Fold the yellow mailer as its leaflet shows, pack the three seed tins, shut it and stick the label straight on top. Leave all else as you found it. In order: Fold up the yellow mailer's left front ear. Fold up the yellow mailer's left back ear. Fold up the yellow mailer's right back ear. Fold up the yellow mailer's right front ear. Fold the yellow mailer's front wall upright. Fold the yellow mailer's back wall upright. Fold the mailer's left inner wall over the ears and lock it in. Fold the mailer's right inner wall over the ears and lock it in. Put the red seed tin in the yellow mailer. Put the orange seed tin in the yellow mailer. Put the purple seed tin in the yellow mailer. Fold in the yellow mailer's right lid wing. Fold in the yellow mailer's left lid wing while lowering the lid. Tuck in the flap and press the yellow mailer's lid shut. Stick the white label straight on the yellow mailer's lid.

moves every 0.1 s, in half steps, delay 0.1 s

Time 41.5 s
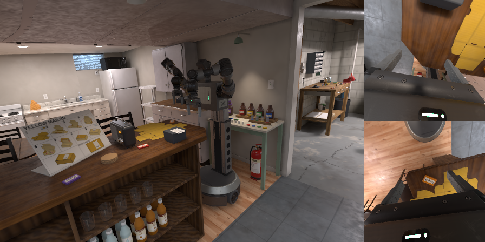C516 R485578688500600500562500422110e464482744 L515584586500600500438500578110e576502592

hold
R500494500 L500494500
R500482500e500482500 L500482500e500482500
R500466500e500464500 L500466502e500464500
R500450500e500452502 L500450502e500452500
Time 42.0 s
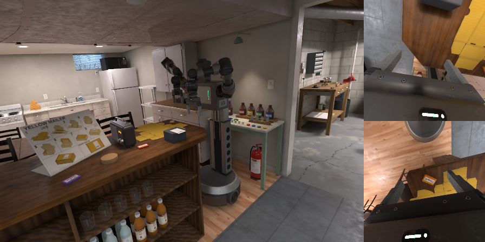C516 R485574688500600500562500422110e465478745 L515580586500600500438500578110e576498592

R502446502e502452504 L502444502e500450502
R500448502e502452504 L500448500e500452502
R500454500e500454500 L500454500e500454500
R500452500e500454500 L500454500e500454500
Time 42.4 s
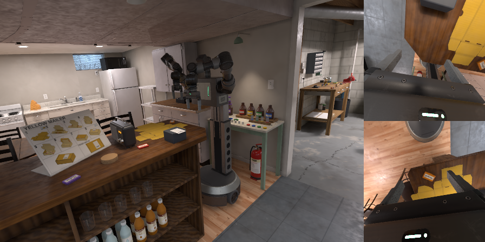C516 R485564688500600500562500422110e465469745 L515570586500600500438500578110e576488592

R500454500e500454500 L500456500e500454500
R500462500e498458496 L500462500e500458498
R500478500e497468492 L500476500e498470496
Re497486494
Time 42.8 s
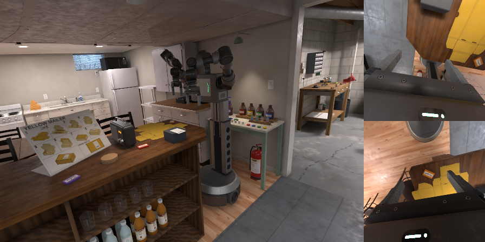C516 R485556688500600500562500422110e465460744 L515562586500600500438500578110e576480592

L500500500
R500500500
hold
hold
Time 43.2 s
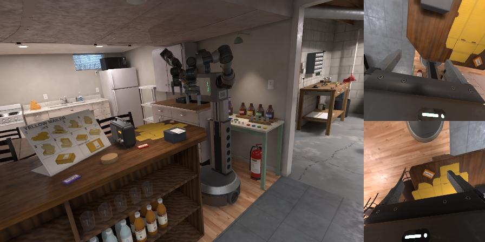C516 R485557688500600500562500422110e464460744 L515562586500600500438500578110e576480592

hold
B500500505
B500500513
B500500522
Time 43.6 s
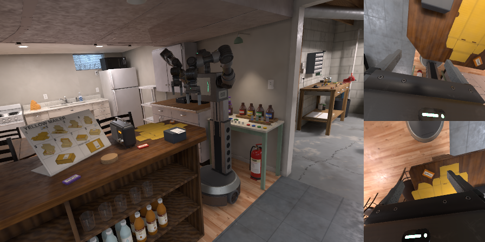C516 R486557686500600500564500423110e464460743 L518562585500600500436500577110e579480592

L504500498 B500500531
B500500539
R504498498 B500500547
R502498498 L502500498 B500500554
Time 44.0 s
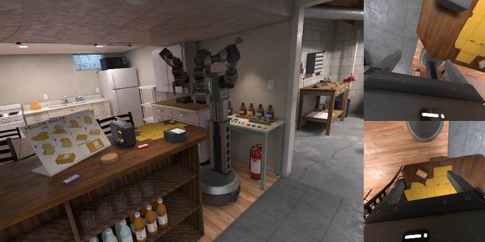C516 R491556677500600500572500431110e463460730 L535562580500600500428500569110e594480594

B500500561
B500500565
L502498500 B500500571
R502500500 B500500574
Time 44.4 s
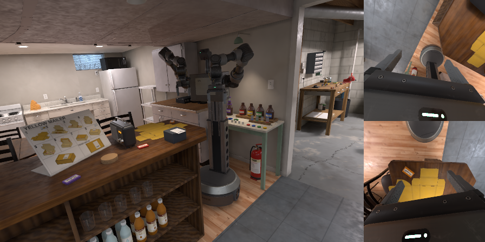C516 R503556661500600500584500446110e465460708 L565562575500600500416500554110e621480600

L504498502 B500500578
B500500579
B500500580
B500500579
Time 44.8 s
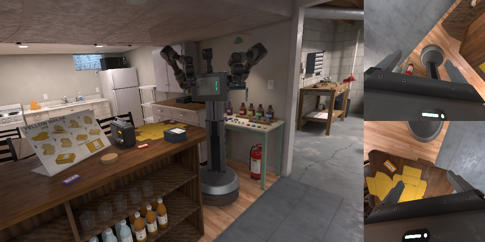C516 R521556646500600500595500468110e473460682 L603562577500600500405500532110e651480616

B500500579
B500500576
B500500574
B500500570
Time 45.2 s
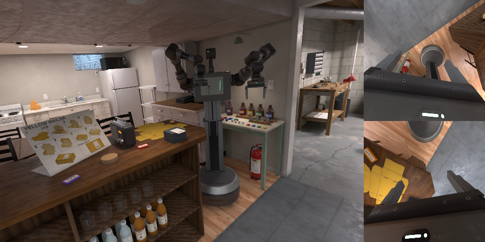C516 R542556636500600500600500491110e487460660 L637562589500600500400500509110e675480637

B500500565
L498500500 B500500557
B500500550
B500500545
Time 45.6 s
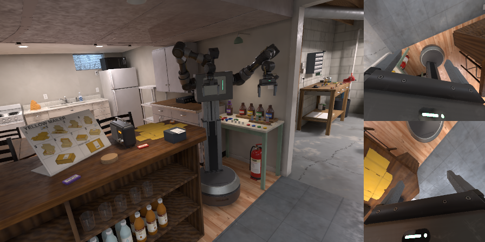C516 R559556632500600500600500510110e501460646 L662562603500600500400500490110e690480657

L496498500 B500500537
B500500528
B500500518
R496500500 B500500509
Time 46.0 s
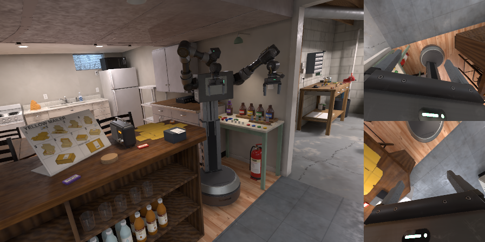C516 R568556632500600500598500519110e508460640 L672562611500600500402500481110e695480668

L494500497 B501500503
B506500502
L498500498 B512500503
B519500506
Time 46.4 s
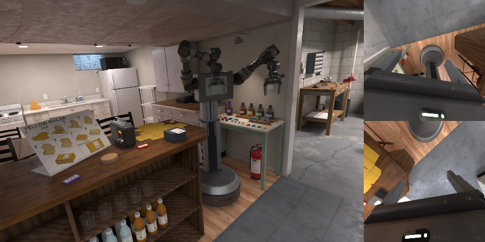C516 R568556630500600500598500520110e510460636 L673562610500600500402500480110e696480666

B525500508
B531500510
B537500512
B543501514
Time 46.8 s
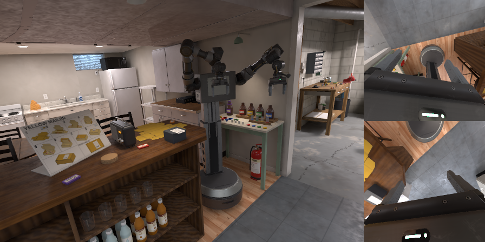C516 R574556616500600500597500522110e515460622 L680562599500600500403500478110e701480657

B547501515
B552501515
B556501516
B560501518
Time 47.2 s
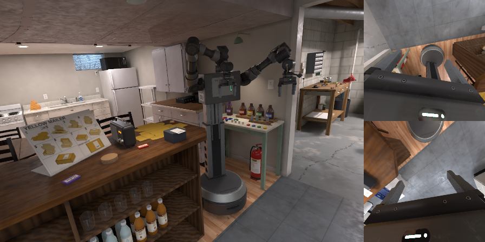C516 R586556591500600500596500528110e525460597 L692562580500600500404500472110e709480641

B564501519
B566501520
B568501521
B570502522
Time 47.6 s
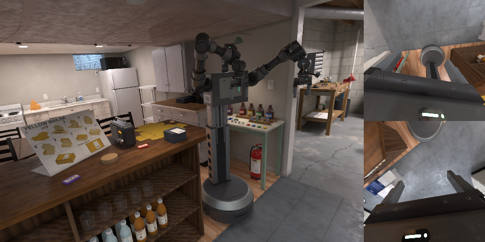C516 R599557567500600500594500533110e540460566 L706562562500600500406500467110e720480621

B572502523
B572502521
L502502498 B571501520
B572502521
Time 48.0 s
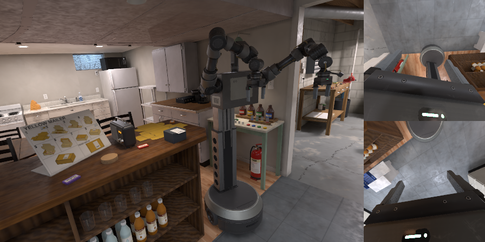C516 R618556538500600500592500540110e558460532 L725562540500600500408500460110e735480601

B569502522
B569502521
B565501518
B563501518
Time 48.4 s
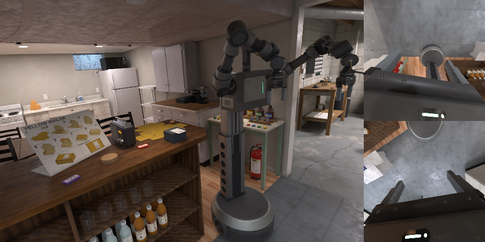C516 R639557508500600500589500546110e578460502 L746562519500600500411500454110e749480582

B560501519
B556501518
B551501515
B547501514
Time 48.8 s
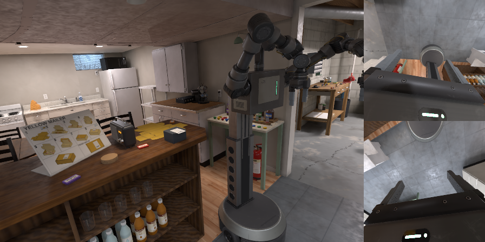C516 R654557490500600500586500550110e596460479 L760562506500600500414500450110e763480568

B542501513
L498498502 B536501510
B530501508
B524500506
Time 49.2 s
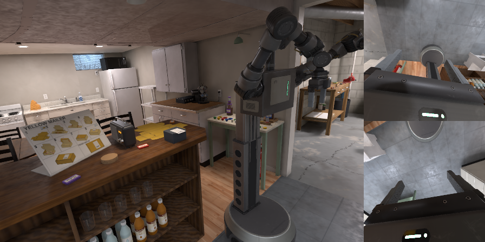C516 R667557477500600500584500554110e608460463 L771562496500600500416500446110e772480558

B518500505
B512500504
B506500504
B502500500
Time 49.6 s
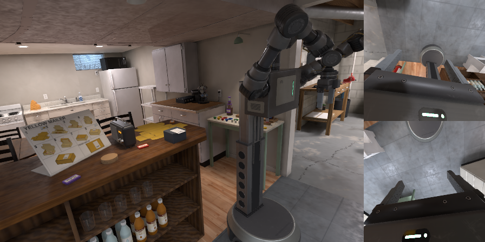C516 R670557473500600500584500554110e612460458 L775562493500600500416500446110e775480554

B502500495
B504500488
B506500481
B509500474
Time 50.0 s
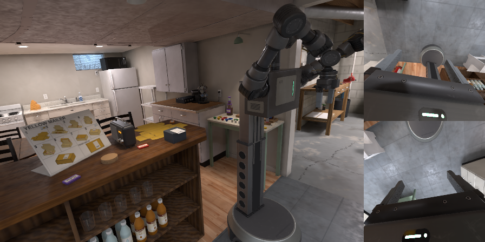C516 R668556471500600500586500551110e610460458 L773562488500600500414500449110e775480549

L499502494 B511500468
R498500498 L498500496 B512500463
B514500457
B516500452
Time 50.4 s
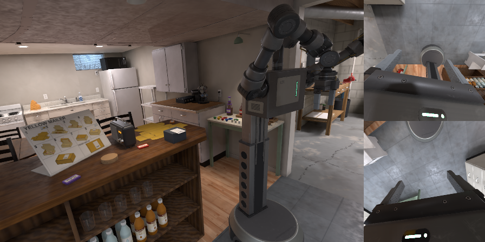C516 R660556463500600500591500542110e601460457 L767562468500600500409500458110e775480529

R498500500 B517499446
L498502496 B518499442
B520499438
B522499433
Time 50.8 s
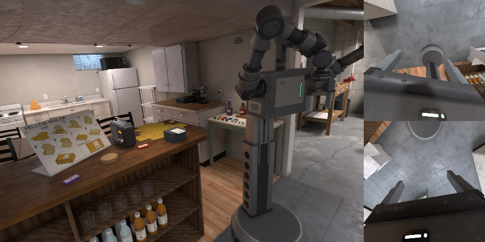C516 R646556454500600500597500526110e586460458 L752562441500600500403500474110e771480499

L498498500 B523499428
B525498425
R496500500 B525498423
B526498421
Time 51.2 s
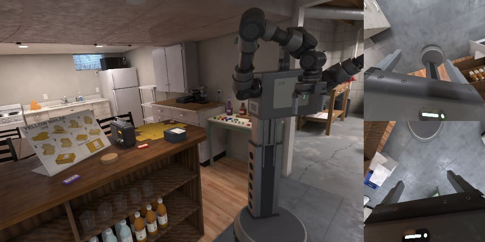C516 R626556446500600500600500503110e569460463 L726562409500600500400500497110e758480462

B526498418
B527498417
L498498502 B528497415
B528497414
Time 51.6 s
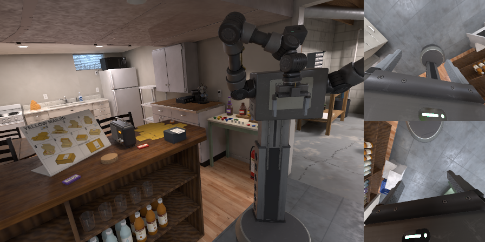C516 R602556442500600500598500478110e551460473 L690562381500600500402500522110e733480424

B527497417
B528497418
B528497417
B527497419
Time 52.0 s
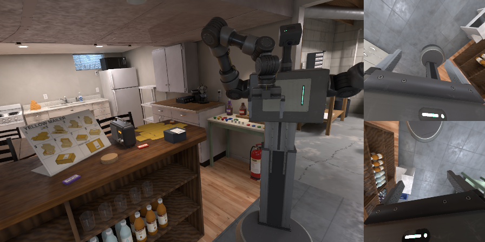C516 R574556446500600500587500451110e535460488 L640562362500600500413500549110e699480394

B527497421
R498500502 B526498425
B525498425
B523498429
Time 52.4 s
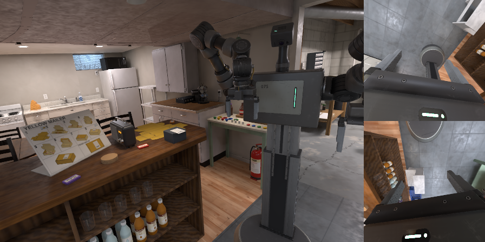C516 R555557453500600500575500434110e525460505 L602562357500600500425500566110e661480374

B523498431
B522498436
B520498439
L502500500 B518498444
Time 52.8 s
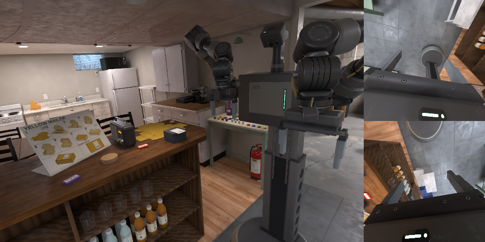C516 R538556464500600500560500420110e520460521 L564562361500600500440500580110e626480365

B517498448
B516498452
B514498458
B513499463
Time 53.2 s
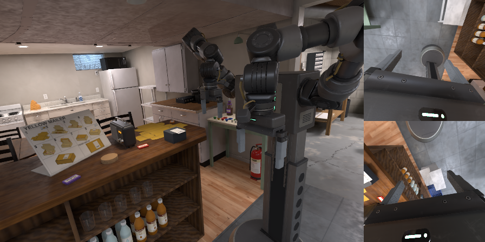C516 R528556474500600500547500412110e518460533 L538562368500600500453500588110e600480362

R502500498 L502500500 B511499468
B508499474
L504500498 B506499479
B504499485
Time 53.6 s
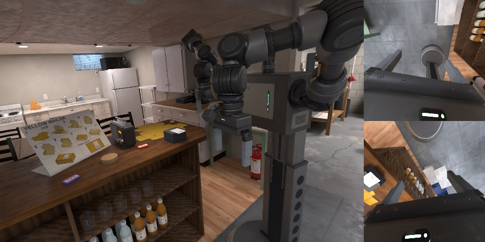C516 R522557479500600500540500408110e517460539 L525562373500600500460500592110e585480363

L506498499 B502499490
hold
hold
hold
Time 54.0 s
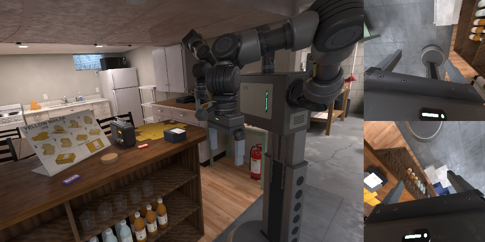C516 R522557481500600500538500408110e518460540 L523562374500600500462500592110e583480363

hold
hold
B501500499
B503500494
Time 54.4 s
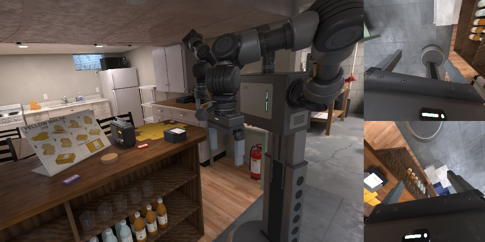C516 R522556481500600500538500408110e518460541 L523562374500600500462500592110e583480363

B507500485
B511500476
B514500470
R494502503 B518499463
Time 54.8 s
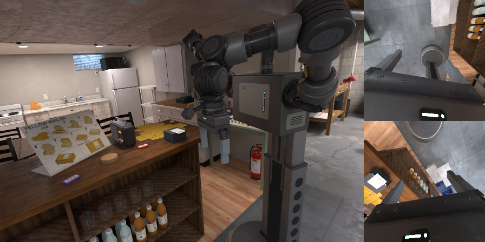C516 R517556487500600500531500405110e517460546 L510562380500600500469500595110e569480364

L496500504 B522499454
B524499450
B527499444
B530499436
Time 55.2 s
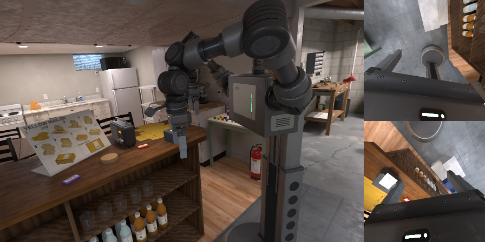C516 R507556500500600500515500401110e517460559 L482562397500600500485500599110e537480371

B532498430
L496500504 B532498427
R499500506 L497500506 B533498426
B534498424
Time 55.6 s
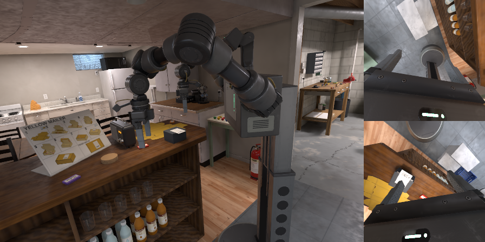C516 R496557522500600500492500400110e520460577 L448562427500600500508500600110e497480389

B535498421
B534498422
B534497423
B532498426
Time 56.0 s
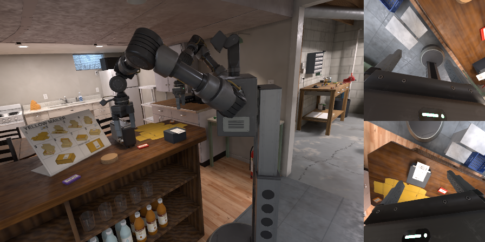C516 R492556546500600500468500405110e528460594 L422562466500600500532500595110e460480417

R502500502 B531498430
B528498435
B526498440
B523498447
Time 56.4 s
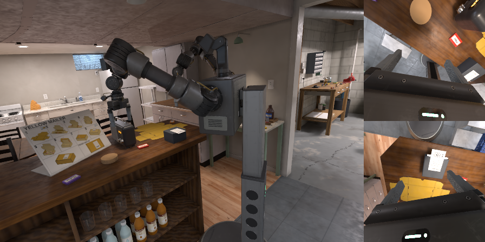C516 R493557568500600500449500414110e538460606 L407562504500600500551500586110e435480448

L502498496 B520499456
B517499462
B514499468
R500500496 B510499476
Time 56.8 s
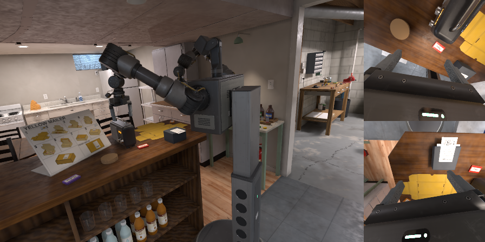C516 R495557580500600500439500421110e545460613 L403562526500600500561500579110e423480468

B505499487
R501498494 L503498494 B502499493
hold
hold
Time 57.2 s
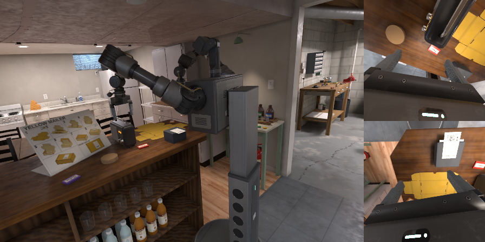C516 R495556581500600500437500422110e545460614 L402562530500600500563500578110e421480471

hold
hold
hold
hold
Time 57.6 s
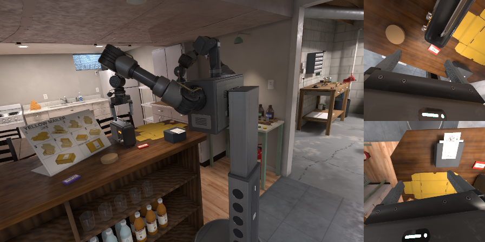C516 R496557582500600500437500423110e546460614 L402562531500600500563500577110e421480472

L500500498
hold
hold
hold
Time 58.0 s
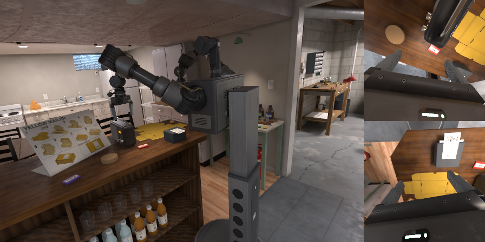C516 R496556581500600500437500423110e546460614 L402562530500600500563500577110e421480472

R495504506498520498500 L507502511500520500497 B500500500
R489510509496540496496 L514502523500542500490
R483516513493564493500 L523504536500566500500
R477520516491578493495 L528504545500582500494e515488539
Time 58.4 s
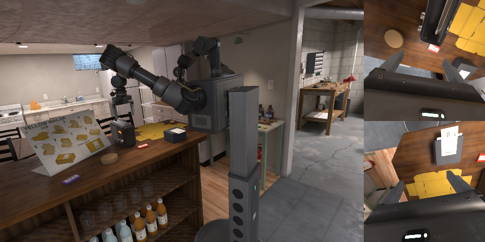C516 R494558583502600497420500440106e544463616 L405562534500600500581500559100e422480475

R474522518489588493500 L532506549500592500500e518486544
R474524518491590493500 L532506549500592500495e508498543
R477522516491590491500 L530510547500592500500e504506543
R473522514491590491495 L530514545500592498494e508504543
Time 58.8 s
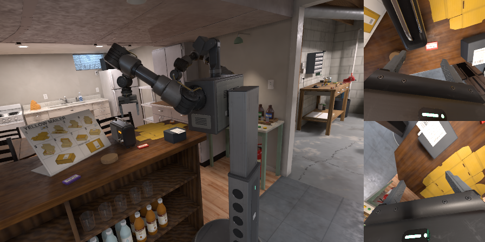C516 R489563586503599488400503498102e540470623 L411564544500600500600500499089e424479484

R471522513491590491500 L530520543500594498500e505512539
R473522516491588493497 L530522543502592500496e499516536
R472520518491588493500 L531530541504590500500e501514534
R472520518491588491500 L531536539504592500496
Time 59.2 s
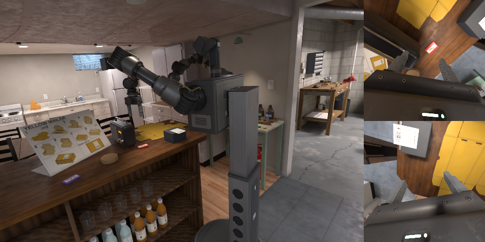C516 R482568590498598479423512563094e539478630 L418570554501600501574500433075e425481492

R472522518491588491500 L533544537504592500500
R472522518489588489495e500536528 L531548535504590500496
R470522519489590489500e498534524 L531550535506592501500e495528532
R472524520489588487500e498536522 L531548535506592501496e495530532
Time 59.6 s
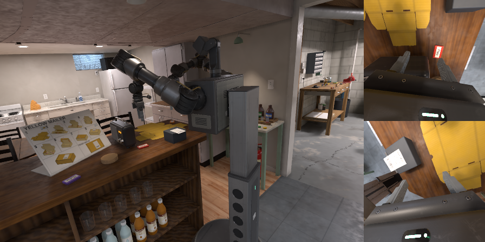C516 R477572593493597475467521592089e538485635 L423578560501600502527502404071e425485499

R470524519487590487500e496538522 L533548535506592501500
R472524520487588487496 L533548535504592500496
R472524522487588485500 L533548535504592500500e502532540
R474526522485588483500 L533552535504590500497e498540540
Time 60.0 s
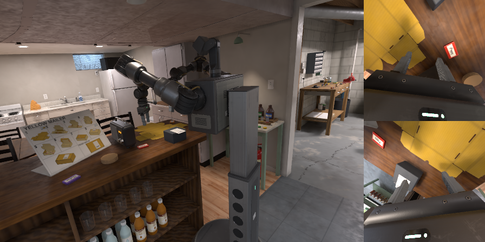C516 R471577598486595473536530588085e537493639 L431589568504600504456505410060e426490507

R472524522483588482500 L529564531506584501500
R470524521483588482497 L524576528504574500500e494558540
R472526522483588482500 L515576517502546500500
R472526522483586482500 L507564507
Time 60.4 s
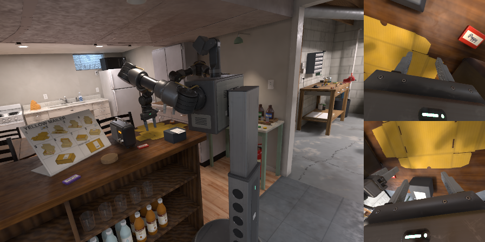C516 R465582602481594472579531553082e536501643 L435602573505600504424507436060e425501515

R474526522481586482500 L502538500
R474526522479586482496 L500514498502500500500
R474526522479586482500e493536507
R474526524481586482500
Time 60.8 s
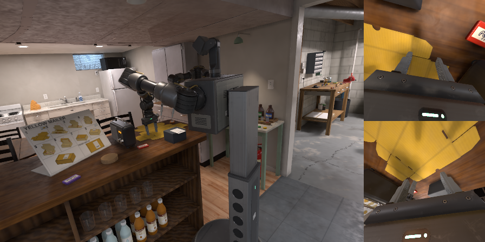C516 R459588608476593472597521486078e535510645 L435607572505600504423507437060e424505516

R472526524481586482500
R472530526479588482500
R474544524481582482500
R478560522483574484497
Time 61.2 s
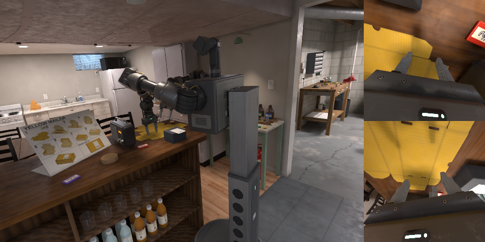C516 R454594612472593475578507438078e533518646 L435607573505600505423507437060e424505516

R487566513489548489500e486546499
R493560505
R498536500
R502516498
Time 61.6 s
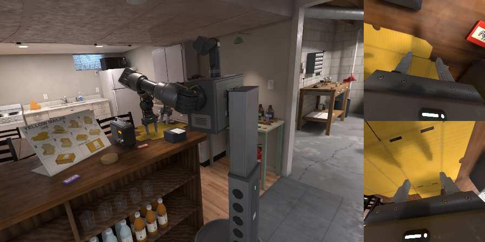C516 R453605614472593476563499423075e530526646 L435607573505600505423507437060e424505516

hold
hold
hold
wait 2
R498518500 L500508500
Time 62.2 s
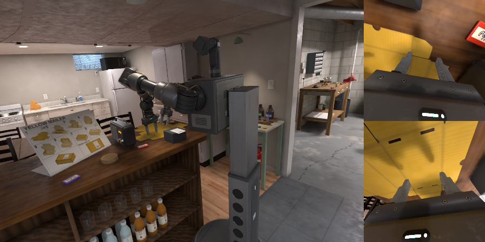C516 R453606614471593476564500423075e531526646 L435607573505600505423507437060e424505516

R498536500 L502516500
R498552500 L502526502
R498556502 L502532504
R498552500 L502536504
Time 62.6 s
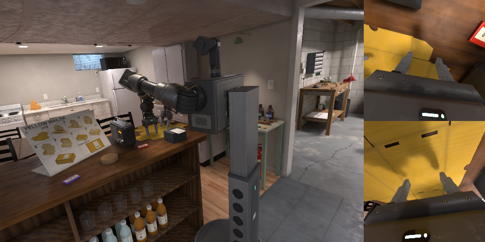C516 R452616614471593476564500423075e529532645 L435613573505600504423507437060e424508518

R500538500 L502536504e495532508
R502524500 L504528502e492536503
L504518504e494526501
L505508510
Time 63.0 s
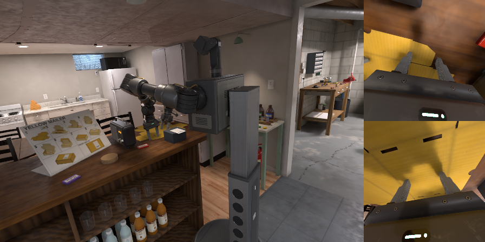C516 R452617614470592476564500423075e529534645 L436617573505600505423507437060e423514519

L511504515
L511502515
L505498510500500498500
L503492508502500496500
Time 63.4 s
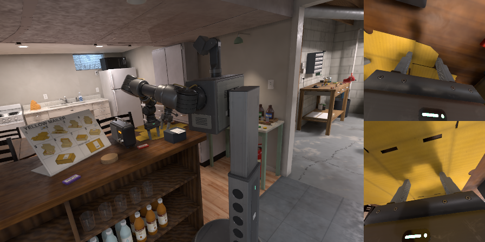C516 R452617614470593476564500423075e529534645 L438617574505600504423506437061e424515520

L505484508505500494500
L507474511507500493500
L509468513509500489500
L515462517511502485500
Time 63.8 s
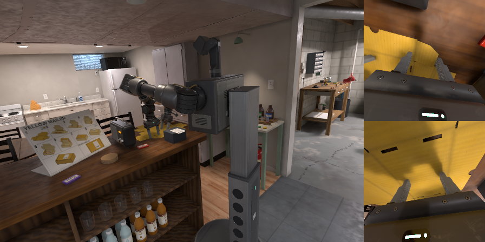C516 R452617614471593476564500423075e529534645 L438613575508599507423511437061e422512517

L522458522514502483489
L526464526511502485500
L530474529509500487474
L535488533
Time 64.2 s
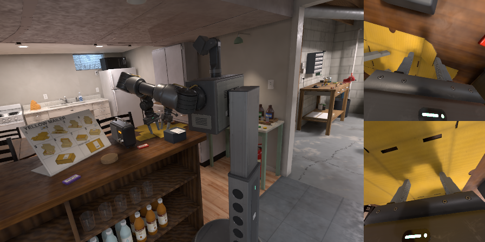C516 R452617614471593477564500423075e529534645 L441604577516598514425521438038e421509513

L537508535505502492486
L533522533
L528532529503500494500
L524540524
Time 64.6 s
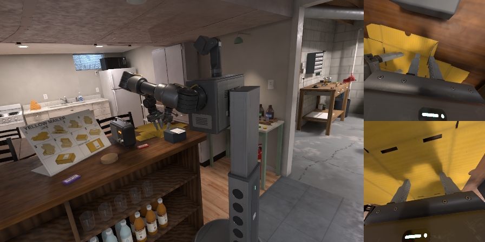C516 R452617614470592476564500423075e529534645 L449603584519597516425525439023e423510517

R502524500 L520548522
L518548522498500504500
L516538520493500509500
L513534515491500513500
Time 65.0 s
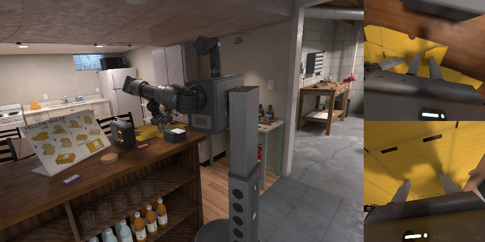C516 R452617614470592476564500423075e529534645 L453612587517598514424522438024e426516524

L507532511489500513500
L502522504
L498510502
L496504502500500500500
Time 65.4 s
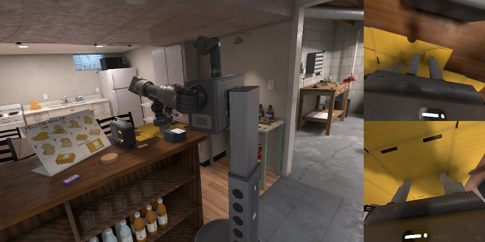C516 R452617614470592476564500423075e529534645 L455615588511599509423514437024e431517530

hold
hold
L492486497505500494500
L487468493509500489511
L477454488509500487500e464470449
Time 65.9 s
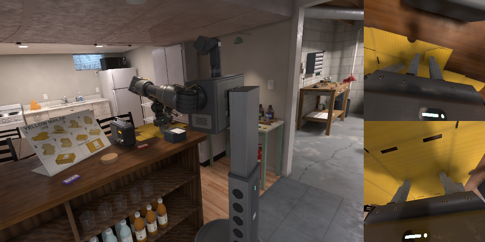C516 R452617614470592476564500423075e529534645 L454613588513599511424517438024e428516526

L472452481507500489526
L462458475
L456470472500500500510
L447488491495500506500
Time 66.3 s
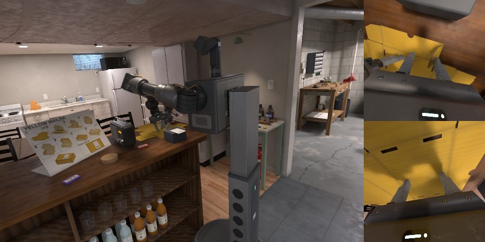C516 R452617614470592476564500423075e529534645 L447604583518597515425523438053e423510516

L442502515491500507500
L441508531491500509500
L441508533491500509504
L441510533493500509500
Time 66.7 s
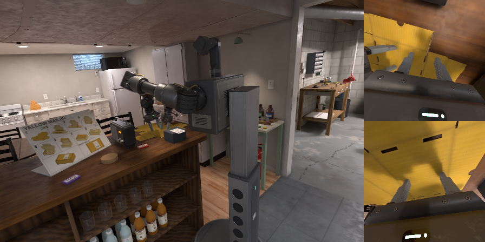C516 R452617614470592476564500423075e529534645 L438604586513599511424517438057e427510522

L441510533495500510500
L443512533497500510500
L443512535497500510500
L445514537501500510500
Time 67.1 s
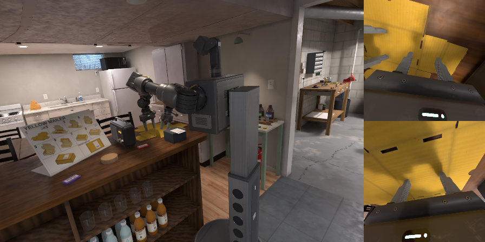C516 R452617614470592476564500423075e529534645 L426605592507600507423510437057e433513530

L446514539505500508503
L446516539507500509500e512540521
L444520541509500509500e512554523
L446542547511500511500
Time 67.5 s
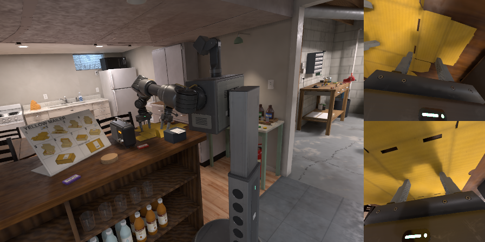C516 R452617614470592476564500423075e529534645 L416608599501599511422507437060e436521536

L449560550513500511500
L469552537511500509500e517560518
L488528521
L505512514
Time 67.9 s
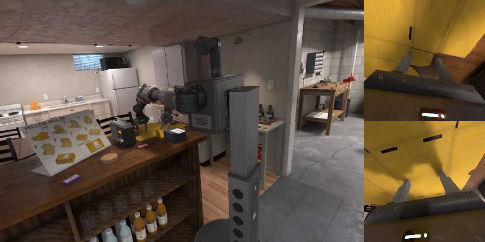C516 R452617614470592476564500423075e529534645 L409617607495598518422507438060e440533540

L513506513
L511504513
L505500508
L503494508
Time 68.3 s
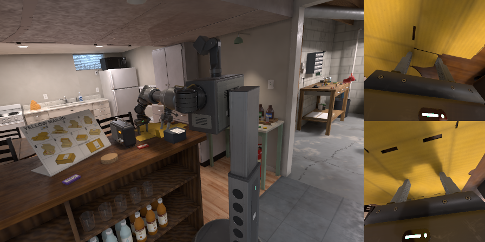C516 R452617614470593476564500423075e529534645 L410617608494598518422507438061e442533541

L503486508503502494500
L505478508505502490500
L509470513505502486500
L515464517508504483500
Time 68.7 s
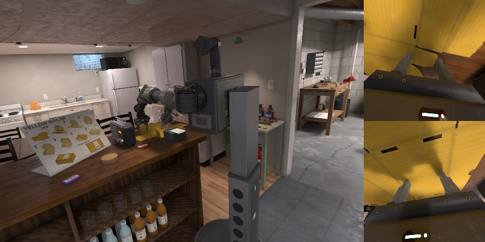C516 R452617614471593476564500423075e529534645 L410613609497598520422510438061e441530540

L520462522510504481489
L526466524512504483500
L530476527509502489474
L535492531507502493500
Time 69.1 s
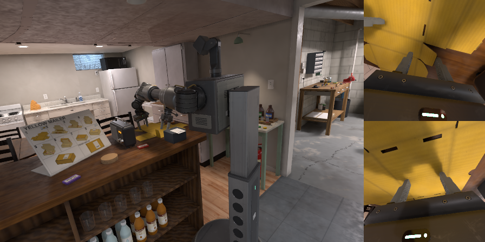C516 R452617614471593476563500423075e529534645 L413604611507597525423521440044e439526539

L537510533505502494488
L535522533
L531534531504502496500
L528544527504502498500
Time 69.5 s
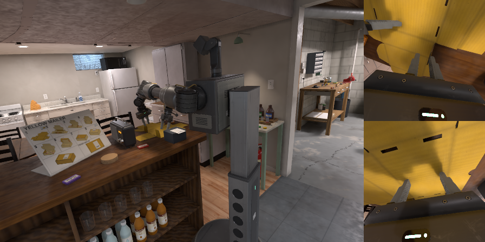C516 R452617614470592476563500423075e529534645 L420602617509596528422524442024e442526541

L522550524504500502500
L516554520501498506500
L516540520499498512500
L513536515495498516500
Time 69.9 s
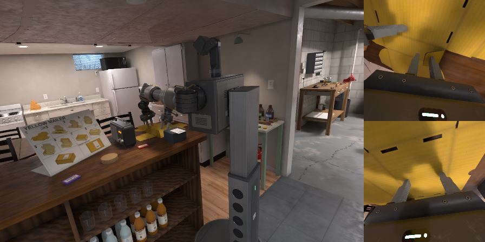C516 R452617614470593476563500423075e529534645 L425610621506595530422523442025e444531543

L507532511492496517500
L501522506
hold
L496506502500500500500
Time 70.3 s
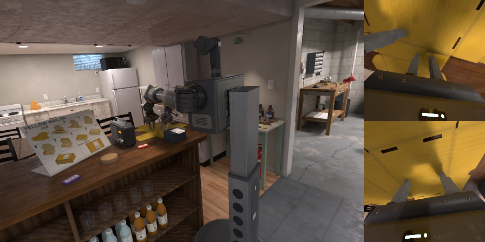C516 R452617614470592476563500423075e529534645 L427615622497596527421514440025e449533546

hold
hold
L492488497503502492500
L487468493505504484510
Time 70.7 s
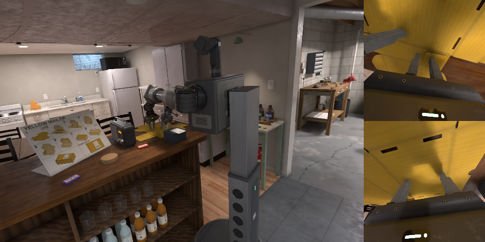C516 R452617614470592476563500423075e529534645 L427614622498596527421515441025e448532545

L475452488504504482500
R500520498 L472450481499502484520
R500498500 L462448475497500488500
R502474504502496498497 L460444470495496492507
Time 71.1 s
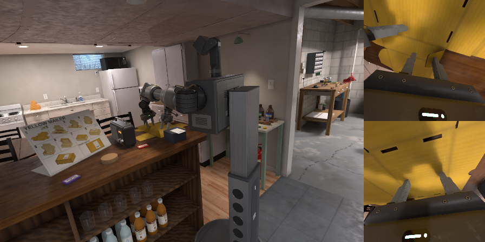C516 R452616614471593476564500423075e529534645 L422604618508596528422524442045e443526541

R506454525508472501500e502450500 L488448479495478490500
R514446545516442501495 L523454490493456483504
R521462562522422502500 L541476492494436475500
R522482570524414502496 L541496490492424471503
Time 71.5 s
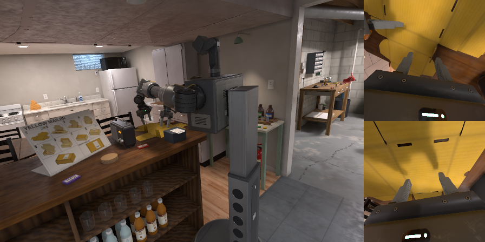C516 R454609620477594476581505442070e528523644 L422595616511596527438528427056e440521539

R517494576524412502500 L535510485491418467500
R514496573524412502497 L531512485489418467504
R516494574526412502500 L533510485491418467500
R519492576526410502497 L537506485491418469503
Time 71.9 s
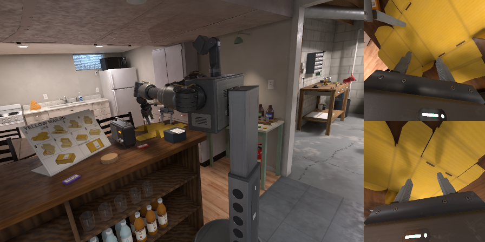C516 R457607635489598482599512500063e524516640 L429597613516594529494530405063e433526533

R521494576526412502500e487494487 L537506485491418469500e465530465
R518504570524418502500e494512495 L535508485491418467504e469526467
R514530551516442501500e498528504 L535510487491418467500e469522465
R508546529508470501500e497540506 L535516487491418467500e476532472
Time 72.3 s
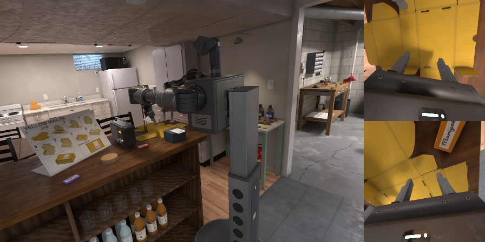C516 R461607649494600494582508556060e522516638 L436598610519592533552519417070e426531526

R503540508 L533536487491422469500e480552474
R502516502502498500500 L527556488492432473500e486564477
R500502498 L519576492495458484500
L506584497499482492503
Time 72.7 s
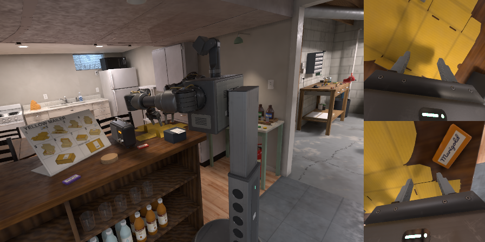C516 R462613652495600496577507563060e522521639 L443608608519591538589501454070e423543522

L502572500
L500550500
L500524500
hold
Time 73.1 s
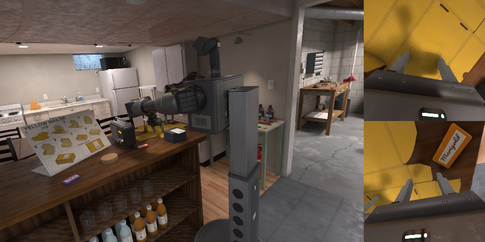C516 R462612651495600496577507563060e522521639 L443616608519590539590500456073e423549521

hold
R496504504
hold
hold
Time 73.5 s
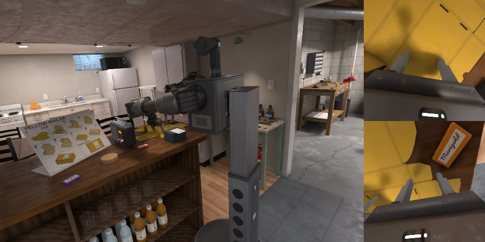C516 R462612651495600496577507563060e522521639 L443616608519590539590500456073e423549521

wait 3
R495504506
hold
R495504506
hold
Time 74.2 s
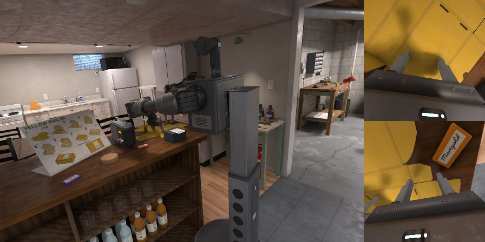C516 R462613652494600496577507563060e522521639 L443616608519590539590500456073e423549521

hold
hold
R496512502
R496520502
R496524504
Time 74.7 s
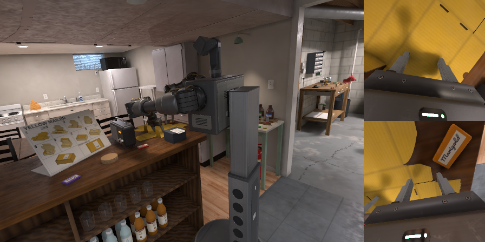C516 R462614652495600496577507563060e521522639 L443616608519590539590500456073e423549521

R496522504
R494518501
R492516499
R486510495498498500500
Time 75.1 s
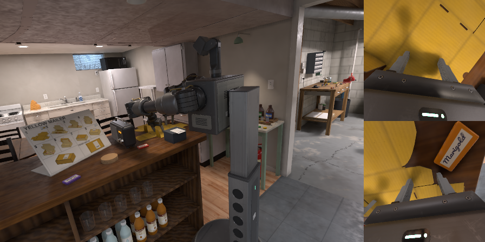C516 R461617651495600496577507563060e520525638 L443616608519590539590500456073e423549521

R483506490
R483506490 L502524500
R488504495
R492496497
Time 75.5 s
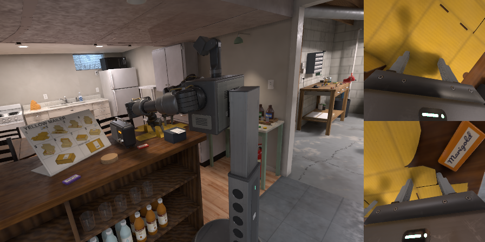C516 R460617650495600496577506563061e518525636 L443616608519590539590500456073e423549521

R490488497496500504500
R488476495493500509500
R485468493489500513500
R479462488487498515500
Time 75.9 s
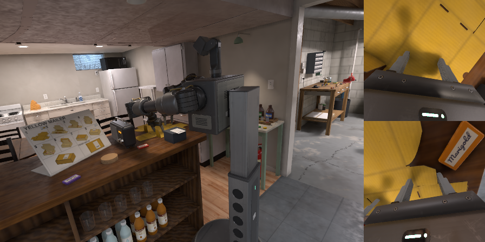C516 R459614650492600494577510563062e522523639 L443616608519590539590500456073e423549521

R473460484487498515488
R468464477487498515500
R464474475489500511473
R460492470 L502524500498502500500
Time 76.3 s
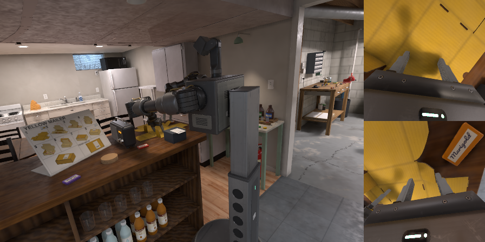C516 R457605648484598487576521562044e525519641 L443616608519590539590500456073e423549521

R459510468496498504488
R460524470496498504500
R464536473494498503500
R470546477
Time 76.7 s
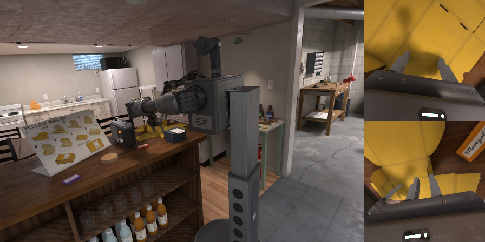C516 R449602642481597485575524562024e520519637 L443616608519590539590500456073e423549521

R474554482
R479558486502502496500 L500524500
R477540488507500493500
R485536491509500487500
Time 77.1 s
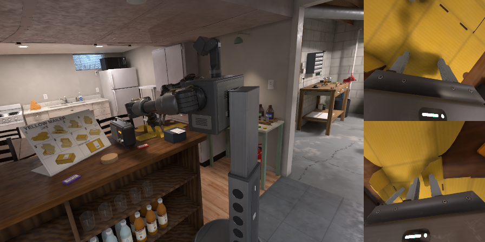C516 R444611638482597485575523562025e514526632 L443616608519590539590500456073e423549521

R487532493511500487500
R492524499507500491500
hold
hold
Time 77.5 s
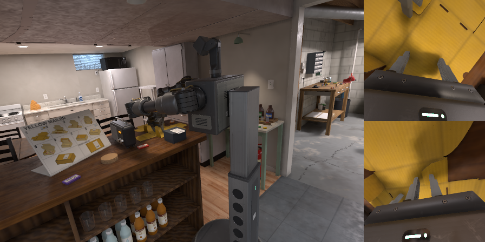C516 R443615636490599491577514563025e508528625 L443616608519590539590500456073e423549521

R496510504500500500500
hold
R497500506498500504500
R501480508491498509500
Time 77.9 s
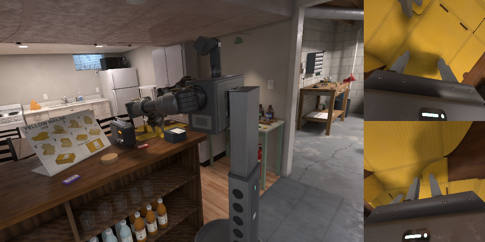C516 R443615636490599491577513563025e508528626 L443616608519590539590500456073e423549521

R509460515489498513510
R518450522489500511500
R528456529493500507525
R535464535498500502500
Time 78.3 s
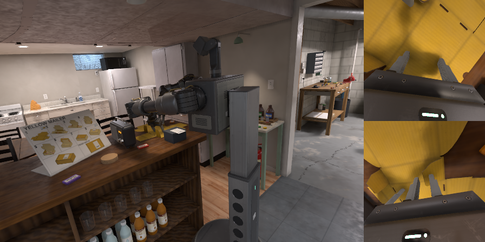C516 R446607639482597485575523562033e518522635 L443616608519590539590500456073e423549521

R550482522505500494514
R571498492507500489500
R585510467509500485504e551472533
R590512458511500485500
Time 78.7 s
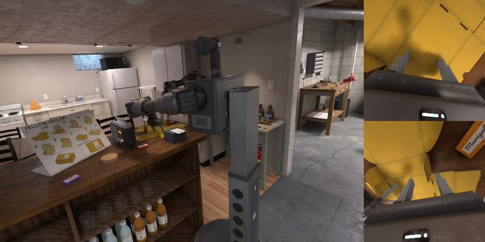C516 R458604640486598488576518563059e527517642 L443616608519590539590500456073e423548521

R588516456511500487500
R587520451507498491500
R583522447503498492500
R579524445500500496500
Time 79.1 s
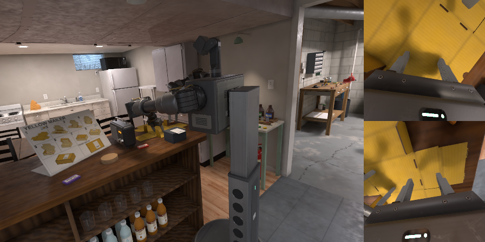C516 R476607630494600495576508564059e536515647 L443616608519590539590500456073e423548521

R567536448e523514514
R550554454
R527556468
R507538485
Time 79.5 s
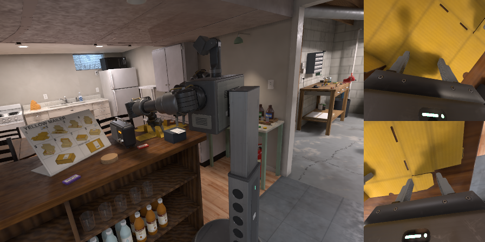C516 R489615619494600496577507564059e539520650 L443616608519590539590500456073e423548521

R493518491
R483506492
R481504490
hold
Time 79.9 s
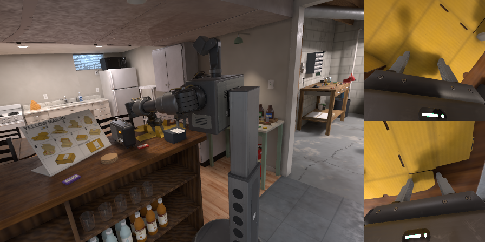C516 R488618616495600496577507564059e537521648 L443616608519590539590500456073e423548521

R492498499
R492490499496500504500
R490480497493500505500
R488472495491500509500
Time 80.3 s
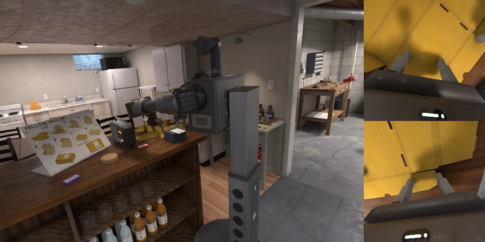C516 R487616616494600495577507563060e538520649 L443616608519590539590500456073e423548521

R483466492489498513500
R477460488487498515500
R469460483487500515490
R466468479489500513500
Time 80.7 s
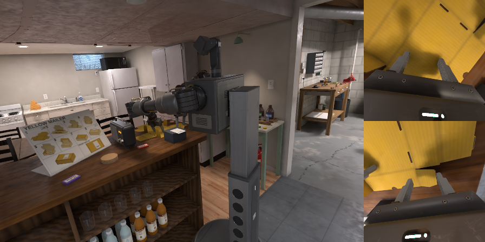C516 R486609615487599489576517563060e543517651 L443616608519590539590500456073e423548521

R464480477491500511475
R460494474
R458514472495498506484
R460528474496498504500e471516489
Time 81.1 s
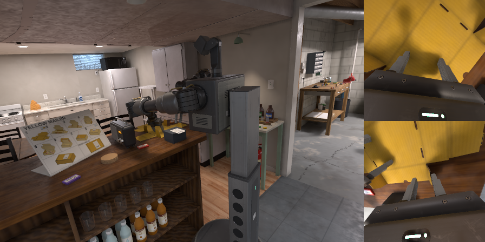C516 R480602610482597486575523562028e541516650 L443616608519590539590500456073e424548521

R466540479
R471548483
R479554488500500496500
R475542486503500494500
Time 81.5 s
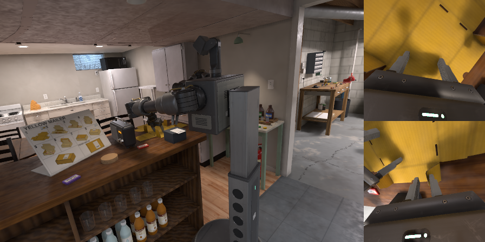C516 R474608605481597484575525562025e534520647 L443616608519590539590500456073e423548521

R479538488509500491500 L500524500
R485536493511500487500
R490526497509500489500
R496514502
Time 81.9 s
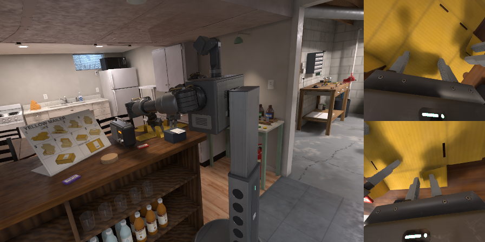C516 R471615602488599489576516563025e524522641 L443616608519590539590500456073e423548521

R498508504502500498500
hold
hold
R501490506498500502503
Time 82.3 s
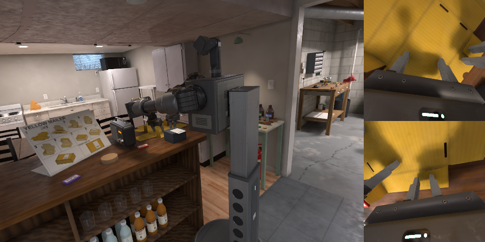C516 R471615602490599491576513563025e523522640 L443616608519590539590500456073e423548521

R503472506496500504505
R503460508496500504500
R505456507496506504506
R518454500494536503500e531472515
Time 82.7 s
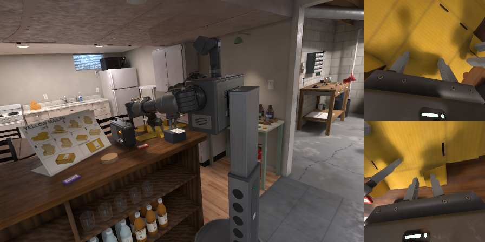C516 R472610603488599490576516563036e528518642 L443616608519590539590500456073e423548521

R533456491492568501506e537472517
R543462488492586499500
R545472488492588499506
R545486488490590499500
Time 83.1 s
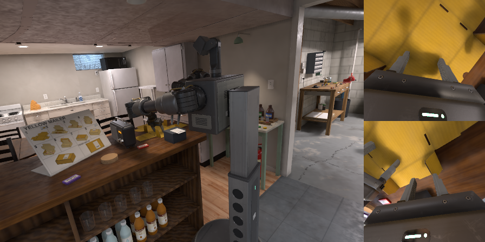C516 R479601600482598492596519522048e534513645 L443616608519590539590500456073e423549521

R545500488490590501506e510492503
R545510488490590501500
R545516488492590499506
R543528488492588499500
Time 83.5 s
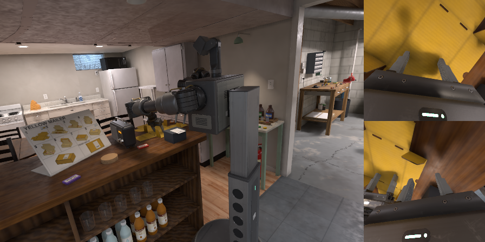C516 R489600597477597499590520460060e535512646 L443616608519590539590500456073e423548521

R539540489492580499500
R527554494494552499500
R510558499
R500540504
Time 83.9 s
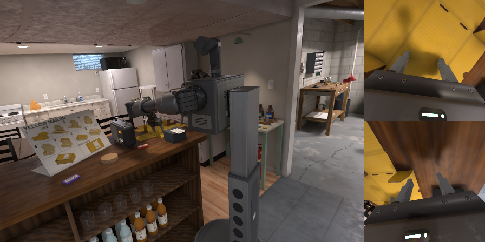C516 R496609595478598505563518424060e530519644 L443616608519590539590500456073e423548521

R498518504
hold
hold
hold
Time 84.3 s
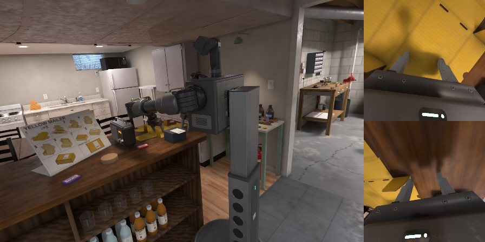C516 R496612595478598505563517424060e529521644 L443616608519590539590500456073e423548521

R491502511
R486502521e513496509
R484496525500502502500e514488505
R482488523502502502500e510488505
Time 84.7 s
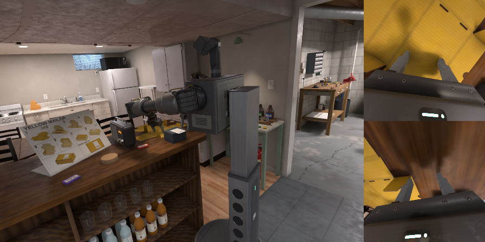C516 R494612597478598505563517424060e531520645 L443616608519590539590500456073e423548521

R480482522506500505500e506486503
R475480530508500505500e506480501
R471480536506500505500
R464482541504500504500
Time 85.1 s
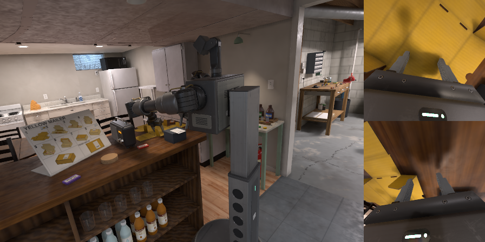C516 R492608600476597508562522425059e533516645 L443616608519590539590500456072e423548521

R462488545
R460494549
R459504553
R457514552
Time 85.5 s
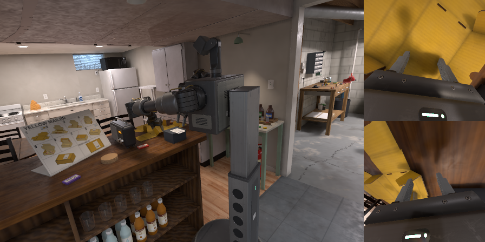C516 R485604608474596509562524425060e536515647 L443616608519590539590500457072e423549521

R445520549498502496500
R434524538495502493500
R424534515483500488500
R426544496473498486500e458534480
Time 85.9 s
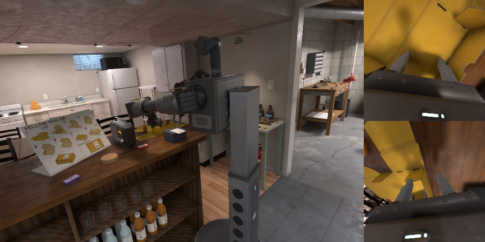C516 R474605615475597508562522424060e534519646 L443616608519590539590500457072e423548521

R427566482465498487500
R438568474464498493500
R461562483476500500500
R482554494
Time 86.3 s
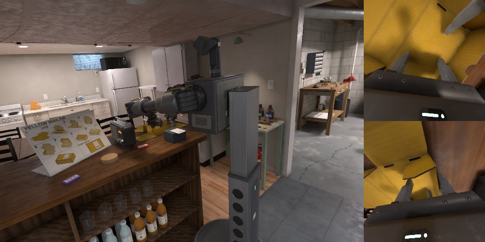C516 R462616611482597487564501423061e527529644 L443616608519590539590500457072e423548521

R494538501
R496538502496500498500
hold
hold
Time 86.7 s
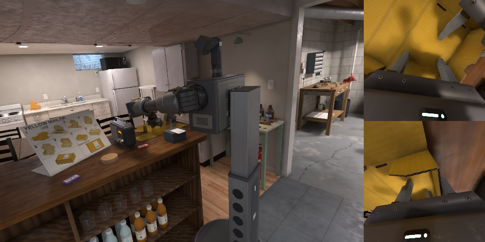C516 R461617611479597487563503422060e528530644 L443616608518590539590501457071e423549521

hold
R494536503493498493494 L502498500
R492536505 L498470502496504502500
L473438510495510510500
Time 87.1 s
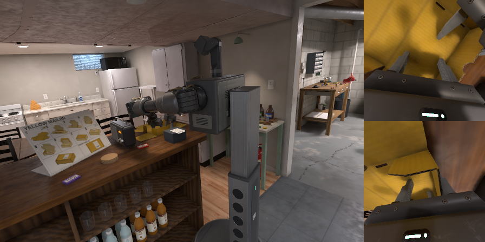C516 R461617612479597487563504422055e527530644 L443614607518591538590500456072e423547521

L448428516494514518500
L436450518494516522500
L438482519494516522500
L436500518494516522500
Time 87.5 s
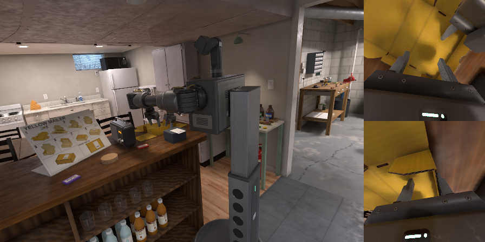C516 R461617612479597487563503422055e527530644 L433603609508594533583512445073e426535527

L438502519494516522500
L438502519494516522500
L440504517494516522500
L438504519494516522500
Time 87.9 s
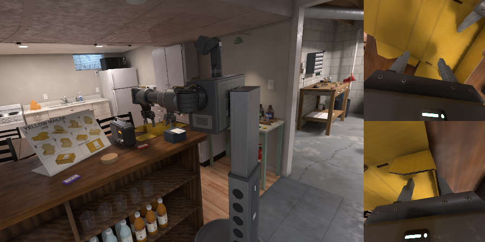C516 R461617612479597487563503422055e527530644 L423602612499595530575521437073e432530532

L438510519494516522500
R494536501 L446544517494512518500
L459580512495510514495
L480570500492506501500
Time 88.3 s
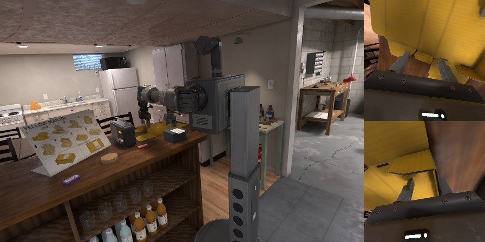C516 R461617612479597487563503423055e527530644 L414608614489596527565527429073e439533539

L499532490489502493500
L507500489489500491500
L511494489491500491500
L513496485
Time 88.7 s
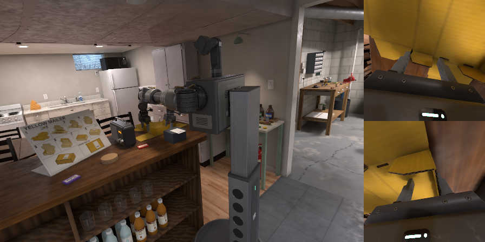C516 R461617612479597487563503423055e527530644 L415610612493597522565521427069e443534542

L518496479496500498500
L523494472494500495500e453478462
L525492468491500489500e476472476
L529496466484500480500e506474501
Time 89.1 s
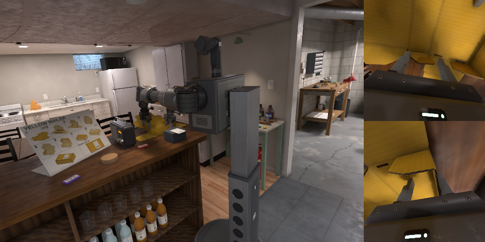C516 R461617612479597487563503423055e527530644 L419605607494598521566520427070e435529535

R494536501492500495500 L529502466478500474503e528486521
L529506468479502470500e522490522
L529512466482502472500e507494507
L527520466488500479500e483494484
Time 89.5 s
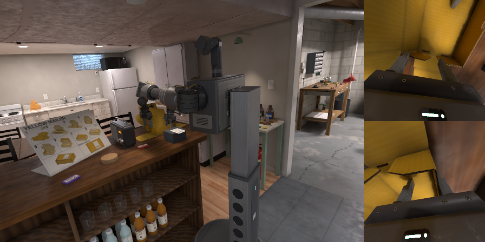C516 R461617612479597487563503423055e527530644 L425602601508599511567503426073e437525537

R494536501 L523528470491500487495e470494473
L514532479494500497500e476502478
L505534490496500502500
L504532496496498502500
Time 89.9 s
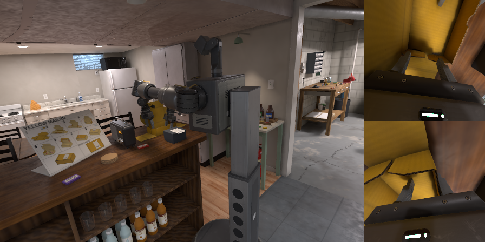C516 R461617612479597487563503423055e527530644 L428603597510599510567501425067e432523532

hold
hold
hold
L504532498
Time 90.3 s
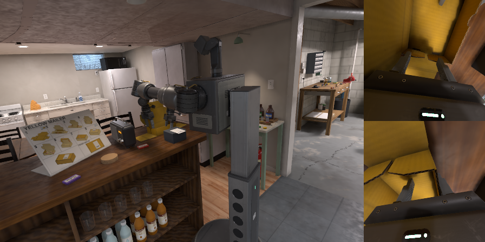C516 R461617612479597487563503423055e527530644 L428603597509599510567501426066e433522532

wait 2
R498526498493500493512
R503516494493500493518
R505510490
R505498488
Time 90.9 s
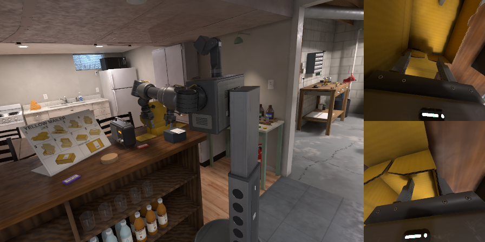C516 R461617611480597486563502423061e528530644 L428603597509599509567501426067e432522532

R498462498
R498422502498496498496e506444499
R499408510506482499500e507424495
R502422518514466499491
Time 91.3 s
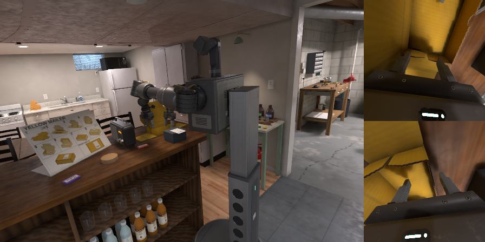C516 R462607610481597485565501424073e529521644 L428603597509599510567501426067e432522532

R504454526522446498500
R505482535528432496494
R505500539530424497500
R503502538532422497495e486464479
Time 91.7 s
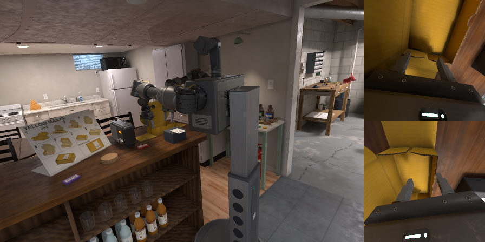C516 R464598615487599495589510455058e527512640 L428603597509599510567501426067e432522532

R502502540532422497500e490466481
R503502538532424497494e493470483
R503502538532424497500e501474490
R501502538532422499494e503476492
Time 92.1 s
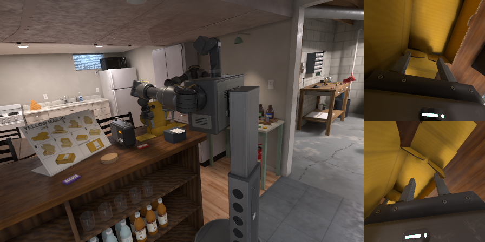C516 R465598623487599511599512510047e525505637 L428603597509599510567501426067e432522532

R501504538532422499500
R501508536530428499495
R500522526522446498500
R497536516512468497500
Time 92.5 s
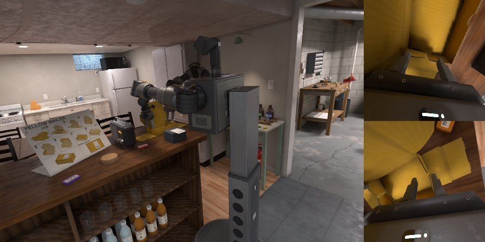C516 R465599630479595523580503560036e527503637 L428603597509599510567501426067e432522532

R497530508506486499500
R498516504
hold
hold
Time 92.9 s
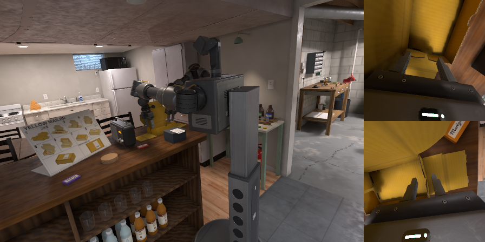C516 R466603631477594525574500567036e526505638 L428603597509599510567501426067e432522532

hold
R496528504498500500495
R496552504500500500490
R496566504500500500500
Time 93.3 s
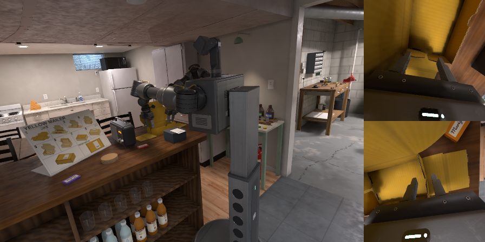C516 R465608631477594525574500567033e525509638 L428603597509599510567501426067e432522532

R496560502500500500479e493556511
R496540502e499546512
Re501520506
hold
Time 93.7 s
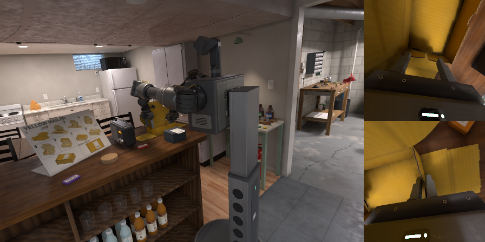C516 R465616631477594525574500567012e524517640 L428603597509599510567501426067e432522532

R498502502500500500488
hold
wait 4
L506528497
L506510499e498498498
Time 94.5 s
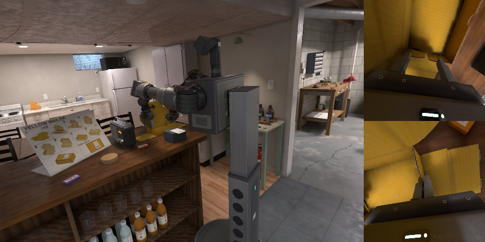C516 R465616631477594525574500567002e524517640 L428603597509599510567501426067e432522532

L506488499498504498500e502478498
L508464495500522502500e503456492
R502502502 L507446491503544508494
R512502505 L507458487505566512500
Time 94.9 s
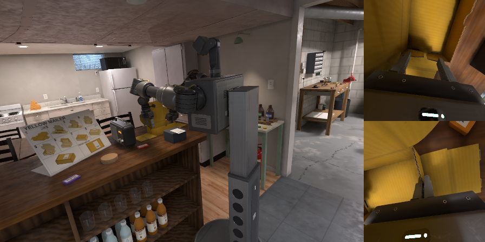C516 R465616631477594525574500567002e525516640 L429598597509599509560502420068e433515530

R521502508 L507482485505580516490
R533502515 L508500483504588518500
R542502520 L507504485504590518497
R548502522 L507506485505590516500
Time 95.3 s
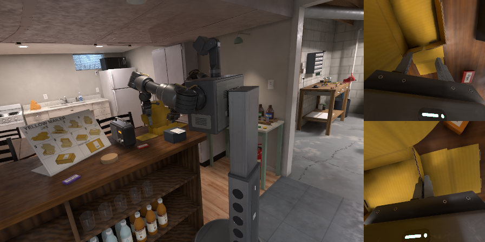C516 R470616633477594525574500567002e530516643 L430595594502600509507509401055e432508527

R548502520 L507508485505590516496
R548502520 L506512482507590517500e494474481
R547502518 L502520482507586517500
R539502515 L492544475505564512500
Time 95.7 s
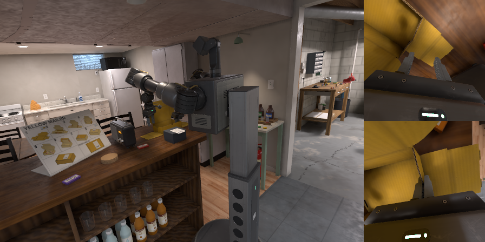C516 R480616637477594525574500567002e538516648 L432597590497599513446509416051e430503523

R531502513 L481570470503542508500
R515502507 L474576472502522504500
R504502502 L476566478
L485538487500500500500
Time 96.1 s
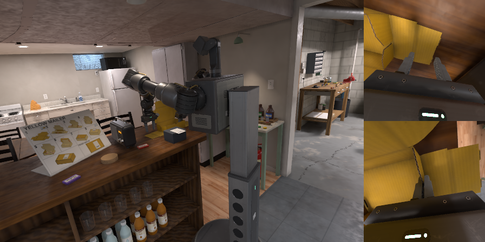C516 R485616639477594525574500567002e542516650 L428609585495599516425507434051e425510520

hold
hold
hold
hold
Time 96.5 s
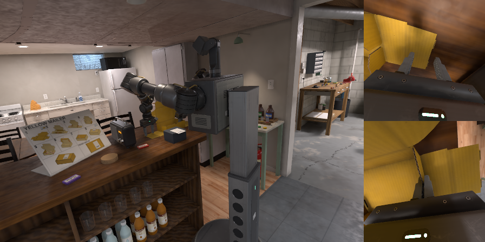C516 R485616639477594525574500567002e542516650 L427612584495599516425507434051e425511520

L500516502
L502528504498498500500
L503530506
L505520508
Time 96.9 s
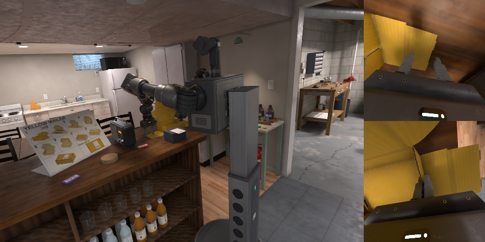C516 R485616639477594525574500567002e542516650 L427616584496599515426507433051e425514522

L511512509
L515504511
L515502511500500498497
L511500509
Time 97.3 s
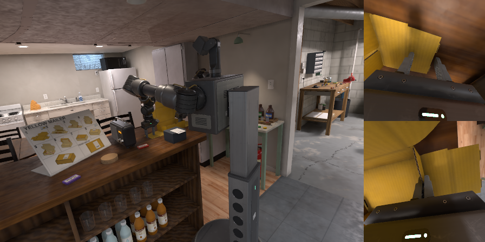C516 R485616639477594525574500567002e542516650 L429617586495599514426506433052e427515524

L505490507
L505478507
L509466509e506474499
L513462511e510470501
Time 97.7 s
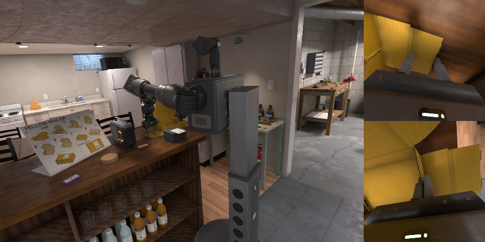C516 R485616640477594525574500567002e543516651 L429615587495599514426506433050e427513524

L519460518e514470503
L522462522
R498502500 L526464524502502496500
L528468527505502494500
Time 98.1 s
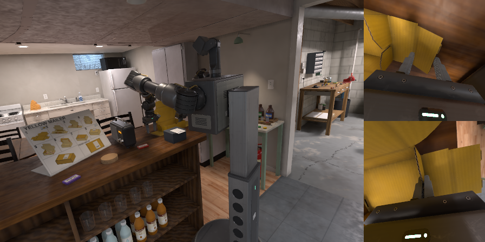C516 R485616640477594525574500567003e543516651 L432607589495599514426506433050e430507525

L530474527
L526480526507500495488
L503484514506498499500
L476486502508498503485
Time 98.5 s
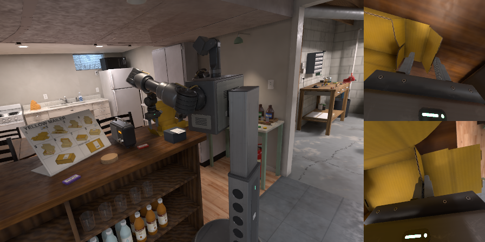C516 R485616640477594525574500567003e543516650 L437602593497599516426509433039e432505526

L443502481
L421520465502498502494
L411536458498498504500
L413544460496500504500e464540471
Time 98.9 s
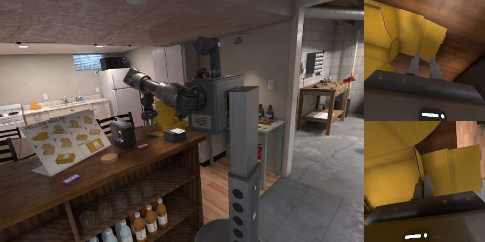C516 R485616640477594525574500567002e543516650 L425603589495598518427509432024e426507520

L437550466496500504500
L460550472498500504500
L483534484
hold
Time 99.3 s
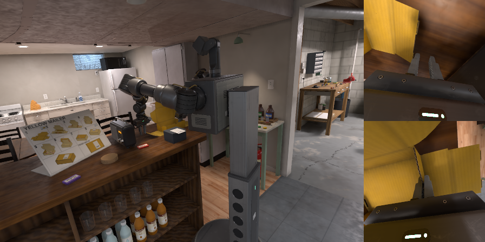C516 R485616639477594525574500567002e542516650 L413613583492598516427506432024e421515517

hold
hold
hold
L507504511498500502500
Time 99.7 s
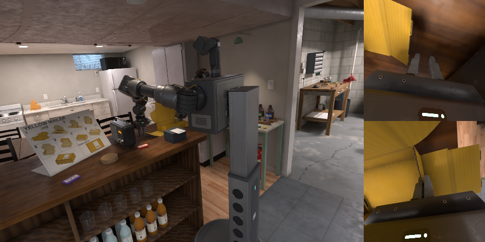C516 R485616640477594525574500567002e542516650 L413613583492598516427505432024e421515517

L514506519500502502504
L518504522507502495500
L516496520515500487512
L517488516523500486500
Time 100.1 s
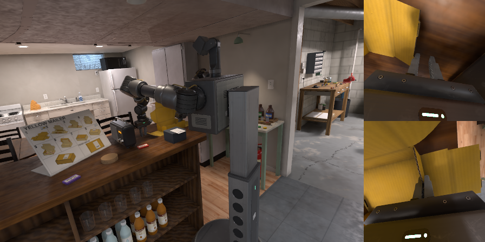C516 R485616640477594525574500567003e543516651 L415614586494598519426508433033e421516517

L519484514527498488509
L523472516528496498500
L524460522530494507506
L531444533531494513500
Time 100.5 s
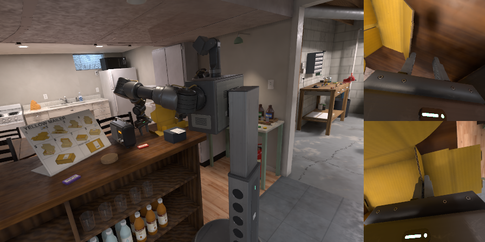C516 R485616639477594525574500567003e543516650 L419609588497593536429524434049e416516507

L539438540531492515504
L544444546529492515500e509476507
L550454551527492510500e516484523
L557466557518494506500e526488542
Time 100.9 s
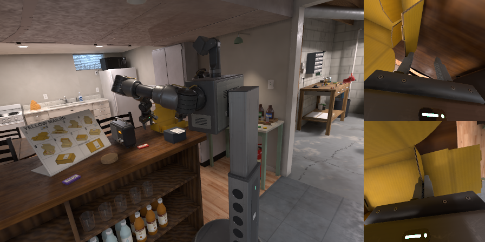C516 R485616640477594525574500567002e542516650 L427598596486583554429530436053e417511508

L563476560510498501500e533494555
L561494558504500498500e537500559
L556512551
L543524538
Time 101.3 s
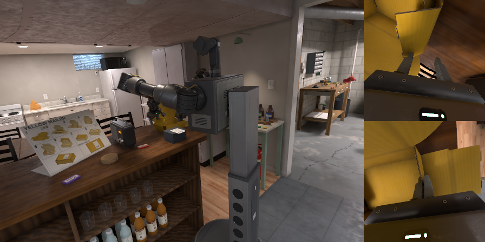C516 R485616640477594525574500567002e542516650 L439594608484579560430534437053e424511519

L528530527
L517532518
L511530511498500502500
L507524507493500507500
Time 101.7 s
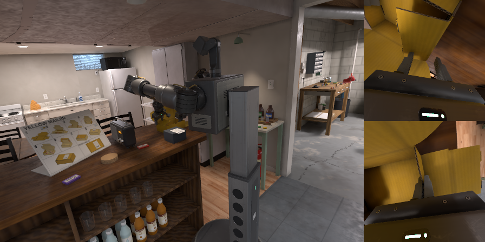C516 R485616640477594525574500567002e542516650 L445600613485579560431534437053e427516525

L507518507487500511500
L507514507485500515500
L506512505484500517492
L502518502480500522500
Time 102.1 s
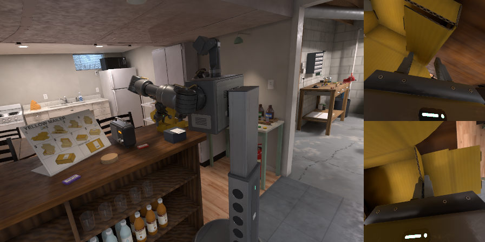C516 R485616640477594525574500567002e542516650 L446603614478582553428524435053e434515532

L498524500476500526487
L496528498476500526500
L494530497478500524494
L491528493480500522496e545530538
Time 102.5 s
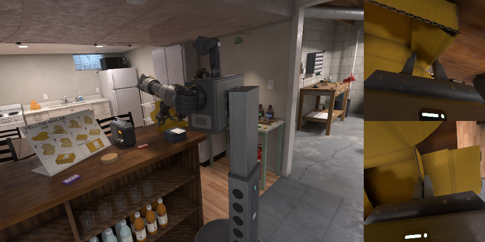C516 R485616640477594525574500567002e542516650 L446607614464584541426501433036e446516542

L491526493480500520497e534540529
L489520491482500517500
L491514491487500515490
L493510491491500509490
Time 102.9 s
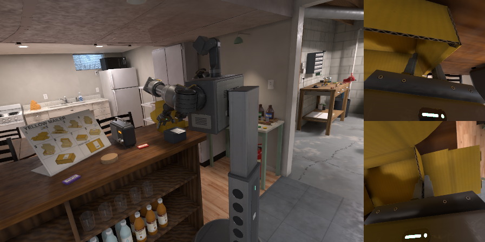C516 R485616640477594525574500567002e542516650 L444611613453583531427483434032e452521547

L489512491493498505490
L487514491493498505490
L485514489493498505490
L485516491494498503490
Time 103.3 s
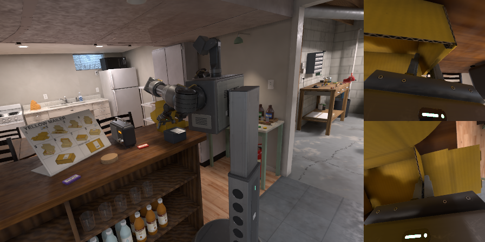C516 R485616640477594525574500567002e542516650 L444611612453582532426483434023e450521546

L489516493496498502490
L492518495503498494491
L496520500509498487493
L498526502514498483500
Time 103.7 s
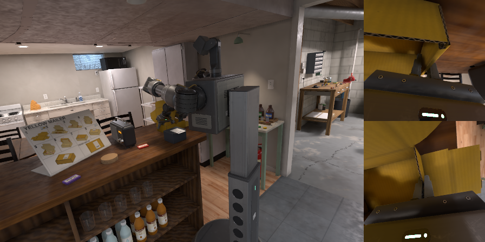C516 R485616640477594525574500567002e542516650 L443611611456583535426488434013e446521543

L498532502512498483500
L496538500
L496542500
L496538502498498500500
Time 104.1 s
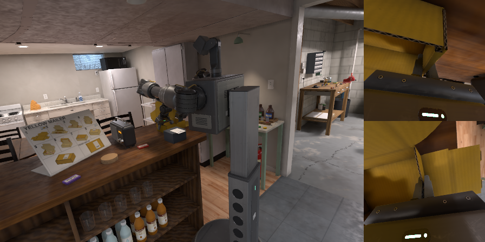C516 R485616639477594525574500567002e542516650 L443613611464584541425500434010e441523539

L496534502
L494530501500498500500
hold
L494528501
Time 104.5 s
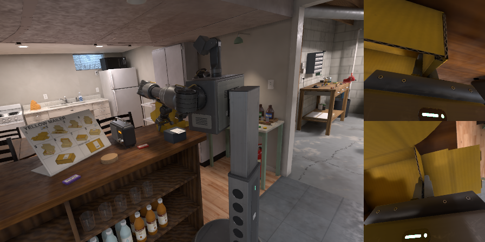C516 R485616639477594525574500567002e542516650 L444615611464585540425500433009e441524539

hold
L494528501502498502496
R498502502498500500512 L494524503
R498502502500502500500 L493516505502500502500
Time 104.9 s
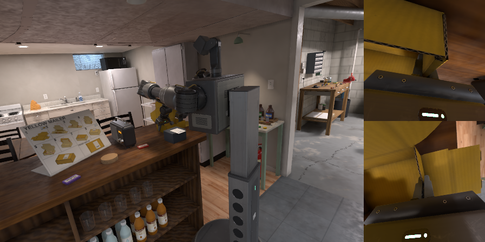C516 R485616639477594525574500567003e542516650 L444615611464585539425500433009e441524540

R498500504500504500521 L493510507502502502500
R497498506 L493506507
R498474504498500498507 L493504507
R500434502e517444493
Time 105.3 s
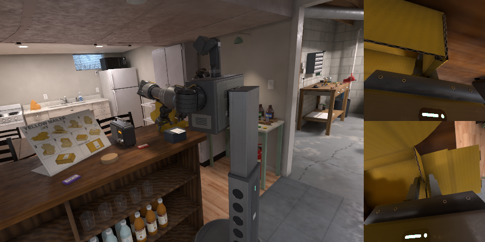C516 R485612640478594525575500566031e543514650 L443615612465585540425500434009e441524539

R513414513492500495509 L498502502
R539430532481500488500
R564458550468500481508
R579486561462498479500
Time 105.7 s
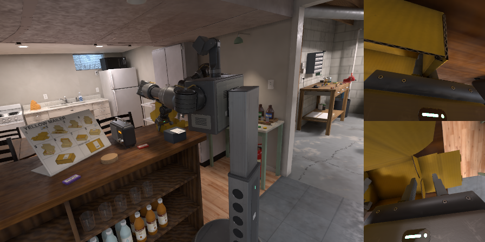C516 R492600645485598514575503566048e555505652 L443615612464584540425500434009e441524540

R579518563466498481500
R568550554475500486500e546550524
R552566543487500491500e534564523
R536562529
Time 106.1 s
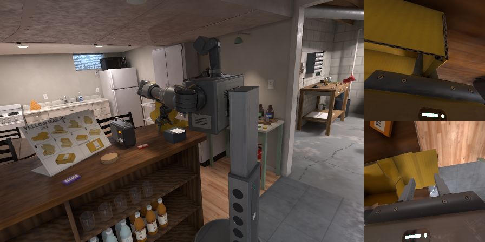C516 R506607656495600495575507566048e566514657 L443615612465585540425499434009e441524539

R522544520
R509522507
R502506502
hold
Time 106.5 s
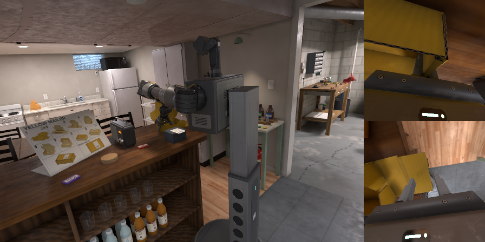C516 R509613658495600495575507566048e568518658 L443615612465585540425499434009e441524539

hold
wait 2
R500498496
hold
hold
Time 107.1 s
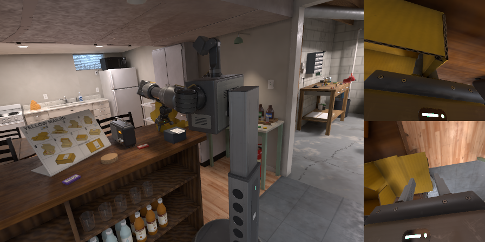C516 R509613658495600495575507566048e568518658 L443615612465585540425499434009e441524540

hold
R498514498500502500500
R494526497
R492528495500502500500
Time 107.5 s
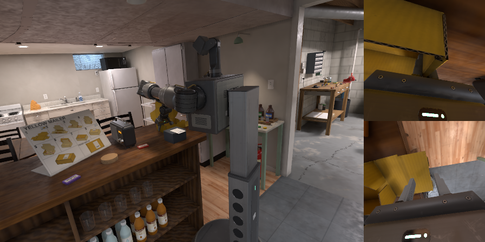C516 R509615658495600495576507565048e567519658 L443615612465585540425499434009e441524540

R490520495
R489510491
R487502487
R489500489
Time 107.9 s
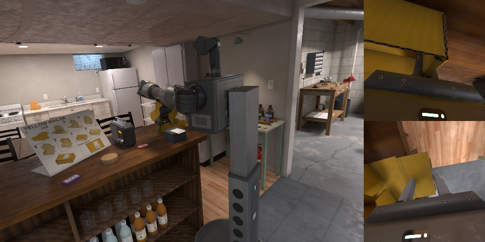C516 R507618657495600495576507565048e565521658 L443615612465585540425499434009e441524539

R491496493
R492488495
R491476493
R489468491
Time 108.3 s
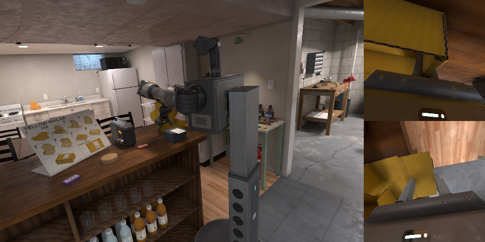C516 R507616656496600496576506565049e564519658 L443615612464585540425499434009e440524539

R485462487
R479460484
R476462480
R472466477496500504500
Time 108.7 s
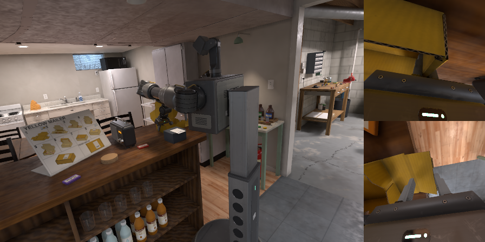C516 R505609654496600496576506564050e563515657 L443615612465585540425499434009e440524539

R468468475495500506500
R468476475493500505500
R472480479495500506489
R486482501497500506500
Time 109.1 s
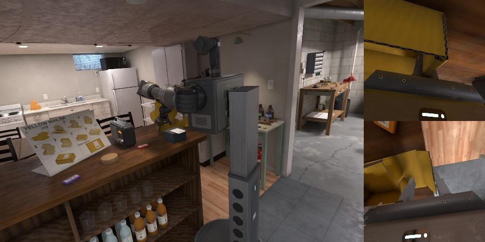C516 R499603650494600494576509564049e561513656 L443615612465585539425499434009e441524539

R504482524501500506481
R527500555504500502500e532494505
R544520574506500501493
R549538583506500501500
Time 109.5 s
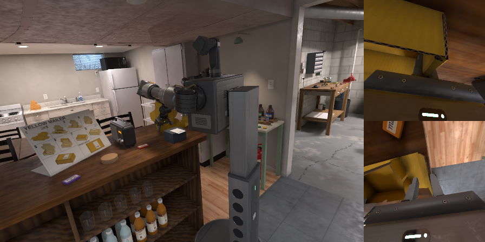C516 R503602658492600496576509565024e566512657 L443615612465585540425499434009e441524539

R549546581508500501500
R543552560510500501500
R531548537510502501500
R517532516
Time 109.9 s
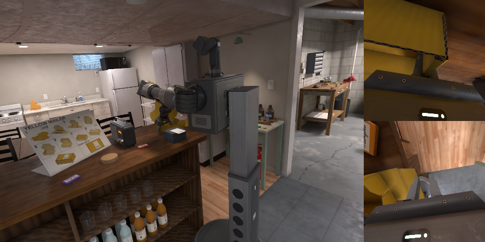C516 R510611670491600501576506565024e572518659 L443615612465585540425499434009e441524539

R506512505
hold
hold
hold
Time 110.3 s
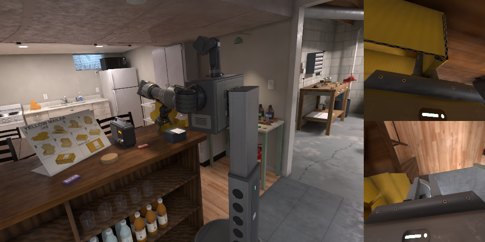C516 R512613671491600502576505564024e573519659 L443615612465585540425499434009e441524540

R492506495506500503500
R483510488508498505505
R479506482503500514500
R479498484496502524512
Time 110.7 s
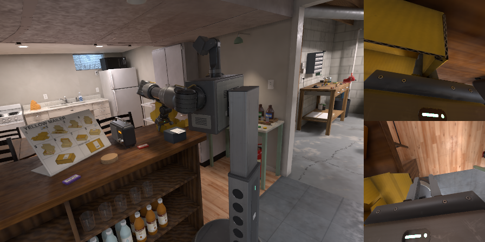C516 R510615670487599506576506565027e574520659 L443615612465585540425499434009e441524539

R481488484495502532500
R479480482497502534510
R478470480503502532500
R474460478511504529507e547496496
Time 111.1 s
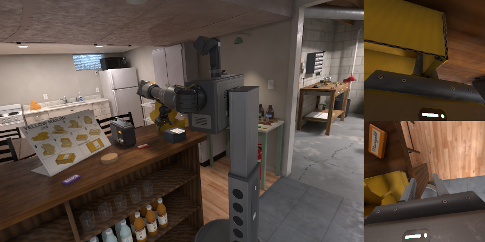C516 R507610667466594505574523563044e587523660 L443615612465585540424499434009e441524539

R464444475516508527500
R455436468518508528504
R447442461518510528500
R444454457514508525500
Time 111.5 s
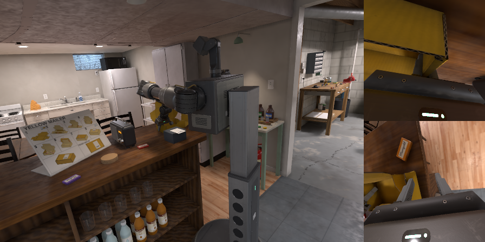C516 R498599661450584519573530562054e591520659 L443615612464585540425499434009e441524539

R438468450506506519500
R432478446501502510500
R434496446e416480497
R440510451
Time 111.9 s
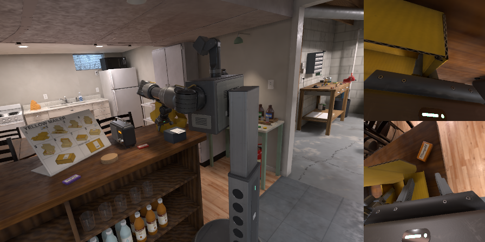C516 R486594650443579523572534561054e578518659 L443615612465585539425499434009e441524539

R457522464
R472530475
R483532484
R489532489
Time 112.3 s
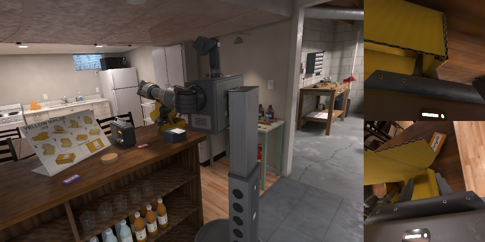C516 R479599644443579523572534561054e568519658 L443615612465585539425499434009e441524539

R491524491505498492500
R493516493511498487497
R492512495516500483500
R494512495516500481493
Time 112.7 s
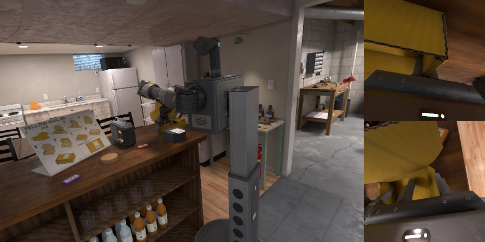C516 R477603643448581527573526563051e559519657 L443615612465585539425499434009e441524539

R496518498518500477500
R500524500520500474496
R504528502523500472500
R504530504522500474495e413492458
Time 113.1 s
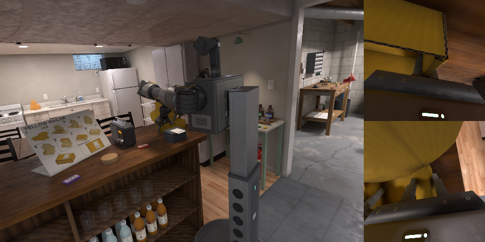C516 R477607643462584538576504565041e543516650 L443615612465585539425499434009e441524540

R505528508520500478500
R507524509518500479496
R509520509516500481500
R509514509513500485490
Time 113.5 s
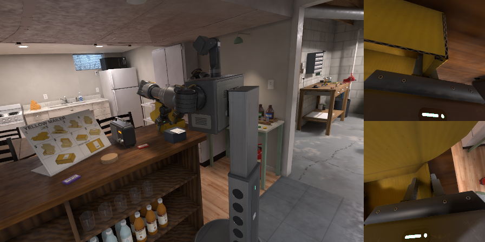C516 R479611644474583549575485565033e530516644 L443615612465585539425499434009e441524540

R507510509507500491490
R505510507502500496490
R507512509502502496490
R507514507500502498490
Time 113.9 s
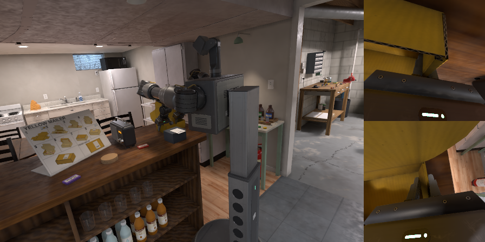C516 R480611645477582552574480564020e529516643 L443615612465585539425499434009e441524540

R507512507500502498490
R505514507498502500490
R504514504493502507491
R502518502487502513492
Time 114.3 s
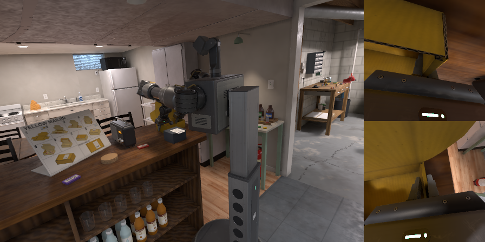C516 R480611645473583549575486565015e533516646 L443615612465585539425499434009e441524540

R500522502484502517492
R500528502487502513500
R500534500493502507500
R502542502498502500497
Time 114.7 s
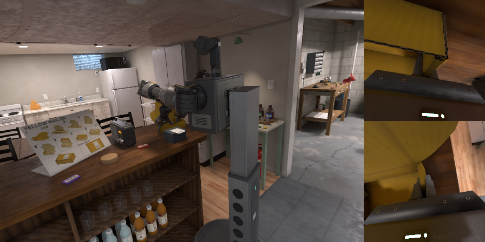C516 R480612645463583541575501566009e543519651 L443615612464585539425499434009e441524540

R502542502
R502546502496502496497
hold
hold
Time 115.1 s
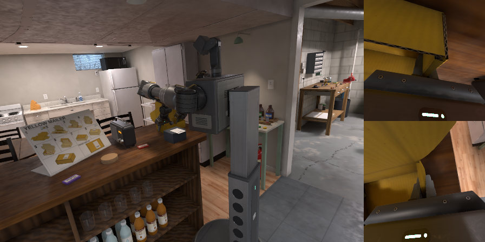C516 R480613645463583542575500566009e542520651 L443615611465585539425499434009e441524540

hold
R502538502496502498497
R502538502496502498497
R502538502498502498497
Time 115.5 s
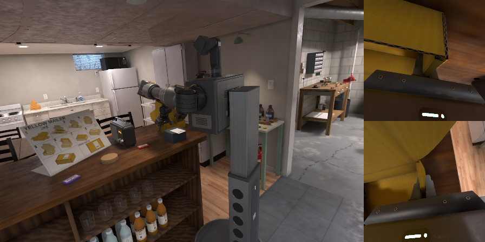C516 R480613645463583542575500566009e542521651 L443615611465585539425499434009e441524540

hold
hold
hold
hold
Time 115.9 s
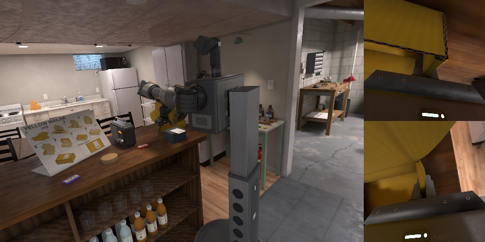C516 R480614645464583542575500566009e542521651 L443615611465585539425499434009e441524540

R502540502
R502544502
R500548502
R500548502
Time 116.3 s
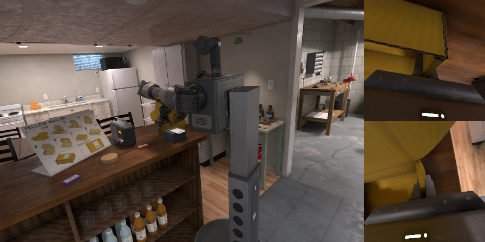C516 R480614645464584542576500566010e542521651 L443615611465585539425499434009e441524540

hold
hold
R500544504
hold
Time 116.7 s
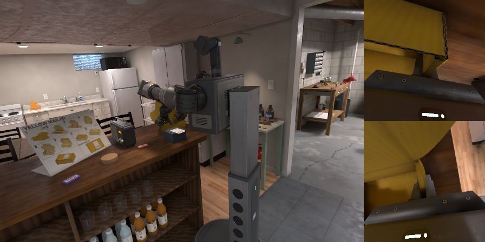C516 R480614645464584541575500566009e542521651 L443615611464585539425499434009e441524540

hold
hold
hold
hold
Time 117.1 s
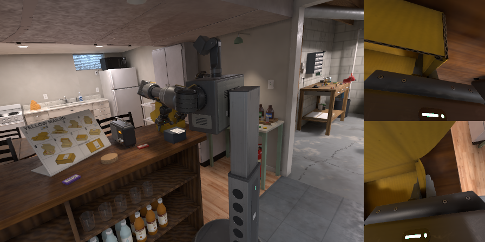C516 R480614645464584541575500566009e542521651 L443615611465585539425499434009e441524540

hold
hold
hold
R500520502498500500513 L497500508504502502513
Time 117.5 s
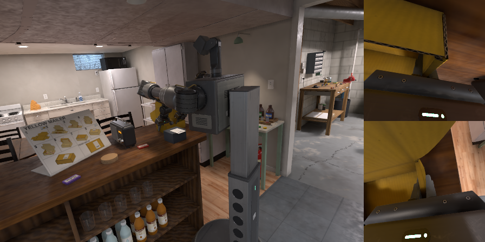C516 R480615645464584541575500566009e542521651 L443615611464585539425499434009e441524540

R498502502498500500519e494490495 L495494508504502502519
R496492502e496486496 L493490507
R496478504 L496480504
R500446500 L500444498502498500500
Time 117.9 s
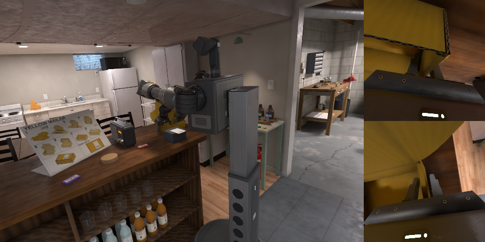C516 R480613645465585540575500566028e542519651 L442613612464584540425500434028e440523539

R504414498 L501410490504494496509
R524410502 L501412466513470485500e479438468
R546426506 L502440436521446472509
R573454514 L499472418527430464500
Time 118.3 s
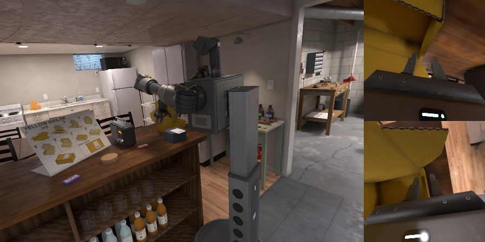C516 R484597646464584540575500566028e549507651 L443597606465585540439512421046e436512533

R593478518e592484522 L500494414528424460509
R605490521e602492523 L500504414530420458500e456494448
R603490519 L500506412530420458509e462486449
R591492516 L496504409528418458500e461490444
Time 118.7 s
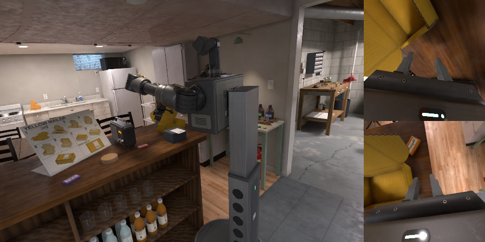C516 R504593650464584540575501566028e570505655 L442596589467586540494541409064e427511522

R567494510 L492504409528418458509e465482443
R536496505 L486504410528418458500e465480439
L482506410526418458508e462490432
L478506412524420458500e460500426
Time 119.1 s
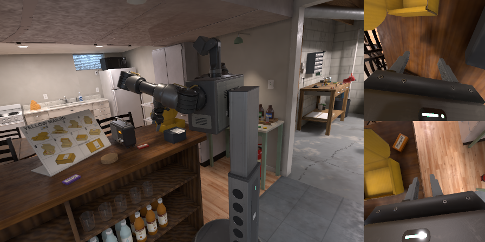C516 R513592651464584540575501566028e581506656 L440597570470587539555549432081e419508510

L475506414524418458506
L475504414524416458500
L475504416524418460505
L469502417524418460500
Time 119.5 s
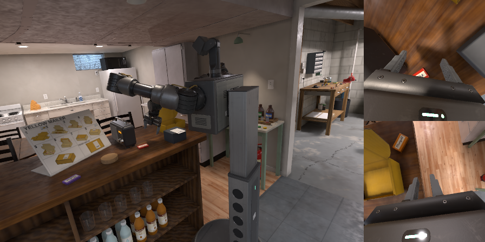C516 R513592651464584540575500566028e580506656 L435597553474589538592535484092e411509492

L461504422522418460500
L448506429522416460500e478514384
L445510439519420464500
L459528460514446475500
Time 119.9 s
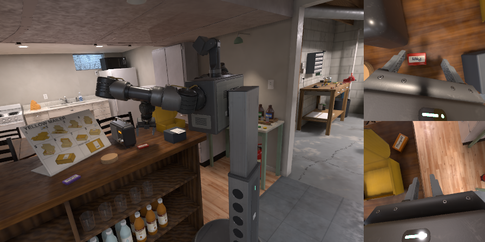C516 R513592651464584540575500566028e580506656 L425598539476590537591507542092e406513470

L480546480507474487500
L492536495
L498516500500498500500
hold
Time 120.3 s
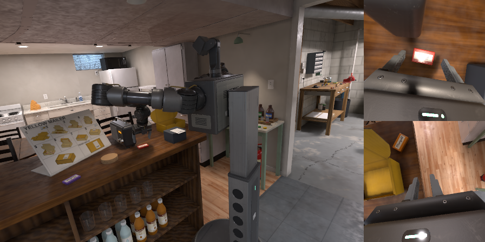C516 R513592651464584540575500566028e580506656 L422605536477590537585500552092e405519465

L502500500
hold
hold
L500520502
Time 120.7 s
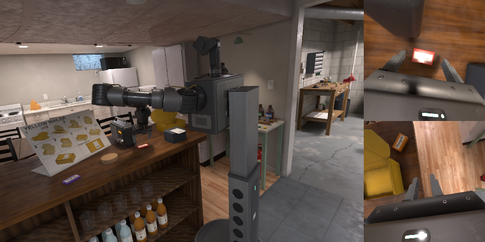C516 R513592651464584540575500566028e580506656 L423605536477590537585500552092e405519465

L500540502
L500552502
L498548500
L500536500
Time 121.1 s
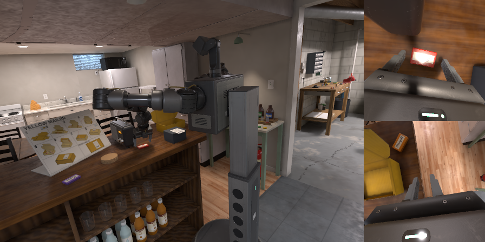C516 R513592651464584540575500566028e580506656 L423614537477590537585500552092e404527466

L500520500
L502508500
hold
hold
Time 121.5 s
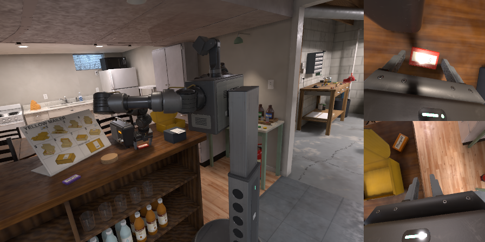C516 R513592651464584540575500566028e580506656 L423616537477590537585500552092e404529466

L500500500500500498466
hold
L500500500500500500500
L500500500
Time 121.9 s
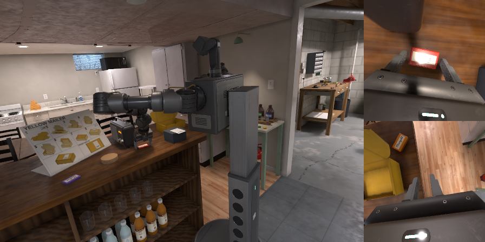C516 R513592651464584540575500566028e580506656 L423617537478590537585500552072e404529466

hold
hold
hold
hold
L500474498
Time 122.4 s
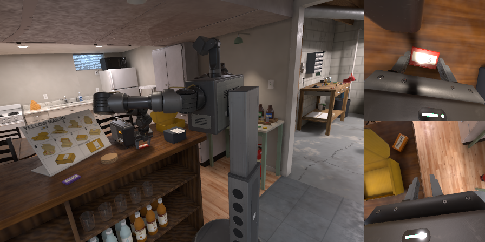C516 R513592651464584540575500566028e580506656 L423617537477590537585500552069e404529466

L502450504500502500500e504452502
L515436531498516500500
L533442563494530499500
L544456588492540499500
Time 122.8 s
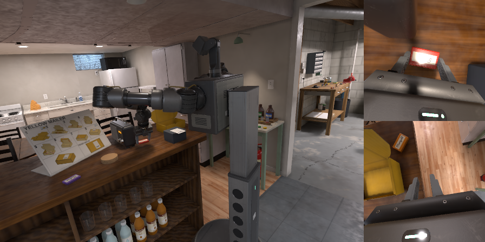C516 R513592651464584540575500566028e580506656 L426606542482591538590500543069e405520471

L549472603490546499500
L553482607490550497500e520482596
L555482607492552497500e526484597
L555480605496550498500e528490591
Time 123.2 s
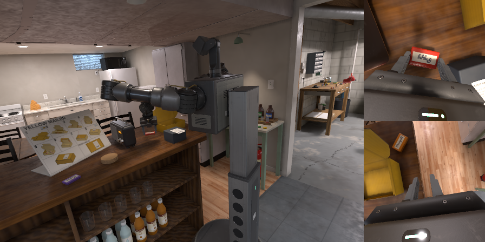C516 R513592651465584540575500566028e580506656 L437601566497594535600501506069e409516490

L555480605498550498500e530494587
L555482605500552498500e535496585
L553482605502552496500e541494584
L553482607504550496500
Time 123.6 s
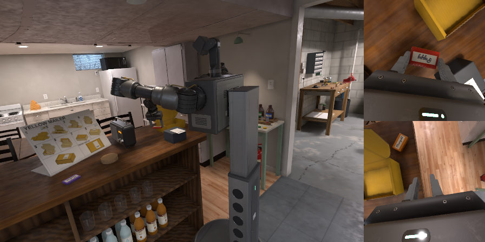C516 R513592651464584540575500566028e580506656 L447597585510594534597499474069e416514508

L553480605506550497500
L553480605506550497500
L553480605508550497500
L553482605510550497500
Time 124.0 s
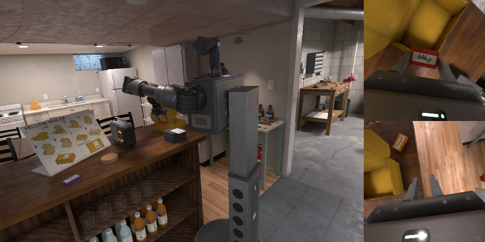C516 R513592651464584540575500566028e580506656 L458593606524592531582498442069e428515525

L550490599510546497500
L534516567506532497500
L515538531504514498500
L501534506
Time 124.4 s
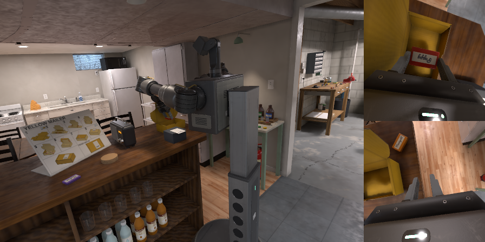C516 R513592651464584540575501566028e580506656 L466596621533590528566499425069e440519538

hold
hold
L500498500
hold
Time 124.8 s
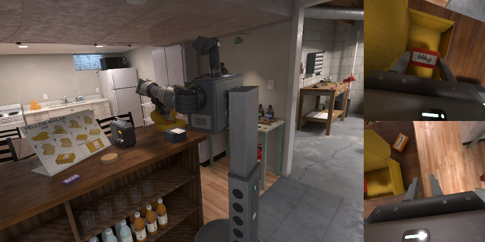C516 R513592651464584540575500566028e580506656 L465598620533590529566500425069e440520538

hold
L500524500500502502500e504506504
L500548498
R500500498 L500562498500502500500
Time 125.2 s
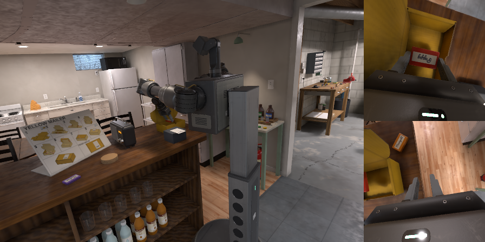C516 R513592651464584540575500566028e580506656 L466602621533590528565500424069e441522539

L500564500
L500556500
R500500500 L500546500
L500528500
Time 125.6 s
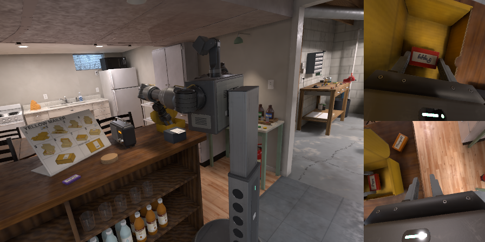C516 R513592651464584540575500566028e580506656 L466614621533590528565500424069e441530540

L500516500500500500510
hold
L500502498
hold
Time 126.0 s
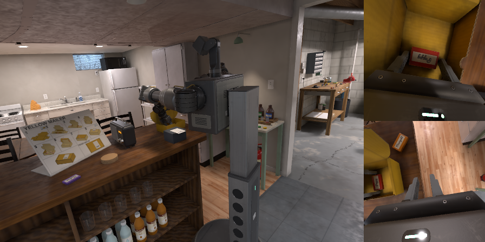C516 R513592651464584540575500566028e580506656 L466616621533590528565500424079e442532541

hold
hold
R492502523499492494508 L500472500
R480506550497484486522 L500444498
R469510580494474475500 L497412492500498500500
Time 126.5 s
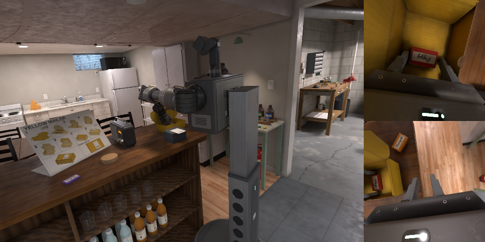C516 R510593657468587537570496571050e582508657 L466609621533590528565500424079e441528540

R462514595492466471520 L492404477498494500500e477426470
R445512598491462469500 L477422442494484499500
R432514588489460469516e412496494 L464456408490476499503
R413512571489460471500e375490483 L454480388488472499500
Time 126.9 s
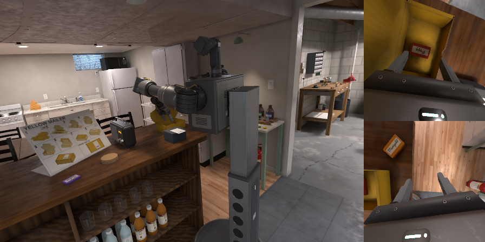C516 R501596675478594524551490585079e574510657 L462596611530591528572498431081e432516530

R399514553488458473512e348504473 L452490381488470499500
R391514525486458475500e333524459 L454496384488470499500
R392514497484458477500e321534440 L458496388488470499500
R397512459482458478500 L458498388486470499500
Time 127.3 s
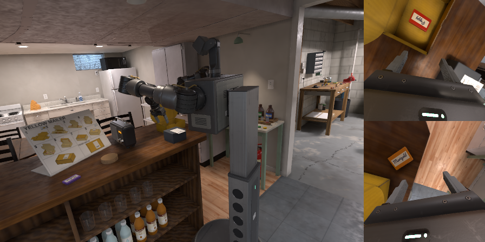C516 R481599682491599509523493597091e541513649 L453594588524593527585493448082e418513511

R405512433484460478500 L458496384486470499503
R435524442489472487500 L456496380488470499500
R467542467495486493500 L454498380488470501500e469488401
R493536491 L454498386488470501500e475486399
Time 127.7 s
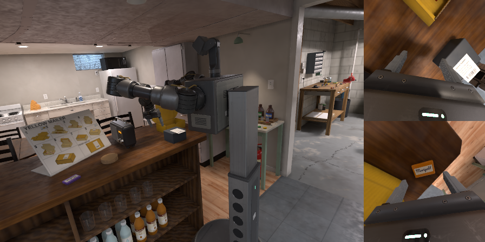C516 R466605671501600499501501600091e517521635 L442593561518595524595489470085e410512491

R502520502 L455496392488468501500e479490396
L452498389490468501500e485496394
L446500387490468501500e489498393
L440502388492468499503e496502391
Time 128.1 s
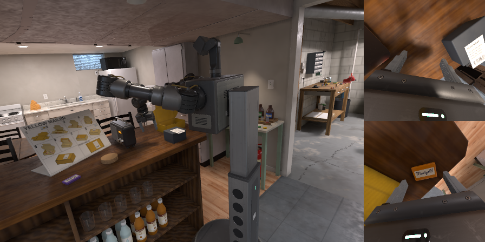C516 R467607672500600499502501600091e517523635 L433593542513597522599489490085e407510470

L435502390492468501500e501504394
L433500394492468501500e507506392
L433498400492468503500
L426500403492468503500
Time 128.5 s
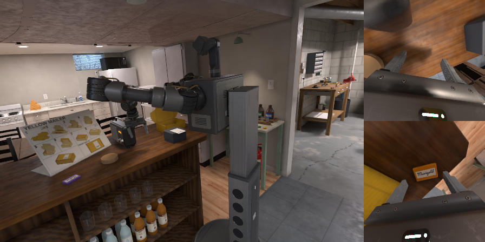C516 R467606671500600499502501600091e517523635 L420593520508598519599489514088e408512448

L422500405494468503500
L418502404494468501503
L416504406494468503500e522514430
L414504410496468504500e524510438
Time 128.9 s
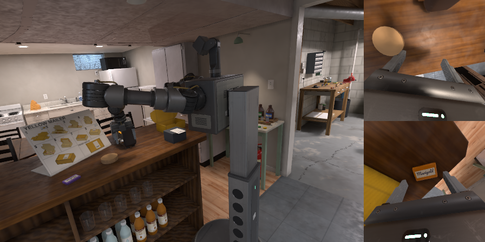C516 R467606671500600499502501600091e517523635 L403593501502599517593492535091e412515431

L413504414496468504500
L411506416497468506500
L409508416497468506500
L407510416497468506500
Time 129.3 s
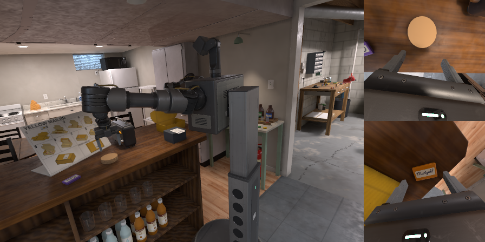C516 R467606672500600499502501600091e517523635 L386594484496599515583495555091e416519421

L405510415497466506500
L407510418497466506500
L409508418497468506500e502500496
L409508418497468506500
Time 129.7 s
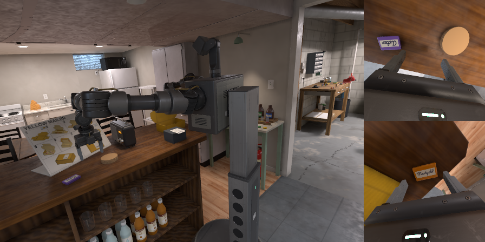C516 R467606671500600499502501600091e517523635 L367597467491599513568497573091e417521417

L409506420497468506500
L420508431497472506500
L438504448497480506500
L464502471498488504500
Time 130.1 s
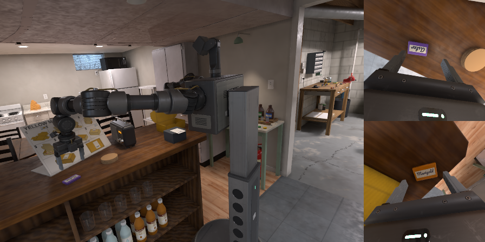C516 R467606671500600499502501600091e517523635 L352598452486599509553499585091e416522420

L485498491
hold
hold
hold
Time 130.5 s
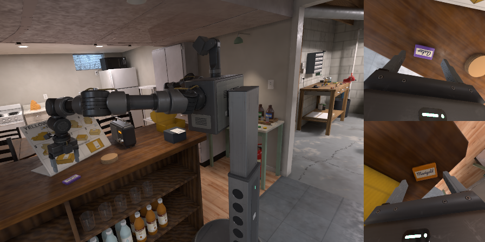C516 R467606672500600499502501600091e517523635 L350598451485599508551500586091e415522421

hold
R500518502502498500500
R500538504502496500500
R502550504
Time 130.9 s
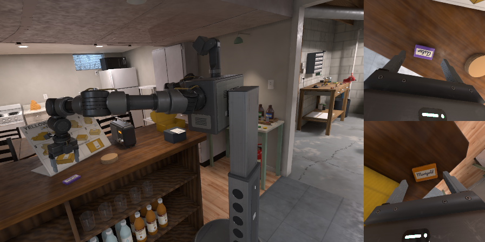C516 R467611672500600500500500600091e517525635 L350598451485599508551500586091e415522421

R500550504e491544493
R500536502e492536497
R500522498
L500500500
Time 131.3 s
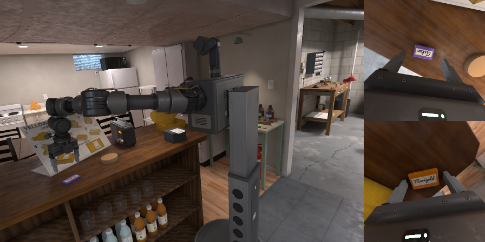C516 R467618672500600500500500600091e515532634 L350598451485599508551501586091e415522421

hold
hold
R500500502500500500467
hold
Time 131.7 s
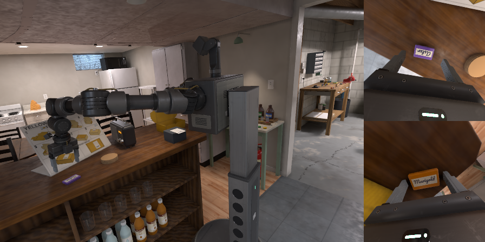C516 R467618672500600500500500600091e515532634 L350598451485599508551501586091e415522422

R500500500
hold
hold
hold
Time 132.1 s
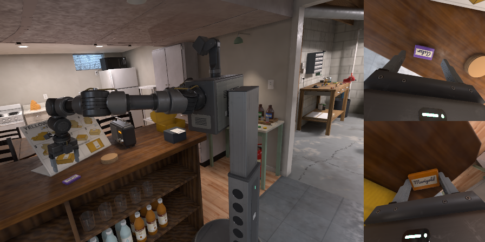C516 R467618672500600500500500600069e515532634 L350598452485599508551501586091e415522422

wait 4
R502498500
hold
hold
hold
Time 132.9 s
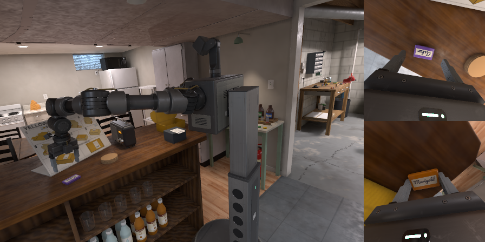C516 R467617672500600500500500600069e515532634 L350598451485599508551501586091e415522422

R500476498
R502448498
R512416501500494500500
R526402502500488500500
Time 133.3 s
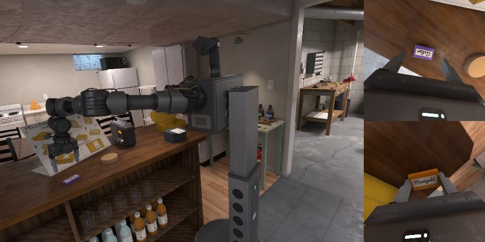C516 R467609672500600500499500600069e517525636 L349598452485599508551501586091e415522422

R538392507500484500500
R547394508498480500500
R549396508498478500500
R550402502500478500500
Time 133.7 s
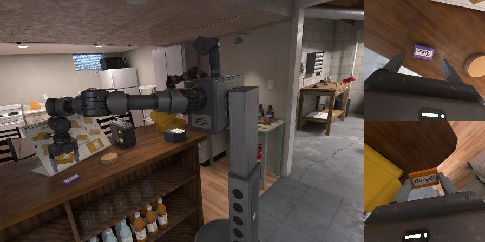C516 R476587674500600500485500599069e528507640 L350598451485599508551501586091e415522422

R552414476500476498500
R555434449500474498500
R551460420500474500500e581440515
R543484401498476500500e569454510
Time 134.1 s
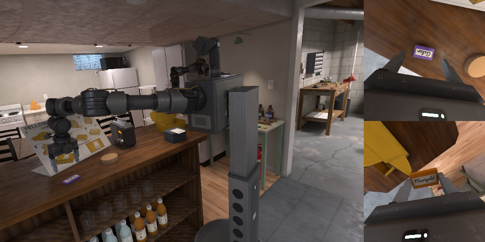C516 R486573665500600501468499595069e544493643 L350598451485599508551500586091e415522422

R530498390498476500500
R518504387498476500500
R502510390498476498500
R487520394498476498500
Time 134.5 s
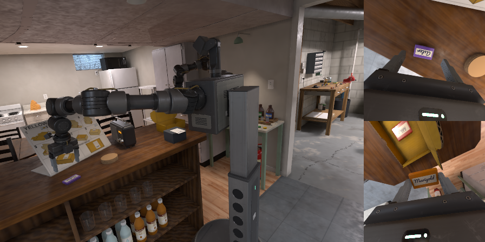C516 R490573643500600501453499588069e551489643 L350598451485599508551501586091e415522422

R463546416498474500500
R443568445498476500500
R432584470498478500500
R435588484500480500500
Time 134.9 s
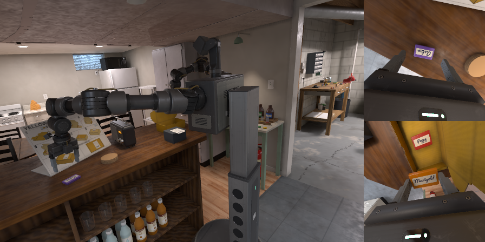C516 R481585630501600500439500579069e537495641 L350598451485599508551501586091e415522422

R459580492500486502500
R482564496
R498536500
R504514500
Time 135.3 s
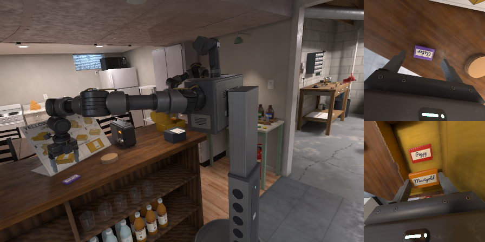C516 R475599629500600500434500575069e530504640 L350598452485599508551501586091e415522422

hold
R500500500
hold
hold
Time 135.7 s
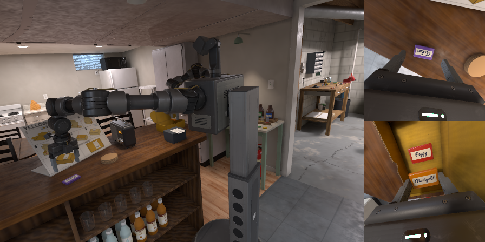C516 R475599629500600500434500575069e531504640 L349598451485599508551501586091e415522422

R500522500
R500546500
R500564500
R498566502
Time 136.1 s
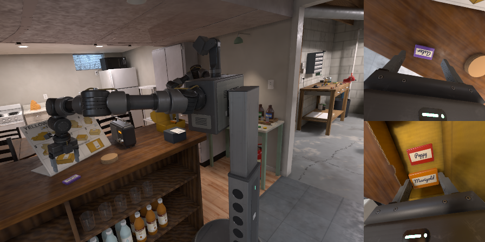C516 R475606629500600500434500575069e529509641 L350598451485599508551501586091e415522422

R500558500
R500544500
R502526500
R502514500500500500510
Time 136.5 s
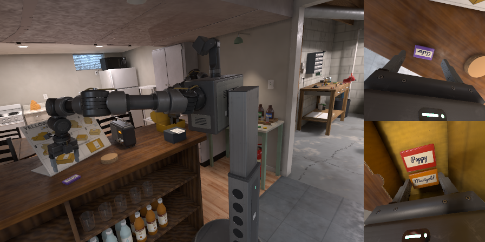C516 R475615629500600501434499575069e527516641 L350598451485598508551500586091e415522422

R502510500
hold
hold
hold
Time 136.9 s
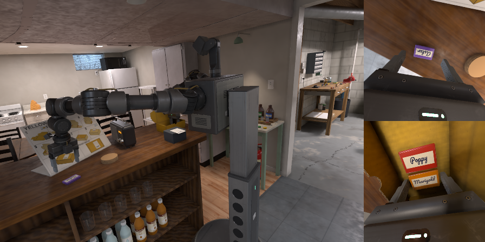C516 R475617629500600500434500575079e527517641 L349598452485599508551501586091e415522422

R502498498
hold
hold
hold
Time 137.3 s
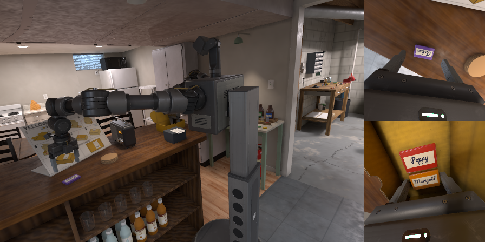C516 R475617629500600500434500575079e527517642 L350598451485599508551501586091e415522422

hold
hold
L502514498
L504532498
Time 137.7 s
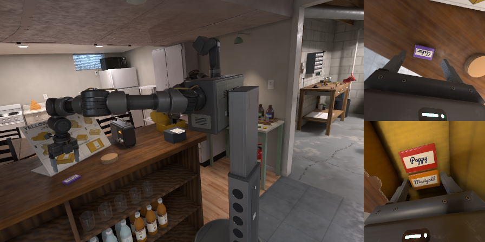C516 R475617629500600500434500575079e527517642 L350599451485598508551501586091e415522421

L504550500
L504560500502498500500
L504568500
L504564500
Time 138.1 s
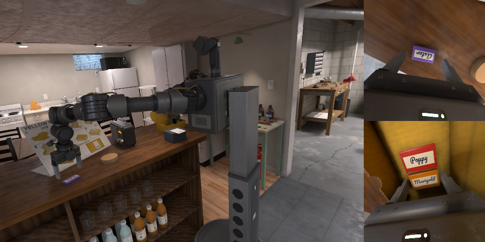C516 R475617629500600500434500575079e527517642 L350611451485599509550500586091e415527421

L502544500
L502524500
hold
hold
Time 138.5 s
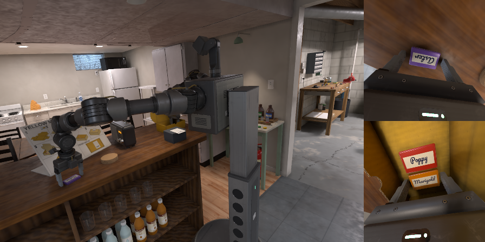C516 R475617629500600500434500575079e527517642 L351617451485598509550500586091e414530421

hold
L500498500500500500467
L500500500
hold
hold
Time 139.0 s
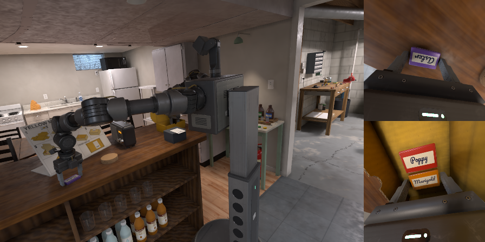C516 R475617629500600500434500575079e527517642 L351617451485598509550500586069e414530421

hold
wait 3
R500474500 L500474500e502482498
R500444500 L506448505500502500500
R504412500500506502500 L528436527500510500500
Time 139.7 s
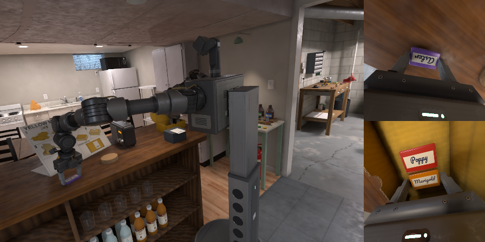C516 R475614629500600500434500575079e528513641 L350614452485598509551500586069e415527421

R514398499496516502496 L556444549498520498500
R532408499487542507500 L578462569496528498500
R548436500481566510496 L587478580496532498500
R558460503477580512500 L593488586498534498500e502488500
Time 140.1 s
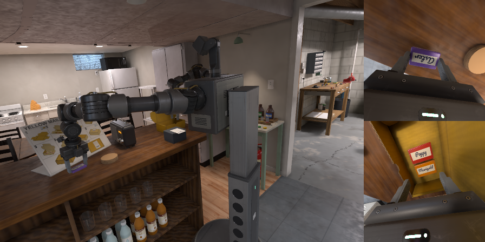C516 R479596628496600495450502586071e541505646 L362605461487599509563501578069e417525417

R556474503477582512496 L593490588498534498500
R553480509473584512500e617522544 L593490586498536496500
R549480514471584509497e613524536 L591490584498534496500
R542480526467582507500e610528528 L589492584498534496500
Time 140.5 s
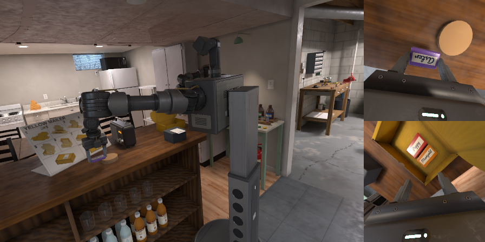C516 R490590630481597484504517599064e564509655 L380603479490599510579501561069e415521421

R537482537463580505496e605534521 L591492586498534498500
R530482547460578502500e595534514 L590492590498534498500
R522478550458578500496 L588490592498534498500
R511474553454576498500 L584492594498536496500
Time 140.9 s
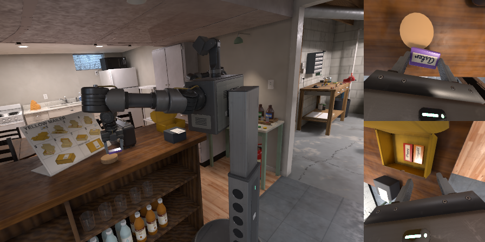C516 R496586637467591474553540575056e583515659 L398601496494599510591502541069e411517433

R501472554452574496500 L582492594498536496500
R493472554448570493500 L578492595500534498500e481474601
R487472555445568491496 L576490599500534498500e486474609
R481476555441566487500 L571490603500534498500e492476614
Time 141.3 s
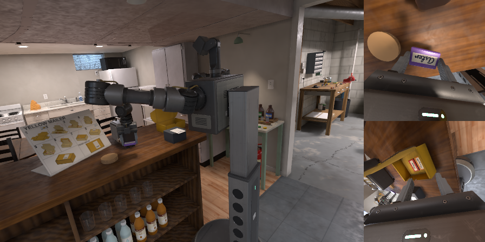C516 R497580648454581465581555522052e591520659 L414599515497599510598501518069e407512453

R475476554441562485500 L565490604500534498500e498482616
R471476552439560485500 L559490608502534498500e506484615
R469476552439558485500 L555490609502534496500e512488613
R467476551437558484500 L553490609502534498500e520488614
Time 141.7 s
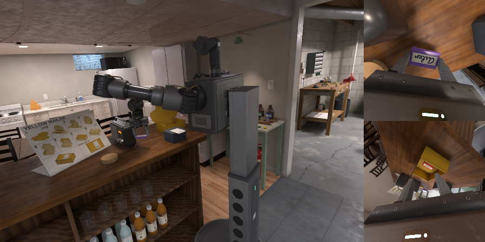C516 R492575659444569455583543464052e588524660 L427597536501599511600500494069e408509477

R466480549441556487497 L550490611502534498500
R463502535459540490497 L544490612502532498500
R462522517476522494497 L542490614504532498500
R474522502 L540490614504534500500
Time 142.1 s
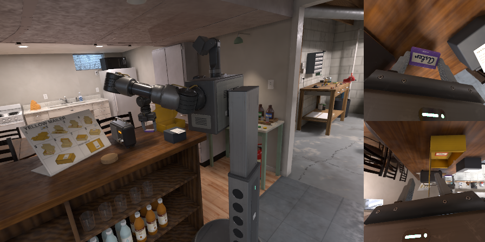C516 R485574668434558452567517428049e582530660 L438595559505599511595498470069e414508499

R488510499 L538492612504534500500e550494597
L540488612504534498500e558492595
L540488614506532499500e562496592
L540488616506532501500e570500593
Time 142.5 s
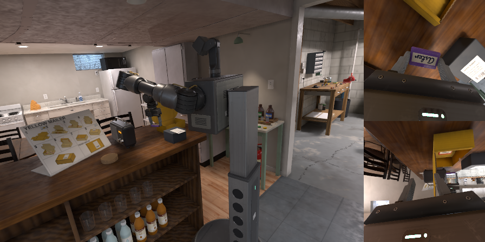C516 R482576668433557452566515426049e581531660 L445593582509599511586498448069e426507519

L540490616504532500500e580502591
L538492616504534500500e594506595
L535500607504532498500e597516589
L524522572504522500500
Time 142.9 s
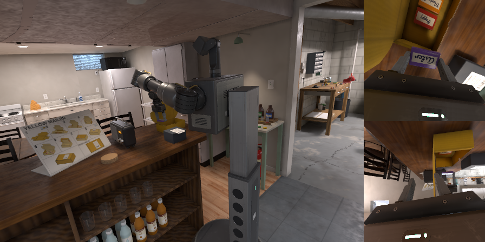C516 R482576668433557452566515426049e581531660 L454592605512599511571499430069e444508538

L513542535
L501536506502502500500
L496516498
R498498496
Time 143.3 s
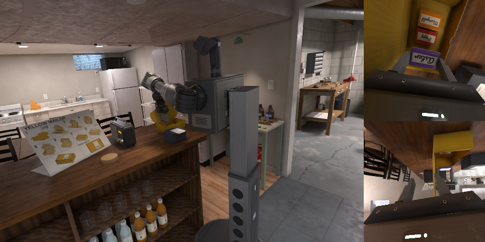C516 R483576668433557452566515426049e581531660 L457598613513598512566500425069e448513542

hold
hold
hold
L498526500
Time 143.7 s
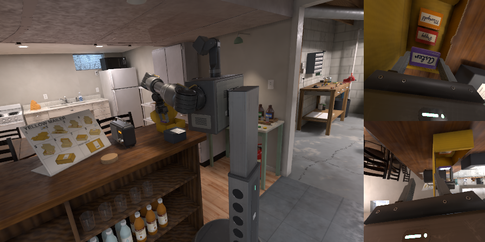C516 R483576668433557452566515426049e581531660 L456598613513598512566500425069e448513542

L496552498500502500500
L498568498
L498566500
L500556500
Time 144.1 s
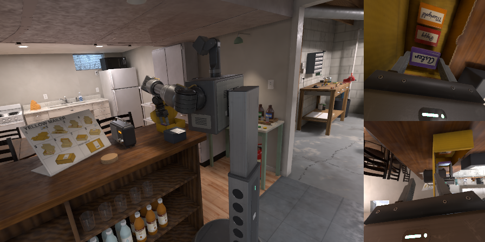C516 R482576668433557452566515426049e581531660 L456608612514598511565500424069e448522544

L502544500
L500528500
L500514498500500502510
L500506498
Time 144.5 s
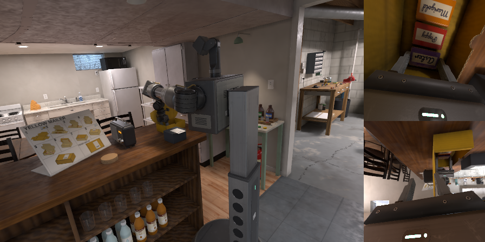C516 R482576668433557452566515426049e581531660 L456616613513598512565500424069e448526545

hold
L500500500
hold
hold
L500474500
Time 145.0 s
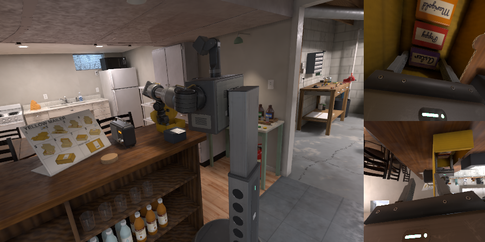C516 R482576668433557452566515426049e581531660 L456617613513599511565500424079e448526545

L500446500
L498414498500500498500
L495398492503500494488e484428475
L480396478513500485500
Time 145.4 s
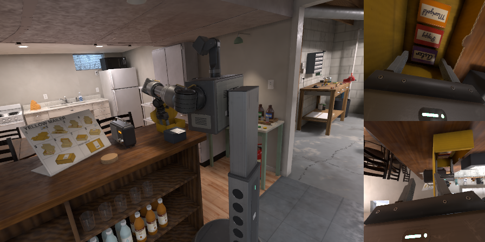C516 R482576668433557452566515426049e581531660 L456605612514598512565500424079e447516542

L463406461524502474474
L444416451533502463500
L432420452536500459481
L424422473538500457500
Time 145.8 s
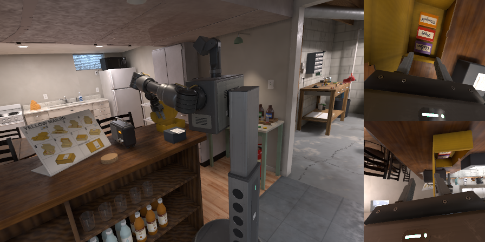C516 R482576668433557452566515426049e581531660 L446584604535589531565501424041e424511519

L424422499538502457495
L423424525538500457500
L428434538536500459500
L462470541527500472500
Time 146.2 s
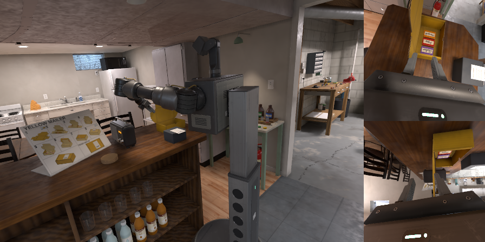C516 R483576668433557452566515426049e581531660 L433570606555568549565502424036e416519509

L501506536513500487500
L518516526
hold
hold
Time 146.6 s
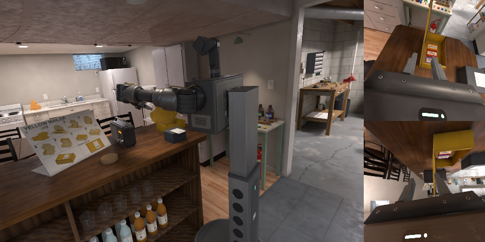C516 R482576668433557452566515426049e581531660 L431569612561558554565502424036e417523512

hold
L498502498
hold
hold
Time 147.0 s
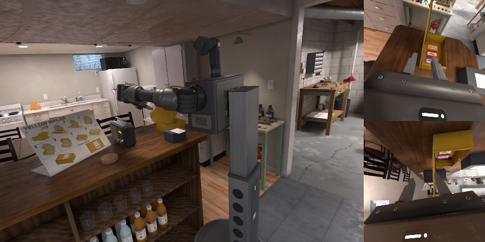C516 R482576668433557452566515426049e581531660 L431570612561558554565502424036e417523512

hold
hold
hold
L498502498
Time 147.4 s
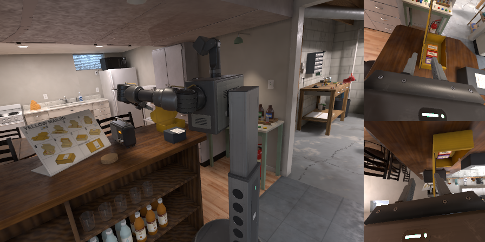C516 R483576668433557452566515426049e581531660 L431570612561558554565502424036e417523512

hold
hold
L511510509
L524522520502500500496
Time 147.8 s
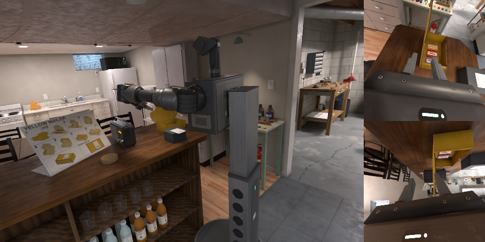C516 R482576668433557452566515426049e581531660 L433571613561558554565502424036e417524513

L539536534
L546542542502498500494
L546544542
L539536534
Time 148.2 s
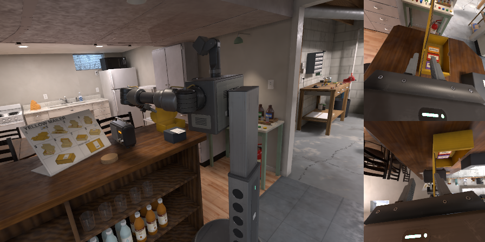C516 R482576668433557452566515426049e581531660 L440579620561557555566503425030e420530518

L523520518
L507508507
hold
L498500498500500500479
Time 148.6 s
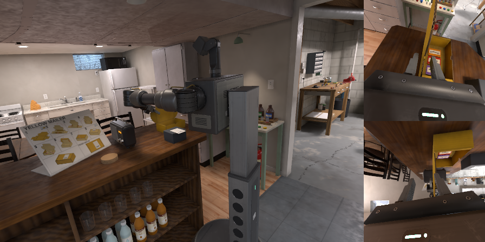C516 R482576668433557452566515426049e581531660 L443581623560557555566503425030e422532521

hold
hold
hold
hold
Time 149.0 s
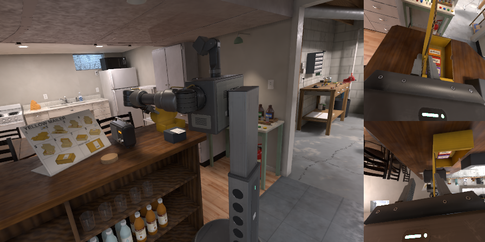C516 R482576668433557452566515426049e581531660 L443581623561557555566503425009e422532521

hold
L500500498502500502491
R494502495 L504500496506500505500
R489506493500502500500 L507500493509500509500e482498474
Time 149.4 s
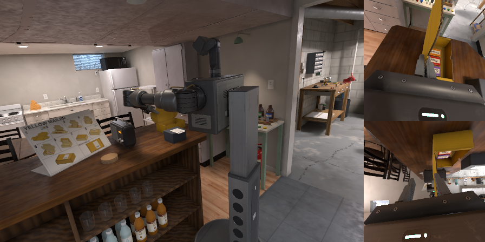C516 R482576668433557452566515426049e581531660 L443581622560557556566505425002e421532520

R483510486 L507500491513500511500
R479512484 L507502491513500511500
R481512486500500502500 L505500492
R485512487 L502500496
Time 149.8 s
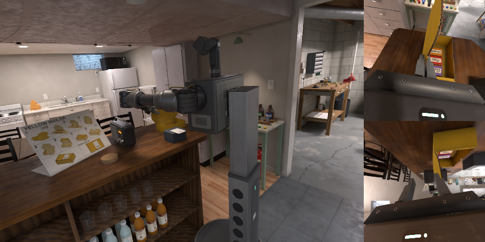C516 R478578665433557453565515426049e579533660 L445581621556557561565515426002e417533514

R496518480
R505524468500500500503
R513522461
R514512459500500500505
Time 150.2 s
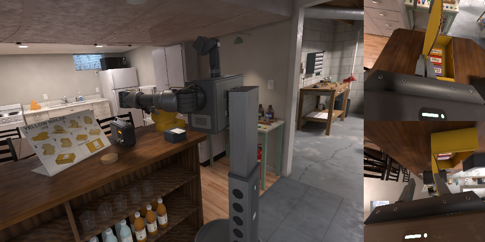C516 R479582660432557453565516426052e583536660 L445582621556557560565515425002e417533514

R508508455
R500508450500500500500
R488506449
R480504450e496504500
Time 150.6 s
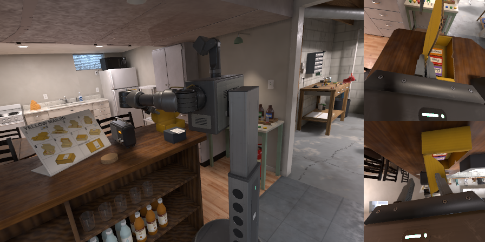C516 R479583651432557453565516425054e587539660 L445582620557557560564515425002e417533514

R472504455e482502502
R467500465500500500488e476502500
R462498475e470504499 L502500502502498502500
R466498481500500500467e470500499
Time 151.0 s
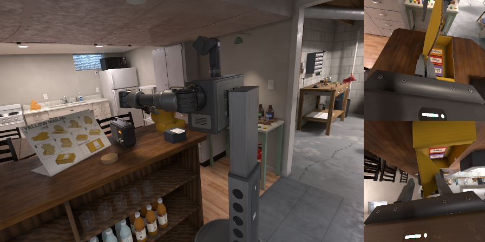C516 R473584643432557453565515425042e582539660 L445581620556557560565515426002e417533514

R473498488 L502500500
R483498492500500500472
R492500495
hold
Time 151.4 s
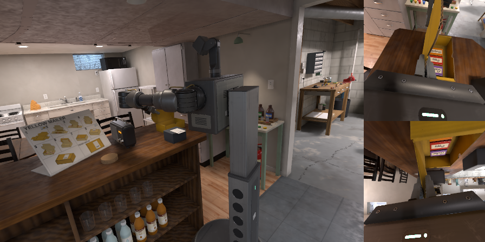C516 R469584641433557452566515426007e578539660 L445581620556557561565516426002e417533514

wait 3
L500500502498498500516
L496496502498498498524
R498500498 L481482486
R498500498500502502500 L467466467500498500527
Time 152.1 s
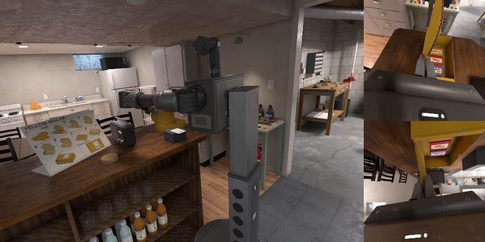C516 R469584641433557452565515426007e578539660 L444581620556557560565514426011e417532513

L454454448
L447450445
L434460476
L433484510
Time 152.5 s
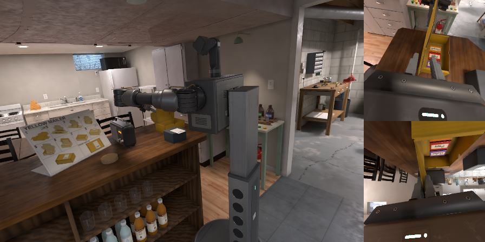C516 R469584641432557453565515426007e578539660 L434572611555557561566515427030e413526505

L448520525
L472552522498500500508
L497554508
L513536493500500500520
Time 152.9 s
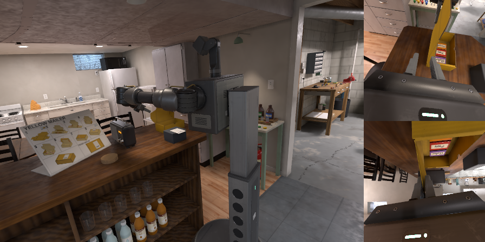C516 R469584641432556453565515425007e579539660 L425577615556557560566514426032e416529512

L523520486
L533512487500500502504
L541508492
L546506498500500500500
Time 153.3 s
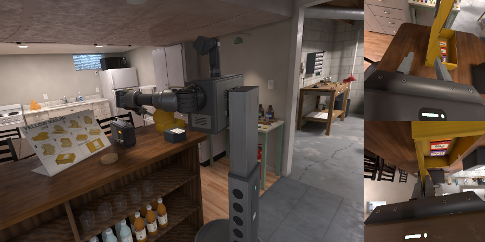C516 R469584641433556453565516426006e579539660 L430581613555557561566515426054e414532508

L548506504
R500500500502502502500 L543504510502500502500
R505502494509502509500 L540506506509500509500e493504487
R509504489519502516500 L534508499519500516503
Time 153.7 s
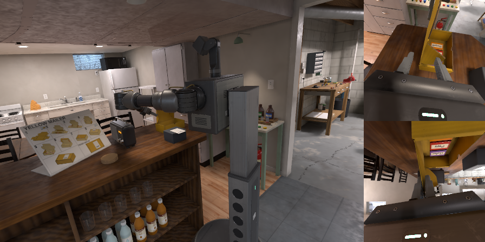C516 R469584641432556453565517426006e580540660 L439582614555557561566516427054e413533507

R513506485522502520500 L527508490524500520500
R514508483524500522500 L519506486524500522500
R514510483524500522500 L516508483524500522500
R514512483522498522500 L513510485524500520500
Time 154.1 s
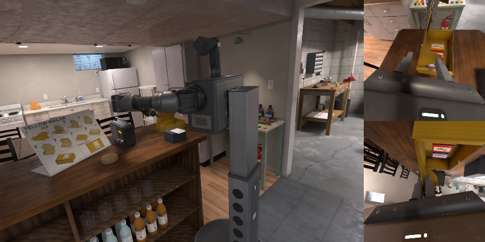C516 R471585638424553463561537430007e588543660 L444584612547554570562536431057e410537499

R513514485522498522500 L513512487524500520500
R511516487522500522500 L513514487524500520500
R511518487522500522500 L513514487524500522500
R511518487522500520500 L511516487522500520500
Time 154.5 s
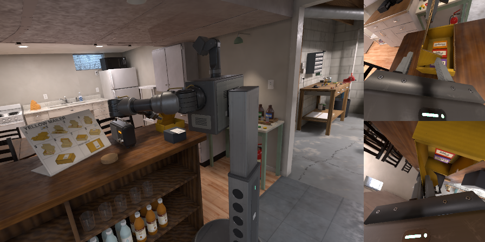C516 R474587636416546471553558438007e595547658 L447586609539547579555556438057e408542492

R511520489522500520500 L502508482517500516500
R509520489521500518500 L490498473511500509511
R509520491521500518500e517516493 L485476461504500502500
R507520491519500518500 L486462453496500496500
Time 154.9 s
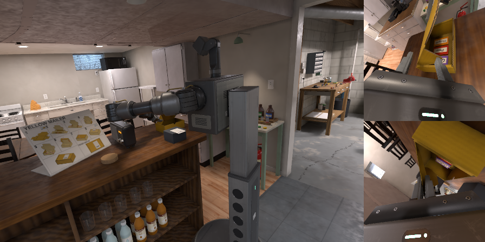C516 R476590633409537479542576450007e600551657 L446586603535542583549568445068e406544485

R507514495511500511500 L491468467
hold
L500498500
hold
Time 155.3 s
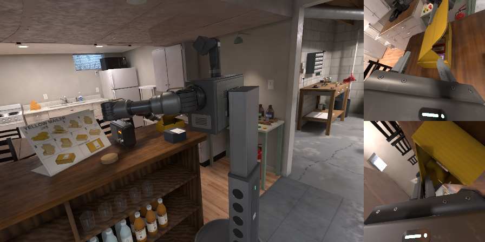C516 R477591632408534481538581455007e601553656 L445582599536543583550566444068e405541481

hold
hold
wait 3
L500500502
L500500504
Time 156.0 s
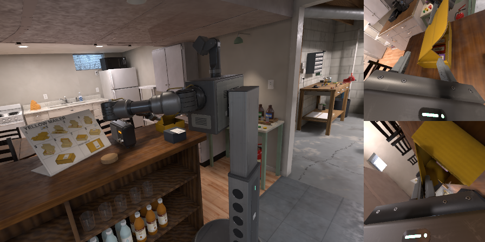C516 R477591632408533481538581455007e601553656 L445582599536543583550566444068e405541481

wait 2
L500500500
hold
L504490504494498501495
Re500500500 L513474511486496503500e503448530
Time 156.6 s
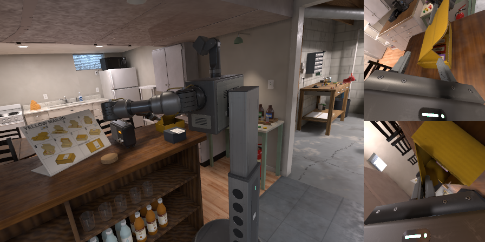C516 R477591632408534481538581455007e601553656 L445581599536544583550565444068e405540482

L524452520473492506490
L536436527461488509500
L547438538455484510491
L558458547453482512500
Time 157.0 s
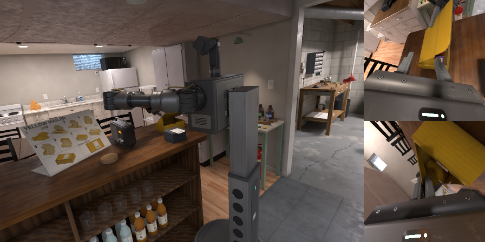C516 R477591632408534481538581455006e601552656 L450571603529561574552555435047e410519497

L569480556453480512497
L575492561455480512500
L568506546463482511500e612438620
L550520520475488508500
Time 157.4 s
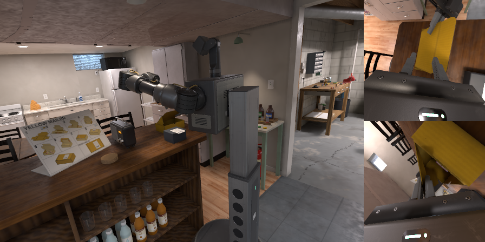C516 R477591632408533481538581455007e601553656 L464567614514583554557538427042e431502523

L530524501488494505500
R498506500500500498500
hold
hold
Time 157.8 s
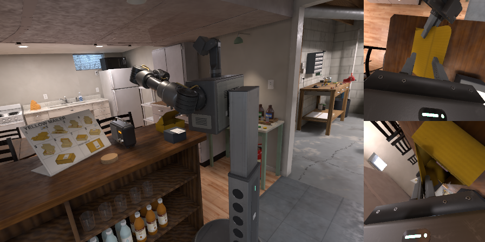C516 R477591632408534481538581455007e601553656 L469571615510588547559533426042e435501527

L502500502
hold
hold
L503510494
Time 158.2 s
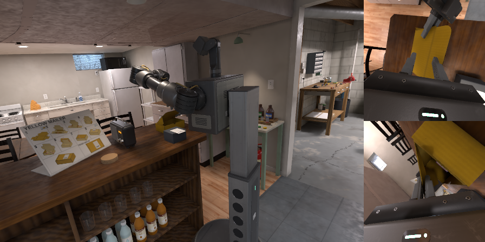C516 R477591632408533481538581455007e601553656 L470571615510587547559533426042e435501527

L507520491
L511526489
L511530489
L507536491
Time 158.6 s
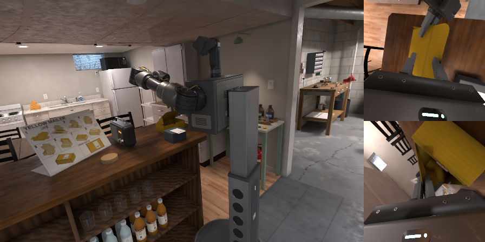C516 R477591632408533481538581455007e601553656 L471574613510587548559534427042e434504527

L505542494
L498546502
L493548507
L489542513
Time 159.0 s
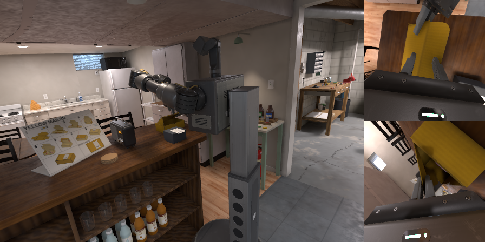C516 R477592633408534482538581456007e601553656 L472581612510587547559533426042e433509528

L487534515
L484526519
L484520519
L489514515
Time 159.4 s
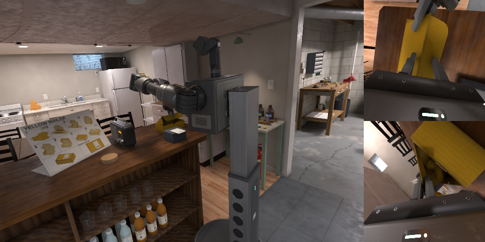C516 R476592633407534483538581455007e601553656 L470587614510588547559533426042e433513530

L493506509
hold
hold
hold
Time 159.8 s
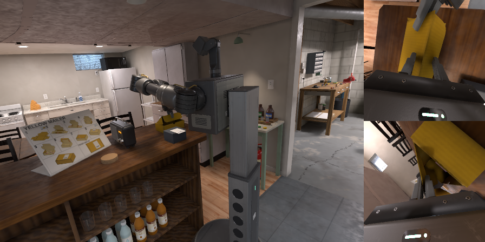C516 R476592633407534483538581455007e601553656 L469588615510588547559533426042e433513530

L495502506510506503492
R501500494496496500500 L495504508517510508500
L493506509525508512500e481510484
L493506507527504516500
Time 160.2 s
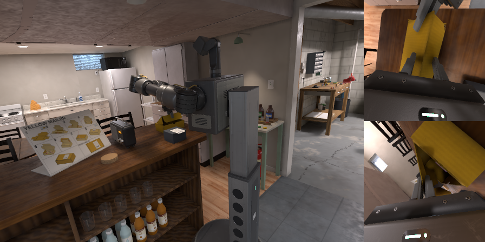C516 R476592633407534482538581455007e601553656 L469589616510584553555540426036e430515528

R503504492502496502500 L498510502523502516497
R503508490507498507500 L500516498521500516500
R505514490513498511500 L502522496519500516500
R505516488517498516500 L505524494519500514503
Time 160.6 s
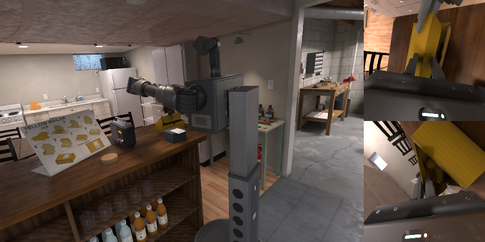C516 R477593633406531484535584459007e602555656 L469590616502575566549557434032e428518527

R505516490517496514500 L504524496517500512500
R503514490513496511500 L502522496513500509500
R503510492 L500514498507500507500
R501506494502498502500 L498506500504500502497
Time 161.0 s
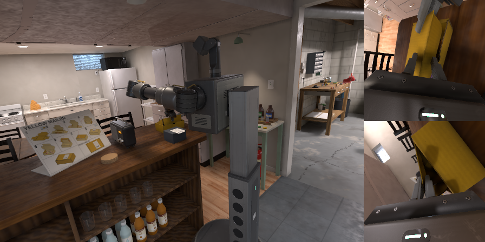C516 R478595632404524487527592470006e603558655 L470594615496568573544567440036e427522526

hold
L498502502500500500509
hold
hold
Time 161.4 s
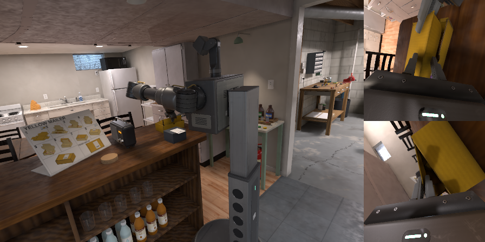C516 R478595631404524487527592471006e603559655 L470595615496567574544567441034e427523526

hold
hold
hold
L500504498494502495506
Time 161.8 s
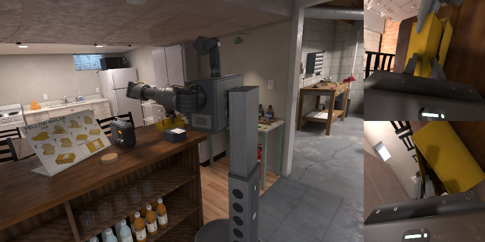C516 R478595631404524487527592471006e603559655 L470595615496568574544567440035e427523526

R500502496496498500510 L503504494489504491500
R500502496496498500509
L498502498496502498500
hold
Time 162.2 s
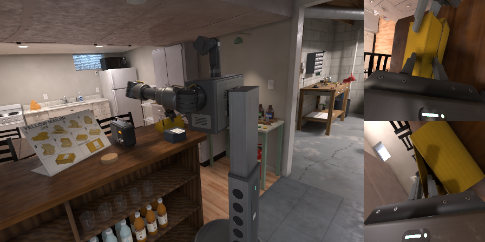C516 R478596631404524486527591470016e603559654 L470595614500571570545562436041e426522526

R502498498
R514496501
R532492505
R553486509500500500503
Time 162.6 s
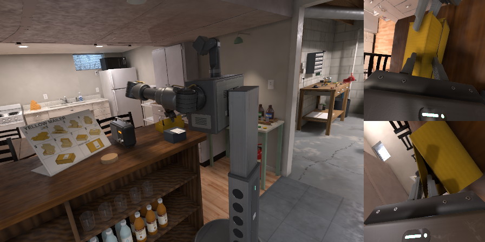C516 R480595631404524486527591470016e605558654 L470595614501571570545562436041e426522525

R567480510500500500506 L500502500498500500497
R563482510 L502506498487500491508
R548488506500500500505 L504510496475500484500e509484507
R538492505 L502512496470500479500
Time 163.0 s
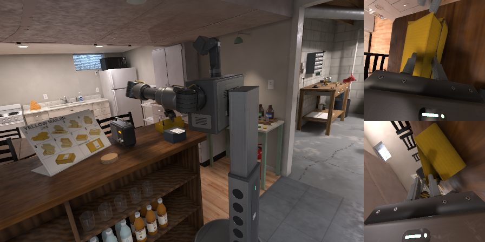C516 R493592633404524486527591470026e617552651 L470596614505577564548554431039e427521526

R538490507500500500508 L502512496468500477500
R539482507 L503516494466500475500
R538474505 L507520493468500477505
R524478502 L505522492470500479500
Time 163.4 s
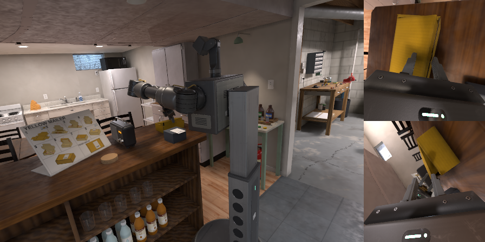C516 R500589634404524486527591470034e625547649 L471599613518587546555530422045e430521529

L505522494472500479500
L502520498472500479500
L500516500472500481500
L498508500481500488500
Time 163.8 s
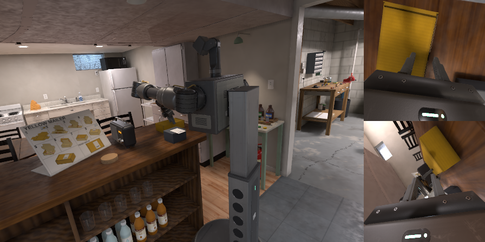C516 R501587634404524486527591470034e626545648 L472602612530591528558506418044e434523534

hold
hold
hold
hold
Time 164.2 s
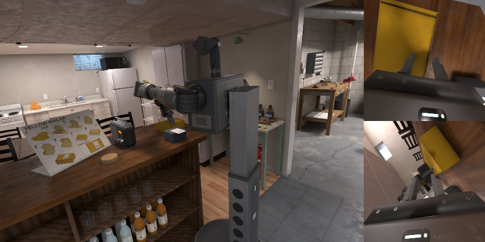C516 R502587634404524486527591470034e626545648 L472602612532591525558502418044e436523535

hold
hold
R498502502
hold
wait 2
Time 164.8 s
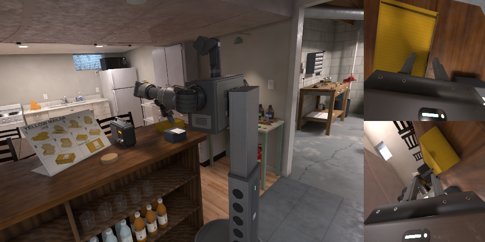C516 R501587634404524486527591470034e626546648 L472602612532591525557502418044e436523535

L500494500
L500478500
L500456500
R500498500 L500444498
L500448498e503464494
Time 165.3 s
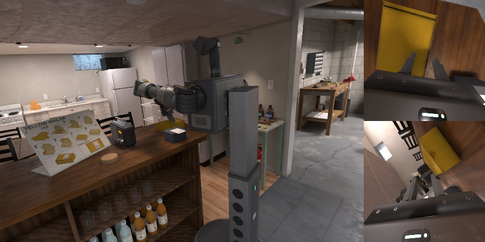C516 R501588635404524486527591470034e626546648 L471596612532591525558502418044e436519534

L500462500e504470496
L500482500e504480498
L500494502e500494498
hold
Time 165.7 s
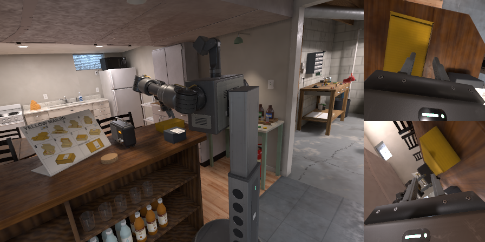C516 R501587635404524486527591470034e626546648 L472590612532592525558502418044e436514534

hold
hold
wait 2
L498500498
hold
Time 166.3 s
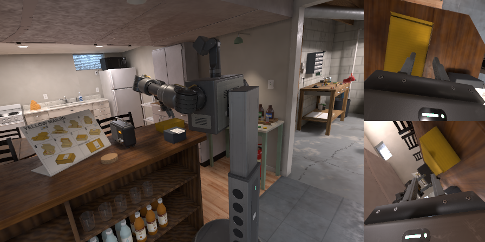C516 R501587635404524486527591470034e626545648 L472590612532591525558502418044e436515534

L500500498
hold
hold
B497500504
B487500517
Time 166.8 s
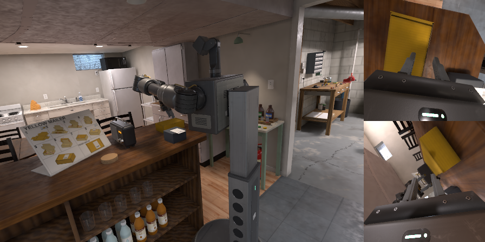C516 R501587635404524486527591470034e626545648 L472590612532591525558502418044e436515533

B474499536
R503494490502498500500 L501494490 B464498552
R503492486 B457498559
L501496490 B454498561
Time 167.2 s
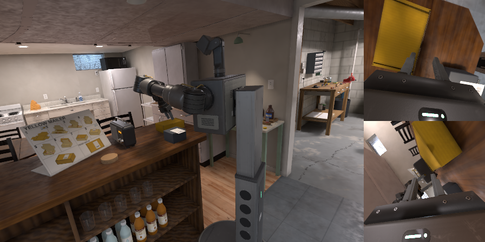C516 R496588621407524474531591474034e617545649 L469590594529592528567501426044e445514508

B457498558
B466498548
B478499531
B489500513
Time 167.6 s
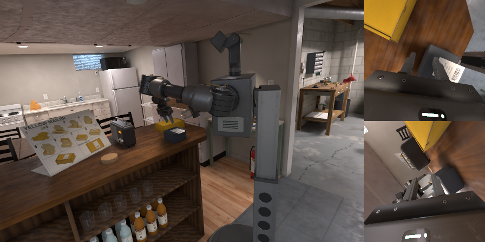C516 R492587599412524459534592480034e607546648 L470589568524591533578502438044e458515483

R495504506 L495504508
hold
hold
hold
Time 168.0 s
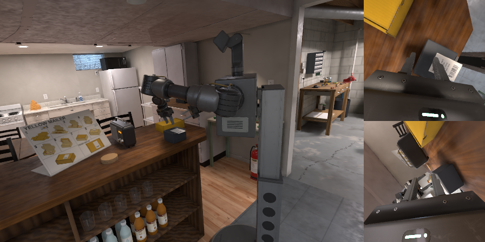C516 R492588598412524458535591480034e608545647 L470590568524591533579502438044e459515483

hold
hold
hold
hold
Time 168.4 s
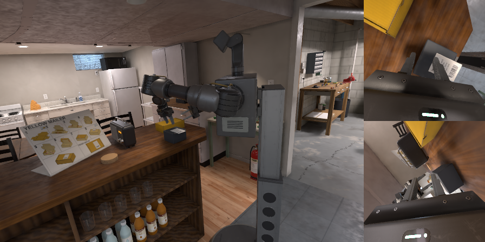C516 R492587598412524458535592480034e608545647 L470590567524591533579502438044e459515483

hold
hold
L506496482512506505500
L511492465527514508495
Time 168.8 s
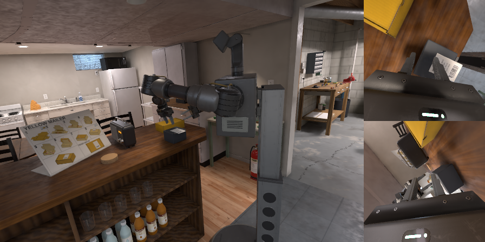C516 R492587598412524458535592480034e608545647 L470590568523591533579502438044e458515481

L515486443543522514500
L518480427553526517492
L523480420557526519500
L527482418558526523500
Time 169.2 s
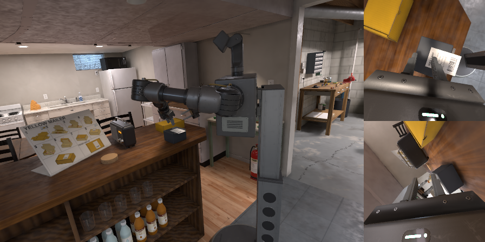C516 R492587598412524458535592480034e607545647 L473587556521580556567530432036e446521453

L529486420558524527500
L527490422557520531495
L525500424555516533500e513596357
L523510424555514535500
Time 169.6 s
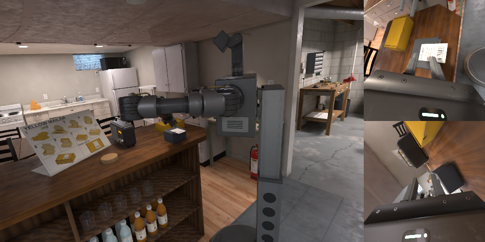C516 R492587598412524458535592480034e608545647 L479584540518556581547567443031e445538422

L523522426555510537500
L522532432555506539500
L520542456551504539500
L520550482543502534500
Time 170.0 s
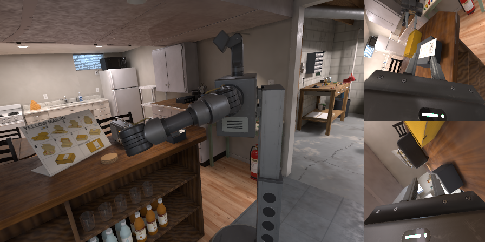C516 R492587598412524458535592480034e607545647 L483589526512527596523593471031e457564398

L514546519528502521500
L510536543
L505520537
L503508516
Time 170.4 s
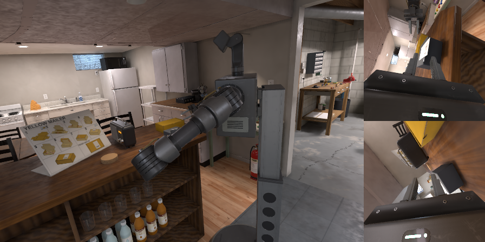C516 R492587598412524458535592480034e608545647 L485597529511512599511598487031e461577401

hold
hold
hold
L498506528500498500500
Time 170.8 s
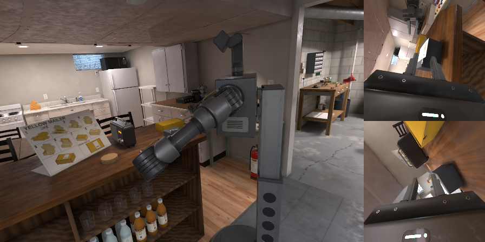C516 R492587598412524458535592480034e607545647 L486597530511512599511598487031e461577402

L497512554e487516555
L503512562
L504508549498500502494
L503502530
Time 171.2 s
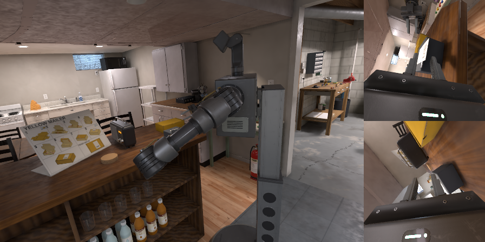C516 R492587598412524458535591480034e608545647 L486599540510512599511598487031e459580412

L503498514500500500500
hold
L500500502
hold
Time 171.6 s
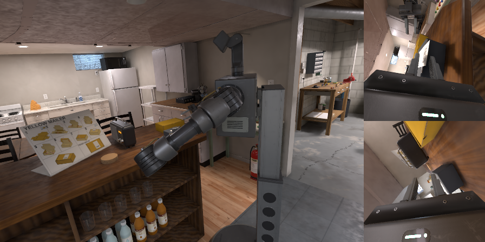C516 R492587598412524458535592480034e608545647 L486599542510512599511598486025e459581415

L500500500500500500475
hold
hold
hold
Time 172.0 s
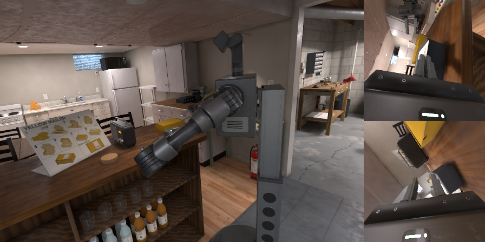C516 R492587598412524458535592480034e608545647 L486598543510512599511599487000e459581415

hold
hold
hold
L500498498
L500488498
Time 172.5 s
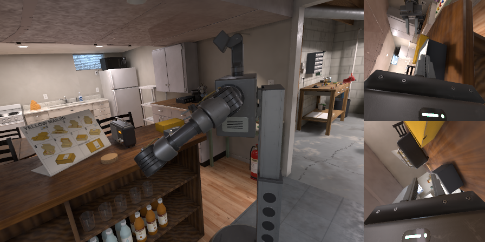C516 R492587598412524458535592480034e608545647 L486599543510512599511599487000e459581415

L500476496
L499466494
L501460490
L499458492
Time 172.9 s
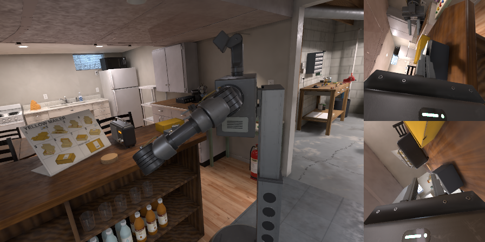C516 R492587598412524458535592480034e608545647 L486593542510512599511598487000e457577414

L499460494
L498466496
L500480498
L502492498
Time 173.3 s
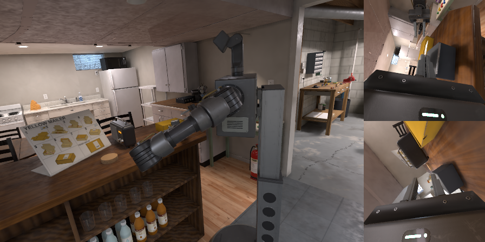C516 R492587598412524458535592480034e608545647 L486586541510513599511598486000e455573413

hold
hold
hold
R489500509497504486500 L494494524498500500500
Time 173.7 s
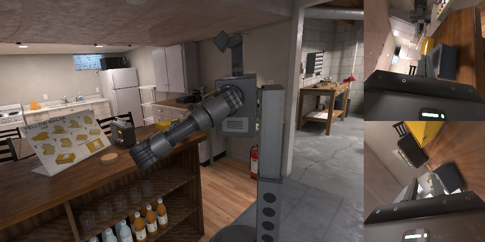C516 R492587598412524458535592480034e608545647 L486586541510512599511598486000e455573413

R476500520494508471495 L485490551496502498500e479478554
R461500533492514455500 L479484580494504495500e471466582
R452502542491518443491 L473482600494504495500e471462598
R450500546489520437500 L470480608492504495500
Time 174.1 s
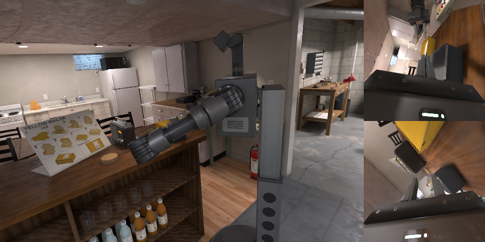C516 R487587602417541462553581473025e600543649 L483583552512515598513598484000e450568428

R452496546492522435496 L468484610492504495500
R454496544494526435500 L470490610492502495500
R456496544496530435497 L470496608493502493500
R456496544499534438500 L470500608493502493500
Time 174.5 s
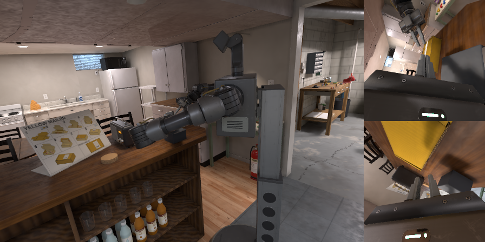C516 R477587612436571470576550458018e577538649 L477581575515519597516596479000e449562449

R456494544503536438500e352436467 L468500610492504495500
R456496544507538440500e354416451 L470500612492504495500
R456494544511538445497e357402433 L470496610492502495500
R458494544515540447500e355400411 L471496606492502495500
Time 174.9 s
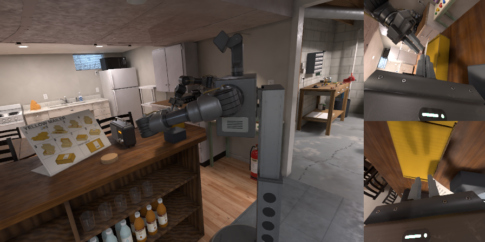C516 R468586621465592484577518439015e548523640 L471581597519523595519594473000e454557471

R462492543515540449500e355412389 L473500600492502495500
R467490537514534455500e362436375 L480520570
R473492530513526467500e380470381 L489540535
R482494517510516481500e423492417 L495538510
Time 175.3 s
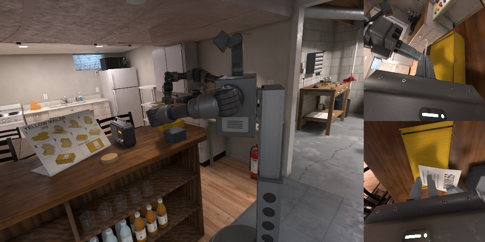C516 R461584629495600497562501422015e522509618 L467583615521527594521593469000e463556487

R492498505
hold
hold
hold
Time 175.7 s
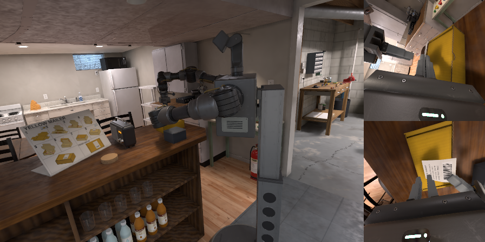C516 R459583630500600500558500419015e517509613 L466586615521527594521593469000e463557488

hold
hold
R500500496 L496500496
L498500498
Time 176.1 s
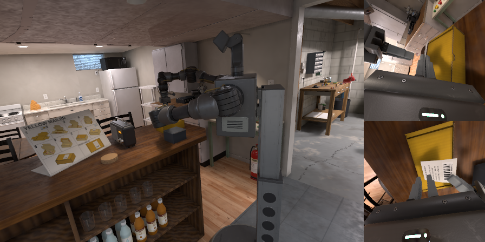C516 R459583631500600500559500419015e518510613 L466586615521527594521593469000e463557488

R502500500
hold
hold
R498500498
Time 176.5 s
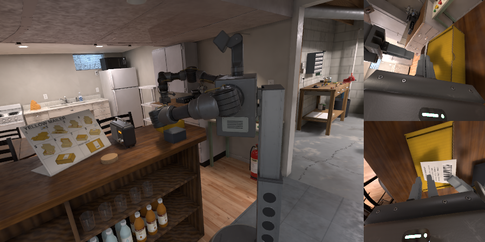C516 R459584631500600500559500419015e518510614 L466586615521527594521593469000e463557488

R500502498 L500502502
R502510498 L501508506500498498500
R502520498e505502507 L501516510500496498500
R502528498e507502509 L499524510
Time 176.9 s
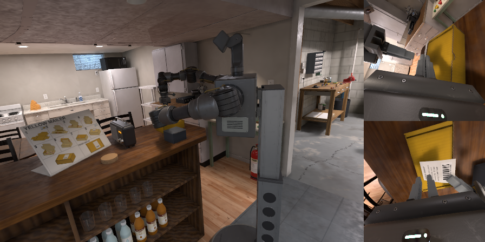C516 R459585630500600500559500419015e518510614 L466587616520526594522593469000e464558489

R502532496e505502508 L500528504
R503534494e503506508 L502530496
R503536494 L505530492
R504534496 L505526490
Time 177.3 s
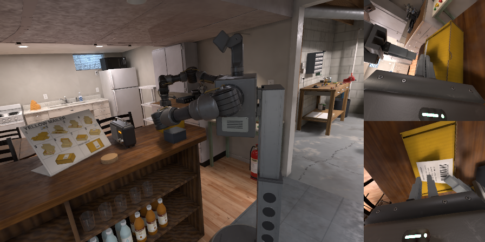C516 R460592630500600500559500419015e519512616 L466593616520526594522593470000e466562489

R504530496498498500500 L505524492
R504526496 L504520496
R502524498 L502514498
R500524498
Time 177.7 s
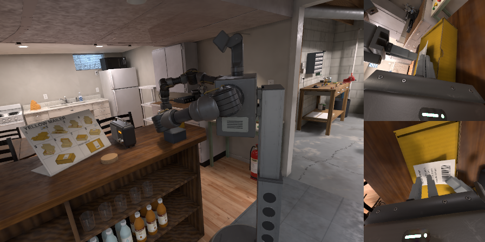C516 R461598629501600499559499419015e519515617 L467598615519526594522593470000e467564488

R500526496
R500524498
R500518500 L500498500500500500514
L500494500
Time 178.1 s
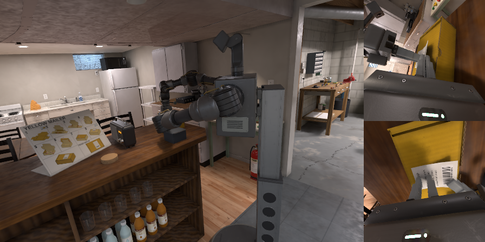C516 R461602629500600499559499419015e519517618 L467598615519527594522593469000e467565489

L500490498500500500516
L499490490
L494488475
L489484461
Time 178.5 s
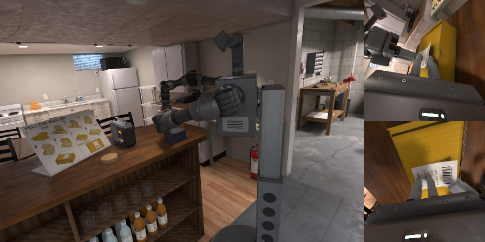C516 R461602628500600500559500419015e519517618 L467597614519527594522593469016e465564486

R500506500 L485474446500500500515
R502492498 L482460434e450474427
R509478489 L482450426500502500516
R521468472500500500500 L485446420
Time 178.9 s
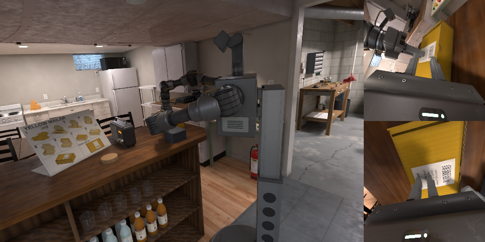C516 R461601628500600500559499419015e520516619 L464590602519527595522593470038e455560472

R532472459e532468523 L490454433
R538488453e532470523 L495472461
R532508461e523482516
R518526479
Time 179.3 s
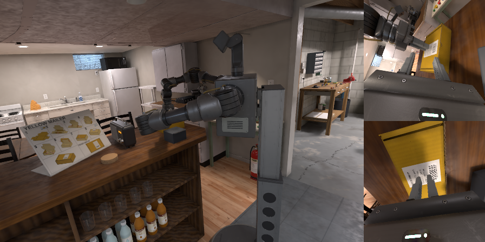C516 R467597620500600500559500420015e526511623 L462583591519526594522593470046e451556463

R507534495
R500532500 L498500502
R498512498 L500498498
R500488496
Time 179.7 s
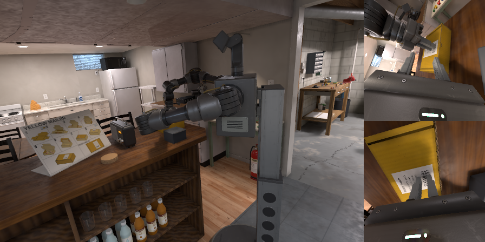C516 R468602619500600500559500419015e526513624 L462583592520527594522593469046e451556463

R500458496500500500515
R500420498
R504402496500500500529e513432485
R507406493e512432481
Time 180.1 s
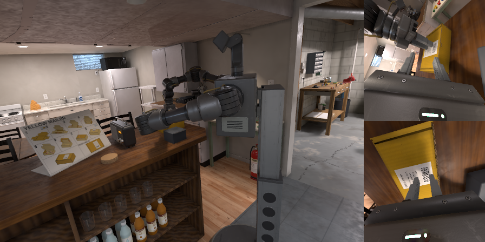C516 R468592618500600500559500419037e528505622 L462583592520527594522593469046e451556463

R507432491e510446483
R503466494
R500492500
hold
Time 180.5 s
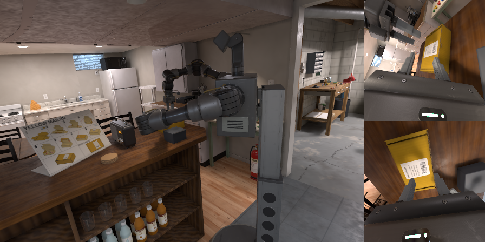C516 R469580616500600500559500419048e530498620 L462583591520526594522593469046e451556463

hold
hold
hold
R502498498 L502498498
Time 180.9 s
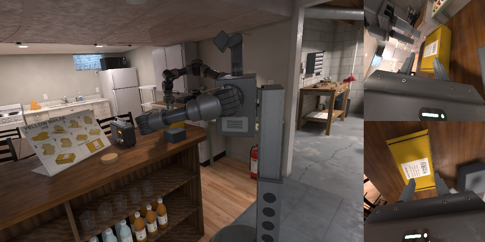C516 R469580617500600500559500419048e529498620 L462583592520527594522593469046e451556463

R502498500 L504498500
R502498500
hold
hold
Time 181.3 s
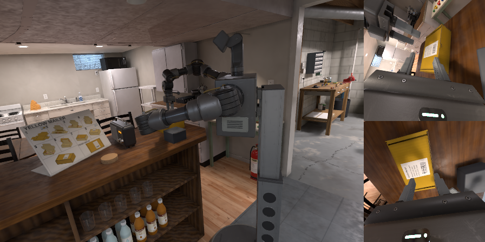C516 R469580617500600500559500419048e530497620 L463583592520527594522593469046e451556463

hold
L500500498
hold
hold
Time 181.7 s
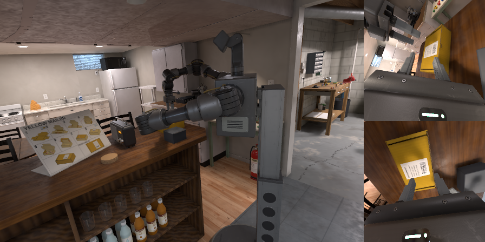C516 R469580617500600500559500419048e530497620 L463583591520527594522593469046e451556463

hold
hold
hold
hold
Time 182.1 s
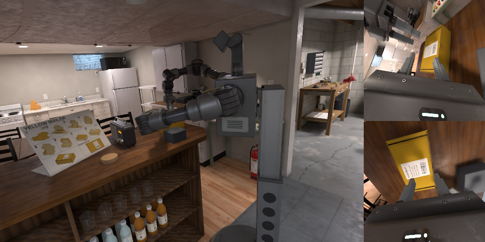C516 R470580617500600500559500419048e530497620 L463583591520527594522593469046e451556463

hold
hold
hold
hold
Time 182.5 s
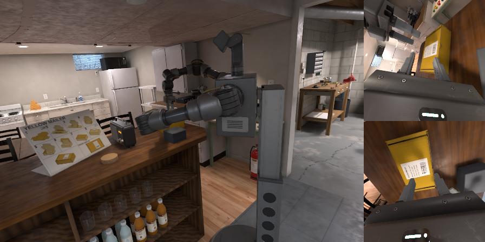C516 R470580617500600500559500419048e530497620 L463583591520527594522593469046e451556463

done
